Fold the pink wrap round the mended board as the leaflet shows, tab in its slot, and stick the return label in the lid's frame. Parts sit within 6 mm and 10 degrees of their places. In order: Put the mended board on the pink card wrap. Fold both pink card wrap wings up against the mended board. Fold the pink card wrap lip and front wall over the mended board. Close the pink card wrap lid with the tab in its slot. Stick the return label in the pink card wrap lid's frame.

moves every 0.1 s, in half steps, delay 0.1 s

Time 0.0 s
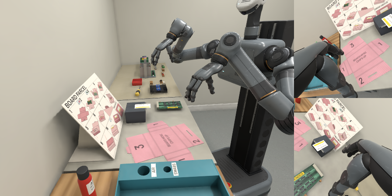C524 R522553505499600500405499468096t517487622i529606624m506607625r482607621e557562584 L553571414501600500595499532096t517513622i529394623m506393625r482393621e625584378

hold
R500496500 L500496500
R500488500e500488500 L500488500e500488500
R500476500e502476501 L500476500e502476501
R502466501e502464501 L502466501e503464499
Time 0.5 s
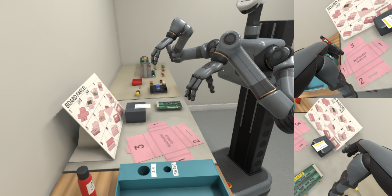C524 R522551505500600500405499468096t517487622i529606624m506607625r482607621e557561584 L552569414501600500595499532096t517513622i529394623m506393625r482393621e625583378

R502456501e498458499 L502456501e498458499
R500446500e496452495 L500446500e491454500
R500448500e496454495 L500448500e493454501
R500458500e500458500 L500456500e500458500
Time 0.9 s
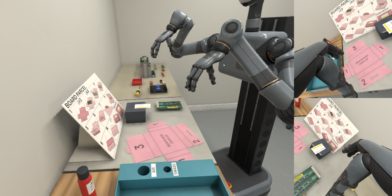C524 R522541505499600500405499468096t517487622i529606624m506607625r482607621e556552584 L553558414501600500595499532096t517513622i529394623m506393625r482393621e624574379

R500460500e502458501 L500460500e503458499
R500458500e502458501 L500460500e503458499
R500458500e500458500 L500458500e500458500
R500458500e500458500 L500458500e500460500
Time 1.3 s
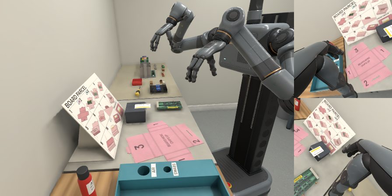C524 R522531505499600500405499468096t517487622i529606624m506607625r482607621e556542584 L553549414501600500595499532096t517513622i529394623m506393625r482393621e624565378

R500458500e500458500 L500458500e500460500
R500458500e500458500 L500458500e500458500
R500460500e502458501 L500458500e502458501
R500458500e502458501 L500458500e503458499
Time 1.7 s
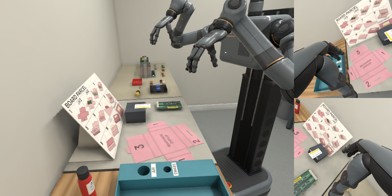C524 R522522505499600500405499468096t517487622i529606624m506607625r482607621e556533584 L552540414501600500595499532096t517513622i529394623m506393625r482393621e624556379

R502456501e500456500 L502456501e500456500
R502456501e500458500 L502456501e500458500
R500456500e500456500 L500458500e500458500
R500462500e502460501 L500462500e503460499
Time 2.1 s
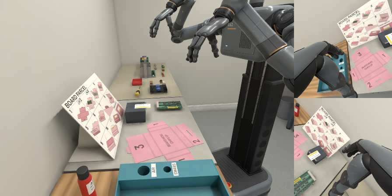C524 R522513505499600500405499468096t517487622i529606624m506607625r482607621e556523584 L553530415501600500595499532096t517513622i529394623m506393625r482393621e624546379

R500472500e504466505 L501470498e509464500
R500482500e505478503 L500482500e509476500
L500494500
hold
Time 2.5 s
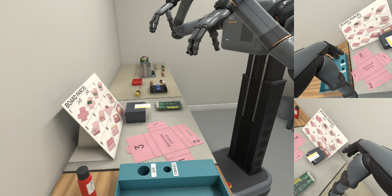C524 R522507506499600500405499468096t517487622i529606623m506607625r482607621e557516584 L553525414501600500595499532096t517513622i529394623m506393625r482393621e625539379

hold
hold
hold
B500500502
B501500510
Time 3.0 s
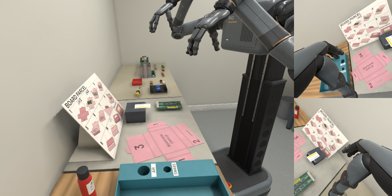C524 R522507505500600500405499468096t517487622i529606623m506607625r482607621e557516584 L552525414501600500595499532096t517513622i529394623m506393625r482393621e625539379

B502500525
R500500496 L501500498 B503500542
B504500555
B504500564
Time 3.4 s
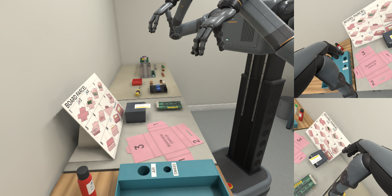C524 R521507497500600499407499462096t517487622i529606624m506607625r482607621e551516578 L557525409501600500592499538096t517513622i529394623m506393625r482393621e632539377

L503500495 B505500569
R501498498 B505500572
B505500571
R500500500 B505500567
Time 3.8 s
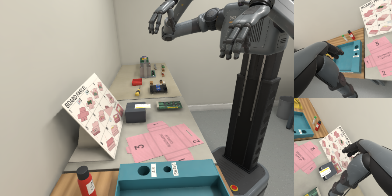C524 R521507469500600500417499444096t517487622i529606623m506607625r482607621e534516555 L575525390501600501583499556096t517513622i529394623m506393625r482393621e655539375

B505500559
B504500548
B502500534
R499498506 L498498504 B501500518
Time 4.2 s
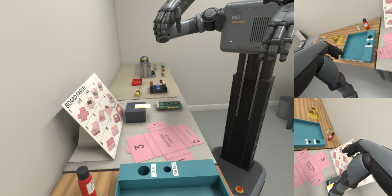C524 R526507445500600500429500430096t517487622i529606623m506607625r482607621e523516532 L594525377500600501571499570096t517513622i529394623m506393625r482393621e674539377

L497498505 B504500505
R499500506 B514500499
B529500499
B543500500
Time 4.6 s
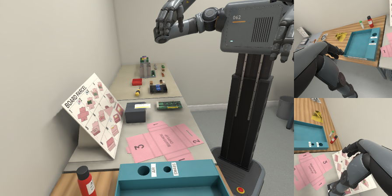C524 R527507441499600499431499428096t517487622i529606624m506607625r482607621e520516526 L596524375500600500569500573096t517513622i529394623m506393625r482393621e676539376

B551500501
B552500501
R498500499 L498500499 B546500501
B534500501
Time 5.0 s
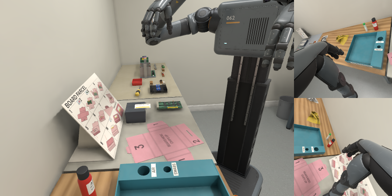C524 R511508424500600500431500428096t517487622i529606623m506607625r482607621e506516512 L580525358501600501569499572096t517513622i529394623m506393625r482393621e662539361

B519500501
B506500497
B500500487
B501500472
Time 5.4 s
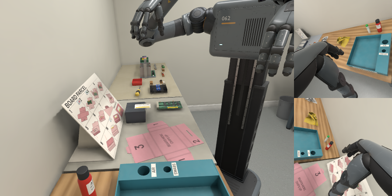C524 R504508417500600500431500428096t517487622i529606623m506607625r482607621e499516504 L574525351501600501569499573096t517513622i529394623m506393625r482393621e655539354

R496500503 L496500503 B503500457
B504500445
B504500436
R500500504 B505500430
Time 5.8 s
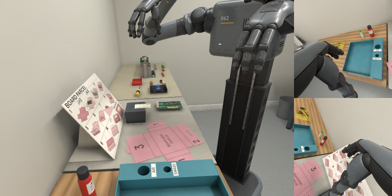C524 R499507431499600500423499436096t517487622i529606623m506607625r482607621e503516518 L561525357500600501577499564096t517513622i529394623m506393625r482393621e641539350

B506500427
L503498504 B506500426
B505500428
B505500432
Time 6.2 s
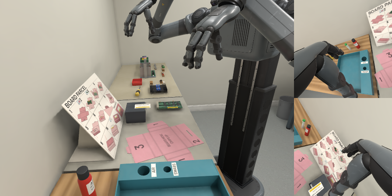C524 R492507458499600500411499454096t517487622i529606623m506607625r482607621e515516541 L536525373501600500589499546096t517513622i529394623m506393625r482393621e613539348

B504500439
L503498499 B504500449
B503500461
R502500496 B502500475
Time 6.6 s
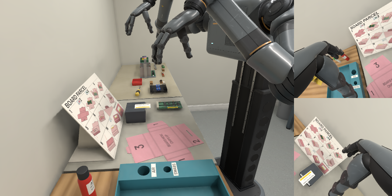C524 R491507481500600500404499472096t517487622i529606623m506607625r482607621e529516559 L518525389501600500596499529096t517513622i529394623m506393625r482393621e589539351

B501500489
R500498496 L503500495
R500498496
hold
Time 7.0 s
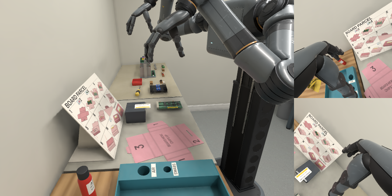C524 R491507487499600500403499476096t517487622i529606623m506607625r482607621e533516563 L514525394501600500597499524096t517513622i529394623m506393625r482393621e583539352

hold
hold
hold
hold
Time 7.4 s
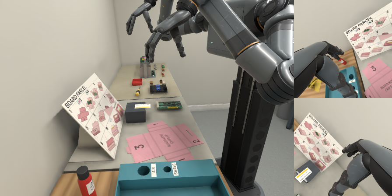C524 R491507486499600500403499476096t517487622i529606623m506607625r482607621e533516562 L515525393501600500597499524096t517513622i529394623m506393625r482393621e584539352

Rr501485501
Rr504457493
Rr505438466
Rr503452449
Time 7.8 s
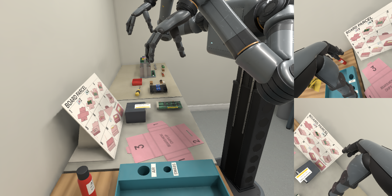C524 R491507486499600500403499476096t517487622i529606623m506607625r484587622e533516562 L515525393501600500597499524096t517513622i529394623m506393625r482393621e584539352

Rr501478458
hold
Rr500500492
hold
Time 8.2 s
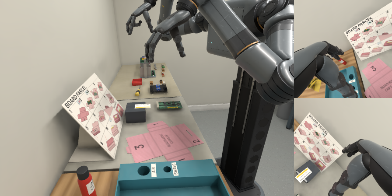C524 R491507486499600500403499476096t517487622i529606623m506607625r487540571e533516562 L515525393501600500597499524096t517513622i529394623m506393625r482393621e584539352

Lt511493502i501495498m500498500
Lt543468500i501488494m500490498r499495498
Lt559438484i503474484m500474492r499486495
Lt545416463i504468475m500463483r497473485
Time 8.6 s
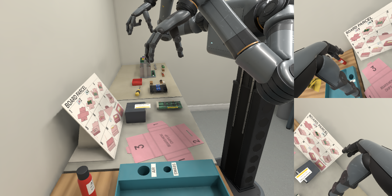C524 R491507486499600500403499476096t517487622i529606623m506607625r487540567e533516562 L515525393501600500597499524096t533504624i530389622m506390624r482392621e584539352

Lt501414453i503476480m500468481r497471481
Lt480442466i501489489m500482486r498480484
Lt486478488i501495495m500493493r499493494
Lt493496500i500498498m500503502r500501500
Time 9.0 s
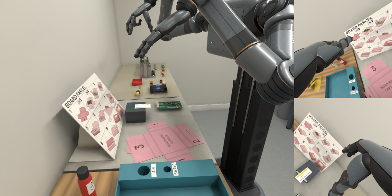C524 R491507486499600500403499476096t517487622i529606623m506607625r487540567e533516562 L514525393501600500597499524032t570405578i533362603m506351605r479360602e584539352

Lt496506509i499506505m500541522r502519514
Lt487511514i498520515m500592509r507570516
Lt479517515i497527518m500601463r508598481
Lt478515510m500566444r506577446
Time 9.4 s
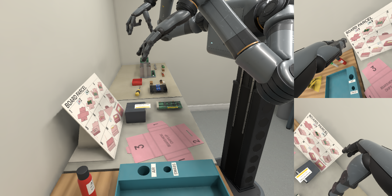C524 R491507486499600500403499476096t517487622i529606623m506607625r487540567e533516562 L515525393501600500597499524008t560406585i532369608m506395625r481386617e584539352

Li499511506m500520457
Lt493505502
Lt497503502m500500493
Rt500502501i500499501m500498500 Lt497502502m500499495r500499495
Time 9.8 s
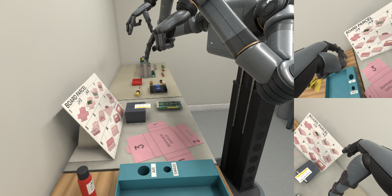C524 R491507486499600500403499476096t517487622i529606623m506607625r487540567e533516562 L515525393501600500597499524000t538421594i530389621m506461570r487463565e584539352

R502506501500492500500t500507502i499493501m500493500e511496513 L501508498t498501500
R504512502501482498500t500511502i499489501m500488500e523488525 L501518498t499500499e521496486
R507524504503466499500t500511501i499486501m500488500e538484540 L500534496497500501500e538488475
R512534504504450497500t500512500i499488500m500488500e544502536 L502550492e546506486
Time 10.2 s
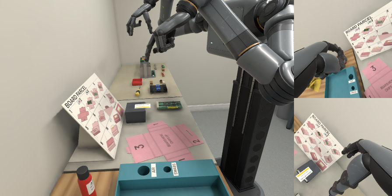C524 R491509487500600500405500470089t517493624i528598625m506600625r487540567e535515565 L514527393501600500597499524000t535423595i530390621m506460565r487462560e586538351

R516546504505432496500t500510500i499489500m500488500 L501570489496500503500e554528501
R517556507505418494500t500510500i499489500m500488500 L499586488495502502500e563532504
R517566507505410494500t500512500i499489500m500488500 L498598486493502501500e568532508
R517572507505406494500t500510500i500495500m500495500 L499604484495500502500e569532511
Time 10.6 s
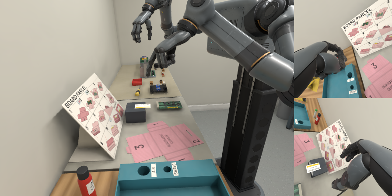C524 R495519488502600505430505428060t517507624i527583625m506585625r487540567e543520570 L515541391500600497597501524000t535422595i530390621m506460565r487462560e597542349

R520580508505402496500t500502500i500496500m500495500 L499606484495500502500
R523588508504402497500t500502500 L499606484494502503500
R523598508503402499500t500500499m500499500 L499606484494502503500
R524608510503402499500t500508499i500496499m500497499r500500498 L501606485493502501500
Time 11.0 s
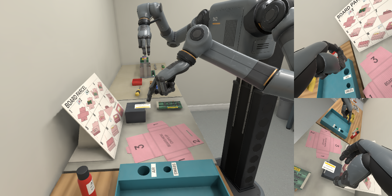C524 R499536490500600509495509401046t517514624i526576625m506577625r487540567e547530569 L514564387499600493597503523000t535422595i530390621m506460565r487462560e611547351

R526616511500402500500t500502500i500500499m500499500r500501500e502522488 L501606485493502501500
R526622511500402500500i500501500e497504494 L499606484494500503500
R526622511500404500500r500500501e486486497 L498600486496500503500
R521618511498410499500e477486492 L498594487496502503500
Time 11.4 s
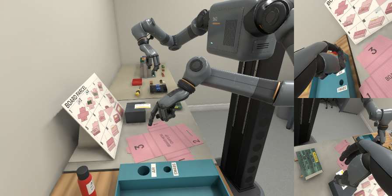C524 R504562492494599508564510424040t517518624i526575624m506575624r487541567e547534566 L514588384498599488597505522000t535422595i530390621m506460565r487462560e620550354

R518614509496422495500e475496483 L496588487
R514610507496434491500e474506475 L496580487497500501500
R509602505496448487500e470510466 L495570488
R504594502495460484500e475520462 L494562490
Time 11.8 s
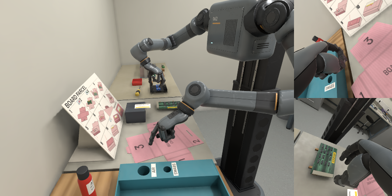C524 R508587494495600502596506473042t517518624i526576625m506576625r487540567e542533563 L514607381497599485598507521000t535422595i530390621m506460565r487462560e622553357

R499578502497472485500e478518464 L493548492
R500562500498482486500e476508467 L494538495
R500542500499490488500e482504475 L496526495
R500526500499494493500 L497518496
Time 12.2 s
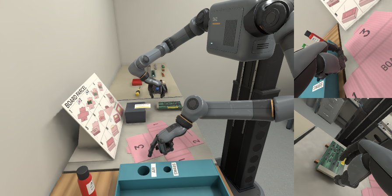C524 R509605494507600500600493496042t517518624i526576625m506576625r487540567e536536555 L512618379497599485598507521000t535422595i530390621m506460565r487462560e621556360

R500514500
hold
R500500500500500500500
hold
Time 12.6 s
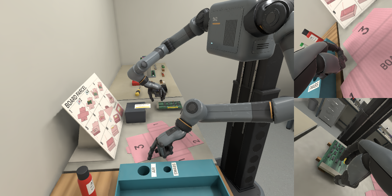C524 R509609494511599500599489499042t517518624i526576625m506576625r487540567e535537552 L512621378496599485597507521000t535422595i530390621m506460565r487462560e621557361

R500500500 L500502500
R500510500 L503504499
R499524502 L504506500
R501530503 L505508498
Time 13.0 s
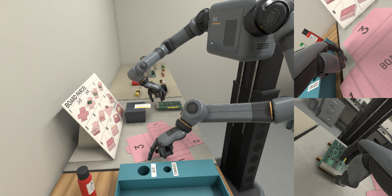C524 R509610494511599500599489499042t517518624i526576625m506576625r487540567e535537552 L512621378496599485597507521000t535422595i530390621m506460565r487462560e621557361

R502530501 L505508498
R500520500 L503506499
R500508500
hold
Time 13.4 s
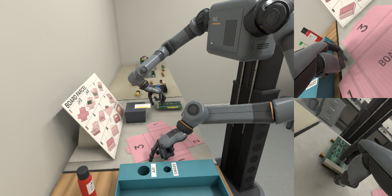C524 R509616494511599500599489499042t517518624i526576625m506576625r487540567e536540550 L513623378496599485597507521000t535422595i530390621m506460565r487462560e621557361

R500500500
hold
R500504500 L500502500
R500508500 L500508500
R500510500 L500510500
R500510500 L500510500
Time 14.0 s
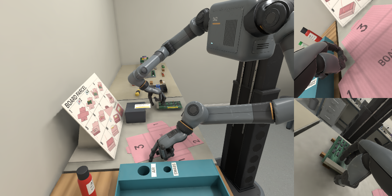C524 R509617494511599500599489499042t517518624i526576625m506576625r487540567e536540550 L513624378496599485597507521000t535422595i530390621m506460565r487462560e621557362

R500510500 L500510500
R500510500 L500512500
R500498500 L500498500i500500499
hold
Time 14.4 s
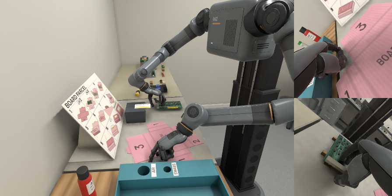C524 R509619494511599500599489499042t517518624i526576625m506575624r487540567e536541549 L513625378495599485597508521000t535422595i530389621m506460565r487462560e621558363

L498500499i500501500
hold
Li500501501
hold
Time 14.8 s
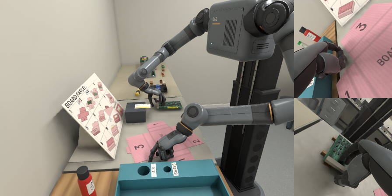C524 R509618494511599500599489499042t517518624i526576625m506576625r487540567e536541549 L513625378496599485597507521000t535422595i530390620m506460565r487462560e621558362

hold
R500504500
R500510500
R500512500
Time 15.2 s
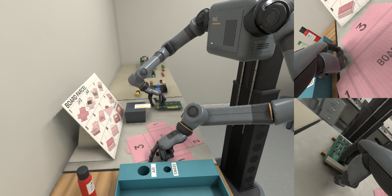C524 R509618494511599500599489499042t517518624i526576625m506575625r487540567e536541549 L513625378496599485597507521000t535422595i530390621m506460565r487462560e621558362

R500500500 L500500500
hold
Rm500501500
hold
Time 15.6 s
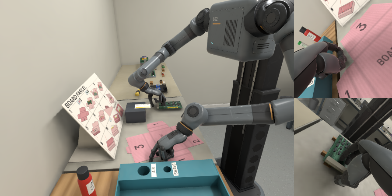C524 R509619494511599500599489499042t517518624i526576625m506576625r487540567e536541549 L513625378496599485597507521000t535422595i530390621m506460565r487462560e621558362

hold
hold
Rt500504500i500497500m500497500 L500500504
Rt500506500i500495500m500495500 L498500508
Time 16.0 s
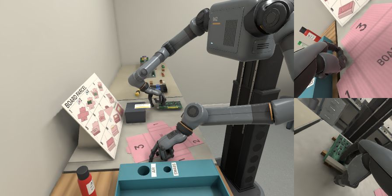C524 R509619494511599500599489499042t517517624i526576625m506576624r487540567e536541549 L513625378496599485597507521000t535422595i529390621m506460565r487462560e621558362

L499500515
Rt500505500i500495500m500495500 L499500520
Rt500504500i499495500m500495500 L496500525
Rt500504500i499494500m500495500 L495500527
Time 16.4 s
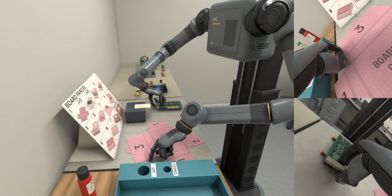C524 R509619494511599500599489499032t517523624i526572625m506571624r487540567e536541549 L513625381496599485597507521000t535422595i529390621m506460565r487462560e621559364

Rt500505500i499494500m500495500 L497500528i500500499
Ri499493499m500495500 L497500528
Rt500505500i499492499m500495500 L495500527
Rt500505499i499493499m500495500 L495500527i500499500
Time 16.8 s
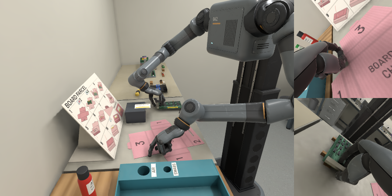C524 R509618494511599500599489499021t517529624i525568625m506565624r487540567e536541549 L512624387496599485597507521000t535422595i529391620m506460565r487462560e619561366

Rt500505500i499495500m500495500 L496500525
Rt500504500i500495500m500495500 L497502523
Rt500499500i500495500m500501500 L498502517
Ri499494500m500501500 L499500511
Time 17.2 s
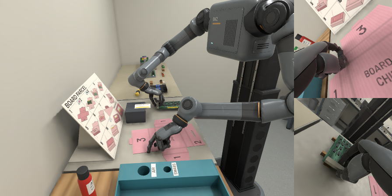C524 R509618494511599500599489499012t517532624i525562625m506560625r487540567e536541549 L511625392496599485597507521000t535422595i530389620m506460565r487462560e618563369

Rt500503499i500498499m500499499 Li500501501
Rt501515496i499493497m500492497r500500498
Rt502526491i499488495m500488495r500500497
Rt504531486i499483493m500485493r500500497
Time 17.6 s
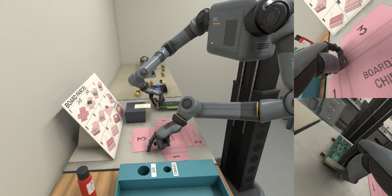C524 R509618494511599500599489499010t517533624i525560625m506560624r487540567e536541549 L511625394496599485597507521000t535422595i530390621m506460565r487462560e618563370

Rt504530487r500500497 L500500500
R500498500m500485493r500500497 L505492494
R500488500r500500497 L515484488498498499500
R500472500r500500497 L536484478494492499500
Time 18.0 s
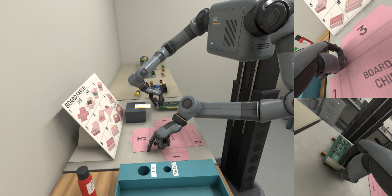C524 R509618494511599500599489499008t516535623i525559625m506559624r487540562e536541549 L511624393496599485597507521000t535422595i530390621m506460565r487462560e618563369

R503458499 L557486469492486498500e542488488
R504448497500502500500r500501497 L569490464490482497500e550486490
R501440494500504500500e491468518 L571494463488480496500e552486495
R503440481500512500500e485460517 L568500465491486495500
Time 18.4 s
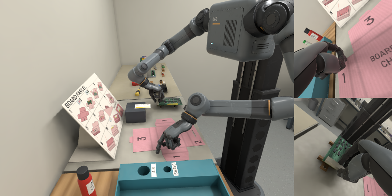C524 R509610494510599500599490498008t516535623i525559625m506559624r487541559e536538552 L522621387499598480595507530000t535422595i529390621m506460565r487462560e627561367

R505448469500522500500r500501499e490472511 L560506468495492497500
R508458450499536497500e499490506 L549514471
R511466436499546497500 L535518480498498499500
R514478426500556500500 L518516491
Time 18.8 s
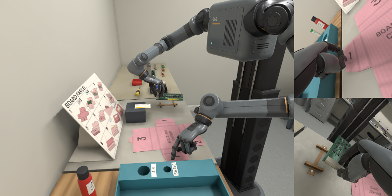C524 R510599487510599498598490482008t516535623i525559625m506559624r487542557e534532555 L536622380503597475593507536000t535422595i529390621m506460565r487462560e638556366

R516488422500562500500e522526505 L504512500
R513496423500566500500 L499508511
R514502426498566499500 L498502521i500499499
R513506432497566501500 L498502526
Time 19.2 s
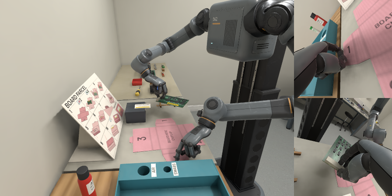C524 R513595471508600495580490441008t516535623i525559625m506559624r487542557e537536556 L538624379503597475593507537000t535422595i530390621m506460565r487462560e639556366

R513514441499564502500 L497500528i500501500
R512522447500558500500 L497500528
R509530453500552500500 L495500527
R508540459499544502500 L496500521
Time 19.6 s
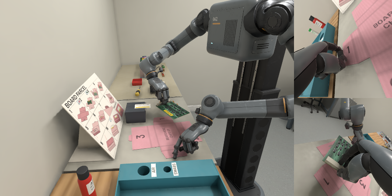C524 R516598457505600492545490411008t516535623i525559625m506559624r487542557e543541557 L537624385503597475593507537000t535422595i530390620m506460565r487462560e638558369

R508546463497536501500 L500498513
R507552470499528502500 L502488501501500498500
R506554476499522502500 L503474490505504494500
R505550482499518502500 L499460479516512474500e482476457
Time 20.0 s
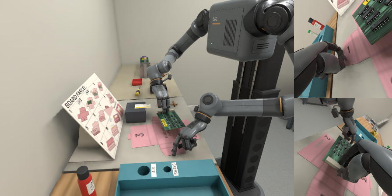C524 R517607449503600490518490402008t516535623i525559625m506559624r487542557e549548555 L537623388503597475593506537000t535422595i530390620m506460565r487462560e637560371

R503540486499514502500 L496452473527522453500e458472442
R501528489499510502500 L489448469532528442500e436478446
R501518494t505529487i499484494m500484492r500501499 L485450472534532439500e418482455
R502508496500502500500 L483456476531530444500
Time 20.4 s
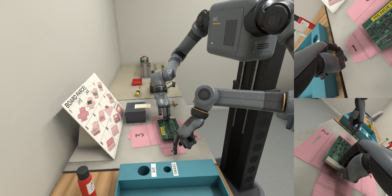C524 R518616446501599490507490401008t516535623i525559625m506559624r487542557e553554552 L537614383529595489594474522000t535422595i529390621m506460565r487462560e630555360

R500502500 L483466480526522455500
L490480488516512474500
hold
L500498500
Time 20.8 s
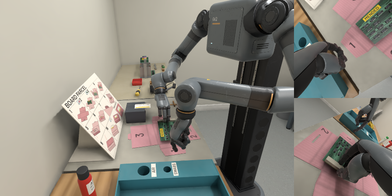C524 R518618445501599490506490401008t517535623i525560625m506559624r486543556e554554551 L535606379557582499582443499000t535422595i529390621m506460565r487462560e614552355

L500498500500500500500
hold
R498500499
R491502500500494500500
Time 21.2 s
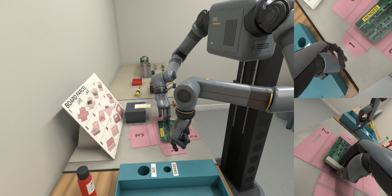C524 R518617445501599490507490401008t517535623i525560625m506559624r486543556e554554551 L535606379557582499582443498000t535422595i529390621m506460565r487462560e614552355

R483504498500490500500
R478506500500488500500
R479504498498486499500
R485500499
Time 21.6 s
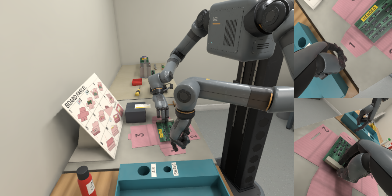C524 R515618445501600490513490401008t517535623i525560625m506559624r486543556e550553550 L535606379557582499582443498000t535422595i529390621m506460565r487462560e614552355

hold
R500498500499500502500
hold
hold
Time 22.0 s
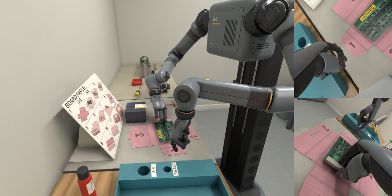C524 R513619445502599490517490402008t517535623i525560625m506559624r486543556e548552548 L535606379557582499582443498000t535422595i529390621m506460565r487462560e614552355

R500500500
R500504500
R500508500
R500510500
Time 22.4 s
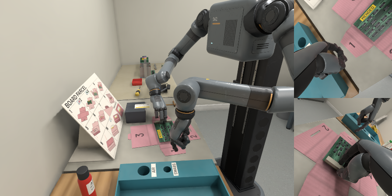C524 R513619445501599490517490402008t517535623i525560625m506559624r486543556e548552548 L535606379557582499582443498000t535422595i529390621m506460565r487462560e614552355

R500510500
R500508500
R502508501
R500500500
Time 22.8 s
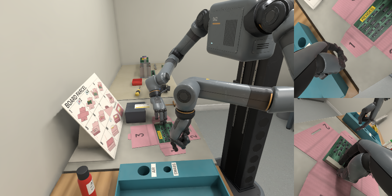C524 R513621445501599489517489402008t517535623i525560625m506559624r486543556e548553548 L535606379557582499582443498000t535422595i529390621m506460565r487462560e614552355

hold
hold
hold
hold
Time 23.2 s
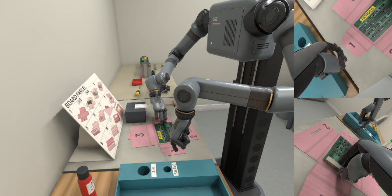C524 R513621445501599490517489402008t517535623i525560625m506559624r486543556e548553548 L535606379557582499582443498000t535422595i529390621m506460565r487462560e614552355

hold
Rt502517494i499491497m500491496
Rt500502500i500499500m500499500
Rt500499500i500501500m500501500
Rt500499500i500501500m500501500
Rt500498499i500502499m500502499
Rt500497500i500502500m500502500
Rt500491500i501507500m500508500r500499503
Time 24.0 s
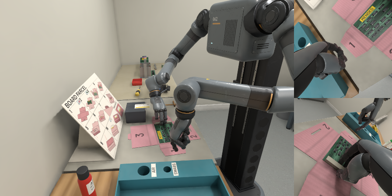C524 R513621445501599490517489402013t517533623i525563625m506562624r486543556e548553548 L535606379557582499582443498000t535422595i529390621m506460565r487462560e614552355

R502500501t500489500i501507500m500508500r500499505
Rt499488501m500506500r500499505
Rt499490501m500502500r500499505
Rr500499505
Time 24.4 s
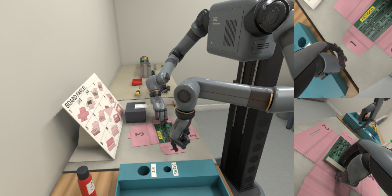C524 R513621445501599489517489402029t517524623i526570625m506570625r487542561e548553548 L535606379557582499582443498000t535422595i529390621m506460565r487462560e614552355

Rr500499504
Rr500499503
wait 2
Rt500503500i499494500m500495500
Rt500504500
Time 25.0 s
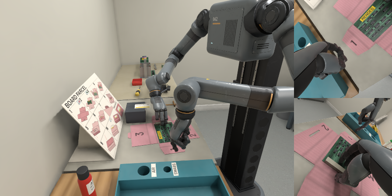C524 R513620445501599490517489402031t517522623i526570625m506570625r487540567e548553548 L535606379557582499582443498000t535422595i529390621m506460565r487462560e614552355

Rt500505500i499494500m500495500
Rt500505500i499494500m500495500
Rt500505500i499494500m500495500
Rt500505500i500496500m500495500
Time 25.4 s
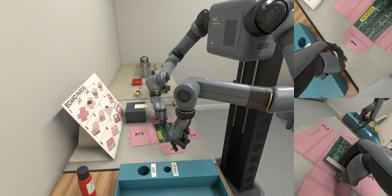C524 R513621445501599490516490402022t517525624i525563625m506564625r487540567e548553548 L535606379557582499582443498000t535422595i529390621m506460565r487462560e614552355

Rt500506500i500500499m500495500
Rt500507500m500495500
Rt500508500m500494500
Rt500509499m500499499
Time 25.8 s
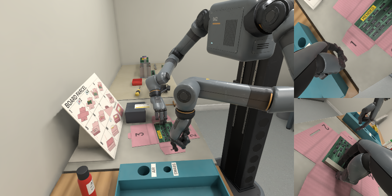C524 R513620445501599490516490402014t517528624i525560624m506558625r487540567e548553548 L535606379557582499582443498000t535422595i529390621m506460565r487462560e614552355

Rt501509498i500499500m500497498
Rt502520493i499493498m500491495r500500498
Rt503528488i499488495m500485492r500500497
Rt504530487i499486495m500483491
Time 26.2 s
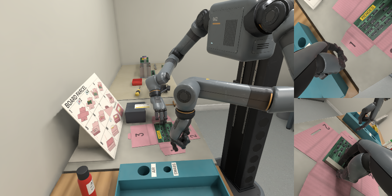C524 R513621445501599490517490402010t517532624i525560624m506558625r487540566e548553548 L535606379557582499582443498000t535422595i529390621m506460565r487462560e614552355

Rt503530487m500483491r500500497
Rm500483491r500500497
Rr500500497
Rr500500497
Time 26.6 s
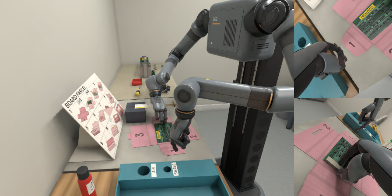C524 R513621445501599490517489402008t517533624i525559624m506557624r487540562e548553548 L535606379557582499582443498000t535422595i529390621m506460565r487462560e614552355

hold
R501498498r500501497
R501490498
R501486498500498500500
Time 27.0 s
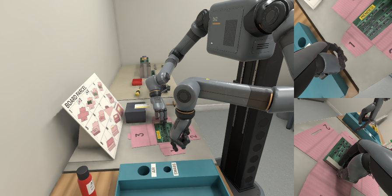C524 R513620445501599490517489402008t517533624i525559624m506557625r487541558e548553548 L535606379557582499582443498000t535422595i529390621m506460565r487462560e614552355

R500486500500494500500r500501499
R500492500500492500500
R501498503500492500500
R502504501500492500500
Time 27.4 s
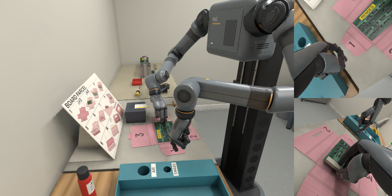C524 R513618445502599489521489403008t517534624i525559624m506557625r487542557e547552548 L535606379557582499582443498000t535422595i529390621m506460565r487462560e614552355

R500508500
R500508500
R500506500
hold
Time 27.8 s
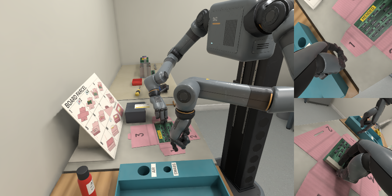C524 R513620445502599490523489403008t517534624i525559624m506557625r487542557e546552548 L535606379557582499582443498000t535422595i529390621m506460565r487462560e614552355

hold
R500500500502500501500
hold
hold
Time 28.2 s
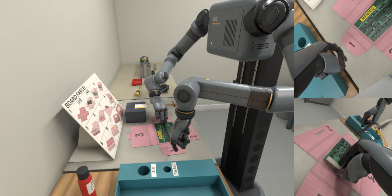C524 R513620445502599490523490403008t517534624i525559624m506557625r487542557e546552547 L535606379557582499582443498000t535422595i529390621m506460565r487462560e614552355

Rt501517494i499492497m500490495
Rt500502500i500499500m500499500
Rt500499500i500501500m500501500
Rt500499500i500502500m500502500
Rt500499500i500502500m500502500
Rt500499500i500503500m500502500
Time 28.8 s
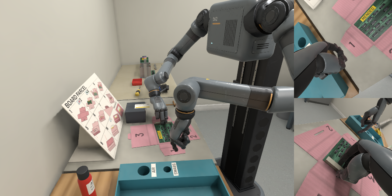C524 R513620445502600490523490403012t517531624i525561624m506559625r487542557e546552547 L535606379557582499582443498000t535422595i529390621m506460565r487462560e614552355

Rt500496499i500505500m500507499r500499503
Rt500497499i500503500r500499505
Ri500502500m500504500r500498506
Rr500499506
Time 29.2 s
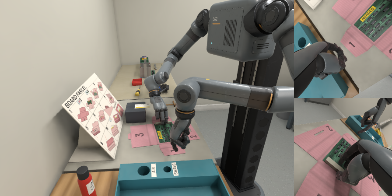C524 R513620445502600490523490403020t517528623i525565624m506565624r487541561e546552547 L535606379557582499582443498000t535422595i529390621m506460565r487462560e614552355

hold
Rr500500503
Rt500500501
hold
Rt500501500
R500496500
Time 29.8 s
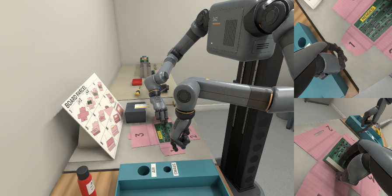C524 R513620445502600490523490403021t517527624i525565624m506565625r487540566e546552547 L535606379557582499582443498000t535422595i529390621m506460565r487462560e614552355

R502488501
R499478506502496501500
R499466515505488503500
R497462532513476509500
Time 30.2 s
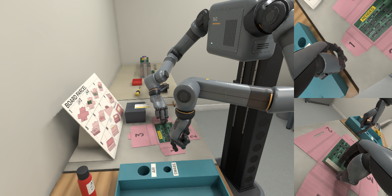C524 R513617445502600491524491403020t517528623i525565624m506565625r487540566e546551548 L535606379557582499582443498000t535422595i529390621m506460565r487462560e614552355

R497466550521462516500
R497470562528450519500
R499474567532442521500
R502478566534436522500
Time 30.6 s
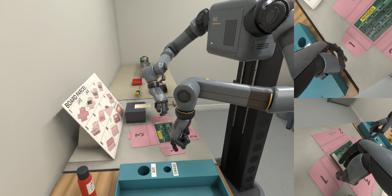C524 R512610456492600504549508413020t517528623i525565624m506565625r487540566e539543551 L535606379557582499582443498000t535422595i529390621m506460565r487462560e614552355

R504480558531434523500
R500482543527432525500
R495484522519426528500
R491486504513422527500
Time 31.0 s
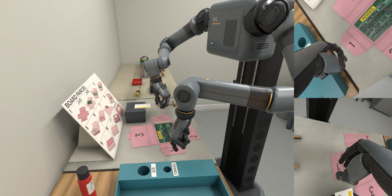C524 R511605468468593516579536450020t517528623i525565624m506565625r487540566e533535552 L535606379557582499582443498000t535422595i529390621m506460565r487462560e614552355

R489490494509424525500
R493492492507436522500
R497494492503454515500
R500496496503474508500
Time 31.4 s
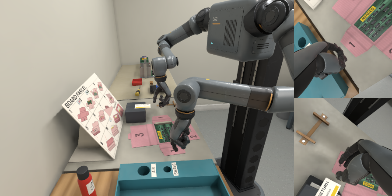C524 R509602468446584499584554500020t517528623i525565624m506565625r487540566e529531549 L535606379557582499582443498000t535422595i529390621m506460565r487462560e614552355

R500498500501490503500
hold
R500502500500500500500
hold
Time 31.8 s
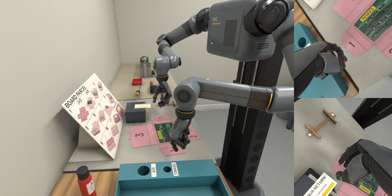C524 R508602467443582493581557510020t517528623i525565624m506565625r487540566e528530549 L535606379557582499582443498000t535422595i529390621m506460565r487462560e614552355

R500500500
Rt503501500i500504501m500501500
Rt524510499i502519502m500512503r500500505
Rt545530487i505547494m500539504r500506529
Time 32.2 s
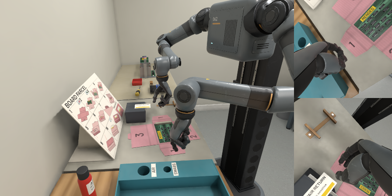C524 R508602467443582493581557511021t519529623i525568625m506566625r487540567e528530549 L535606379557582499582443498000t535422595i529390621m506460565r487462560e614552355

Rt547547471i507563479m500569490r497544552
Rt525556459i506551475m500564481r492595530
Rt495549462m500547473r491597498
Rt487529478
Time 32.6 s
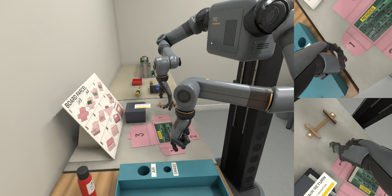C524 R508602467443582493581557510037t573582590i532633606m506638615r482607619e528530549 L535606379557582499582443498000t535422595i529390621m506460565r487462560e614552355

Rt491511493i500504496m500505495r499512492
Rt495499504i500496504m500478515r501492506
Rt493490512i499489510m500423519r505450521
Rt486483516i497477517m500396481r508409496
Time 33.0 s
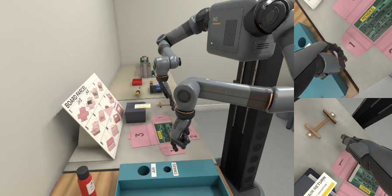C524 R508602467443582493581557510020t560599579i533636603m506636615r479633607e528530549 L535606379557582499582443498000t535422595i529390621m506460565r487462560e614552355

Rt478481513m500419446r507412457
Rt483486508m500465448r503451442
Rt489493502i499493504r500488460
Rt497496501i499494503m500499493
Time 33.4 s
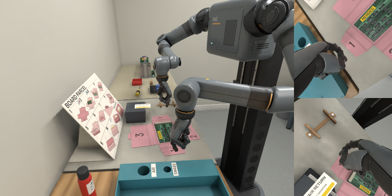C524 R508602467443582493581557510000t538580594i530615618m506539572r487538568e528530549 L535606379557582499582443498000t535422595i529390621m506460565r487462560e614552355

Rt498498500m500501495r500500495
R496504500m500501496 L504502502500498500500
R487514500m500501497 L509508505500496500500
R478528500r500500499 L512518506500494500500
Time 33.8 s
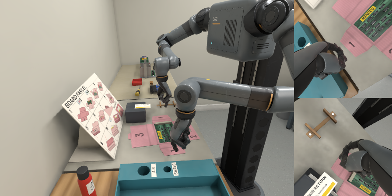C524 R508602467443582493581557511000t535577594i530610621m506540565r487538560e528530549 L536607379557582499582443499000t535422595i529390621m506460565r487462560e614552355

R472542501 L515526506500492500500
R477544501 L513528505500492500500
R486532502 L507522504
R496518500 L502514501
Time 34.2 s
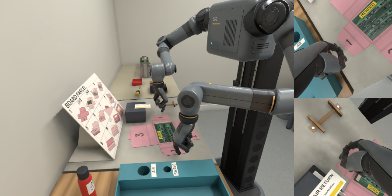C524 R502611467443582493581557511000t535577594i530610621m506540565r487538559e528533546 L538612381557582502582443503000t535422595i529390621m506460565r487462560e617553357

R500508500
hold
hold
R500502500 L500502500
R500506500 L500506500
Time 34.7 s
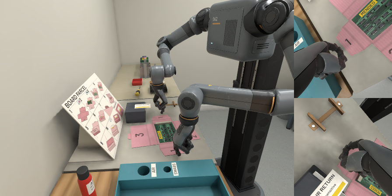C524 R502613467443582493581557511000t535577594i530610621m506540565r487538559e529534546 L538613381557582502582443503000t535422595i529390621m506460565r487462560e618554357

R500508500 L500508500
R500510500 L502510501
R500510500 L502510501
R500500500 L500500500
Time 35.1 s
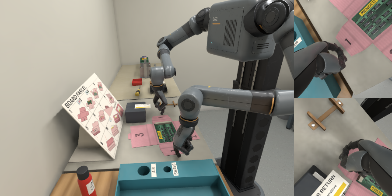C524 R502614467443582493581557511000t535577594i529609621m506540565r487538559e529534545 L538615381557582502582443503000t535422595i529391621m506460565r487462560e618554357

Li500499500
hold
hold
hold
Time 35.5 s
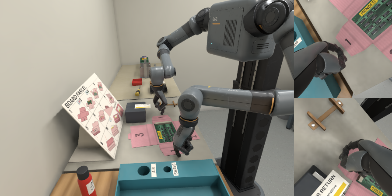C524 R502614467443582493581557511000t535577594i529610621m506540565r487538559e529534545 L538615381557582502582443503000t535422595i529391621m506460565r487462560e618554357

Li500498499
hold
Ri500501500 L502504501
L502508501
R500500500 L500500500
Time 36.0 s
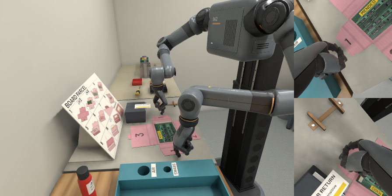C524 R502614467443582493581557511000t535577594i529610621m506540565r487538559e529534545 L538615381557582502582443503000t535422595i529391621m506460565r487462560e618554357

hold
Ri500501499 L500500500
hold
hold
hold
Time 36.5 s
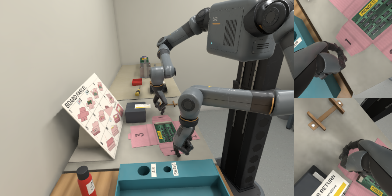C524 R502614467443582493581557511000t535577594i530611620m506540565r487538559e529534545 L538614381557582502582443503000t535422595i530390620m506460565r487462560e618554357

hold
R500500496 L500500504
R502500492i500499500 L500500509
R501500489 L500500509
R500500491 L500500509
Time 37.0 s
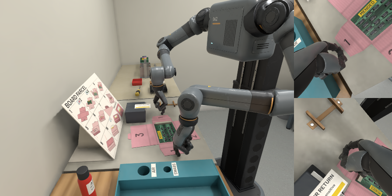C524 R502614466443582493581557511000t535577594i530610620m506540565r487538559e528534545 L538614382557582502582443503000t535422595i530390620m506460565r487462560e617554358

R500500491 L499500511
R502500492 L499500511i500500501
R501498489i500499501 L497500510
R500500500500500500500 L500500500500500500500
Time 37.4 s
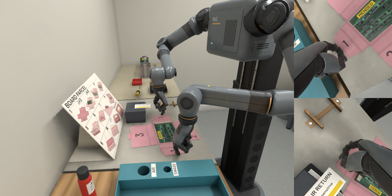C524 R502614464443582494581557511000t535577594i530610620m506540565r487538559e528535543 L538614383557582502582443504000t535422595i529390621m506460565r487462560e617555358

Li500501500
Ri500500501 Li500502500
Ri500501500 Li500499499
R500500500
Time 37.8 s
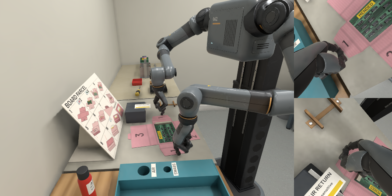C524 R502614465443582493581557511000t535577594i529609622m506540565r487538559e528535543 L538614383557582502582443504000t535422595i529392622m506460565r487462560e617555358

Ri500500499 Li500498499
Ri500502499
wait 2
R503500499498502499500 L499500502502502501500
R508500497 L499500502502504501500
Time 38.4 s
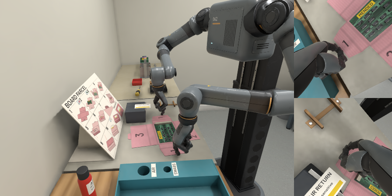C524 R502614465443582493581557511000t535577594i529610621m506540565r487538559e528535543 L538614383557582502582443504000t535422595i530390621m506460565r487462560e617555358

R515500497500506500500 L498500499501506498500
R523500499499510502500 L496500498501510498500
R521500499497510501500 L496500498500510500500
R516500499 L498500499502508501500
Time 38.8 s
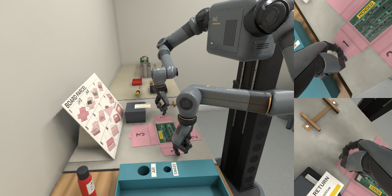C524 R505614465443582496582557508000t535577594i530610621m506540565r487538559e529536544 L538614382558582500582442501000t535422595i529391621m506460565r487462560e616554358

R510500498498504499500
Li500498499
Ri500501499
hold
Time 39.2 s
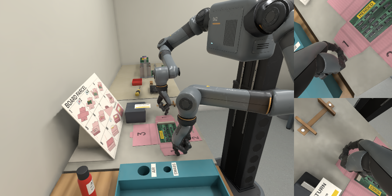C524 R507614465443582497582557506000t535577594i530610621m506540565r487538559e529536544 L538614382557582498582443498000t535422595i529391621m506460565r487462560e616554357

hold
R502498496 L500500504
R501496494i500499500 L500498509
R502490492i500499501 L500490509i500499500
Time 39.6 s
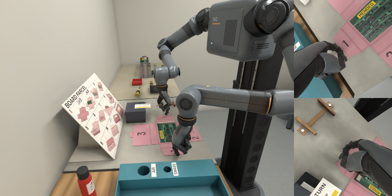C524 R508614465443582497582557506000t535577594i530612620m506540565r487538559e529536544 L537614382557582498582443499000t535422595i530390620m506460565r487462560e616554357

R500482491 L499484511
R499478488497502501500 L500480513
R501478485i500497501 L501480516
R500478482 L501480519
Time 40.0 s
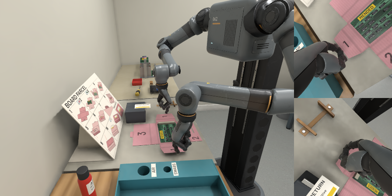C524 R508610464443582498582557507000t535577594i530612620m506540565r487538559e529535544 L537611383557582498582443500000t535422595i529391621m506460565r487462560e616554357

R499478479i500496501 L500482522i500497499
R499482475 L501484523
R499484475i500496502 L501488525
R499488472 L500492527
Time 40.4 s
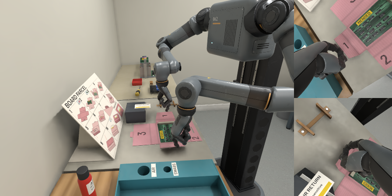C524 R508606462444583498582556507000t535577594i530611620m506540565r487538559e527534542 L537606386556583498583444500000t535422595i529391621m506460565r487462560e615553357

R499492472i500496502 L500496527i500496498
R497498471 L500498527i501495498
R496502473 L500502527
R495506475i500499500 L500506527i501494498
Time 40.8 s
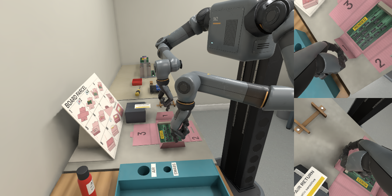C524 R509603457444583497583556506000t535577594i529608621m506540565r487538559e525534539 L537604390556583499583444499000t535422595i529392621m506460565r487462560e614554358

R493510474 L501510525
R492514476i500501500 L500514522i501493497
R493516478i500501500 L500516522
R494520481i500502499 L499520520i501493497
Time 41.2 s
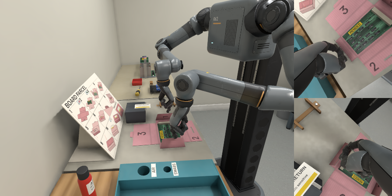C524 R510603451445583497583555505000t535577594i529608622m506540565r487538559e524536534 L537604396555583499583445497000t535422595i529392621m506460565r487462560e612556359

R493522483 L499520515i501493497
R493524487i500503499 L499522515
R497518485i500502499 L498516517i500498499
R502516488 L501514516i500498500
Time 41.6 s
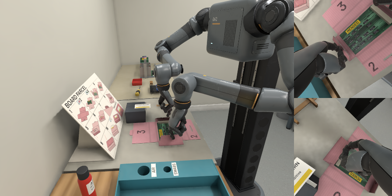C524 R509607447444583497583556505000t535577594i529610621m506540565r487538559e524538530 L536608400557582499582443497000t535422595i530385618m506460565r487462560e611558361

R502514488i500501500 L500514513i500499500
R500498496 L500498504i500501500
R499474506 L499474493i500503501
R497458523 L500458478i500503501
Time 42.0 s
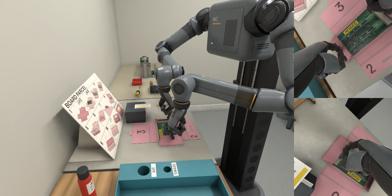C524 R509608446443582497582557505000t535577594i530611620m506540565r487538559e525539528 L536608401557582499582443498000t535422595i530386619m506460565r487462560e610558363

R498454539 L502454461
R497472557i500499500 L506472445i500502501
R499500567 L506498433i500502501
R497528553 L503528447
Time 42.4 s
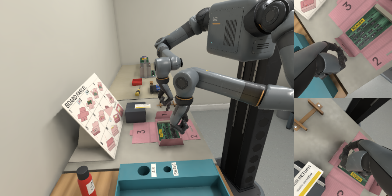C524 R508600456443582497582557504000t535577594i530610621m506540565r487538559e525534537 L537601392557582499582443497000t535422595i530388620m506460565r487462560e612555359

R499550524 L499552475
R499556502 L498556495
R498556495 L499548502
R498532495 L500532504
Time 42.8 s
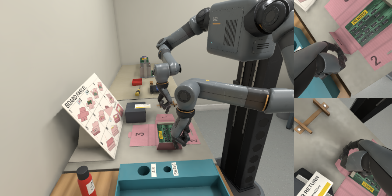C524 R508610461443582497582557505000t535577594i529610621m506540565r487538559e528536542 L537611387557582499582443497000t535422595i530390621m506460565r487462560e615554358

hold
hold
Ri500501500 Lt500501501
hold
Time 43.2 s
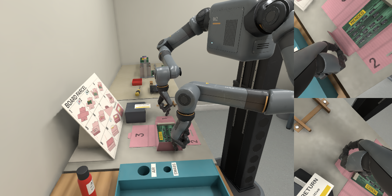C524 R508613460443582497582557505000t535577594i529610621m506540565r487538559e528537540 L537613387556583499582444497000t535422593i530390621m506460565r487462560e615555359

R498502499500502500500 L499500497t500501502
R496500503500504500500 L500492496
R495500506500508500500 L493490487499504497500
R494500512499510502500 L481492476500510500500
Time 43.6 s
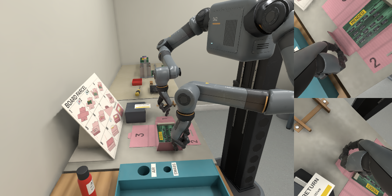C524 R508613461443582498582557504000t535577594i530611621m506540565r487538559e528537541 L537612387557582499582443497000t535423595i530390621m506460565r487462560e615555358

R494504512499508502500 L474500475500510500500
R495506509498506499500i500499500 L474510480500508500500t500500499
R496506503 L480514494
R499504497 L490512511500502500500
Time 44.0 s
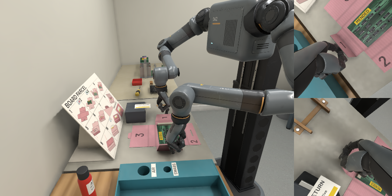C524 R506614463443582501582557498000t535577594i530610621m506540565r487538559e529537542 L532613382557582495581443491000t535423595i530390621m506460565r487462560e611554357

R501502494 L496508521
R500502491i500501500 L500506522
L500504518t500500501
R499502493 L500504513t500500502
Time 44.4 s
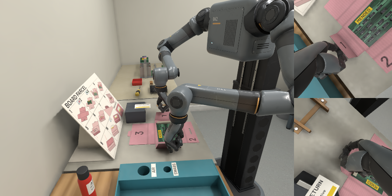C524 R506614462443582501582557499000t535577594i529609621m506540565r487538559e529538541 L531614386557582495582443491000t535423593i530390621m506460565r487462560e609555359

L502504510
hold
Ri500501499
Ri500502499 Lt500501503
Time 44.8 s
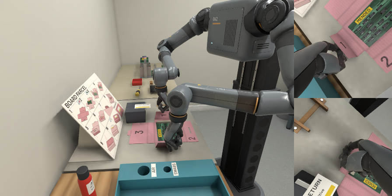C524 R506614461443582501582557499000t535577594i529609621m506540565r487538559e529538541 L531614387556583495582444491000t535422593i530390621m506460565r487462560e608555359

hold
L502504501t501501503
R498498499 L501500503
R496492498 L499494502t501502503
R495484497 L497488501
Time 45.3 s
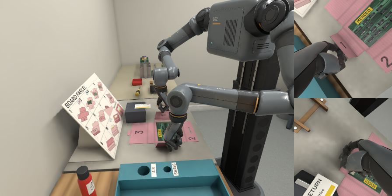C524 R506614461443582501582557499000t535577594i530610620m506540565r487538559e529538541 L531614387556583495582444491000t535422594i530390621m506460565r487462560e608556359

R496478495i500499500 L496480500
R497476492 L497474501t500500499
R498474490 L499474502
R500478487 L500478509
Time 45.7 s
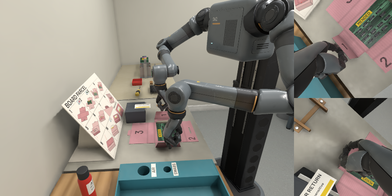C524 R505610460443582501582557498000t535577594i530610620m506540565r487538559e528536540 L530610387557582495582443491000t536424596i530390621m506460565r487462560e607555359

R499486479 L500486518
R499492475 L501494525
R500496473i500500501 L501498525
R499502475 L501502525
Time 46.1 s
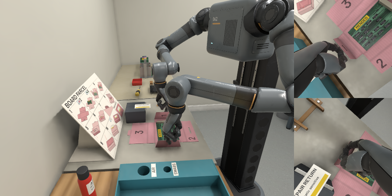C524 R505606456443582501582557498000t535577594i530610620m506540565r487538559e526536537 L530607391557582494582443491000t536423595i530390621m506460565r487462560e606555359

R499508475 L501508525
R500514478i500499500 L501514523
R499516479 L501518521
R499512488 L501512512i500501500
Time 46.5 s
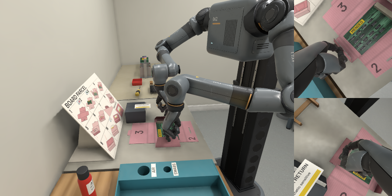C524 R505608450443582501582557499000t535577594i530610621m506540565r487538559e525538532 L530608396557582494582443491000t536423595i530390621m506460565r487462560e605557361

R500502496 L501502503
R500492509 L501492489
R500484522 L500484478
R500486534 L500486469i500499500
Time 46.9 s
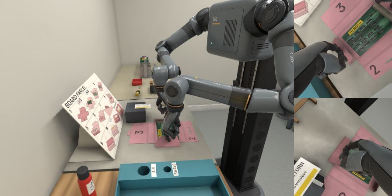C524 R505608449443582501582557499000t535577594i529610621m506540565r487538559e525538531 L530609396557582495582443491000t536423595i529391621m506460565r487462560e605557362

R502494539 L499492463
R502504539 L498504461
R500514538 L498514461
R500522527 L501522471
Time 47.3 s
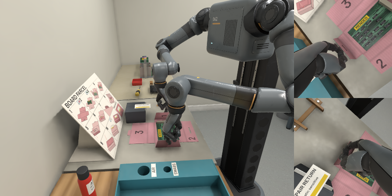C524 R506607457443582500582557498000t535577594i529610621m506540565r487538559e526536539 L530607389557582495582443491000t536423595i530390621m506460565r487462560e607555359

R502526514 L501524485
R502518505 L501518494
hold
hold
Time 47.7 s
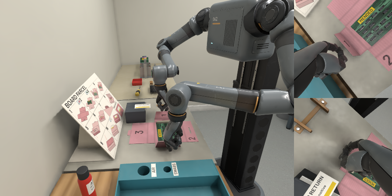C524 R506611461443582501582557498000t535577594i529610621m506540565r487538559e528537542 L530612385557582495581443491000t536423595i530390621m506460565r487462560e608555358

R498504499 L498506504
R496508498 L496510507
R497512492 L495510513
R498510487 L497508519
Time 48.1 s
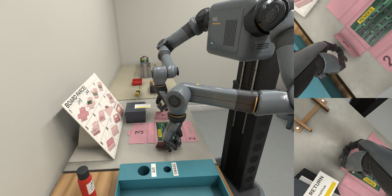C524 R505612461443582501582557498000t535577594i529610621m506540565r487538559e528537541 L530613385557582495581443491000t536423595i530390621m506460565r487462560e607555359

R497506485 L498504521
R499502484 L500502522
R501500485500502500500 L501502521t500499499
R498500486 L501500516
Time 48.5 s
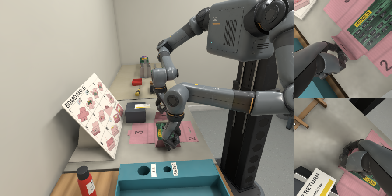C524 R505614458443582501582557499000t535577594i529610621m506540565r487538559e528538538 L529614390557582495582443491000t536423595i530390621m506460565r487462560e606556361

R499500488i500501500 L502500514t499499499
R500500491 L501500512
hold
Ri500501499
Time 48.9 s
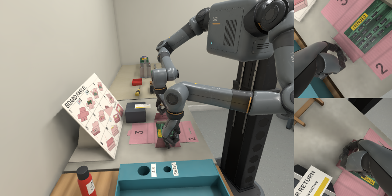C524 R505614456443582501582557498000t535577594i530610621m506540565r487538559e527539536 L529614392557582494582443491000t535422594i530390621m506460565r487462560e606557362

Ri500502499
Ri500501499 Lt501500500
hold
R503500495499500502500 L504502502
R502500492499498502500 L506502501
R504500488 L511500497501500498500i500499499
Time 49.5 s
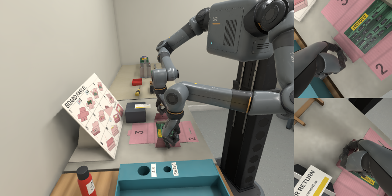C524 R505614456443582501582557499000t535577594i530610620m506540565r487538559e527539535 L529614393557582494582443492000t536422594i529390621m506460565r487462560e606557362

R505502487498498499500 L514500494503498499500
R506502485498496499500 L514500494503496499500
R506500485498496499500i500499500 L514500494500496500500
R504500488 L511500497500498500500
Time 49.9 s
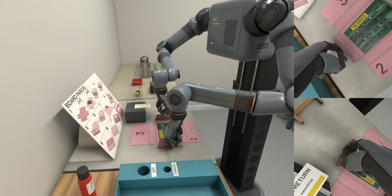C524 R505614453443582500582557501000t535577594i530610620m506540565r487538559e527539533 L532614391557582496582443494000t536422594i530390620m506460565r487462560e608557361

R502500492499500502500i500499501 L506500497
Ri500498501 L503500499503500499500
R502500496497500501500i500499501 Li500500501
L501502503
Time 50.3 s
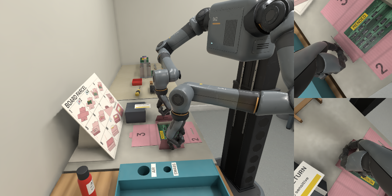C524 R506614452443582499582557503000t535577594i530610621m506540565r487538559e526539532 L533614390557582497582443495000t536422594i530390620m506460565r487462560e610557361

hold
Ri500501500 Li500499499
Li500500499
R498500495 L500500504i500498499
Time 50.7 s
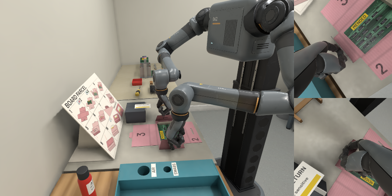C524 R506614452443582499582557503000t535577594i529609621m506540565r487538559e526539532 L533614390557582497582443495000t536422594i529390621m506460565r487462560e610557361

R499498493 L499496506i500499499
R500492491i500502499 L499492506
R501486489 L500488509
R501484489 L502486510i500499500
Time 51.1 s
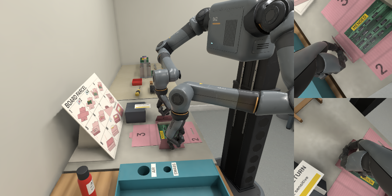C524 R506613452443582499582557503000t535577594i530611621m506540565r487538559e526539532 L533614391557582497582442496000t536422594i529391620m506460565r487462560e610557361

R502484488i500499500 L501484512i500499500
R502486488 L501486512
R502488488i500498501 L501490512i500498500
Ri500498501
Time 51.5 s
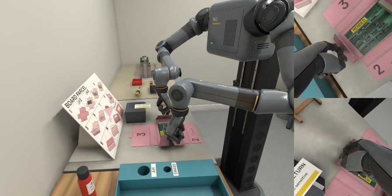C524 R506610450443582499582557504000t535577594i530612620m506540565r487538559e525538531 L533610392557582497582443496000t536422594i529391621m506460565r487462560e610557360

Ri500497501
Li500497499
hold
Li500496498
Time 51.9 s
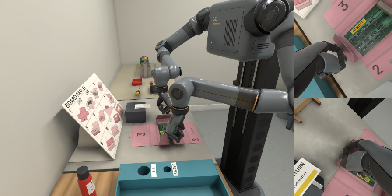C524 R506609450443582499582557504000t535577594i530611620m506540565r487538559e525538531 L533610392557582497582443496000t536422594i529391621m506460565r487462560e609557361

Ri500498501
R498500495 L500502504
R500498491 L501500507
R499494488 L501496512
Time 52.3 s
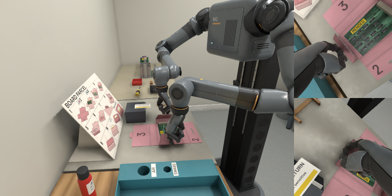C524 R506609450443582499582557504000t535577594i530610620m506540565r487538559e525538531 L533610392557582497582443496000t536422594i529391621m506460565r487462560e609557361

R501494485 L500494513
R500494482 L501494516i501496498
R499494481i500499500 L500496518
R499496481 L498498517
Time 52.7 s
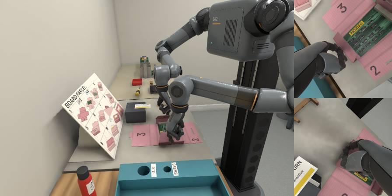C524 R507608448443582499582557503000t535577594i529609621m506540565r487538559e525538529 L533608395557582497582443495000t536422594i530390620m506460565r487462560e609557361

R499498481 L499498515
R499500484 L499500515
R499502484 L498502517
R499504484 L499504515i500499500
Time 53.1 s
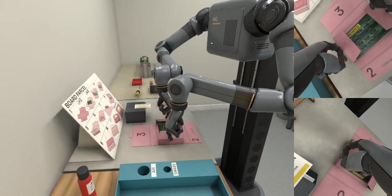C524 R507607444443582498582557502000t535577594i529609621m506540565r487538559e524538526 L533608398557582497582443495000t536422594i530388620m506460565r487462560e608558362

R500506487 L500504513
R500502491i500501500 L501502507
R501494503i500501500 L501494494i500500501
R500488518 L501486480
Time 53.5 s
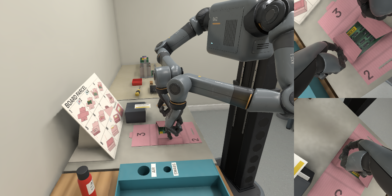C524 R507608441443582498582557502000t535577594i529609621m506540565r487538559e524539523 L533608401558582497582442495000t536422594i530388620m506460565r487462560e607559363

R500488531i500501500 L500488469
R499486538 L501488462i500502500
R499478540 L501476462
R501466537 L501462464
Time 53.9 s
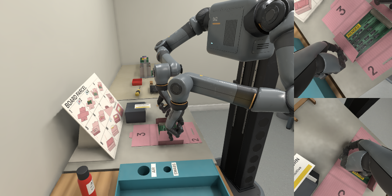C524 R507605447443582498582558502000t535577594i530610621m506540565r487538559e524537529 L533606395558582497582442494000t536422594i530389621m506460565r487462560e609557361

R501454528 L500452473
R500454518 L500456482
R498474508 L500474491
R499492502
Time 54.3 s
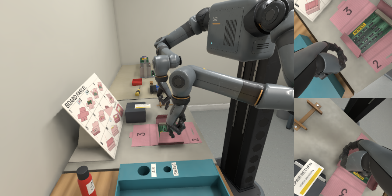C524 R507596453443582498582557502000t535577594i530610621m506540565r487538559e524533536 L533597389557582497582443494000t536422594i530390620m506460565r487462560e609554357

R500500500
hold
R502500501500504500500 L497500501499504502500
R511500506500514500500 L489502499502512505500
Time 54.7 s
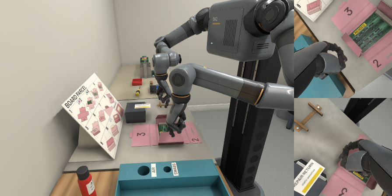C524 R506595453443582498582557502000t535577594i530610621m506540565r487538559e524533537 L533596388557582497582442494000t536422594i530390620m506460565r487462560e609554357

R524502510501528498500 L474504498505526507500
R543504518501546498500 L454508497507546513500
R558504523500562500500 L439510495509562518500
R568504526500572500500 L429512497510570521500
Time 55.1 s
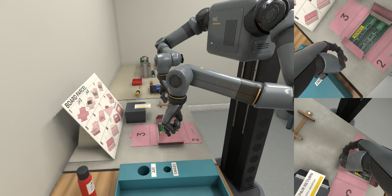C524 R512596456444582510581557485000t535577594i530610621m506540565r487538559e526535538 L527597388551585489582448476000t536422594i530390620m506460565r487462560e606552356

R573506520501576498500 L426514504513574523500
R579512505501576498500e541548503 L429520519516574522500
R581518483500572500500e543558486 L437530539519572519500
R583524462500568500500 L448540561523572516500
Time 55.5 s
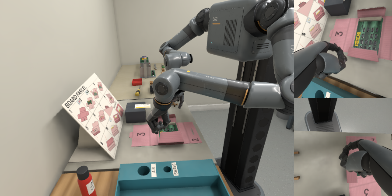C524 R528597461459583538561556444000t535577594i530610621m506540565r487538559e534543542 L511601388527593476563464431000t536422594i530390620m506460565r487462560e596549356

R581528448500564500500 L459548575524570515500
R570532448500554500500 L467550582523564512500
R555536459500540500500 L472550576520554508500
R533540475498524499500 L481546558515536506500
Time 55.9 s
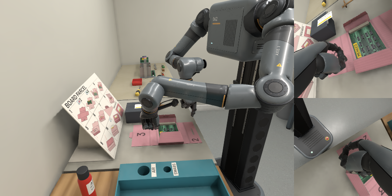C524 R546603452480583553529556423000t535577594i530610621m506540565r487538559e542556532 L500611404506599485522484404000t536422594i530390620m506460565r487462560e584551363

R516540486498512499500 L491540538507520504500
R505530494 L498530521
R503518499 L500516509501502503500
R502508501 L502506501
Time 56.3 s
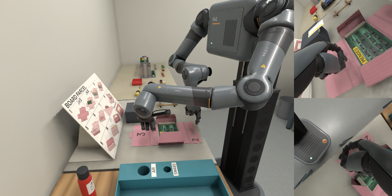C524 R551611448487583554519556419000t535577594i530610621m506540565r487538559e546560529 L497620413501600491504491401000t536422594i530390620m506460565r487462560e577552370

L502502501
hold
hold
L500502500
L500506500
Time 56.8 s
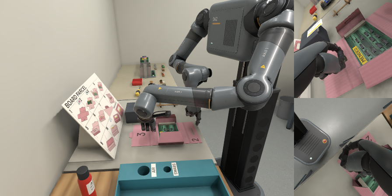C524 R551613448487583554520556419000t535577594i530610621m506540565r487538559e546560529 L497620414501600491504491400000t536422594i530390620m506460565r487462560e577553370

L500512500
L500514500
L502512501
hold
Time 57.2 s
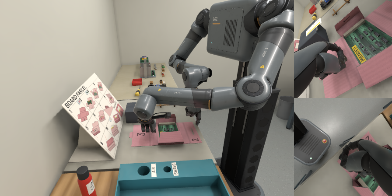C524 R551612448487583554520556419000t535577594i530610621m506540565r487538559e546560529 L497622414500600492504492400000t536422594i530389620m506460565r487462560e577553371

Li500501500
hold
Li500501501
L502510501i500502501
R498504499 L502514501i500501501
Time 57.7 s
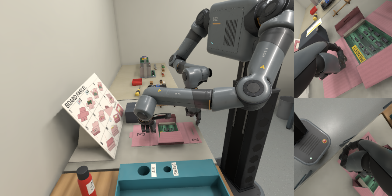C524 R551612448487583554520556419000t535577594i530610621m506540565r487538559e546560529 L497622414500600493504493400000t536422594i530390620m506460565r487462560e577553371

R497508501 L502516501
R497510501 L500518500
R496510500
R495508502
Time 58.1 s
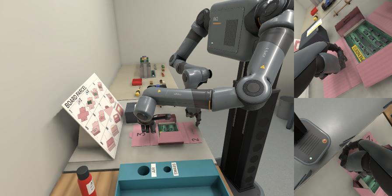C524 R551614448487583554520556419000t535577594i530610621m506540565r487538559e546560529 L497622414500600494504494400000t536422594i530389621m506460565r487462560e577553371

R497500501
R496500503i500501499 L501518503
Li500502500
hold
hold
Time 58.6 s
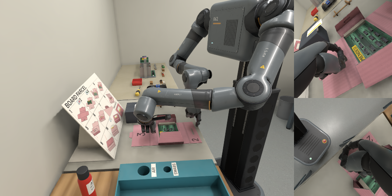C524 R551614448487583554520556419000t535577594i530610620m506540565r487538559e546560530 L497622414501600495504495400000t536422594i530390621m506460565r487462560e577553371

Ri500499500 Li500502501
Li500503501
R493500501 Li500503502
R491500500
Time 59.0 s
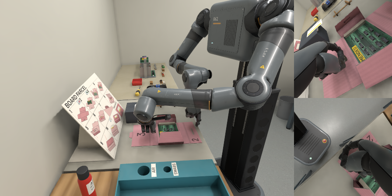C524 R551614448487583554520556419000t535577594i529610620m506540565r487538559e546560530 L497623414501600495504495400000t536422594i529391620m506460565r487462560e577553372

R488500501 Li500502501
R487500500 Li500501501
R487502500
R488502501 Li500500501
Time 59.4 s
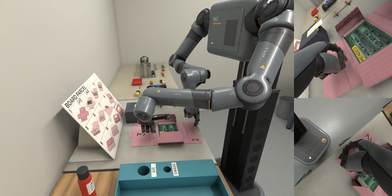C524 R549614448487583554519556419000t535577594i529609620m506540565r487538559e546559529 L497622414501600495503495400000t536422594i529391621m506460565r487462560e577553372

R488500501
R486500502i500500501 Li500499500
R497502501500500500500 Li500499499
hold
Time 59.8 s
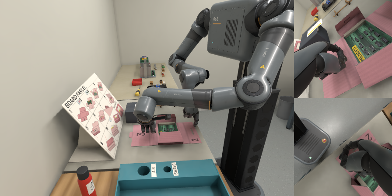C524 R548614448487583554521556420000t535577594i530611620m506540565r487538559e545559529 L497622414500600495504495400000t536422594i530390621m506460565r487462560e577553372

hold
R497500501
Li500502500
hold
R497502501500502500500i500501499 L502518501
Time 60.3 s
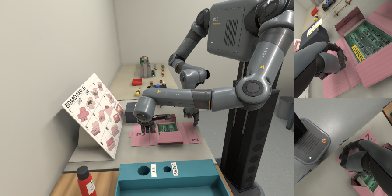C524 R548614448487583554520556419000t535577594i529610621m506540565r487538559e545559529 L497623414500600495504495400000t536422594i530389620m506460565r487462560e577553372

R495500502 Li500503501
R492500503 Li500501501
R490498502 L502520501
R487494502i500499501 Li500502501
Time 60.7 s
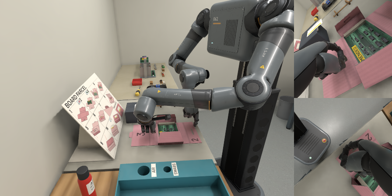C524 R548614448487583554520556419000t535577594i530611620m506540565r487538559e545559530 L497623414500600495504495400000t536422594i530389620m506460565r487462560e577553372

R486486502i500498501 Li500503502
R484480501
R482478500
R479478501i500496501 Li500503501
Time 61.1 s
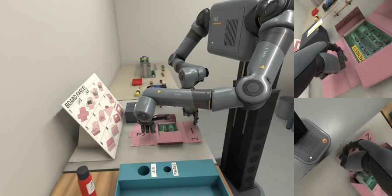C524 R548611448488583554521556420000t535577594i530612620m506540565r487538559e545558530 L497623414500600495504495400000t536422594i530390621m506460565r487462560e577553372

R479482501500504504500 Li500502501
R479488501i500495502
R482494500 Li500503501
Ri499494502
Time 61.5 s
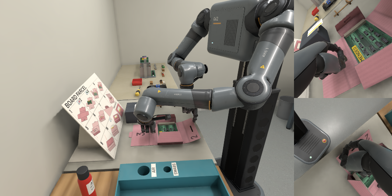C524 R546607448487583554522555420000t535577594i530612619m506540565r487538559e543558530 L497623414500600495505495400000t536422594i530389621m506460565r487462560e577553372

hold
R486502502i499494502
L504522500
R481498501i499494503 L504524500
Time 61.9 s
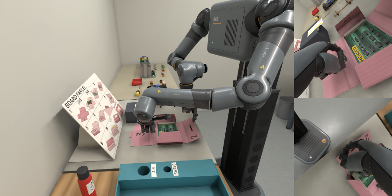C524 R546607448487583554522555419000t535577594i530611620m506540565r487538559e543557530 L497623414500600495505495400000t536422594i530389620m506460565r487462560e577553372

R476494499i499493503 L504526500
R469490500 L505530498i500504501
R463490501 L505532498490502497500
R459492501
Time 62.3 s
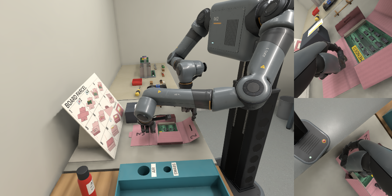C524 R545605448488584553522555419000t535577594i530610621m506540565r487538559e542557529 L497623414500600496505496400000t536422594i530389620m506460565r487462560e577553372

R461494502 L504530500
R461498505
R463504506
R463508506i500498500 Li499506502
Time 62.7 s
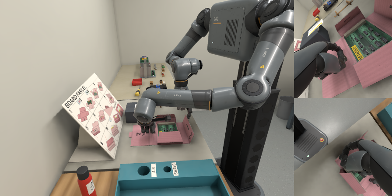C524 R539602447488584553521554419000t535577594i529607622m506540565r487538559e540555529 L497623414500600497505497400000t536422594i530388619m506460565r487462560e576553372

R463512506 Li499506503
R467516508i500501500
R469518508i500501500 Li499507503
R475520509
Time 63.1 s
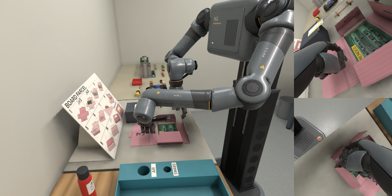C524 R532602447487584552520554418000t535577594i529606622m506540565r487538559e539554529 L497623414500600497504497400000t536422594i530388620m506460565r487462560e576553372

R480518508i500503499 Li499508503
R490516506i500504499
hold
Ri500504499 Li499508503
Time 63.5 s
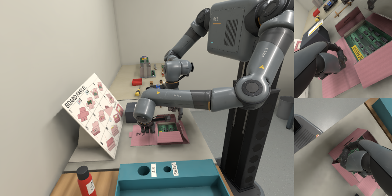C524 R528604447487584553518554418000t535577594i529607622m506540565r487538559e538554529 L497623414501600497504497400000t536422594i530389620m506460565r487462560e576553372

Ri500502499
R496500500i500502499
R504488500
R515474501i500501499 Li499508503
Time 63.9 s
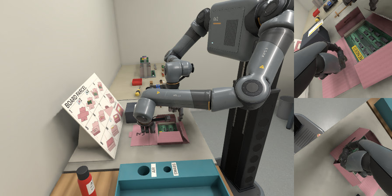C524 R529605448487583554519556419000t535577594i530611620m506540565r487538559e538554529 L497623414501600497504497400000t536422594i530389621m506460565r487462560e576553372

R538472500
R561480500i500499500
R567504501i500499501
R558532501i500499501
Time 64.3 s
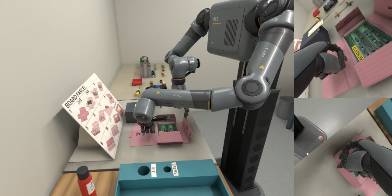C524 R538599448487583554519556419000t535577594i530611620m506540565r487538559e539555529 L497623414501600497504497400000t536422594i530389621m506460565r487462560e576553372

R528554499
R498564499i500499500
R479552501
R472536501
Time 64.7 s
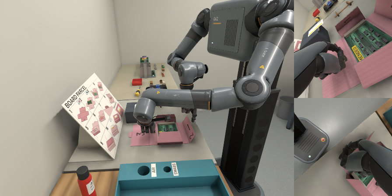C524 R545609448487583555519556419000t535577594i530610621m506540565r487538559e543558529 L497623414501600497504497400000t536422594i530390621m506460565r487462560e576553372

R470520500
R470510500
R470504500 Li499509502
R474504502t500500501
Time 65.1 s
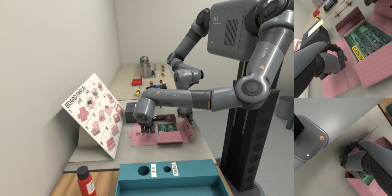C524 R540614448487583554519556419000t535578594i530610620m506540565r487538559e543557529 L497623414501600497504497400000t536422594i530389621m506460565r487462560e576553372

R479504501
R482502500 Li499509503
Rt500499501 Li499510503
hold
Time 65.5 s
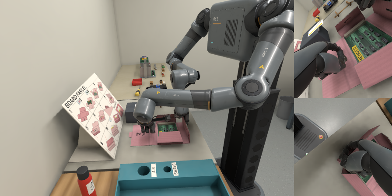C524 R536614448487583554519556419000t535578594i530610620m506540565r487538559e541556529 L497623415501600497504497400000t536422594i530390620m506460565r487462560e576553372

hold
R491502500 Li499511503
R488502501 Li499511504
R487498500i500499501
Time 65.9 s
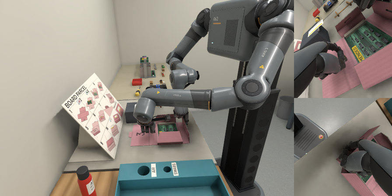C524 R536614448487583554520556419000t535577595i530611620m506540565r487538559e541556529 L497623415501600497504497400000t536422594i529391620m506460565r487462560e576553372

R487494500
R487490500 Li499510504
R485488499t500500499 Li499509503
R485488499
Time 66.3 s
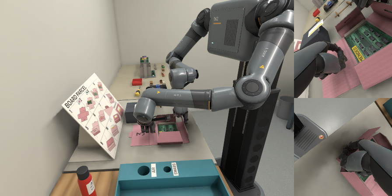C524 R535612448487583554520556419000t535577595i530612620m506540565r487538559e541556529 L497623415500600497504497400000t536422594i529391621m506460565r487462560e576553372

R482488500 Li499509503
R480488499
R478488500
R473492500 Li499509503
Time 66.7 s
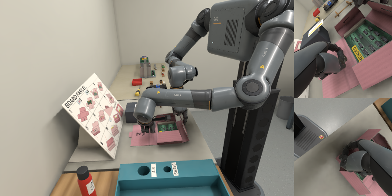C524 R534610448487583554521556420000t535577594i530612620m506540565r487538559e540555529 L497623415500600497504497400000t536422594i529390621m506460565r487462560e576553372

R469496500i500496501
R469500500
R470502500
R474506502i500497501 Li499509503
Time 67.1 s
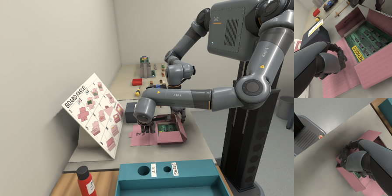C524 R531608448487584553522555419000t535577594i530610620m506540565r487538559e539554529 L497623415500600497505497400000t536422594i530390621m506460565r487462560e576553372

hold
R496514507503506504500
R512516511496508503500
R518520521477514501500
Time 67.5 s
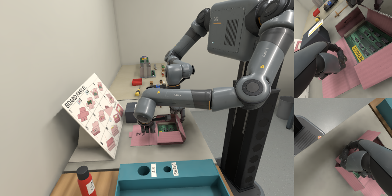C524 R531608448488585552521553418000t535577594i529609621m506540565r487538559e539554530 L497623414500600497504497400000t536422594i530390621m506460565r487462560e576553372

R518522530454520498500
R520526535437526495500
R520528531432526492500i500501500
R518526523438522493500
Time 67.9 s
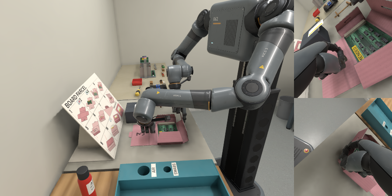C524 R536613452497598519509519402000t535577594i529608621m506540565r487538559e552555549 L497623415501600497504497400000t536422594i530390621m506460565r487462560e576553372

R512522515453518496500
R505514507474510498500i500501500 Li499508502
hold
R496502500498500499500
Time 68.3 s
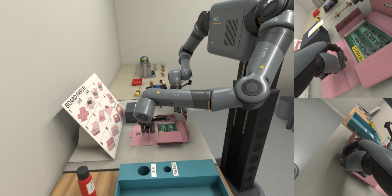C524 R539617454500600490499490400000t535577594i530610621m506540565r487538559e567551564 L497623415501600497504497400000t536422594i530390621m506460565r487462560e576553372

hold
R497502501
R497502501498500499500
R492504503494502499500
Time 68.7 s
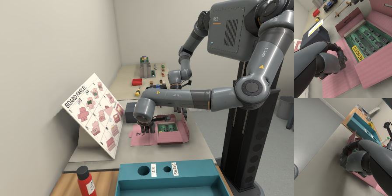C524 R539617454500599490499490401000t535577594i530610621m506540565r487538559e568551564 L497623415501600497504497400000t536422594i530390620m506460565r487462560e576553372

R485506503487504500500 Li499509503
R481504506487504500500
R478500504488506501500i500500499
R476500503493508501500
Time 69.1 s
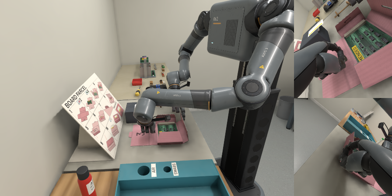C524 R537617455499598481497481402000t535577594i530611621m506540565r487538559e568549566 L497623415501600497504497400000t536422594i530390620m506460565r487462560e576553372

R478500502498510499500 Li499510504
R481500501501512498500
R484502501500514500500i500499501
R487506500500512500500i500498501
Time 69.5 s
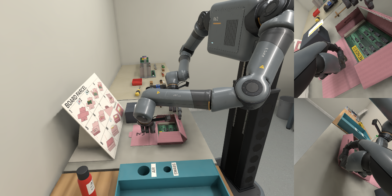C524 R534617455498598479489479403000t535577594i530611620m506540565r487538559e570550566 L497623414500600497504497400000t536422594i530390621m506460565r487462560e576553372

R486508502500510500500 Li499509503
R486508502502508501500
hold
R488506501503504499500
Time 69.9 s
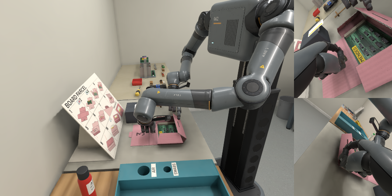C524 R533617455497598479485478404000t535577594i530611620m506540565r487538559e573551566 L497623415500600497504497400000t536422594i529390621m506460565r487462560e576553372

Li499508502
Ri500497502
R488506501503504499500i500496502
R488508501503508499500
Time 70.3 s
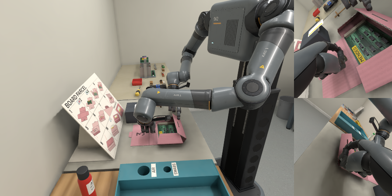C524 R533617455497598479485478404000t535577594i530611620m506540565r487538559e573551565 L497623415500600497504497400000t536422594i530390620m506460565r487462560e576553372

R488510501503510499500i500497501
R491512500503512499500i500497501
R493514501503514499500i500496501
R493514501503514499500
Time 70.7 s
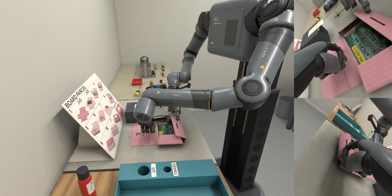C524 R532618455496598479479478405000t535577594i530611620m506540565r487538559e577553564 L497623415500600497504497400000t536422594i530390620m506460565r487462560e576553372

R495514502503510499500 Li499509503
R495512502503506499500
hold
hold
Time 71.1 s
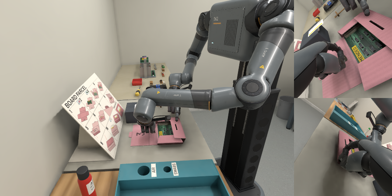C524 R532619455494598479474478406000t535577594i530611620m506540565r487538559e581555563 L497623415500600497504497400000t536422594i530390620m506460565r487462560e576553372

Ri500496502
hold
R495506502
R490506502503504499500i500495502 Li499509504
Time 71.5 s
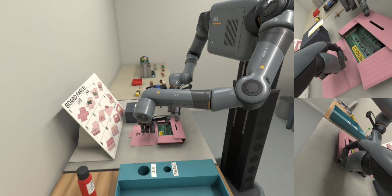C524 R532619455494598479474478406000t535577594i530611621m506540565r487538559e582555563 L497623415500600497504497400000t536422594i530390620m506460565r487462560e576553372

R487506502
R486506502504504497500
R484506501504506497500 Li499508503
R482504500503506499500i500497501
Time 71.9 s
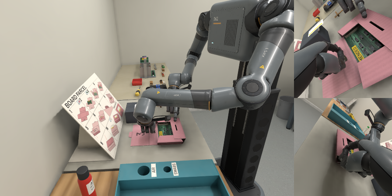C524 R530619455494598479472479407000t535577594i529609621m506540565r487538559e582556562 L497623414500600497504497400000t536422594i530390621m506460565r487462560e576553372

R484504501503506499500
Ri500498500
hold
R499506502i500499500 Li499508502
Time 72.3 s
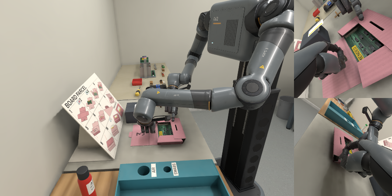C524 R528619455494598480469479407000t535577594i529608621m506540565r487538559e582557561 L497623414500600497504497400000t536422594i530390621m506460565r487462560e576553372

R504506500
R507504499
R506504501 Li499509502
R504506500
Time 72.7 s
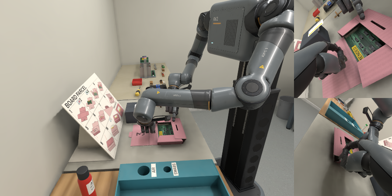C524 R530619455493598480469479407000t535577594i529609621m506540565r487538559e584557561 L497623414501600497504497400000t536422594i530390620m506460565r487462560e576553372

Ri500498501
Ri500498501 Li499510503
Li499509503
R499504497
R499504488
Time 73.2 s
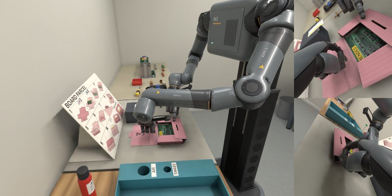C524 R530619455493598480468479408000t535577594i530610620m506540565r487538559e585557561 L497623415501600497504497400000t536422594i530390620m506460565r487462560e576553372

R501506480 Li499509504
R501506471503496499500
R501506467 Li499511504
R501506464501496498500 Li499510503
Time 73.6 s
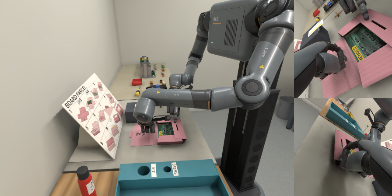C524 R531619450493598480470479407000t535577594i529609621m506540565r487538559e584559558 L497623415500600497504497400000t536422594i530390621m506460565r487462560e576553372

R501506464501496498500
R497504476i500501500
R493504487
R488504494
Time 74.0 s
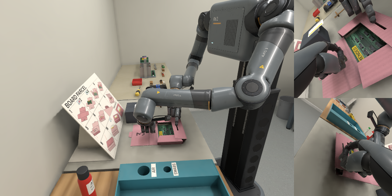C524 R531619445494598480471479407000t535577594i529609621m506540565r487538559e582562554 L497623415501600497504497400000t536422594i529390621m506460565r487462560e576553372

R481504497
R480504499
R482504500 Li499509503
hold
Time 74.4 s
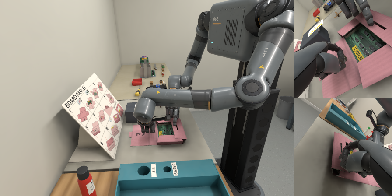C524 R529619444494598479471479407000t535577594i530611621m506540565r487538559e580562553 L497623415501600497504497400000t536422594i529390621m506460565r487462560e576553372

Ri500499500
hold
Ri500498500
Ri500498501
R501504498503508499500i500497501
R509504496503518499500
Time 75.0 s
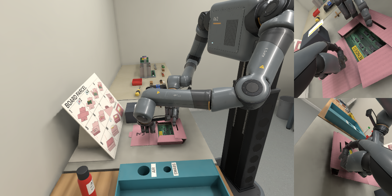C524 R528619444494598480471479407000t535577594i530611620m506540565r487538559e579562553 L497623415501600497504497400000t536422594i530390621m506460565r487462560e576553372

R518504491503532499500
R524504488505542498500
R528504485505548498500i500497501
R526504484505546498500
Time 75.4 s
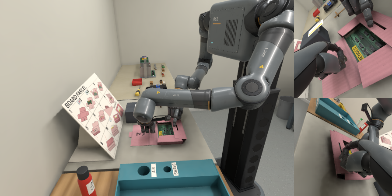C524 R532619442490598483448481417000t535577594i530610620m506540565r487538559e597567544 L497623415501600497504497400000t536422594i530390621m506460565r487462560e576553372

R520506488505536498500e588494426
R512506490505526498500i500497502e547494457
R505506494504514497500
hold
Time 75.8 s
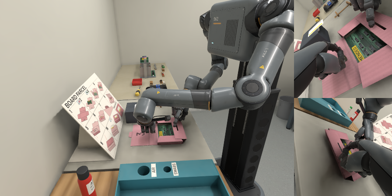C524 R536619440487598488430482431000t535577594i530610621m506540565r487538559e617566529 L497623415501600497504497400000t536422594i530390621m506460565r487462560e576553372

Ri500498501
hold
Rt500498503
Rt501482516
Rt501478520
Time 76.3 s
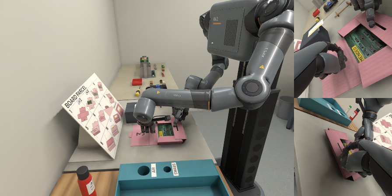C524 R536619440487598488429482432000t535577594i529610621m506540565r487538559e617566529 L497623415501600497504497400000t536422594i530390621m506460565r487462560e576553372

Rt500478517
Rt500483510
Rt500481509i500499500
Rt500483507
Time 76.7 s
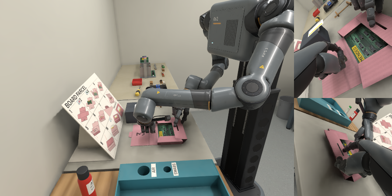C524 R537618440487598488429482432001t536557612i529608622m506540565r487538559e618566529 L497623415500600497504497400000t536422594i530390621m506460565r487462560e576553372

hold
R496510503t499489502
Rt499489502
Rt499493501
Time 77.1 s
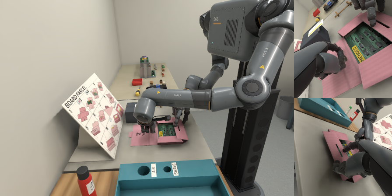C524 R537618440487598488429482431012t537545617i529608621m506540565r487538559e617566529 L497623415500600497504497400000t536422594i530390621m506460565r487462560e576553372

Rt500504499
Rt500508500
R496506500501500498500
R495508502497498501500t500503501
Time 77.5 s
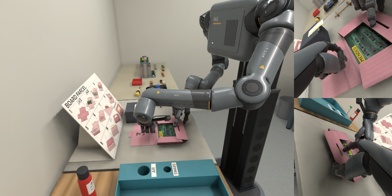C524 R537619440487598488429482431015t536543617i529609621m506540565r487538559e617566529 L497623415500600497504497400000t536422594i530390621m506460565r487462560e576553372

R494510503493494505500
R489512503492488507500t500503498
R487512504495484506500t500499500
R483510507498480504500t499496501
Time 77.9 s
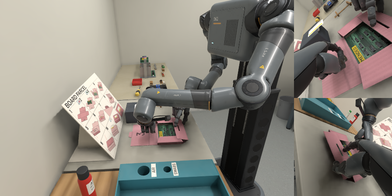C524 R536619440484597483434476429012t537546618i529609621m506540565r487538559e616566533 L497623415500600497504497400000t536422594i530390621m506460565r487462560e576553372

R479508505500476500500t498494501
R477506506501476498500t497493501
R477506510503476499500
R477508510503476499500
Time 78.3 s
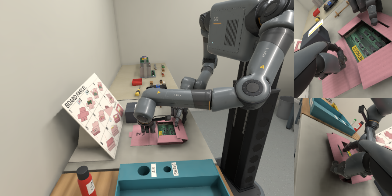C524 R534619440485596478447473420015t540543616i529609621m506540565r487538559e603566543 L497623415500600497505497400000t536422594i530390621m506460565r487462560e576553372

R475508509503478499500
R475510509503478499500
R475512509504480500500t495509501
R478514509504484500500t495510500
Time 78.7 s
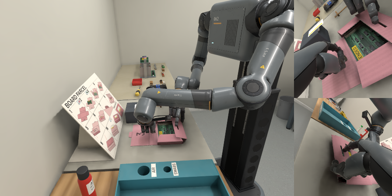C524 R532618441490596475461473412014t541544614i529609621m506540565r487538559e586564552 L497623414500600497505497400000t536422594i530390621m506460565r487462560e576553372

R478514507502486501500
R481516501502492501500
hold
Rt498496504
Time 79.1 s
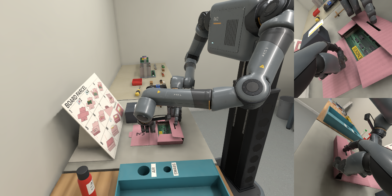C524 R530618442492596475470473408002t539556612i529610621m506540565r487538559e576560555 L497623415500600497504497400000t536422594i529391621m506460565r487462560e576553372

hold
Rt499498502 Li499509502
Rt499501500
R498506499
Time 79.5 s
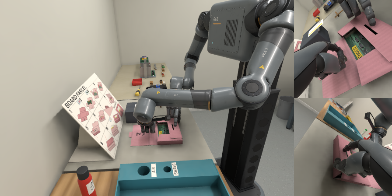C524 R529619442491596475470473408005t538554615i529610621m506540565r487538559e576561555 L497623415500600497504497400000t536422594i530390621m506460565r487462560e576553372

R500506500i500498501 Li499510503
R503506499t499501499i500497501
R503506499
Li499511504
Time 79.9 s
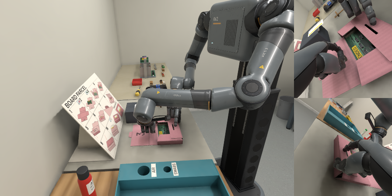C524 R530619442491596475470473408004t538555614i530610621m506540565r487538559e577561555 L497623415501600497504497400000t536422594i530390620m506460565r487462560e576553372

hold
hold
R498506499 L505516498i499510504
R500506500 L504502502
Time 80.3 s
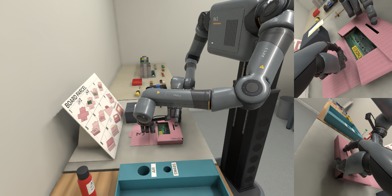C524 R530619442491596475470473408004t538554614i530610621m506540565r487538559e578561555 L497623415501600497504497400000t536422594i529390621m506460565r487462560e576553372

L502486513485502499500
L503472529484502501500
L503470564479502501500i501500500
L505478595475502501500i501494498
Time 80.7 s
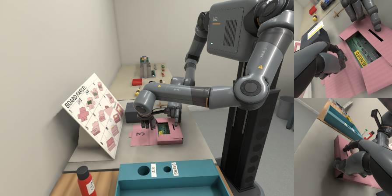C524 R530619442491596475470473408004t538555614i530610621m506540565r487538559e578561555 L497619419501599489504489401000t536422594i529399624m506460565r487462560e576553372

R500504500 L513488597479502501500i501493497
L521494576487500500500i501493497
L532500542494500499500
L539502511
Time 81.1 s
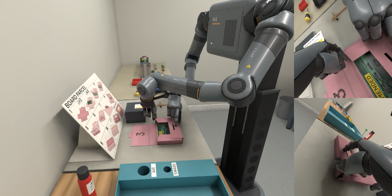C524 R530619442491596475470473408004t538555614i530610621m506540565r487538559e578561555 L501616438501597475502475403000t536422594i529391621m506460565r487462560e572554379

L531502492
L517502484
L506502480
L500502478
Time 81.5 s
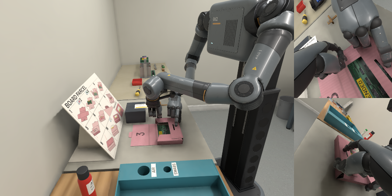C524 R530619442491596475470474408004t538554614i530610621m506540565r487538559e578561555 L507616436501597475502475403000t536422594i530390620m506460565r487462560e576556376

L500502478
L501502480
L500502487i500502501
hold
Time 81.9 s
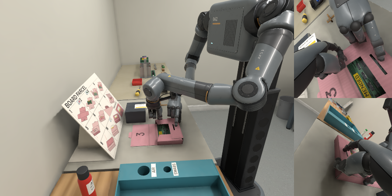C524 R530619442491596475470473408004t538554614i530610621m506540565r487538559e578561555 L507616432501597476503476403000t536422594i530388620m506460565r487462560e578555374

Li500503502
hold
Li500504502
hold
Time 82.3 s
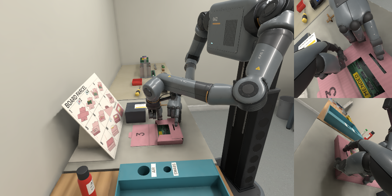C524 R530619442491596475470474408004t538554614i530610621m506540565r487538559e578561555 L507616432501597476503476403000t536422594i530389621m506460565r487462560e578555374

hold
hold
Li500503500
L499500502
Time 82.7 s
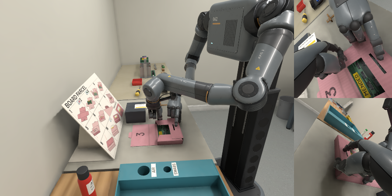C524 R530619442491596475470474408004t538554614i530610621m506540565r487538559e578561555 L507616432501597476502476403000t536422594i530390621m506460565r487462560e578555374

L493500510502500501500i500501500
L485498519504498502500i500501500
L477498522504498500500
L470496514504498500500i500499500
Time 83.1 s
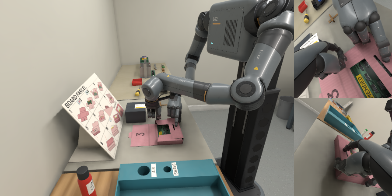C524 R530619442491596475470474408004t538554614i530610621m506540565r487538559e578561555 L505616434501597477504477403000t536422594i529392621m506460565r487462560e577556375

L463496485
L464500452
L475500417
L490500393
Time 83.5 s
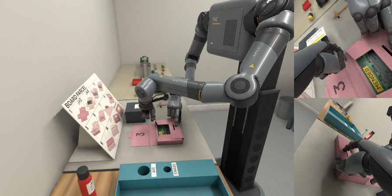C524 R530619442491596475470473408004t538555614i530610620m506540565r487538559e578561555 L497615429501598479504479402000t536422594i529390621m506460565r487462560e573553377

L496500383
L497502384
L496502385
L497500388
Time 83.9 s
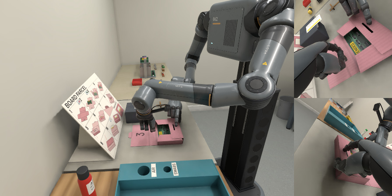C524 R530619442491596475470473408004t538555614i530610621m506540565r487538559e578561555 L497615404501598479504479402000t536422594i529390621m506460565r487462560e576550367

L501500394
L512502407
L531504437
L542504468
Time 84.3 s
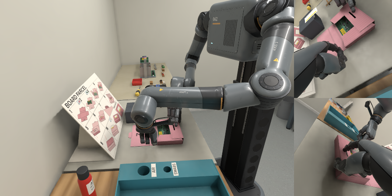C524 R530619442491596475470473408004t538555614i530610621m506540565r487538559e578561555 L498615382501598479504479402000t536422594i529390621m506460565r487462560e580546360

L541502490
L530500502
L516500504
hold
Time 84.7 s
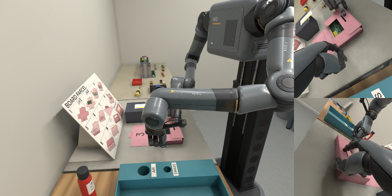C524 R531619442491596475470473408004t538555614i530610621m506540565r487538559e578561555 L506616380501598479504479402000t536422594i529390621m506460565r487462560e588546356

hold
hold
hold
L499502506
L501502512
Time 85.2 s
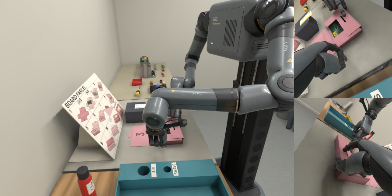C524 R530619442491596475470473408004t538555614i530610621m506540565r487538559e578561555 L507616380501598479504479402000t536422594i529390621m506460565r487462560e589546356

L501500519
L502500522
L501500519
L500500513
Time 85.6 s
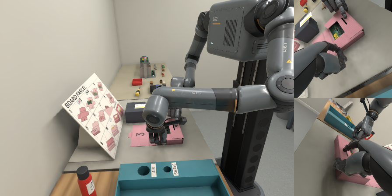C524 R530619442491596475470473408004t538555614i530610620m506540565r487538559e578561555 L507616384501598479504479402000t536422594i529391621m506460565r487462560e589547356

L495500502i500499499
L487500491i500498499
L472496488500498500500
L460494490
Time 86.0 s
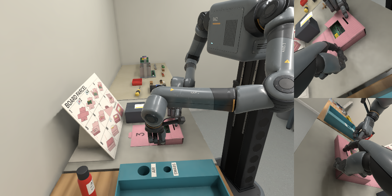C524 R530619442491596475470473408004t538555614i530610620m506540565r487538559e578561555 L505616384501598479504479402000t536422594i530390620m506460565r487462560e588547357

L455494499
L461494507
L476496508i500501500
L492498503
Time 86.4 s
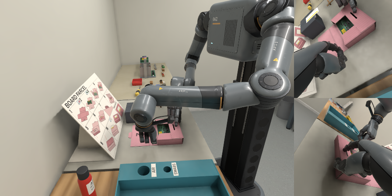C524 R530619442491596475470473408004t538555614i530610620m506540565r487538559e578561555 L496614384501598479505479402000t536422594i530390620m506460565r487462560e580546360

hold
hold
L501508516504500500500
L502514535511500501500
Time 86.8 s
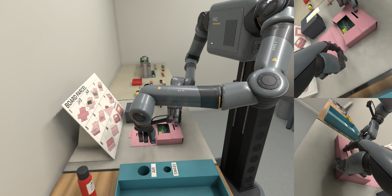C524 R530619442491596475470473408004t538555614i530610620m506540565r487538559e578561555 L496614385501598479505479402000t536422594i529391620m506460565r487462560e579546361

L503522551515500501500
L502526557515500501500
L502528544511500501500
L502528526506500501500
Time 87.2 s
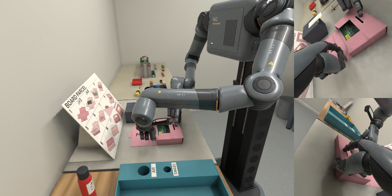C524 R530619442491596475470473408004t538555614i530610620m506540565r487538559e578561555 L497619396501599489505489401000t536422594i529391620m506460565r487462560e579549364

L501526512
L500524504
R496504500 L499526502
R491506500 L500530500i500500501
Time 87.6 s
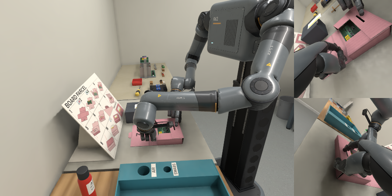C524 R531619442491596475470474408004t538554614i530610621m506540565r487538559e578561555 L497622398500600493505493400000t536422594i529390620m506460565r487462560e578551367

R489508499 L500530500
R490510502 L501528503
R491514504
R491516509505500498500 L500528504
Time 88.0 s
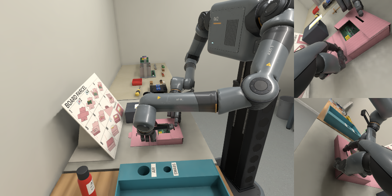C524 R530619442491596474471473408004t538555614i530610620m506540565r487538559e577561555 L497623398500600496505496400000t536422594i529390621m506460565r487462560e578551367

R491514518
R491512527506500497500i499494502
R491510534509500496500i499492503
R492508537t500499500i499490504
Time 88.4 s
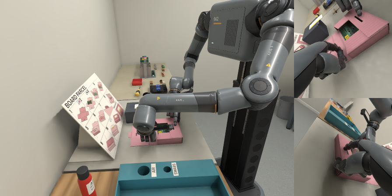C524 R529620446492597475471474408006t537555613i530615618m506540565r487538559e576559557 L496623399500600497505497400000t536422594i530387620m506460565r487462560e577551368

R493508535508498497500i499491504 L504524500
R493508535508498497500t499500500
R493508530 Li500505502
R495508527506500497500
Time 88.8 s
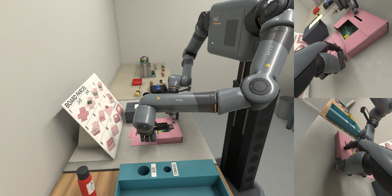C524 R529620452493597478472477407007t538555614i530617618m506540565r487538559e574555562 L496623399500600496505496400000t536422594i530386619m506460565r487462560e578551368

R495508518 Li499506502
R495508509505500498500 Li499507503
Li499508503
L503524499i499508503
Li499509503
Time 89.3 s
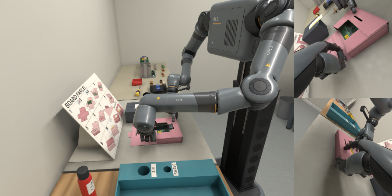C524 R528620454493598479472478407007t537555614i530617618m506540565r487538559e573553564 L497623399500600496505496400000t536422594i530387619m506460565r487462560e578551368

Li499509503
R496502500500500500500 L496502500500500500500i499510503
Li499510504
hold
Ri499493503
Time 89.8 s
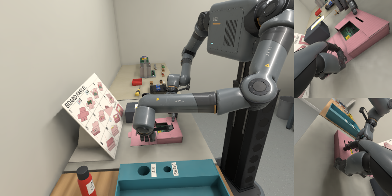C524 R528619454493597478472477407006t537555614i530614619m506540565r487538559e573553564 L496623399500600499505499400000t536422594i529394622m506460565r487462560e578551368

Rt500501499
hold
hold
hold
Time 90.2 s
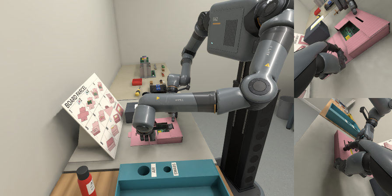C524 R528619454493597478472477407006t537554614i530613620m506540565r487538559e573553564 L496622399500600498505498400000t536422594i529394622m506460565r487462560e578551368

Li500503501
Li500502500
hold
Li500501500
Li500499500
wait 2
R499508502 L500502500i500499499
R499510502 L498498499i500499499
R502512501504506497500 L490488497i500498499
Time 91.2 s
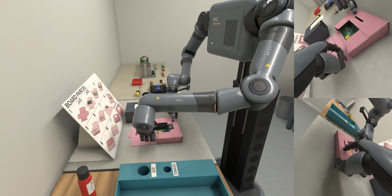C524 R528619454493597478472477407006t537554614i530613620m506540565r487538559e573552564 L496623399500600498505498400000t536422594i529392621m506460565r487462560e578551367

R506512501506514497500 L479476498
R512510499506522497500 L461466502496500500500
R514510498509528496500 L442460508491498500500
R517510498509530496500 L429460524475494501500
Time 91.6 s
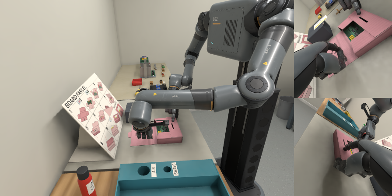C524 R529619454492597478464477410005t537555613i530614619m506540565r487538559e581556562 L492618399500600496505496400000t536422594i529390621m506460565r487462560e574549368

R517510498509530496500 L425464540453490503500
R512510499509524496500 L442476538458492503500
L475490518480496503500
L495500502
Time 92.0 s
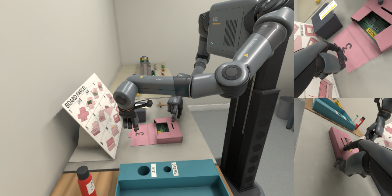C524 R533619453490598482446480418005t537555613i530614619m506540565r487538559e598561554 L477610405500596471510471405000t536422594i529390620m506460565r487462560e561543376

L499502497
hold
hold
R497500501500500500500
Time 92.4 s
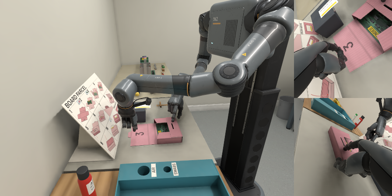C524 R533619453490598483446480418005t537555613i530614619m506540565r487538559e599561554 L477610405499595469511469405000t536422594i529390620m506460565r487462560e561543376

hold
hold
hold
R502504501
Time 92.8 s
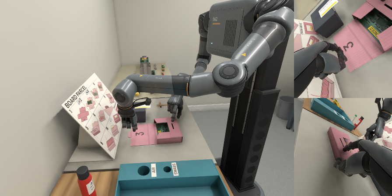C524 R532618453489598482446479418004t537555613i530611621m506540565r487538559e599561554 L477610405499595469511469405000t536422594i529390620m506460565r487462560e561543376

hold
hold
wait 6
Rt499518486i500500499
hold
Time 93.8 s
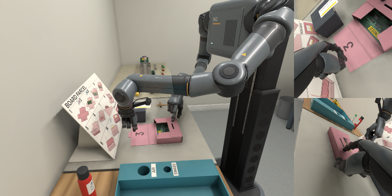C524 R532618453489598482446479419004t537555613i530611621m506540565r487538559e599561554 L477610405499595469511469405000t536422594i529390620m506460565r487462560e561543376

Ri500499500
Rt499509491
hold
Ri500497502
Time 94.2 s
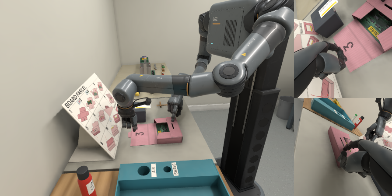C524 R532619453489598482446479418000t536573599i530613619m506540565r487538559e599561554 L477610405499595469511469405000t536422594i529390620m506460565r487462560e561543376

Ri500496502
Ri499495502
hold
Ri500495502 L497500501498500499500
R505504498504508497500 L482494518484496501500
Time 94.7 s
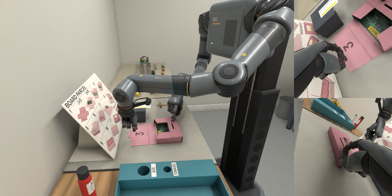C524 R532619453489598482446479418000t535577595i530612620m506540565r487538559e599561554 L477610405499595469511469406000t536422594i529390620m506460565r487462560e561543376

R508504497506516497500 L464488535467492503500
R511506497509518496500i500495502 L455496544461492505500
R511510497509518496500 L455510540464492504500
R507516499507512495500 L467518525478496502500
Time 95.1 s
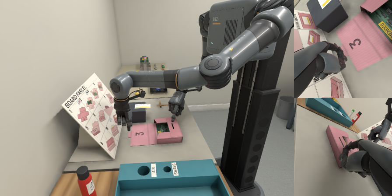C524 R534618452489598486438482424000t535577595i530612620m506540565r487538559e605563549 L469609411500586449516449415000t536422594i529390620m506460565r487462560e553539386

R502522501 L481520510492500503500
R502526501i499493502 L491516500
R502528501 L495508497500500500500
Ri499491503
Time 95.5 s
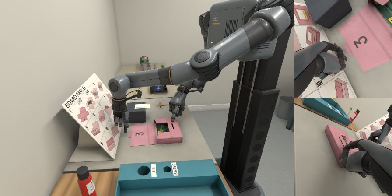C524 R534619452488598485435481426000t535577595i530613619m506540565r487538559e609563546 L466612413500582443518444419000t536422594i529390620m506460565r487462560e549536397

Ri499492503
hold
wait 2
Ri499491504
L496504495
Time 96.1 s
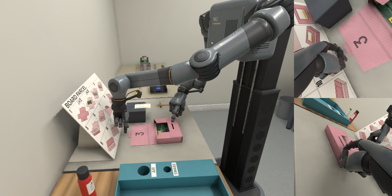C524 R534619452487598484435480427000t535577595i530613619m506540565r487538559e610563546 L466612413500582443518444419000t536422594i529390620m506460565r487462560e548536398

Ri499490504
Ri499489504
Ri499488505
hold
Ri499487505
R502528505i499487505
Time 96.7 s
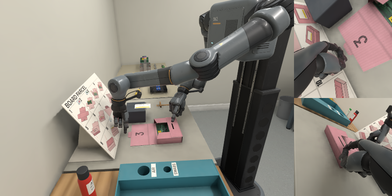C524 R534619452487598484435479427000t535577595i530613620m506540565r487538559e610563546 L466612413500582443518444419000t536422594i529390620m506460565r487462560e548536398

R500532509
R502532510i499486505
R501530507i498484505
hold
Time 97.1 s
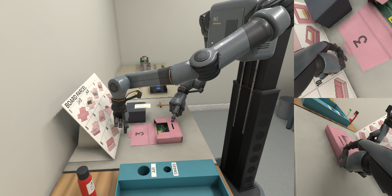C524 R535619452487598483436479427000t535577595i530615619m506540565r487538559e610563547 L466612412500582443518444419000t536422594i529390620m506460565r487462560e548536398

Ri498482506
hold
Ri498482506
Ri498481506
Ri498480506 L496508498
L496512498
R501530507i498479506 L496514500
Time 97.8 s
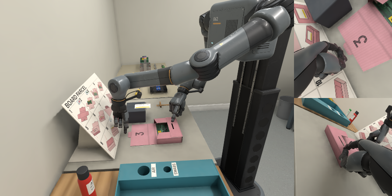C524 R534619452487598483436479427000t535577595i530614619m506540565r487538559e610563547 L466613412500582443518444419000t536422594i529390620m506460565r487462560e548536398

Ri498478506 L497514501
Ri498477506 L497514501
L496502498
Ri498476506
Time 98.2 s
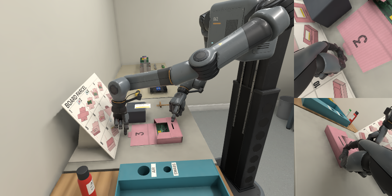C524 R534619452487598483436478427000t535577595i530613619m506540565r487538559e610563547 L466615413500582443518444419000t536422594i529392621m506460565r487462560e548536400

hold
Ri498476506
Ri498476506
Ri498475506 Li500499500
L497502501
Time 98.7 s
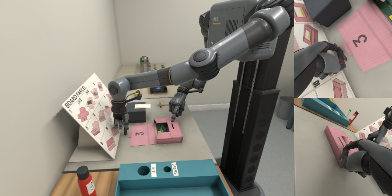C524 R534619452487598483436478427000t535577595i530612620m506540565r487538559e610563547 L466614412500582443518444419000t536422594i529391621m506460565r487462560e548536399

Ri497474506 L501502503
L505504503
L508504502
Ri497473506 L509502500
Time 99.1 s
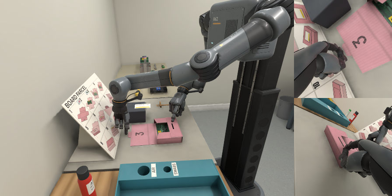C524 R534619452487598483436478427000t535577595i530612620m506540565r487538559e610563547 L467614413500582443518444419000t536422594i530390621m506460565r487462560e549537398

L508502502
L505504503
Ri497472506 L510504503
L497502501
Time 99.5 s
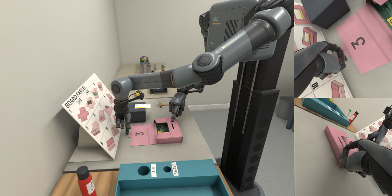C524 R534619452487598482436478427000t535577595i530611620m506540565r487538559e610563547 L468614413500582443519444419000t536422594i529391621m506460565r487462560e550538395

hold
Ri497472506
hold
hold
Ri497472506 L498502499500500500500
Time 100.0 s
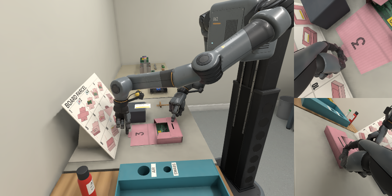C524 R534619451487598482436478427000t535577595i530611620m506540565r487538559e610563547 L468614413500582443519444419000t536422594i530390621m506460565r487462560e550538396

L501504498
L503504499
Ri497471506 L506502501499502497500
L509500500i500501500
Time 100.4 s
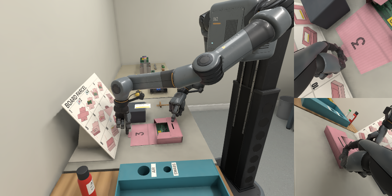C524 R534619451487598482436478427000t535577595i530611620m506540565r487538559e610563547 L468614413500582443520444419000t536422594i530390621m506460565r487462560e551539395

L512498502
L515498501
L515498501
R502534513 L515500501
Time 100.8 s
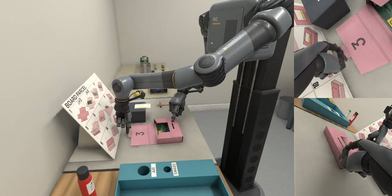C524 R534619451487597482436478426000t535577595i529609621m506540565r487538559e610563547 L469613413499582443521444420000t536422594i529391621m506460565r487462560e552539392

R501534512i498474505 L516500504
R501534512i498475505 L519500503i500498499
R501532512 L521502504
Ri498477504 L512500502
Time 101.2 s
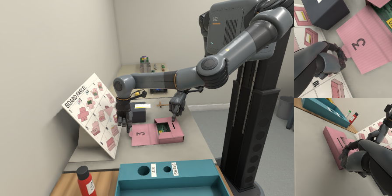C524 R534618451487597482436477426000t535577595i529607622m506540565r487538559e609563547 L471612413500582442521444420000t536422594i529391621m506460565r487462560e553541390

L502500501
L498502499
Ri498478504 Li500500501
L497502501
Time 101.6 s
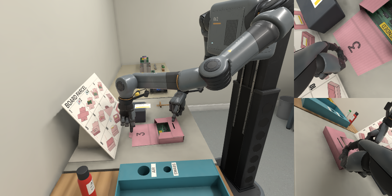C524 R534618451487598482436478426000t535577595i529607622m506540565r487538559e609563547 L474612413500582443518444419000t536422594i530390620m506460565r487462560e554541389

Ri498479504
Ri498480504
hold
Ri498481504 L495504502
hold
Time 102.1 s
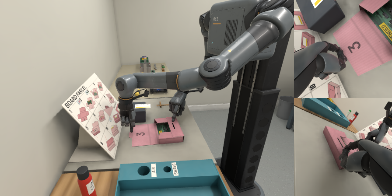C524 R534618452487598483436478426000t535577595i529608621m506540565r487538559e609563547 L474612413500582443518444419000t536422594i530390621m506460565r487462560e554541389

Ri498481504
Ri498481504
Ri498482504
L496502500
L487502500500498500500
Ri498482504 L479504498500496500500
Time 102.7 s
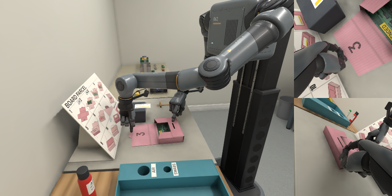C524 R534619452487598483436478426000t535577595i529609621m506540565r487538559e609563547 L473612414500582443518444419000t536422594i530390621m506460565r487462560e554541389

L473506500
Ri498482504 L471508499501498498500
Ri498483505 L478510500
L486512497500498500500
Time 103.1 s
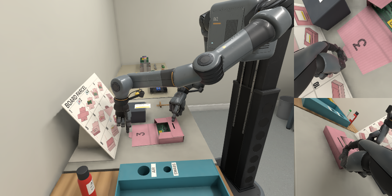C524 R534619452487598483436478426000t535577595i529609621m506540565r487538559e609563547 L468612413502582443520444420000t536422594i530390621m506460565r487462560e550538395

hold
hold
L496504500
L496508500
L496510500
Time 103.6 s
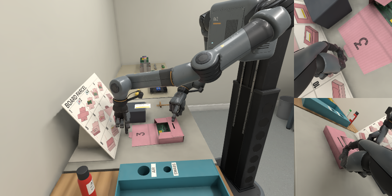C524 R534619452487598483436479426000t535577595i529610621m506540565r487538559e609563547 L468613413502582443520444420000t536422594i530390621m506460565r487462560e549537397

L496512498
Ri498482504 L496512498
L496502498
hold
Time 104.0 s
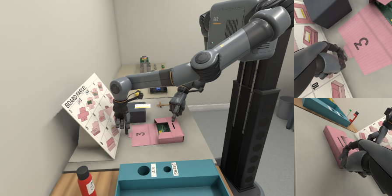C524 R535619452487598483436479426000t535577595i530610621m506540565r487538559e609563547 L467614414501582443520444420000t536422594i529391621m506460565r487462560e549537398

Li500499499
hold
hold
hold
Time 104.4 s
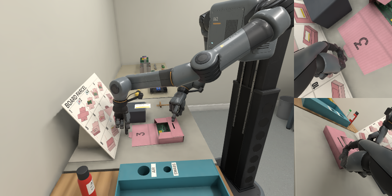C524 R534619452487598483436478426000t535577595i529610620m506540565r487538559e609563547 L467614413502582443520444420000t536422594i530390621m506460565r487462560e549537398

L498504499
L503504499
L505502498
Ri498483505 L505502498
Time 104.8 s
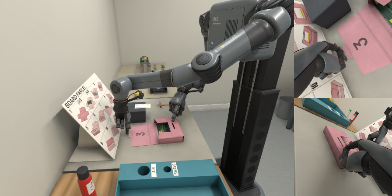C524 R534619452487598483436479426000t535577595i530610620m506540565r487538559e609563547 L468614413502582443520444420000t536422594i530389620m506460565r487462560e550538397

L506502501
L506502501i500501500
L508504502
L496502498500500500500
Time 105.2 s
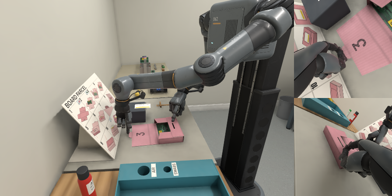C524 R534619452487598483436479426000t535577595i530610621m506540565r487538559e609563547 L469614413501582443521444420000t536422594i530390620m506460565r487462560e551539394

L496506498499502497500
hold
hold
Li500500501
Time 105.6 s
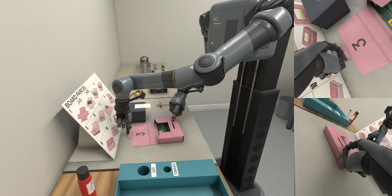C524 R534619452487598483436479426000t535577595i530610620m506540565r487538559e609563547 L469614413501582442521443420000t536422594i529391620m506460565r487462560e551539394

hold
Li500499500
hold
L500504500i500498499
L502504501
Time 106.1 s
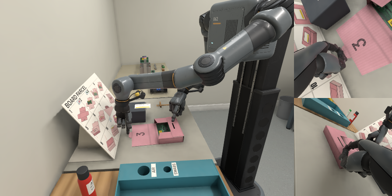C524 R534619452487598483436479426000t535577595i530610620m506540565r487538559e609563547 L469614413501582442521443420000t536422594i529391621m506460565r487462560e551539394

L504504500
L506502501
L506500501502502496500
L506502501
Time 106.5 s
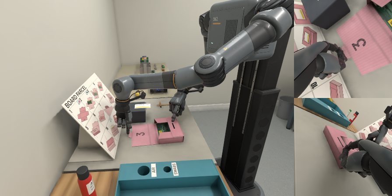C524 R534619452487598483436478426000t535577595i530610621m506540565r487538559e609563547 L470613413501582442522443420000t536422594i529391621m506460565r487462560e552540393

Li500498499
L506504501
hold
hold
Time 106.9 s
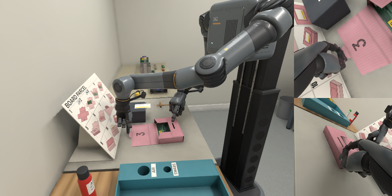C524 R534619452487598483436478426000t535577595i530610621m506540565r487538559e609563547 L470613413501582443522444420000t536422594i529391621m506460565r487462560e552540392

hold
L506504501i500497499
L508502502
L508502502
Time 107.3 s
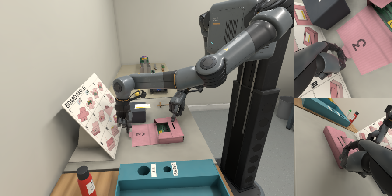C524 R534619452487598483436478426000t535577595i530610621m506540565r487538559e609563547 L470613413501582443523444420000t536422594i529391621m506460565r487462560e552540392

L508502502
L510502503
L508502502
Li500497498
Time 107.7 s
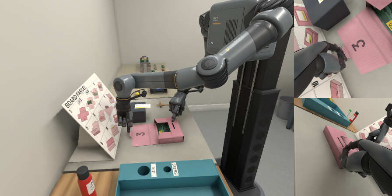C524 R534619452487598483436478426000t535577595i530610621m506540565r487538559e609563547 L471612413501582443522444420000t536422594i529391621m506460565r487462560e553540391

Li500497498
hold
L500506500i500498499
Li500499500
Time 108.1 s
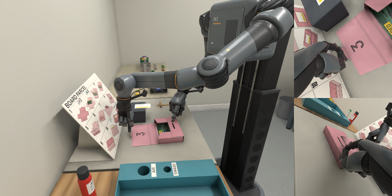C524 R534619452487598483436479426000t535577595i530610621m506540565r487538559e609563547 L472611413501582443521444420000t536422594i530390620m506460565r487462560e553541391

L504506500
L507504499
L510506498
L509506500i500498499
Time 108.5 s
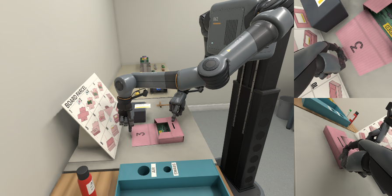C524 R534619452487598483436479426000t535577595i530610621m506540565r487538559e609563547 L473611414501582443521444420000t536422594i529390620m506460565r487462560e554541390

L507506499
L504506500i500498500
L503504499
hold
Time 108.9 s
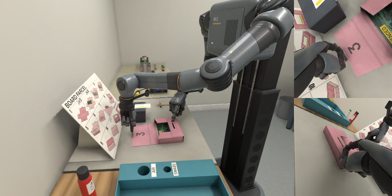C524 R534619452487598483436479426000t535577595i530610621m506540565r487538559e609563547 L475612414501582443521444420000t536422594i530390620m506460565r487462560e555542388

hold
Li500498499
hold
L494496499
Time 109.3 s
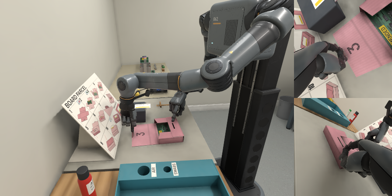C524 R534619452487598483436479426000t535577595i530610621m506540565r487538559e609563547 L475612414502582443520444420000t536422594i530389621m506460565r487462560e555542388

L489492499
L478492500i500500499
L470498498i500501500
L470512498i500502501
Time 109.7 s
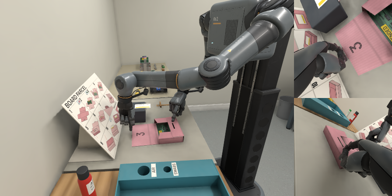C524 R534619452487598483436479426000t535577595i530610621m506540565r487538559e609563547 L472610414502582443520444420000t536422594i530388620m506460565r487462560e554541389

L480526499
L494526499
L505520498
L509514500
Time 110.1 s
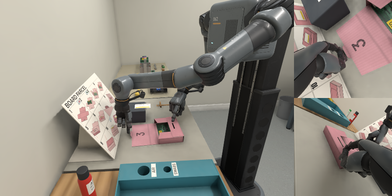C524 R534619452487598483436479426000t535577595i530610621m506540565r487538559e609563547 L470614413502582443520444420000t536422594i530390621m506460565r487462560e551539394

L509508500
hold
hold
hold
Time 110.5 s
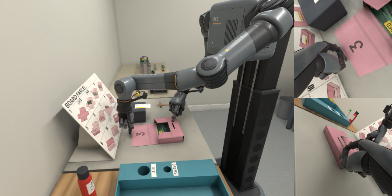C524 R534619452487598483436479426000t535577595i530610621m506540565r487538559e609563547 L472614414501582443520444420000t536422594i530390621m506460565r487462560e553541392

L501504498
L505504498
L509500500
L509496500
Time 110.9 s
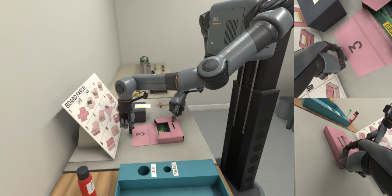C524 R534619452487598483436479426000t535577595i530610621m506540565r487538559e609563547 L473614414501582443521444420000t536422594i530390621m506460565r487462560e554542391

L509484500
L511470501
L517464502
L520464501i500500499
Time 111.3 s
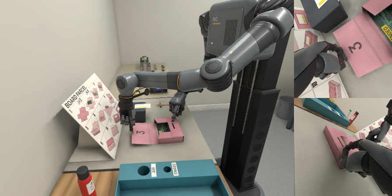C524 R534619452487598483436478426000t535577595i530610621m506540565r487538559e609563547 L474609414501582443522444420000t536422594i530390621m506460565r487462560e555542387

L526468502
L530470502
L536474501i500501500
R501530507 L536478501
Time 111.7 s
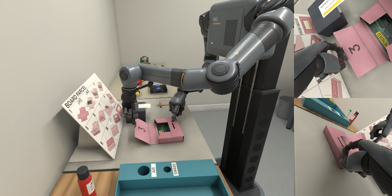C524 R534619452487598483436478426000t535577595i530610621m506540565r487538559e609563547 L479600414501582443523445420000t536422594i529391620m506460565r487462560e558543382

L536482501
L538484500
L540488501i500500501
L540494501
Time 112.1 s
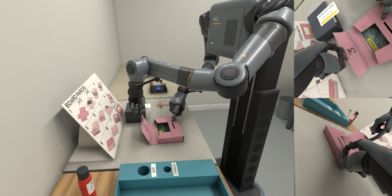C524 R534619452487598483436479426000t535577595i530610621m506540565r487538559e609563547 L487595415501583444521445419000t536422594i529392620m506460565r487462560e562544377

L540498501
L540502501i500498500
L540508501i500497499
L540512501
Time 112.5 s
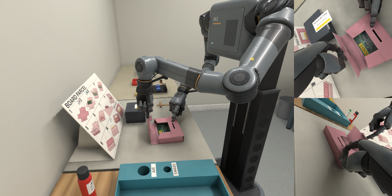C524 R534619452487598483436479426000t535577595i530610621m506540565r487538559e609563547 L496594416501582443520444419000t536422594i529391621m506460565r487462560e568547372

L533514501i500497499
L522512500
L512508499
hold
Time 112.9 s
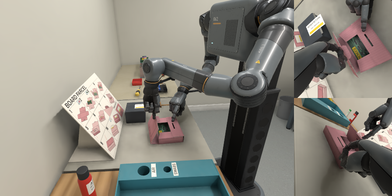C524 R534619452487598483436479426000t535577595i530610621m506540565r487538559e610563547 L504596416501582443520444420000t536422594i530389620m506460565r487462560e573549370

Li500499499
L496502500
L496500500
L494494499i500501500
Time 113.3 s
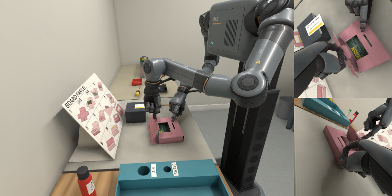C524 R534619452487598483436479426000t535577595i530610621m506540565r487538559e610563547 L504596416502582443520444420000t536422594i530388620m506460565r487462560e573550370

L494486499i500501501
L500482491509502500500
L511486479521502499500i500501501
L535508459538504500500
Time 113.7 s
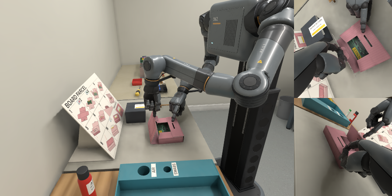C524 R534619452487598483436479426000t535577595i530610620m506540565r487538559e610563547 L504593415501585447519448417000t536422594i530389621m506460565r487462560e574549368

L556530444553508498500
L569550441559510499500
L568562447556508500500
L561570460548506498500
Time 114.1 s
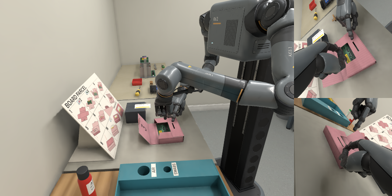C524 R534619452487598483436479426000t535577595i530610621m506540565r487538559e609563547 L517600406499599483514483402000t536422594i530390621m506460565r487462560e596551358

L551570472538506497500
L533562484523504499500
L516550490512502499500
L505538496505502498500
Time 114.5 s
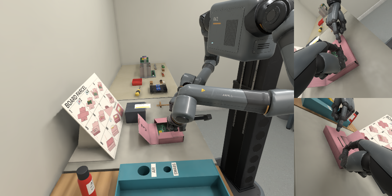C524 R534619452487598483436479427000t535577595i530610621m506540565r487538559e610563547 L528613401499600507511507401000t536422594i530390621m506460565r487462560e612553356

L498528499
L494518499i500499499
L496516500
R499532506 Li500502500
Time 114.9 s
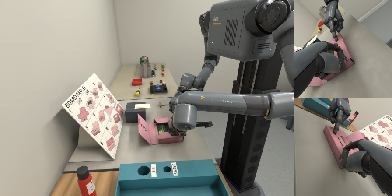C524 R534619452487598483436479427000t535577595i530610620m506540565r487538559e609563547 L528617401499599510510510401000t536422594i530388620m506460565r487462560e612554358

Li500503501
L495512502
hold
R501530507
R501524507 Li500503502
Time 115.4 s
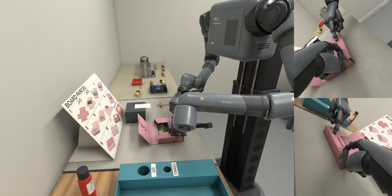C524 R534619452487598483436478427000t535577595i530610620m506540565r487538559e610563547 L528618401499599511510511401000t536422594i530388619m506460565r487462560e611554358

R501518507i498482505 L496512500
R501508507 Li500504502
R502498510513498493500 L496512500i499506503
R500492518513488493500 Li499507503
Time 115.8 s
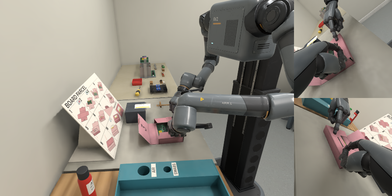C524 R535618452488598485435481426000t535577595i529608622m506540565r487538559e609563547 L528618401499599512510512401000t536422594i530387619m506460565r487462560e611555358

R498490526512480495500i499485503
R497498528510478494500i499491502 L496512500
R495504522507480495500i500496501 Li499507503
R497508514506488497500i500498500 Li499508503
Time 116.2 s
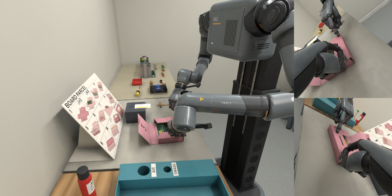C524 R535616457492599490445487417000t535577595i528598624m506540565r487538559e601560555 L528618401499599512509512401000t536422594i530387620m506460565r487462560e611555358

Ri500499500
Ri501500500
R499506502 Li499509503
Ri500501500 Li499509503
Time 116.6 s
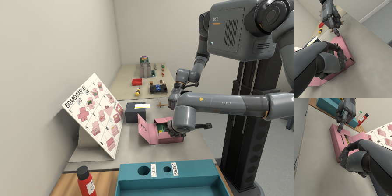C524 R534616459493599491448488415000t535577595i529601624m506540565r487538559e597559558 L528618401499599512509512401000t536422594i530388620m506460565r487462560e611554358

R495506497i500502499 Li499510503
R493506496i501503499
R493510496 Li499511504
R495516497i500501500
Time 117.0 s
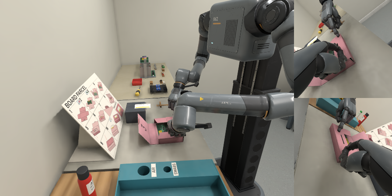C524 R534616459493599491448489415000t535577595i529604623m506540565r487538559e596559558 L528618401499599512509512401000t536422594i530388620m506460565r487462560e611555358

R496520498i500502500 L497514496i499511504
R497524501i501502499
R497524501i501502499 Li499511504
R496522498506500497500i501502499
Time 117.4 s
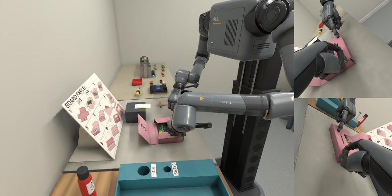C524 R534617458492599489449486415000t535577595i529607621m506540565r487538559e596559558 L528617401499599512510512401000t536422594i530389620m506460565r487462560e611554358

Ri501502499
R496518498 Li499511503
hold
R496520498i500499501
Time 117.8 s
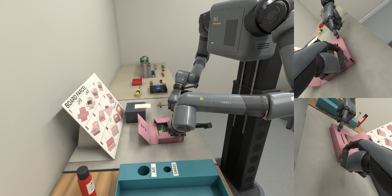C524 R533618458492599488449486415000t535577595i530611620m506540565r487538559e596559558 L528617401499599512510512401000t536422594i530389620m506460565r487462560e611555358

R496522498i500499501
R498524499
Li499511503
R497522496
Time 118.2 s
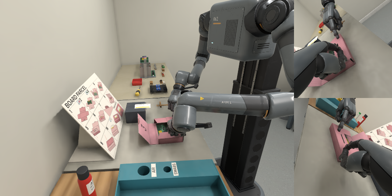C524 R533618459491599487449485415000t535577595i530613619m506540565r487538559e597559558 L528617401499599512510512401000t536422594i530390620m506460565r487462560e611555358

R497522496
Ri500497502 Li499511504
Li499512504
Ri500496503
R497524501i500495503
R498526504
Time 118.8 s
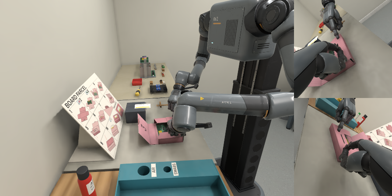C524 R533618458491599487449484416000t535577595i530612620m506540565r487538559e597559558 L528617401499599512510512401000t536422594i530390621m506460565r487462560e611555358

R500526504i500494502
R498526504i500492502
R498526504i500492503
R498526504
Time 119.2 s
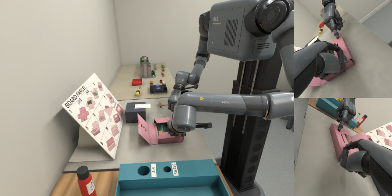C524 R534618459491599487449484415000t535577595i530614619m506540565r487538559e597559559 L528617401499599512510512401000t536422594i530390620m506460565r487462560e611555358

Ri499491504
Ri499489504
Ri499488504
Ri499487504
L498514495
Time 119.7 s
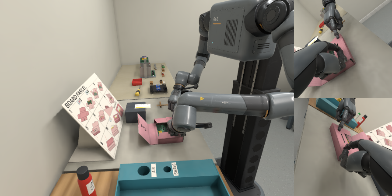C524 R534619459491599486449484415000t535577595i530615619m506540565r487538559e597558559 L528617401499599512510512401000t536422594i530390620m506460565r487462560e611555358

R498526504 L497506496
R498528504i499489505 L497496496
Ri499488505 L495478497491498500500
Ri499487505 L487458500487498500500
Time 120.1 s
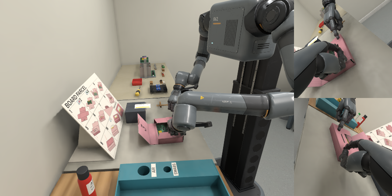C524 R533619459491599486449483415000t535577595i530614618m506540565r487538559e597559559 L528616401499599511510511401000t536422594i529394622m506460565r487462560e611554358

Ri499485505 L462430507475496501500i500496499
Ri499484506 L438410515462494500500i501491497
L416410526451492499500i501490497
Ri499484506 L402422537446492499500
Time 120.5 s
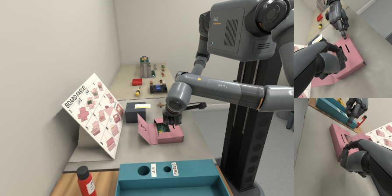C524 R533619459490599486449483416000t535577595i530613619m506540565r487538559e597558559 L521602402499600493513493401000t536422594i529396623m506460565r487462560e605551355

Ri499483505 L389442548444492500500
L383462552445492501500
L380482544459494501500
Ri498482505 L387498531475496501500
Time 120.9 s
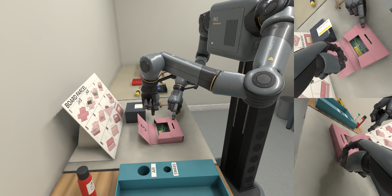C524 R533618458490598485449483416000t535577595i530612620m506540565r487538559e597558559 L498588410501588453519454413000t536422594i529390621m506460565r487462560e573545364

L403522517488498496500
R501530507i498481506 L419546508498500495500
L447574502503502490500
Ri498481506 L473592500503502486500
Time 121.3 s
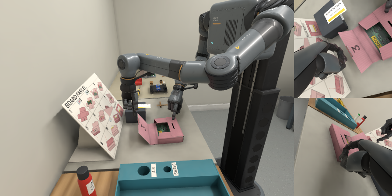C524 R533618458490598485449482415000t535577595i530612620m506540565r487538559e597559559 L477591414504582442520443420000t536422594i529390621m506460565r487462560e554537381

Ri498480506 L494594499503502481500
L505584498505500478500
L518564500503500477500
L526544502503500477500
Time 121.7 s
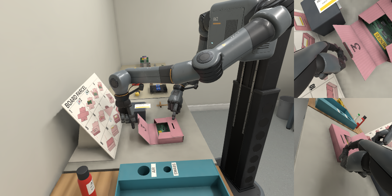C524 R533618458490598485449482416000t535577595i530611620m506540565r487538559e597558559 L476609414516581443511442420000t536422594i529390621m506460565r487462560e549536396

Ri498481505 L533526501502500483500
L535514502503500490500
L530508500
Ri498480505 L519506499t499501501
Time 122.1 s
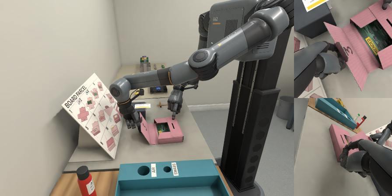C524 R533618458490598485450482416000t535577595i530611620m506540565r487538559e597559559 L483615415526579445504442419000t536422594i529391621m506460565r487462560e549537399

hold
Ri498480505 L500506500
Li500499499
Li500498499
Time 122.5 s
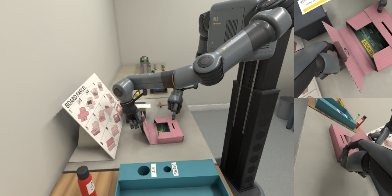C524 R533618458490598485449482416000t535577595i530611620m506540565r487538559e597559559 L486615415526580445504442418000t535423595i529391621m506460565r487462560e551539396

L499504497
Ri498479505 L505504498499500502500t501500500
L510504498498500504500i500498499
L517504498498500508500
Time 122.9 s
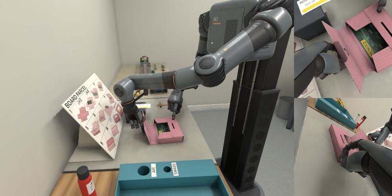C524 R533618458490598485449482416000t535577595i530611620m506540565r487538559e597559559 L487615415525580445505443418000t535423595i529391621m506460565r487462560e552540394

L522502498498500508500t500499499
L521502499499500506500i500499500
L513502500
L507496499
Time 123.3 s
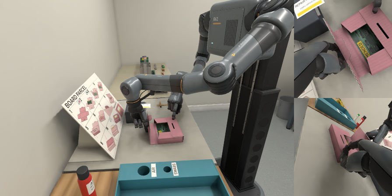C524 R533618458490598485449482416000t535577595i530610620m506540565r487538559e597559559 L491615415521581445508442419000t535422594i530389620m506460565r487462560e558545387

L504492500
Ri498479504 L504488500i500501501
L506486501
L508484502t500500501i500502501
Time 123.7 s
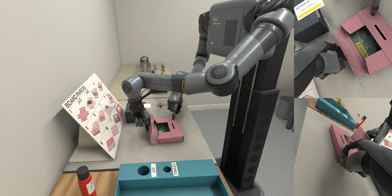C524 R533618458490598485450482416000t535577595i530610620m506540565r487538559e597558559 L492612415520581445509442419000t535422594i530389620m506460565r487462560e559545384

Ri498478505 L511486501
Ri498477505 L513488500
L516490499i500501500
L518494500
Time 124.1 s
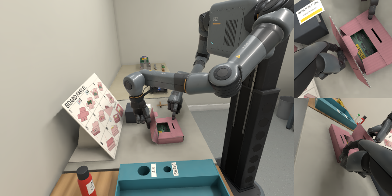C524 R533618458490598485450482416000t535577595i530610620m506540565r487538559e597559559 L494609415520581445509442419000t535422595i530389621m506460565r487462560e560546382

L520498501
Ri498477506 L518502500499502497500
L513504500
L507504499
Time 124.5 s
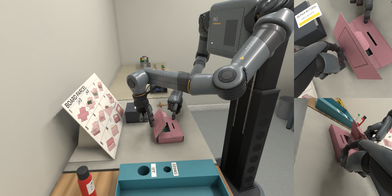C524 R533618458490598485449482416000t535577595i530610620m506540565r487538559e597559559 L498608416520581445509442419000t535422595i529391621m506460565r487462560e563547379

hold
hold
L503506499
L507508499i500499499
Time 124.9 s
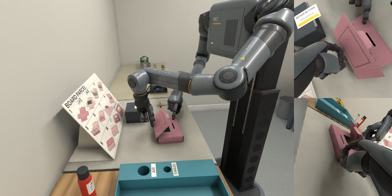C524 R533618458490598485449482416000t535577595i530610621m506540565r487538559e597559559 L499608416520581445509443419000t535422595i529391621m506460565r487462560e564547379

R497534510 L510508498
R494534511 L511508497i500498499
R493534510 L508508497i500499500
R490534511i498478505 L505506498
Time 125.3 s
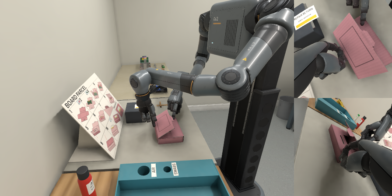C524 R533618458490598484450482415000t535577595i529609621m506540565r487538559e596559559 L501608416520581445509443419000t535422595i529391620m506460565r487462560e565548378

Ri498479505
Li500499500
L505508498i500498500
Ri498479505
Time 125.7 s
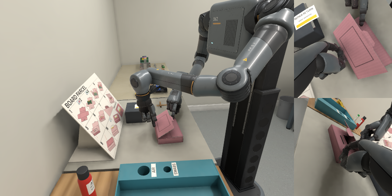C524 R532618458490598484450482415000t535577595i529609621m506540565r487538559e595559559 L501608416520581445510443419000t535422595i529391621m506460565r487462560e565548378

Ri498479505 L503508499499504497500
Ri498480505 L503508495504506500500i500497499
L501506489509510505500
R497534510 L498502483515512510500i500497498
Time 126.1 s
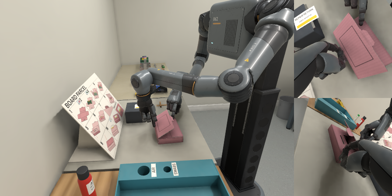C524 R532618458490598484450482415000t535577595i529609621m506540565r487538559e595559559 L501608415518583447510445417000t535422595i530390621m506460565r487462560e566549377

L494502477524514515500
L498504474533510515500
L506508476544506511500i500501501
L515514481554504508500i500501501
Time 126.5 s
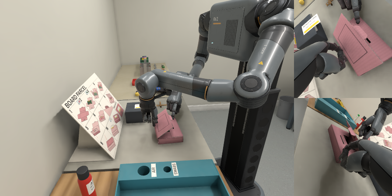C524 R532618458490598484450482415000t535577595i529609621m506540565r487538559e595559559 L501608412505593464509464407000t535422595i530387619m506460565r487462560e575550369

Ri498481504 L520522483560504506500i500502501
L524526488556502504500
L524526492550500503500
L520520497536500501500i500501500
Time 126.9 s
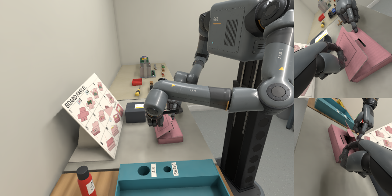C524 R532618458490598484450482415000t535577595i529609621m506540565r487538559e595559559 L506612411499600506509506401000t535422595i530389620m506460565r487462560e588554364

L513512498519502499500
Ri499482505 L504508500507502499500i500501501
Li500501501
hold
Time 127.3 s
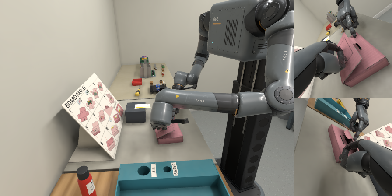C524 R532618458490598484450482415000t535577595i529609621m506540565r487538559e595559559 L509614411498598519508519402000t535422595i530390621m506460565r487462560e593556364

hold
L496508498
L496510498
L494512499
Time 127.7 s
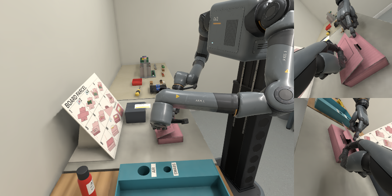C524 R532618458490598484450482415000t535577595i530610621m506540565r487538559e595559559 L509615411498598519508519402000t535422595i530390621m506460565r487462560e593556364

L494512499i500500499
hold
Ri499482505 L496506500
Li500501500
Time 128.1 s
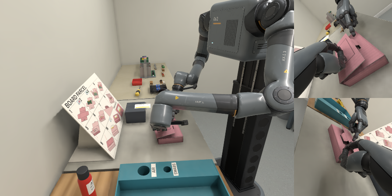C524 R532618458490598484450482415000t535577595i530610621m506540565r487538559e595559559 L509616411498598519508519402000t535422595i530389620m506460565r487462560e593557365

Li500502501
hold
L494506499i500502501
L492508498
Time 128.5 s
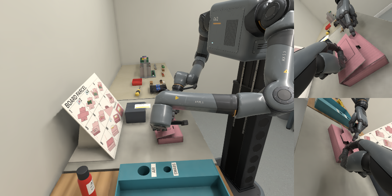C524 R532618458490598485450482415000t535577595i530610621m506540565r487538559e595559559 L509616411498598519508519402000t535422595i530390620m506460565r487462560e593557365

L494510499
L498510499
Ri499482504
hold
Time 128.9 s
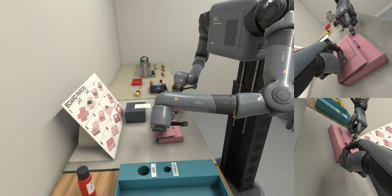C524 R532618458490598485450482415000t535577595i530610621m506540565r487538559e595559559 L509617411498598519508519402000t535422595i529390620m506460565r487462560e592557365

L496504498i500502501
hold
hold
Ri498481505 L501506498i500501501
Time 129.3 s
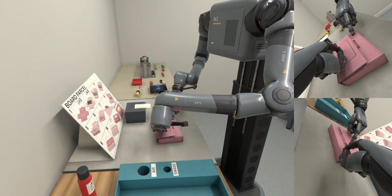C524 R532618458490598485450482415000t535577595i530610620m506540565r487538559e595559559 L509617411498598519508519402000t535422595i529390621m506460565r487462560e593557365

L507508499
L509508500
L506508501
L504508500i500501500
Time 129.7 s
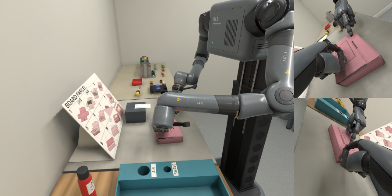C524 R532618458490598485450482415000t535577595i530610620m506540565r487538559e595559559 L511618411498598519508519402000t535422595i530390621m506460565r487462560e594557365

L500508500
hold
Li500502501
Ri498481506
L498510499i500503501
L500512500i500503501
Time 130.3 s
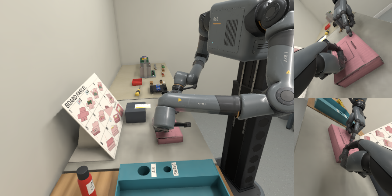C524 R532618458490598485450482415000t535577595i530610620m506540565r487538559e595559559 L512618411498598520508520402000t535422595i530389620m506460565r487462560e595557365

hold
Ri499482505 L500508500
Ri498481505 L500500500i500504502
L498490499
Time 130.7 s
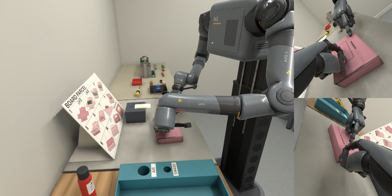C524 R532618458490598485450482415000t535577595i530610621m506540565r487538559e595559559 L512618411498598520509520402000t535422595i530389620m506460565r487462560e595557365

Ri499483504 L496482498
L494476499i500501500
L496484500i500498499
Ri499482504
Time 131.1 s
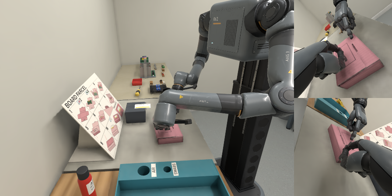C524 R532618458490598485450482415000t535577595i530610621m506540565r487538559e595559559 L512614411498598519508519402000t535422595i529393622m506460565r487462560e596557363

hold
hold
R500532509 L495500497
R500528509 L496498495
R500522509i498481505 L499494493
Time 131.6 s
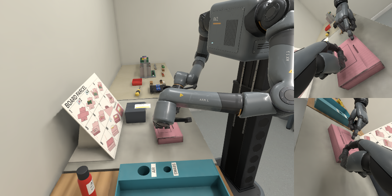C524 R532618458490598485450482415000t535577595i530610620m506540565r487538559e595559559 L512613411498598519508519402000t535422595i529390621m506460565r487462560e596556363

R501516507 L501490489
R503510508 L504484484
R503504508 L506482480
R503494508 L511480474
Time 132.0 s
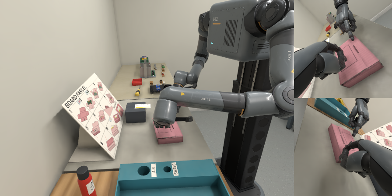C524 R532617458491599487449485415000t535577595i529609621m506540565r487538559e595559558 L513611408498598519508519402000t535422595i529390621m506460565r487462560e598555361

R503484508509498496500i499485504 L515480467498498499500
R492472511508484497500i499488503 L517480459496498498500
R478460516510470498500 L520482454496498498500
R459454522512450499500i501510498 L521482448496498500500
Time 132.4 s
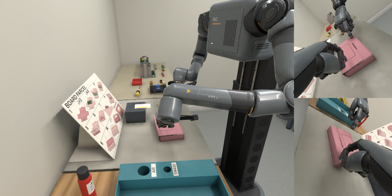C524 R531613460493599491453489412000t535577595i528592625m506540565r487538559e591557561 L516606401499598518509518402000t535422595i529390621m506460565r487462560e601553358

R448452527513434498500i501514497 L522484444496498500500
R439452527513426498500i501513497e339394524 L522486444496498498500
R439452522513424498500i501508497e365410495 L523486447496498498500
R443452515513426498500i501506497 L521488455
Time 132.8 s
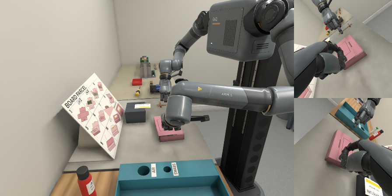C524 R521604466496600498496498400000t535577595i529604623m506540565r487538559e559539570 L521602390499599515511515402000t535422595i529390621m506460565r487462560e607549353

R451454508512432499500 L517490464498500499500
R464464504508448497500 L511494474
R477478501505466498500i500501500 L506496485498498499500
R488490501503484499500
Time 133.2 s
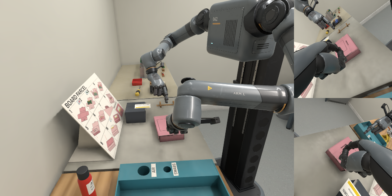C524 R510594468495600505543507410000t535577595i529610620m506540565r487538559e540529564 L524600381499599513511513402000t535422595i529390621m506460565r487462560e611546350

hold
L502500501
R500502500500500500500
R500502500
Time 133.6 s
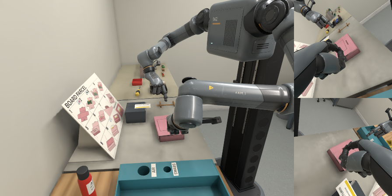C524 R509593469495600506549508413000t535577595i530610621m506540565r487538559e538529562 L525599381499599512512512402000t535422595i529390621m506460565r487462560e612546350

hold
hold
L502498501
L504498500
hold
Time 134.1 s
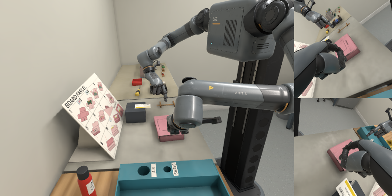C524 R509593469495600506549508413000t535577595i530610621m506540565r487538559e538529562 L525599381499599512512512402000t535422595i529390621m506460565r487462560e612546350

hold
L500500500
Rt500497504m500500502
Rt498480519i500499501m500498515r500500501
Rt493454529i500497502m500517545r500501503
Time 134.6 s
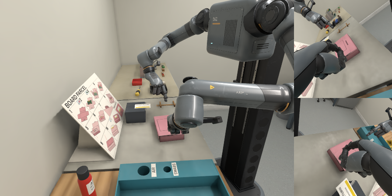C524 R509593469495600506549508413000t535575597i530610621m506540566r487538559e538529562 L525599380499599512512512402000t535422595i529390621m506460565r487462560e612546350

Rt488432525m500545556r500502506
Rt485432510i500496502m500565541r500502506
Rt488454499i500498501m500551515
Rt493476495m500526501r500501502
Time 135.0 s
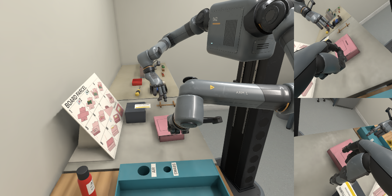C524 R509593469495600506549508413078t522503626i529607623m506590626r487539565e538529562 L525599380499599512512512402000t535422595i529390621m506460565r487462560e612546350

Rt497490497m500510499
hold
hold
R500500500500498500500t500503501i500498501
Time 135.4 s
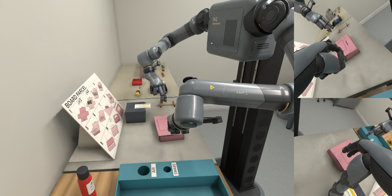C524 R509593469495600506549508413096t517487622i529606623m506607625r487540567e538529562 L525599380499599512512512402000t535422595i529390621m506460565r487462560e612546350

R497498501503492504500t500511502i499489502m500494500
R496496500505484507500i498484502m500489500
R491494500509472514500t500510500i499487500m500489499
R487492500512462520500t500510500i499491500m500489500
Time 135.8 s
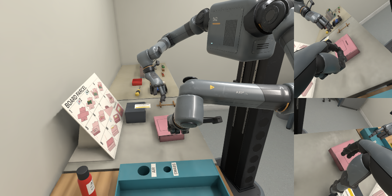C524 R508593469491599508556512418082t517498624i528593625m506599625r487540567e537529561 L525599381499599512512512402000t535422595i529390621m506460565r487462560e612546350

R484490501516450526500t499510500i499490500m500488500
R481488501517440532500t499512500i499489500m500488500
R480488503519436533500t500511500i499490500m500488500
R480488503521436533500t500510500i499489500m500488500
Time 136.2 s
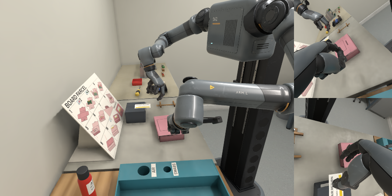C524 R503590469466593511579534449055t517510624i527580625m506584624r487540567e531527555 L525599380499599512512512402000t535422595i529390621m506460565r487462560e612546350

R480494503519440533500t500509500i499489500m500488500
R484502501516448526500t500509500i499493500m500489500
R489516499512460520500t500509500i500496500m500495500
R496528495508470515500t500504500m500496500
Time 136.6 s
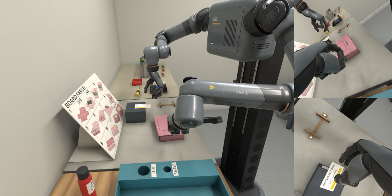C524 R498589469443582503582557490031t517522624i526569625m506570625r487540567e527524551 L525599380499599512512512402000t535422595i529390621m506460565r487462560e612546350

R501534494504484509500t500500499i500498500m500499500
R505536494503494504500t500501500i500499500m500499500
R505530494
R505520496t500502500
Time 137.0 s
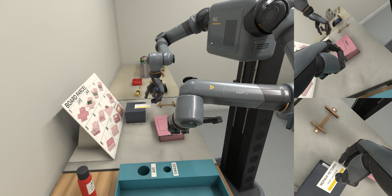C524 R498597468439579500579561501027t517524624i525567625m506568625r487540567e526527548 L525599380499599512512512402000t535422595i529390621m506460565r487462560e612546350

R503510499
hold
hold
R500512500499500502500
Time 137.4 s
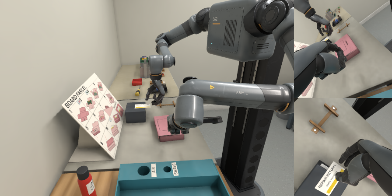C524 R499598467439579500579561501025t517526624i525567625m506568625r487540567e527528548 L525599380499599512512512402000t535422595i529390621m506460565r487462560e612546350

R498522499500500504500
R496528500500500509500
R491526500500500513500
R488518501500500513500
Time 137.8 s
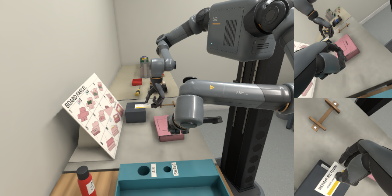C524 R498603467435576500576565501025t517526624i525567625m506568625r487540567e527530547 L525599380499599512512512402000t535422595i529390621m506460565r487462560e612546350

R490508502500500513500
R493502501
hold
hold
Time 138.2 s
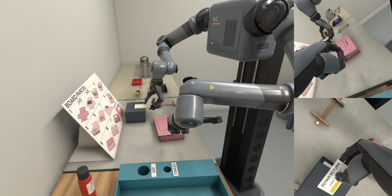C524 R495605467429571500571571501025t517526624i525567625m506568625r487540567e528532547 L525599381499599512512512402000t535422595i529390621m506460565r487462560e612546350

hold
Rt500505500i499493499m500495500
R502498501
R504498500i499494500m500495500
R504498500t500504500i500496500m500495500
R504498500t500504500i500495500m500495500
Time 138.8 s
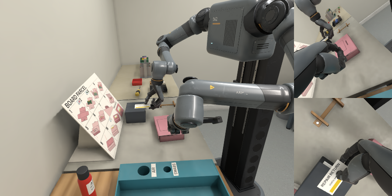C524 R496604467429571500571571501015t517530624i525561625m506563625r487540567e528532547 L525599380499599512512512402000t535422595i529390621m506460565r487462560e612546350

Rt500504500i499494500m500495500
Rt500504500m500495500
Rt500504500i500495500m500495500
R500498500t500505500m500495500
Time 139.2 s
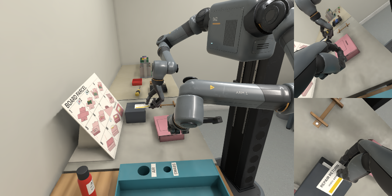C524 R496604467429571500571571501005t517535624i524555625m506557625r487540567e528532547 L525599380499599512512512402000t535422595i529390621m506460565r487462560e612546350

Rt500505500m500495500
Rt500502500m500499500
Rt500504499i500496499m500499499
R500498500t501507497i499494498m500497498r500500497
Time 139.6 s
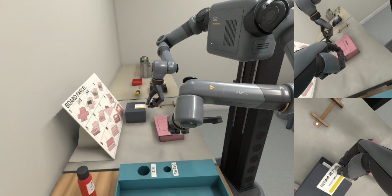C524 R496604467429571500571571501000t517538624i524553625m506553625r487540567e528532547 L525599380499599512512512402000t535422595i529390621m506460565r487462560e612546350

R500494500t501510496i499493497m500495497
R499488502m500496498r500500497
R500482500t501511496i499493498m500496498r500500497
R499470502500496500500r500500497
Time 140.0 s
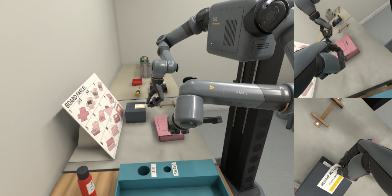C524 R496603467429571500571571501000t517539623i524551625m506552624r487540564e528531547 L525599380499599512512512402000t535422595i529390621m506460565r487462560e612546350

R496458503500492500500r500500497
R490446502501486498500r500500497
R485436503501478498500
R484440505501478498500r500501498
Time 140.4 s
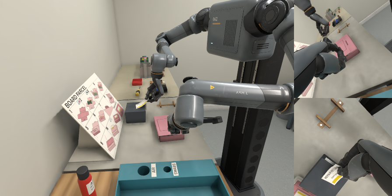C524 R495594468430571496571570505000t516538623i524550625m506552624r487540560e527526549 L525599381499599512512512402000t535422595i529390621m506460565r487462560e612546350

R487454504501482498500
R492472503501490498500
R497490501r500501499
hold
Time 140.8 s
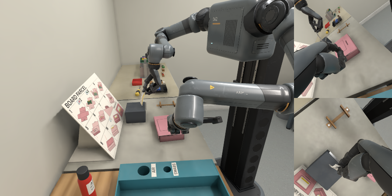C524 R493584468432572487571569515000t516538623i524550625m506552624r487541558e526520552 L525599381499599512512512402000t535422595i529390621m506460565r487462560e612546350

hold
hold
R505500491500490500500 L503504506
R511502479501478498500 L507508513499498502500
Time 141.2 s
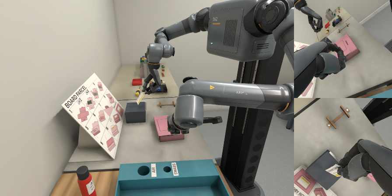C524 R492584468432572487571569515000t516538623i524550625m506552624r487542557e525520552 L525599380499599512512512402000t535422595i529390621m506460565r487462560e612546350

R521506464504462497500 L510516523500494500500
R529508449504448497500 L515524532500492500500
R534510434505436496500 L518530539500492500500
R536510426506428497500 L518534543500490500500
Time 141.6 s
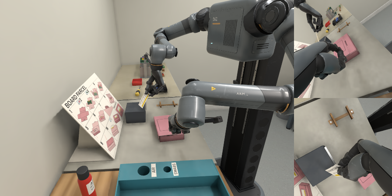C524 R497585460439574471565568535000t516538623i524550625m506552624r487542557e523520548 L527603385499599512516512402000t535422595i529390621m506460565r487462560e615547351

R535512424506424497500 L516534542500490500500
R536512422505424494500 L515532537499492502500
R536512422505426494500 L509532530
R535512424505428496500 L504530522502498501500
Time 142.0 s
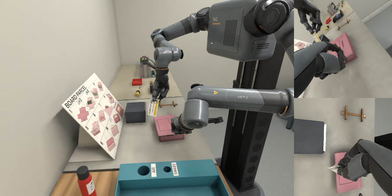C524 R506588442465578447538563568000t516538623i524550625m506552624r487542557e518521535 L531610394498599512522512403000t535422595i529390621m506460565r487462560e620551354

R530516439505436496500 L502526514
R523522456504448497500 L501522507
R515528481501466498500 L501518503
R507530499501482498500 L499514502
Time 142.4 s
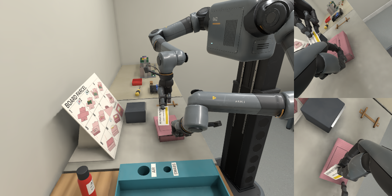C524 R513592428495581441503559581000t516538623i524550625m506552624r487542557e515521522 L531616398497599512523513404000t535422595i529390621m506460565r487462560e620553357

R503524508 L500510500
R500516509 L500508500498500499500
R497508505t503511497m500497499r500501499
hold
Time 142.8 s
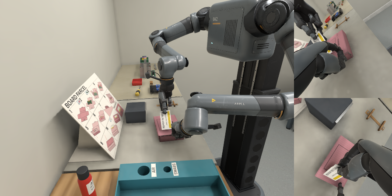C524 R514597429500581441497559581000t516538623i524550625m506552624r487542557e515523522 L531618398497599513523513404000t535422595i530389620m506460565r487462560e620554357

R499500502
Li500502501
L502506501
R501504507 Li500503501
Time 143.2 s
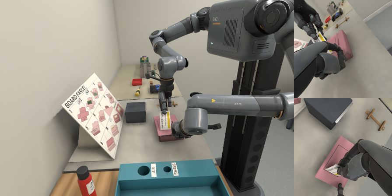C524 R514597429500581441497559581000t517539624i524550625m506552625r486543556e515523522 L531618398497599513523514404000t535422595i530389620m506460565r487462560e620554357

R502508514
R501512521
R501516523 Li500503501
R501516521
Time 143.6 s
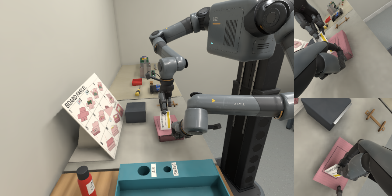C524 R515599432500581441497559581000t517539624i524550625m506552625r486543556e516523525 L531618398497599513523514404000t535422595i530389620m506460565r487462560e620554357

R499512515 Li500503501
R499506506
hold
hold
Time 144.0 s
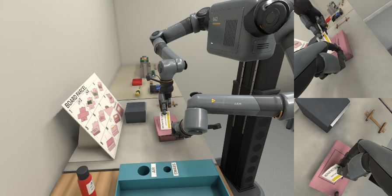C524 R515601435500581441497559581000t517539624i524550625m506552625r486543556e517524528 L531618398497599513523514404000t535422595i530389620m506460565r487462560e620554357

R497502501500496500500
R494504503500492500500 Li500504502
R495508506500494500500
R495514509500496500500
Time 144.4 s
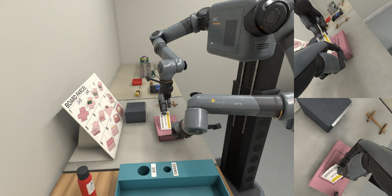C524 R514602435502581441495559581000t517539624i524550625m506552625r486543556e517523528 L531618398497599513523514404000t535422595i530389620m506460565r487462560e620554357

R496520512
R498522512
R499522511
R497520510
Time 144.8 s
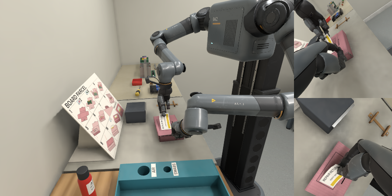C524 R514606438503581441493559581000t517539624i524550625m506552625r486543556e517524529 L531618398497599514523514404000t535422595i530390621m506460565r487462560e620554357

R498518508
R499514506
R499508502
hold
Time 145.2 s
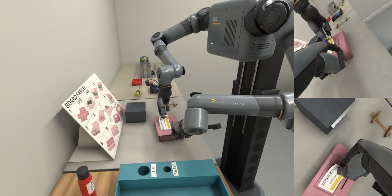C524 R513609440503581441493559581000t517539624i524550625m506552625r486543556e518526530 L531618398497599514523514404000t535422595i530390621m506460565r487462560e620554357

R500500500
Rt501511496
L501506498i500504501
L500500500
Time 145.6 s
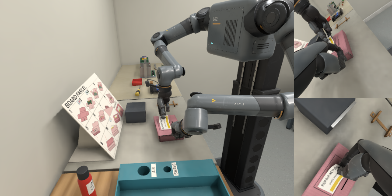C524 R513610440503581441493559581000t517539624i524550625m506552625r486543556e518526530 L531618398497599514523514404000t535422595i530390621m506460565r487462560e620554357

L497494501
L490484502
L482478504
L468480513500502500500i500499500
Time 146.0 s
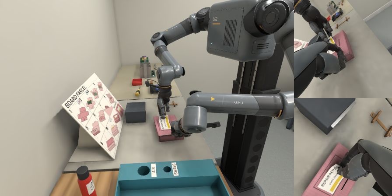C524 R513610440503581441493559581000t517539623i524550625m506552625r486543556e518526530 L530616398498599512523513404000t535422595i529393621m506460565r487462560e619553357

L456488520500504500500i500497499
L451496524500504500500
L456502524500504500500
L469508525i500499500
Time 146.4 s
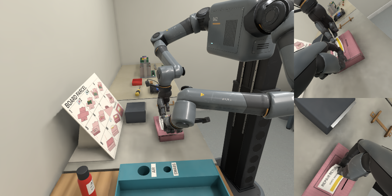C524 R513610440503581441493559581000t517539623i524550625m506552625r486543556e518526530 L522613402498599512521512403000t535422595i529391621m506460565r487462560e610555358

L482514522
L491518513499500502500
L497518505
L500520496
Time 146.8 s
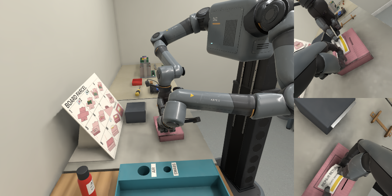C524 R513610440503581441493559581000t517539623i524550625m506552625r486543556e518526530 L517616406498599512520512403000t535422595i530390621m506460565r487462560e605556361

L502522492
L501522494
L500522496i499505502
L502520496
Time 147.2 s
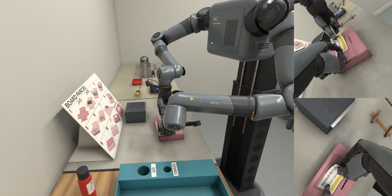C524 R514610440503581441493559581000t517539623i524550625m506552625r486543556e518526530 L517618405497599514520515403000t535422595i530385618m506460565r487462560e604557361

Li499507503
hold
Li499509503
Rt501509497i500495498m500498499 Li499510504
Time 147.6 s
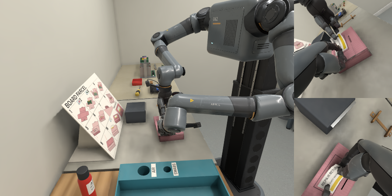C524 R514610440503581441493559581000t517539623i524550625m506552625r486543556e518526530 L517618405497599516519516403000t535422595i530383618m506460565r487462560e604557362

Rt500503499i500498499m500499499 L501518498
Rt500499500i500501500m500501500 L502520496i499511505
Rt500499500i500502501m500502500 L503520495i499512505
Rt500499500i501507502m500503500 L503522495i499513505
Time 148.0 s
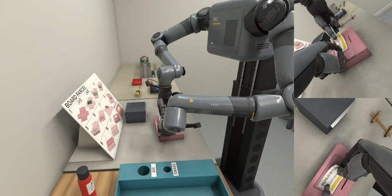C524 R514610440503581441493559581000t517537624i524549625m506552624r486543556e518526530 L517619405497599516519516403000t535422595i530383617m506460565r487462560e604557362

Rt500499500m500503500 Li499514506
Rt500495500i501509500m500506500r500499502 Li498515506
Rt500492499i501514498m500509500r500499505 Li498516507
Rt500495500i501515498r500499505 Li498518507
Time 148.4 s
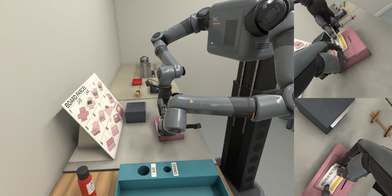C524 R514610440503581441493559580004t516535624i524554626m506556624r486543557e518526530 L517619405497599517519517403000t535422595i530383617m506460565r487462560e604557362

Ri501514497r500499505 Li498519507
Rm500501500r500499505 L503520495
Ri501508500r500499504 Li498521508
R490500515r500499503 Li498523508
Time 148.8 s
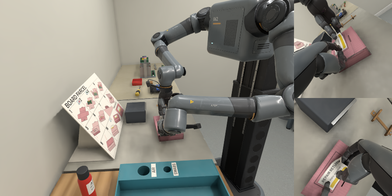C524 R515610438504580441493559580018t516530624i525564621m506564624r487541563e518526530 L517619405497599517520517403000t535422595i530382617m506460565r487462560e604557362

R489500521i500506502 Li498524508
R490500528i500504502 Li497525509
R490500533 Li497527509
R491500534i500504502 Li497528509
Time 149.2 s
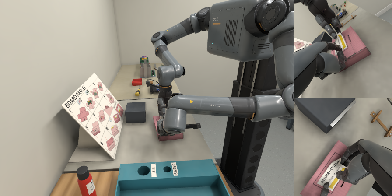C524 R514610441504580441493560580018t516530624i525565623m506563624r487540566e519526532 L516619405497599517520517403000t535422595i530382617m506460565r487462560e604557362

R493500526i500502502 Li497530508
R495502518i500499501 Li497530508
R497502510i500498501 Li497530507
R496502503i500497500 L505524487i497531507
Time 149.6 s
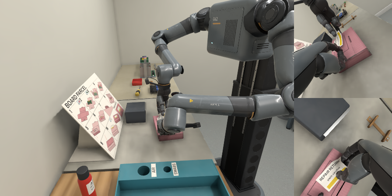C524 R513610447503581441493559580020t516530624i525569625m506563624r487540566e520524537 L516618406497598517520517403000t535422595i530386619m506460565r487462560e604557362

Ri500497500
Ri500497500 Li497532506
Ri500497500
Li497532506
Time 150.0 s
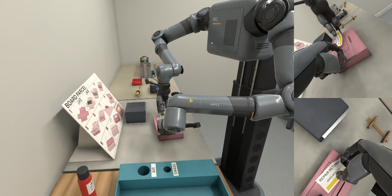C524 R513610448503581441493559580018t516530624i525565625m506563624r487540566e520524537 L516618406497598517520518404000t535422595i530387620m506460565r487462560e604557362

Ri500498499 Li497533506
R496502495
L504526484
R496502495 Li497534505
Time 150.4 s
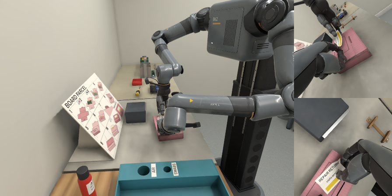C524 R513610448503581441493559580017t516530624i525562624m506563624r487540566e520524537 L516618406496598517520518404000t535422595i530388620m506460565r487462560e604557362

hold
Ri500501500
hold
Li497533505
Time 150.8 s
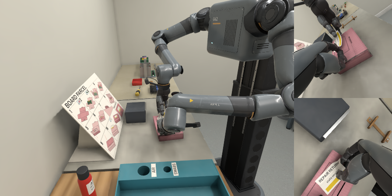C524 R513610448503581441493559580017t516530624i525562624m506563624r487540566e519524537 L516618406496598518520518404000t535422595i530390620m506460565r487462560e604557362

hold
hold
R497496494500498500500 L506526485i497534505
R497488489500496500500i500501501 L505524487
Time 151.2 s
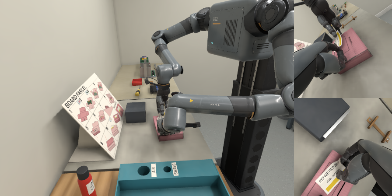C524 R513610448503581441493559580017t516530624i525563624m506563624r487540566e519524537 L516618406497598518520518404000t535422595i530390620m506460565r487462560e604557362

R497478485500492500500 L505522487
R497472480501488498500e481464484 L504520488
R496468478501486498500e469432468 L503518490i497532505
R497470476500486500500e466408457 L502516492
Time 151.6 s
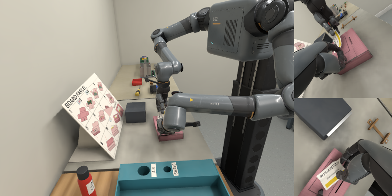C524 R512605445506581441489559580018t516530624i525564625m506563624r487540566e517520535 L516617407497598517520518404000t535422595i529392621m506460565r487462560e604557362

R496474478500488500500i500499499e473412452 L501516489i497528504
R495480484501490498500e483426459 L501516489i497527503
R494490490e491454470 Li498523503
Re497480489 Li498522503
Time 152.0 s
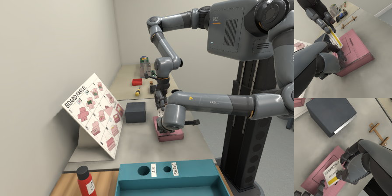C524 R512599441512581442481559578017t516530624i525563624m506563624r487540566e512502526 L516616407497599516520517403000t535422595i529398623m506460565r487462560e604557362

Li498521502e500496496
R498500499 Li498519502
Li498518502
Li498517502
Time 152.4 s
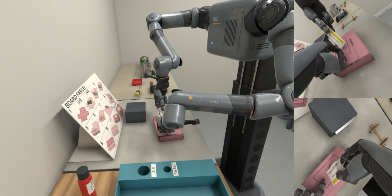C524 R512599441512581442481559578017t516530624i525563624m506563624r487540566e511499524 L516616407497599516520516403000t535422595i529398623m506460565r487462560e604556361

Li498516502
Rt503512498 Li498518503
Rt503514498 Li498517503
Li498516503
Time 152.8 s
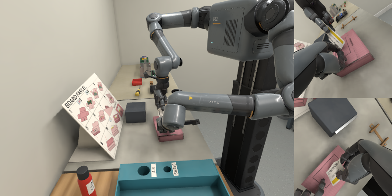C524 R512599441512581442481559578015t517532624i525563624m506563624r487540566e511499524 L516616407497599516520516403000t535422595i529397623m506460565r487462560e604557361

Rt501506499 Li499515503
Li499514503
Li499513503
Li499509502
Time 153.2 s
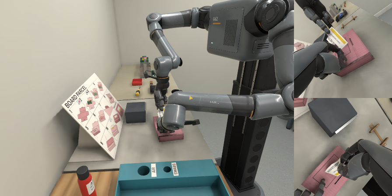C524 R512599441512581442481559578003t519544622i525563624m506563624r487540566e511499524 L516617407497599516520516403000t535422595i529397623m506460565r487462560e604556361

Li499509502
Li499508502
Li499510502
Li499509502
Li499508502
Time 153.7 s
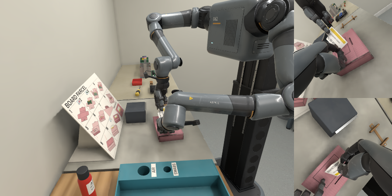C524 R512599441512581442481559578003t519544622i525563624m506563624r487540566e511499524 L516617406497599516520516403000t535422595i529395622m506460565r487462560e604556361

Li499507502
Li499506502
Li500505502
R497502501
R498502504 Li500505502
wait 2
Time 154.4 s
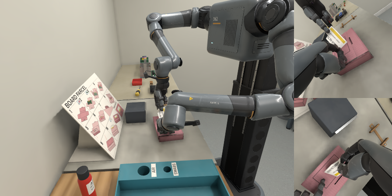C524 R512599441512581442481559578003t519544622i525563624m506563624r487540566e511499524 L516617406497599515520516403000t535422595i529392622m506460565r487462560e604556361

Li500505501
hold
L503510499
L503502499i500504501
R498496499501504498500 L503492499
R497492496502510492500 L505482496i500503501
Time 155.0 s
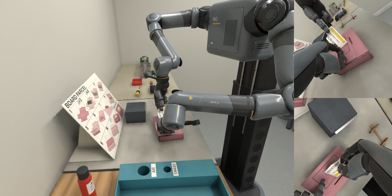C524 R512599441513581442481559578003t519544622i525563624m506563624r487540566e511499525 L516617406497599514520515403000t535422595i529393621m506460565r487462560e604556361

R501492489501518489500e498492487 L517478489
R505492482503528490500e497498480 L533484479498498499500i500496499
R508494475501534494500 L548494473498496499500i501495498
R511500470501534498500 L554498470500494500500
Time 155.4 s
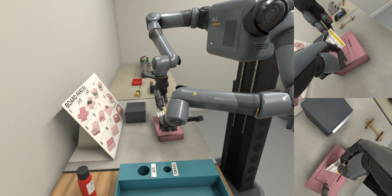C524 R512597439510581442496559581003t519544622i525563624m506563624r487540566e511498522 L520613404498599512520512403000t535422595i529395622m506460565r487462560e608555358

R512506472500526500500 L548500473
R508510480500516500500 L535502480500498500500i500499500
R502512488500508500500 L520502488
R499510493
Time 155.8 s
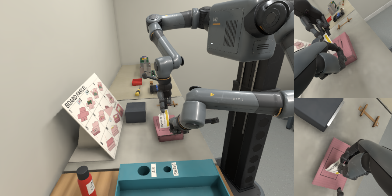C524 R514598433499581441513559580003t519544622i525563624m506563624r487540566e510501518 L530613398497599512524512404000t535422595i530390620m506460565r487462560e619552355

R499506497
hold
hold
hold
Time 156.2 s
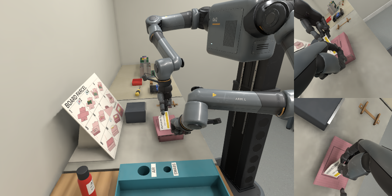C524 R514599432498581441514559580003t519544622i525563624m506563624r487540566e511502516 L531613397497599512524512404000t535422595i530390621m506460565r487462560e620552355

hold
hold
R502500501
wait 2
R500504504
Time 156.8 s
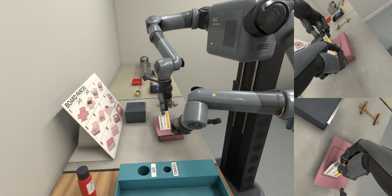C524 R514599432498581441513559580003t519544622i525563624m506563624r487540566e511502516 L531613397497599512523512404000t535422595i530390621m506460565r487462560e620552355

R499510511
R499516515
R498520517
R499524515
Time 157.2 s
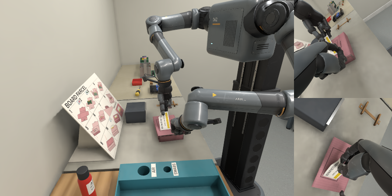C524 R514601434498581441513559580003t519544622i525563624m506563624r487540566e511503518 L531613397497599512523512404000t535422595i530390621m506460565r487462560e620552355

R498524512
R499524511
R500522509
R500516504
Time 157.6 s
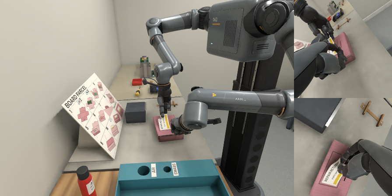C524 R513607437498581441513559580003t519544622i525563624m506563624r487540566e511506519 L531613398497599512523512404000t535422595i530390621m506460565r487462560e620552355

R499510502
R500506500
hold
hold
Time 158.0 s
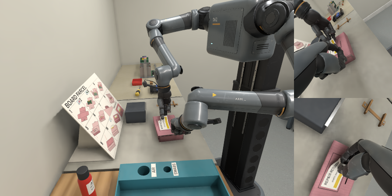C524 R513609437498581441513559580003t519544622i525563624m506563624r487540566e511507519 L531613398497599512523512404000t535422595i530390621m506460565r487462560e620552355

L485500508500502500500
L467500516500506500500
L450500523500510500500
L442502529500512500500
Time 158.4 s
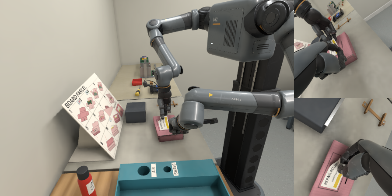C524 R514609437498581441513559580003t519544622i525563624m506563624r487540566e511507519 L528613399498599512521512403000t535422595i530390621m506460565r487462560e616553356

L447502529500510500500
L458504524500508500500
L476508517
L487510511
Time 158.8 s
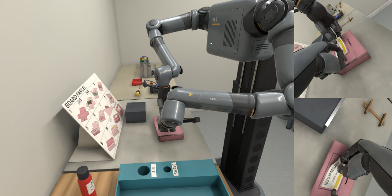C524 R513609437498581441513559580003t519544622i525563624m506563624r487540566e511507519 L516614405499599512514512402000t535422595i530390621m506460565r487462560e602555359

L495518504
L499526497
L502520496
L503512499
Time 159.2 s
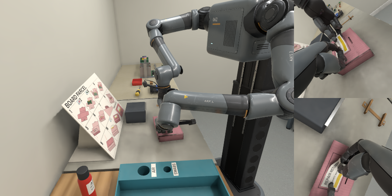C524 R513609437498581441513559580003t519544622i525563624m506563624r487540566e511507519 L514617406499599513513513402000t535422595i530388620m506460565r487462560e600556361

L502494501i500504502
L501480507
L498480521i500504502
L498492530i500501500
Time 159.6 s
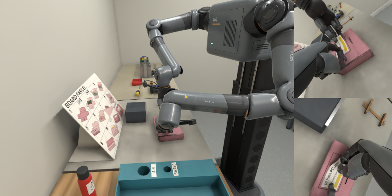C524 R513609437498581441513559580003t519544622i525563624m506563624r487540566e511508519 L515616406499599513514513402000t535422595i530390621m506460565r487462560e600556361

L500506522i500499499
L499518506
L500522500
L499518497
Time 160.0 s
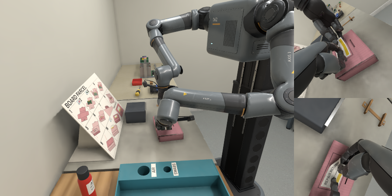C524 R513609438498581441513559580003t519544622i525563624m506563624r487540566e511507519 L514616411499599512514512402000t535422595i530390620m506460565r487462560e599557362

L501516498i500501501
Li500502501
hold
Li500504502
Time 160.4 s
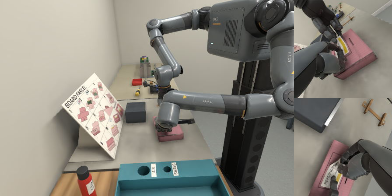C524 R514609437498581441513559580003t519544622i525563624m506563624r487540566e511507519 L514618410498599514514514402000t535422595i530387619m506460565r487462560e599557362

hold
Li500504502
Li499506503
R502500501
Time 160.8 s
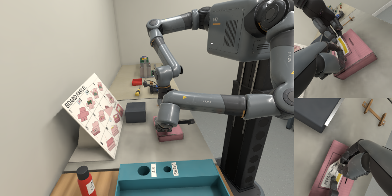C524 R514609437498581441513559580003t519544622i525563624m506563624r487540566e511508519 L514618410498599515513515402000t535422595i530387619m506460565r487462560e599557363

R504500502 Li499506503
R504500502 Li499506502
R504500502
Li499506502
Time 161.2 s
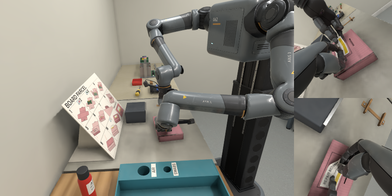C524 R514609437498581441513559580003t519544622i525563624m506563624r487540566e511507519 L514617410498599515513515402000t535422595i530388620m506460565r487462560e599557363

R500502500
Li499506502
Li499507502
hold
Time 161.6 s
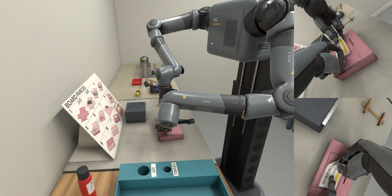C524 R515609438498581441513559580003t519544622i525563624m506563624r487540566e511508519 L514617410498599515513515402000t535422595i530389620m506460565r487462560e599557363

hold
R499500502t497486502 Li499507503
R503500504
R506500505 Li499508503
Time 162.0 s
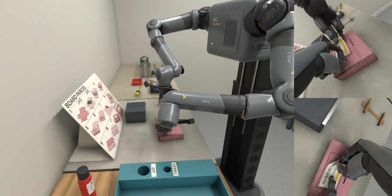C524 R515609438498581441513559580005t519541622i525563624m506563624r487540566e511508519 L514617411498599515513515402000t535422595i530389620m506460565r487462560e599557363

R505500507
R497500501t500499500i500501501 L497500501500500500500
R499502497i500502501
hold
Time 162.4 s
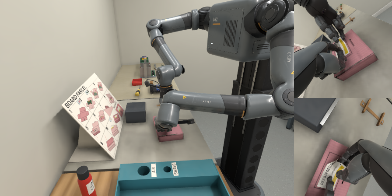C524 R516609438498581441513559580016t517530624i525562624m506563624r487540566e511507520 L514617411499599516513516402000t535422595i529391621m506460565r487462560e599557363

hold
L500504496
R498500499 Li500503501
R500500500
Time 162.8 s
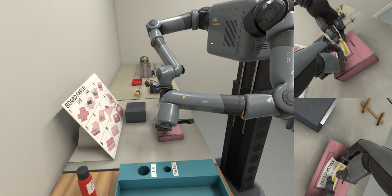C524 R516609438498581441513559580017t517531624i525564625m506563624r487540566e511508519 L514617411499599516513516402000t535422595i529393621m506460565r487462560e599557363

R500500504 Li500502501
R500500509
R499500511 Li500502501
R499500511
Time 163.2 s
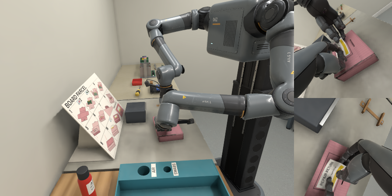C524 R516609439498581441513559580017t517531624i525564625m506563624r487540566e511507520 L514617411499599516513516402000t535422595i529391621m506460565r487462560e599557363

R499500511
R499500511 Li500502501
R498500512
R499500511 Li500502500
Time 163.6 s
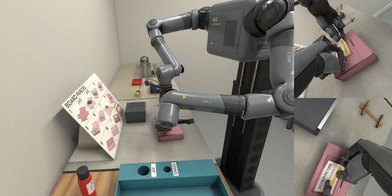C524 R516609441498581441513559580017t517531624i525564625m506563624r487540566e511507522 L514617411499599516513516402000t535422595i529391621m506460565r487462560e599557363

R499500506 Li500501500
hold
hold
hold
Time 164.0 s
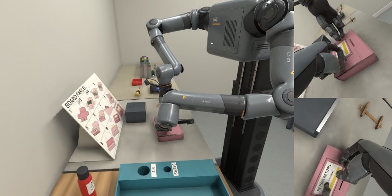C524 R515609443498581441513559580017t517531624i525564625m506563624r487540566e512506524 L514617411499599516513516402000t535422595i529390621m506460565r487462560e599557363

R498492508t500495500i500505500m500505500 L502492501493500501500
R499484520t500489500i501510500m500511500 L502482505491498500500
R498470535t500488500i501511500m500511500 L501486516493498501500
R498458551 L499498524i500499500
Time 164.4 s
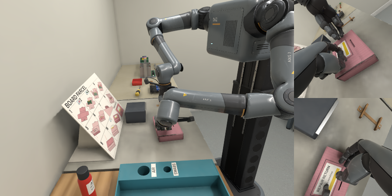C524 R515607445498581441513559580026t517526624i525569625m506568624r487540566e512505526 L514615411499599513514513402000t535422595i529391621m506460565r487462560e599557362

R501446568m500503500 L498512517
R504440579 L499522502
R505436581 L502518496i500499499
R507440578 L503510499
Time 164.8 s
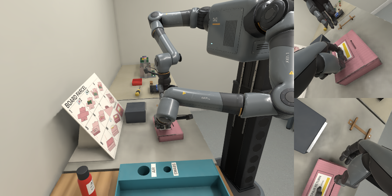C524 R515596459498580441513559580041t517518624i526576625m506575624r487540566e516495541 L514617414498599512514512402000t535422595i530389620m506460565r487462560e599558363

R503454560 L501496503i500502501
R500470538 L500484509i500503501
R500486518 L498486521
R500496504 L496496529
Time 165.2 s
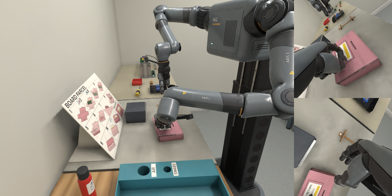C524 R516586472498580441513559580041t517518624i526576625m506576624r487540566e525487555 L514616415498599512514512402000t535422595i530389620m506460565r487462560e599558363

R500500500 L497512519
L501524503i500499500
L502518496i500500501
L503510499i500501501
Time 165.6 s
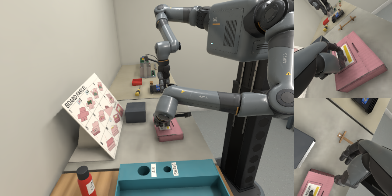C524 R516585473498581441513559580041t517518624i526576625m506576624r487540566e525486556 L513617418498599511514512402000t535422595i530389620m506460565r487462560e598558365

L501496503
L500484509
L498486521
L498496530
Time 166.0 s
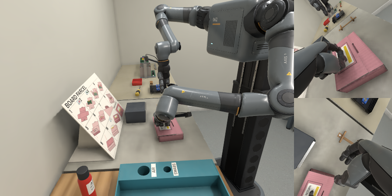C524 R516585473498581441513559580041t517518624i526576625m506576624r487540566e525486556 L513616419498599512514512402000t535422595i530390621m506460565r487462560e598558364

L499512520
L501524503
L500518496
L501510498
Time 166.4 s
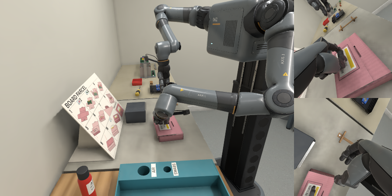C524 R516585473498581441513559580041t517518624i526576625m506576624r487540566e525486556 L513617423498599511514512402000t535422595i530389620m506460565r487462560e597559366

L501496503
L497484505
L485486503i500502501
L473494500i500501500
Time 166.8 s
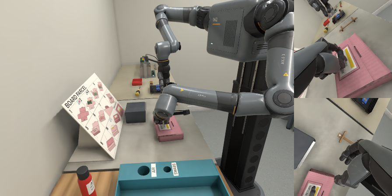C524 R516585473498581441513559580041t517518624i526576625m506576624r487540566e525486556 L513616423498599512514512402000t535422595i530390621m506460565r487462560e596559366

L480512494
L493524492i500499500
L498518495i500499500
L501510498498500499500
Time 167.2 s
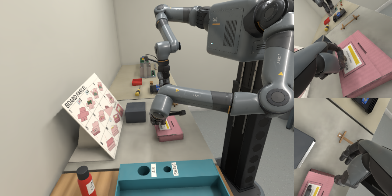C524 R516585473498581441513559580041t517518624i526576625m506576624r487540566e525486556 L509617422498599512514512402000t535422595i530389620m506460565r487462560e593559367

L500496504i500503501
L500484504i500504501
L502486488
L504494471
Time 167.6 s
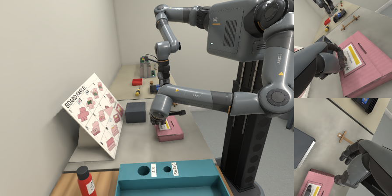C524 R516585473498581441513559580041t517518624i526576625m506576624r487540566e525486556 L509616423499599512514512402000t535422595i530390621m506460565r487462560e593559367

L503512472i500499500
L501524485
L500518496
L500510500
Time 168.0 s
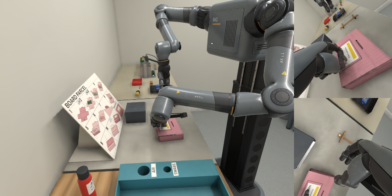C524 R517585473498581441513559580041t517518624i526576625m506576624r487540566e525486556 L509617418498599512514512402000t535422595i530389620m506460565r487462560e594558366

L500496504i500503501
L500484504
L502486488i500503501
L504496471i500501500
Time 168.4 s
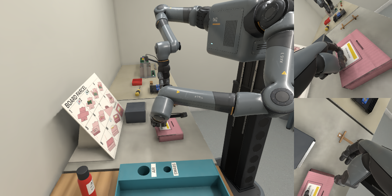C524 R516585473498581441513559580041t517518624i526576625m506576624r487540566e525486556 L509616418499599512514512402000t535422595i530390621m506460565r487462560e594558365

L504512475i500499500
L503524486i500499500
L500518496
hold
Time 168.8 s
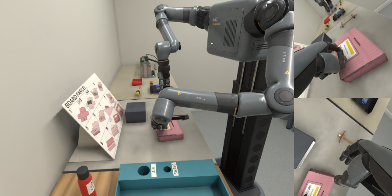C524 R516585473498581441513559580041t517518624i526576625m506576624r487540566e525486556 L510617413498599512514512402000t535422595i530388620m506460565r487462560e595557364

hold
Li500504501
L502510501
Li500505502
R497500501 Li500504502
hold
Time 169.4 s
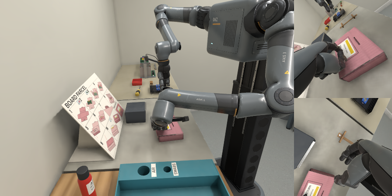C524 R516585473498581441513559580041t517518624i526576625m506576624r487540566e525486556 L510617413498599513514513402000t535422595i530388620m506460565r487462560e595557364

Li499506502
hold
Li499506503
L500502500i499506503
L500488504i499507503
L500484496i499506502
L501490476
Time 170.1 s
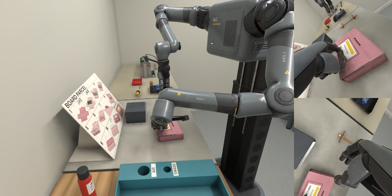C524 R516585473498581441513559580041t517518624i526576625m506576624r487540566e525486556 L510616414498599512514512402000t535422595i529392622m506460565r487462560e595557364

L504504471i500497499
L503520481i500495498
L500522491
hold
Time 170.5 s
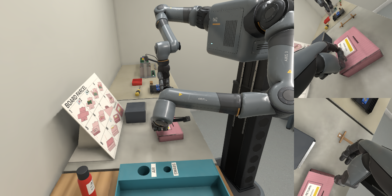C524 R516585473498581441513559580041t517518624i526576625m506576624r487540566e525486556 L510616409498599511514512402000t535422595i529391621m506460565r487462560e596556363

L501504503
L501490507
L501484498i500502501
L502490479
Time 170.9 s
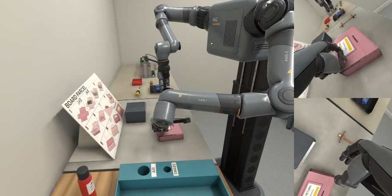C524 R516585473498581441513559580041t517518624i526576625m506576624r487540566e525486556 L510616409498599512514512402000t535422595i530390620m506460565r487462560e596556362

L502504470
L502520479
L500520491i500499500
L501512498i500501500
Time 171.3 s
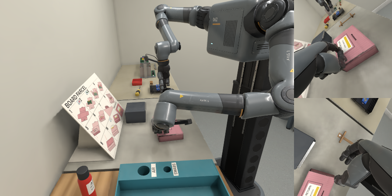C524 R516585473498581441513559580041t517518624i526576625m506576624r487540566e525486556 L510617404498599511514511402000t535422595i530389620m506460565r487462560e596555361

L501502503
L499488506
L508484506i500503501
L524490506
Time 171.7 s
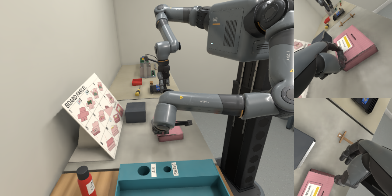C524 R516585473498581441513559580041t517518624i526576625m506576624r487540566e525486556 L511616405499599512514512402000t535422595i530389620m506460565r487462560e596555361

L527504500
L515518497i500499500
L504520497
L501514498
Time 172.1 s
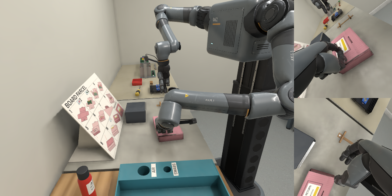C524 R516585473498581441513559580041t517518624i526576625m506576624r487540566e525486556 L515616405498599511514511402000t535422595i530390620m506460565r487462560e600555360

L501504503
L499490506i500502501
L507484508i500502501
L524490506
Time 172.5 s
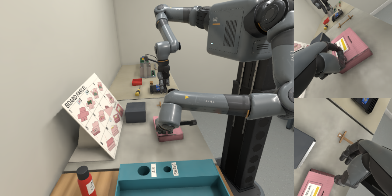C524 R516585473498581441513559580041t517518624i526576625m506576624r487540566e525486556 L515616405498599512514512402000t535422595i530389620m506460565r487462560e600555360

L529504501
L515518497
L503522495
hold
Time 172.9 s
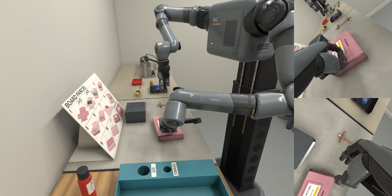C524 R516585473498581441513559580041t517518624i526576625m506576624r487540566e525486556 L519616405498599511514511402000t535422595i530390621m506460565r487462560e604555359

L499502502
L499488506
L499484515i500503501
L497490528
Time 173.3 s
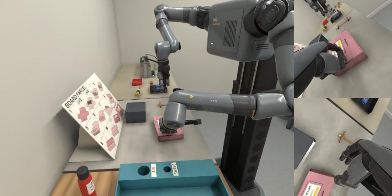C524 R516585473498581441513559580041t517518624i526576625m506576624r487540566e525486556 L519616405499599512514512402000t535422595i530390621m506460565r487462560e604555359

L497504528i500500499
R500500500 L497518510i500499500
L500522500i500499500
L501512498
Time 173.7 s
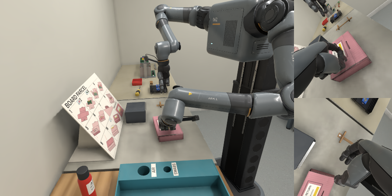C524 R516585473498581441513559580041t517518624i526576625m506576624r487540566e525486556 L518617410499599511514511402000t535422595i530390620m506460565r487462560e603556360

L502504501
L500490504
L499484515i500503501
L498488530
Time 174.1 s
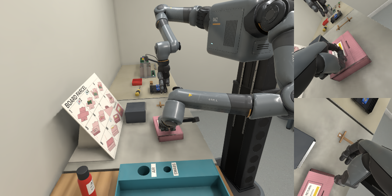C524 R516585473498581441513559580041t517518624i526576625m506576624r487540566e525486556 L518616410498599512514512402000t535422595i530389620m506460565r487462560e603556360

L499504529i500501500
L500520509i500499500
L500522496
hold
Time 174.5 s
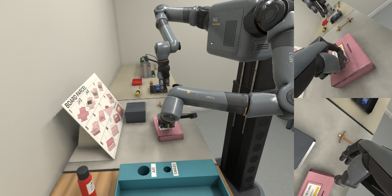C524 R516585473498581441513559580041t517518624i526576625m506576624r487540566e525486556 L518617414499599511514511402000t535422595i530390620m506460565r487462560e602557362

hold
hold
L500496504i500503501
L500484509i500504501
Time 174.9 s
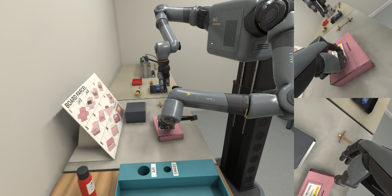C524 R516585473498581441513559580041t517518624i526576625m506576624r487540566e525486556 L518617414498599513514513402000t535422595i530387620m506460565r487462560e602557362

L498486521i500503501
L498496530i500501500
L498512521i500499500
L500520504
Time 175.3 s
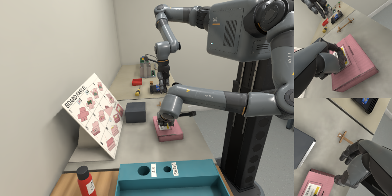C524 R516585473498581441513559580041t517518624i526576625m506576624r487540566e525486556 L517615418499599511514511402000t535422595i529391621m506460565r487462560e601558363

L500516496
L502510496
L501496503
L500484509i500503501
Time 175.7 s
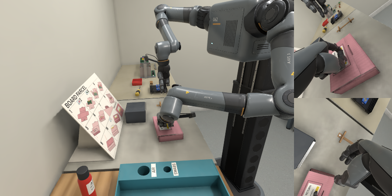C524 R516585473498581441513559580041t517518624i526576625m506576624r487540566e525486556 L517617418498599512514512402000t535422595i530388620m506460565r487462560e601558364

L498486521
L498496530
L499512520i500499500
L501522503
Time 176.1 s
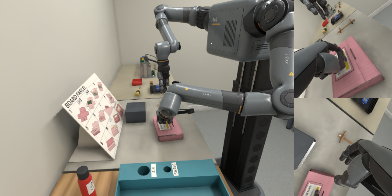C524 R516585473498581441513559580041t517518624i526576625m506576624r487540566e525486556 L517615423499599511514511402000t535422595i529391621m506460565r487462560e600559364

L500518496
L501510498i500501500
L501494503
L500480504i500503501
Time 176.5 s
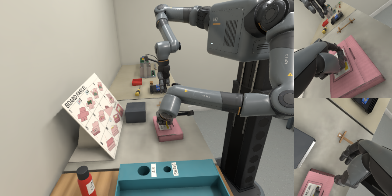C524 R516585473498581441513559580041t517518624i526576625m506576624r487540566e525486556 L517617423498599512514512402000t535422595i530387620m506460565r487462560e600559365

L500472500i500502501
L503466490
L508454475i500499500
L513442462i500499500
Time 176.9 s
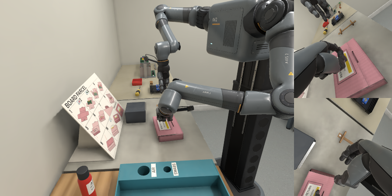C524 R516585473498581441513559580041t517518624i526576625m506576624r487540566e525486556 L517612423498599511514511402000t535422595i529391621m506460565r487462560e600558363

L519436447
L525440434
L527444426
L529448423
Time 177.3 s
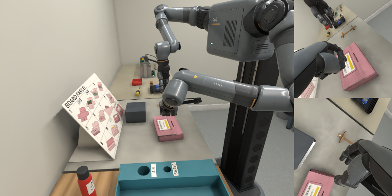C524 R516585473498581441513559580041t517518624i526576625m506576624r487540566e525486556 L521598412498599511514511402000t535422595i530389621m506460565r487462560e606553356

L528454424
L525460434
L519470451
L512482468
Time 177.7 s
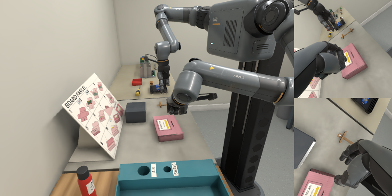C524 R516585473498581441513559580041t517518624i526576625m506576624r487540566e525486556 L527588396498599511514511402000t535422595i530390621m506460565r487462560e614545349

L506492485
hold
hold
hold
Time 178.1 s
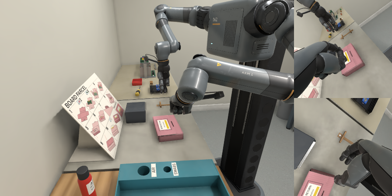C524 R516585473498581441513559580041t517518624i526576625m506576624r487540566e525486556 L529585391498599511514511402000t535422595i530390621m506460565r487462560e616543347

hold
hold
hold
hold
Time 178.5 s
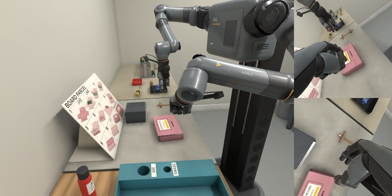C524 R516585473498581441513559580041t517518624i526576625m506576624r487540566e525486556 L529585391499599511514511402000t535422595i530390621m506460565r487462560e616543347

hold
hold
hold
hold
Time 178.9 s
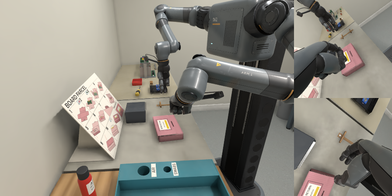C524 R516585473498581441513559580041t517518624i526576625m506576624r487540566e525486556 L529586391499599511514511402000t535422595i530390621m506460565r487462560e616543348

done
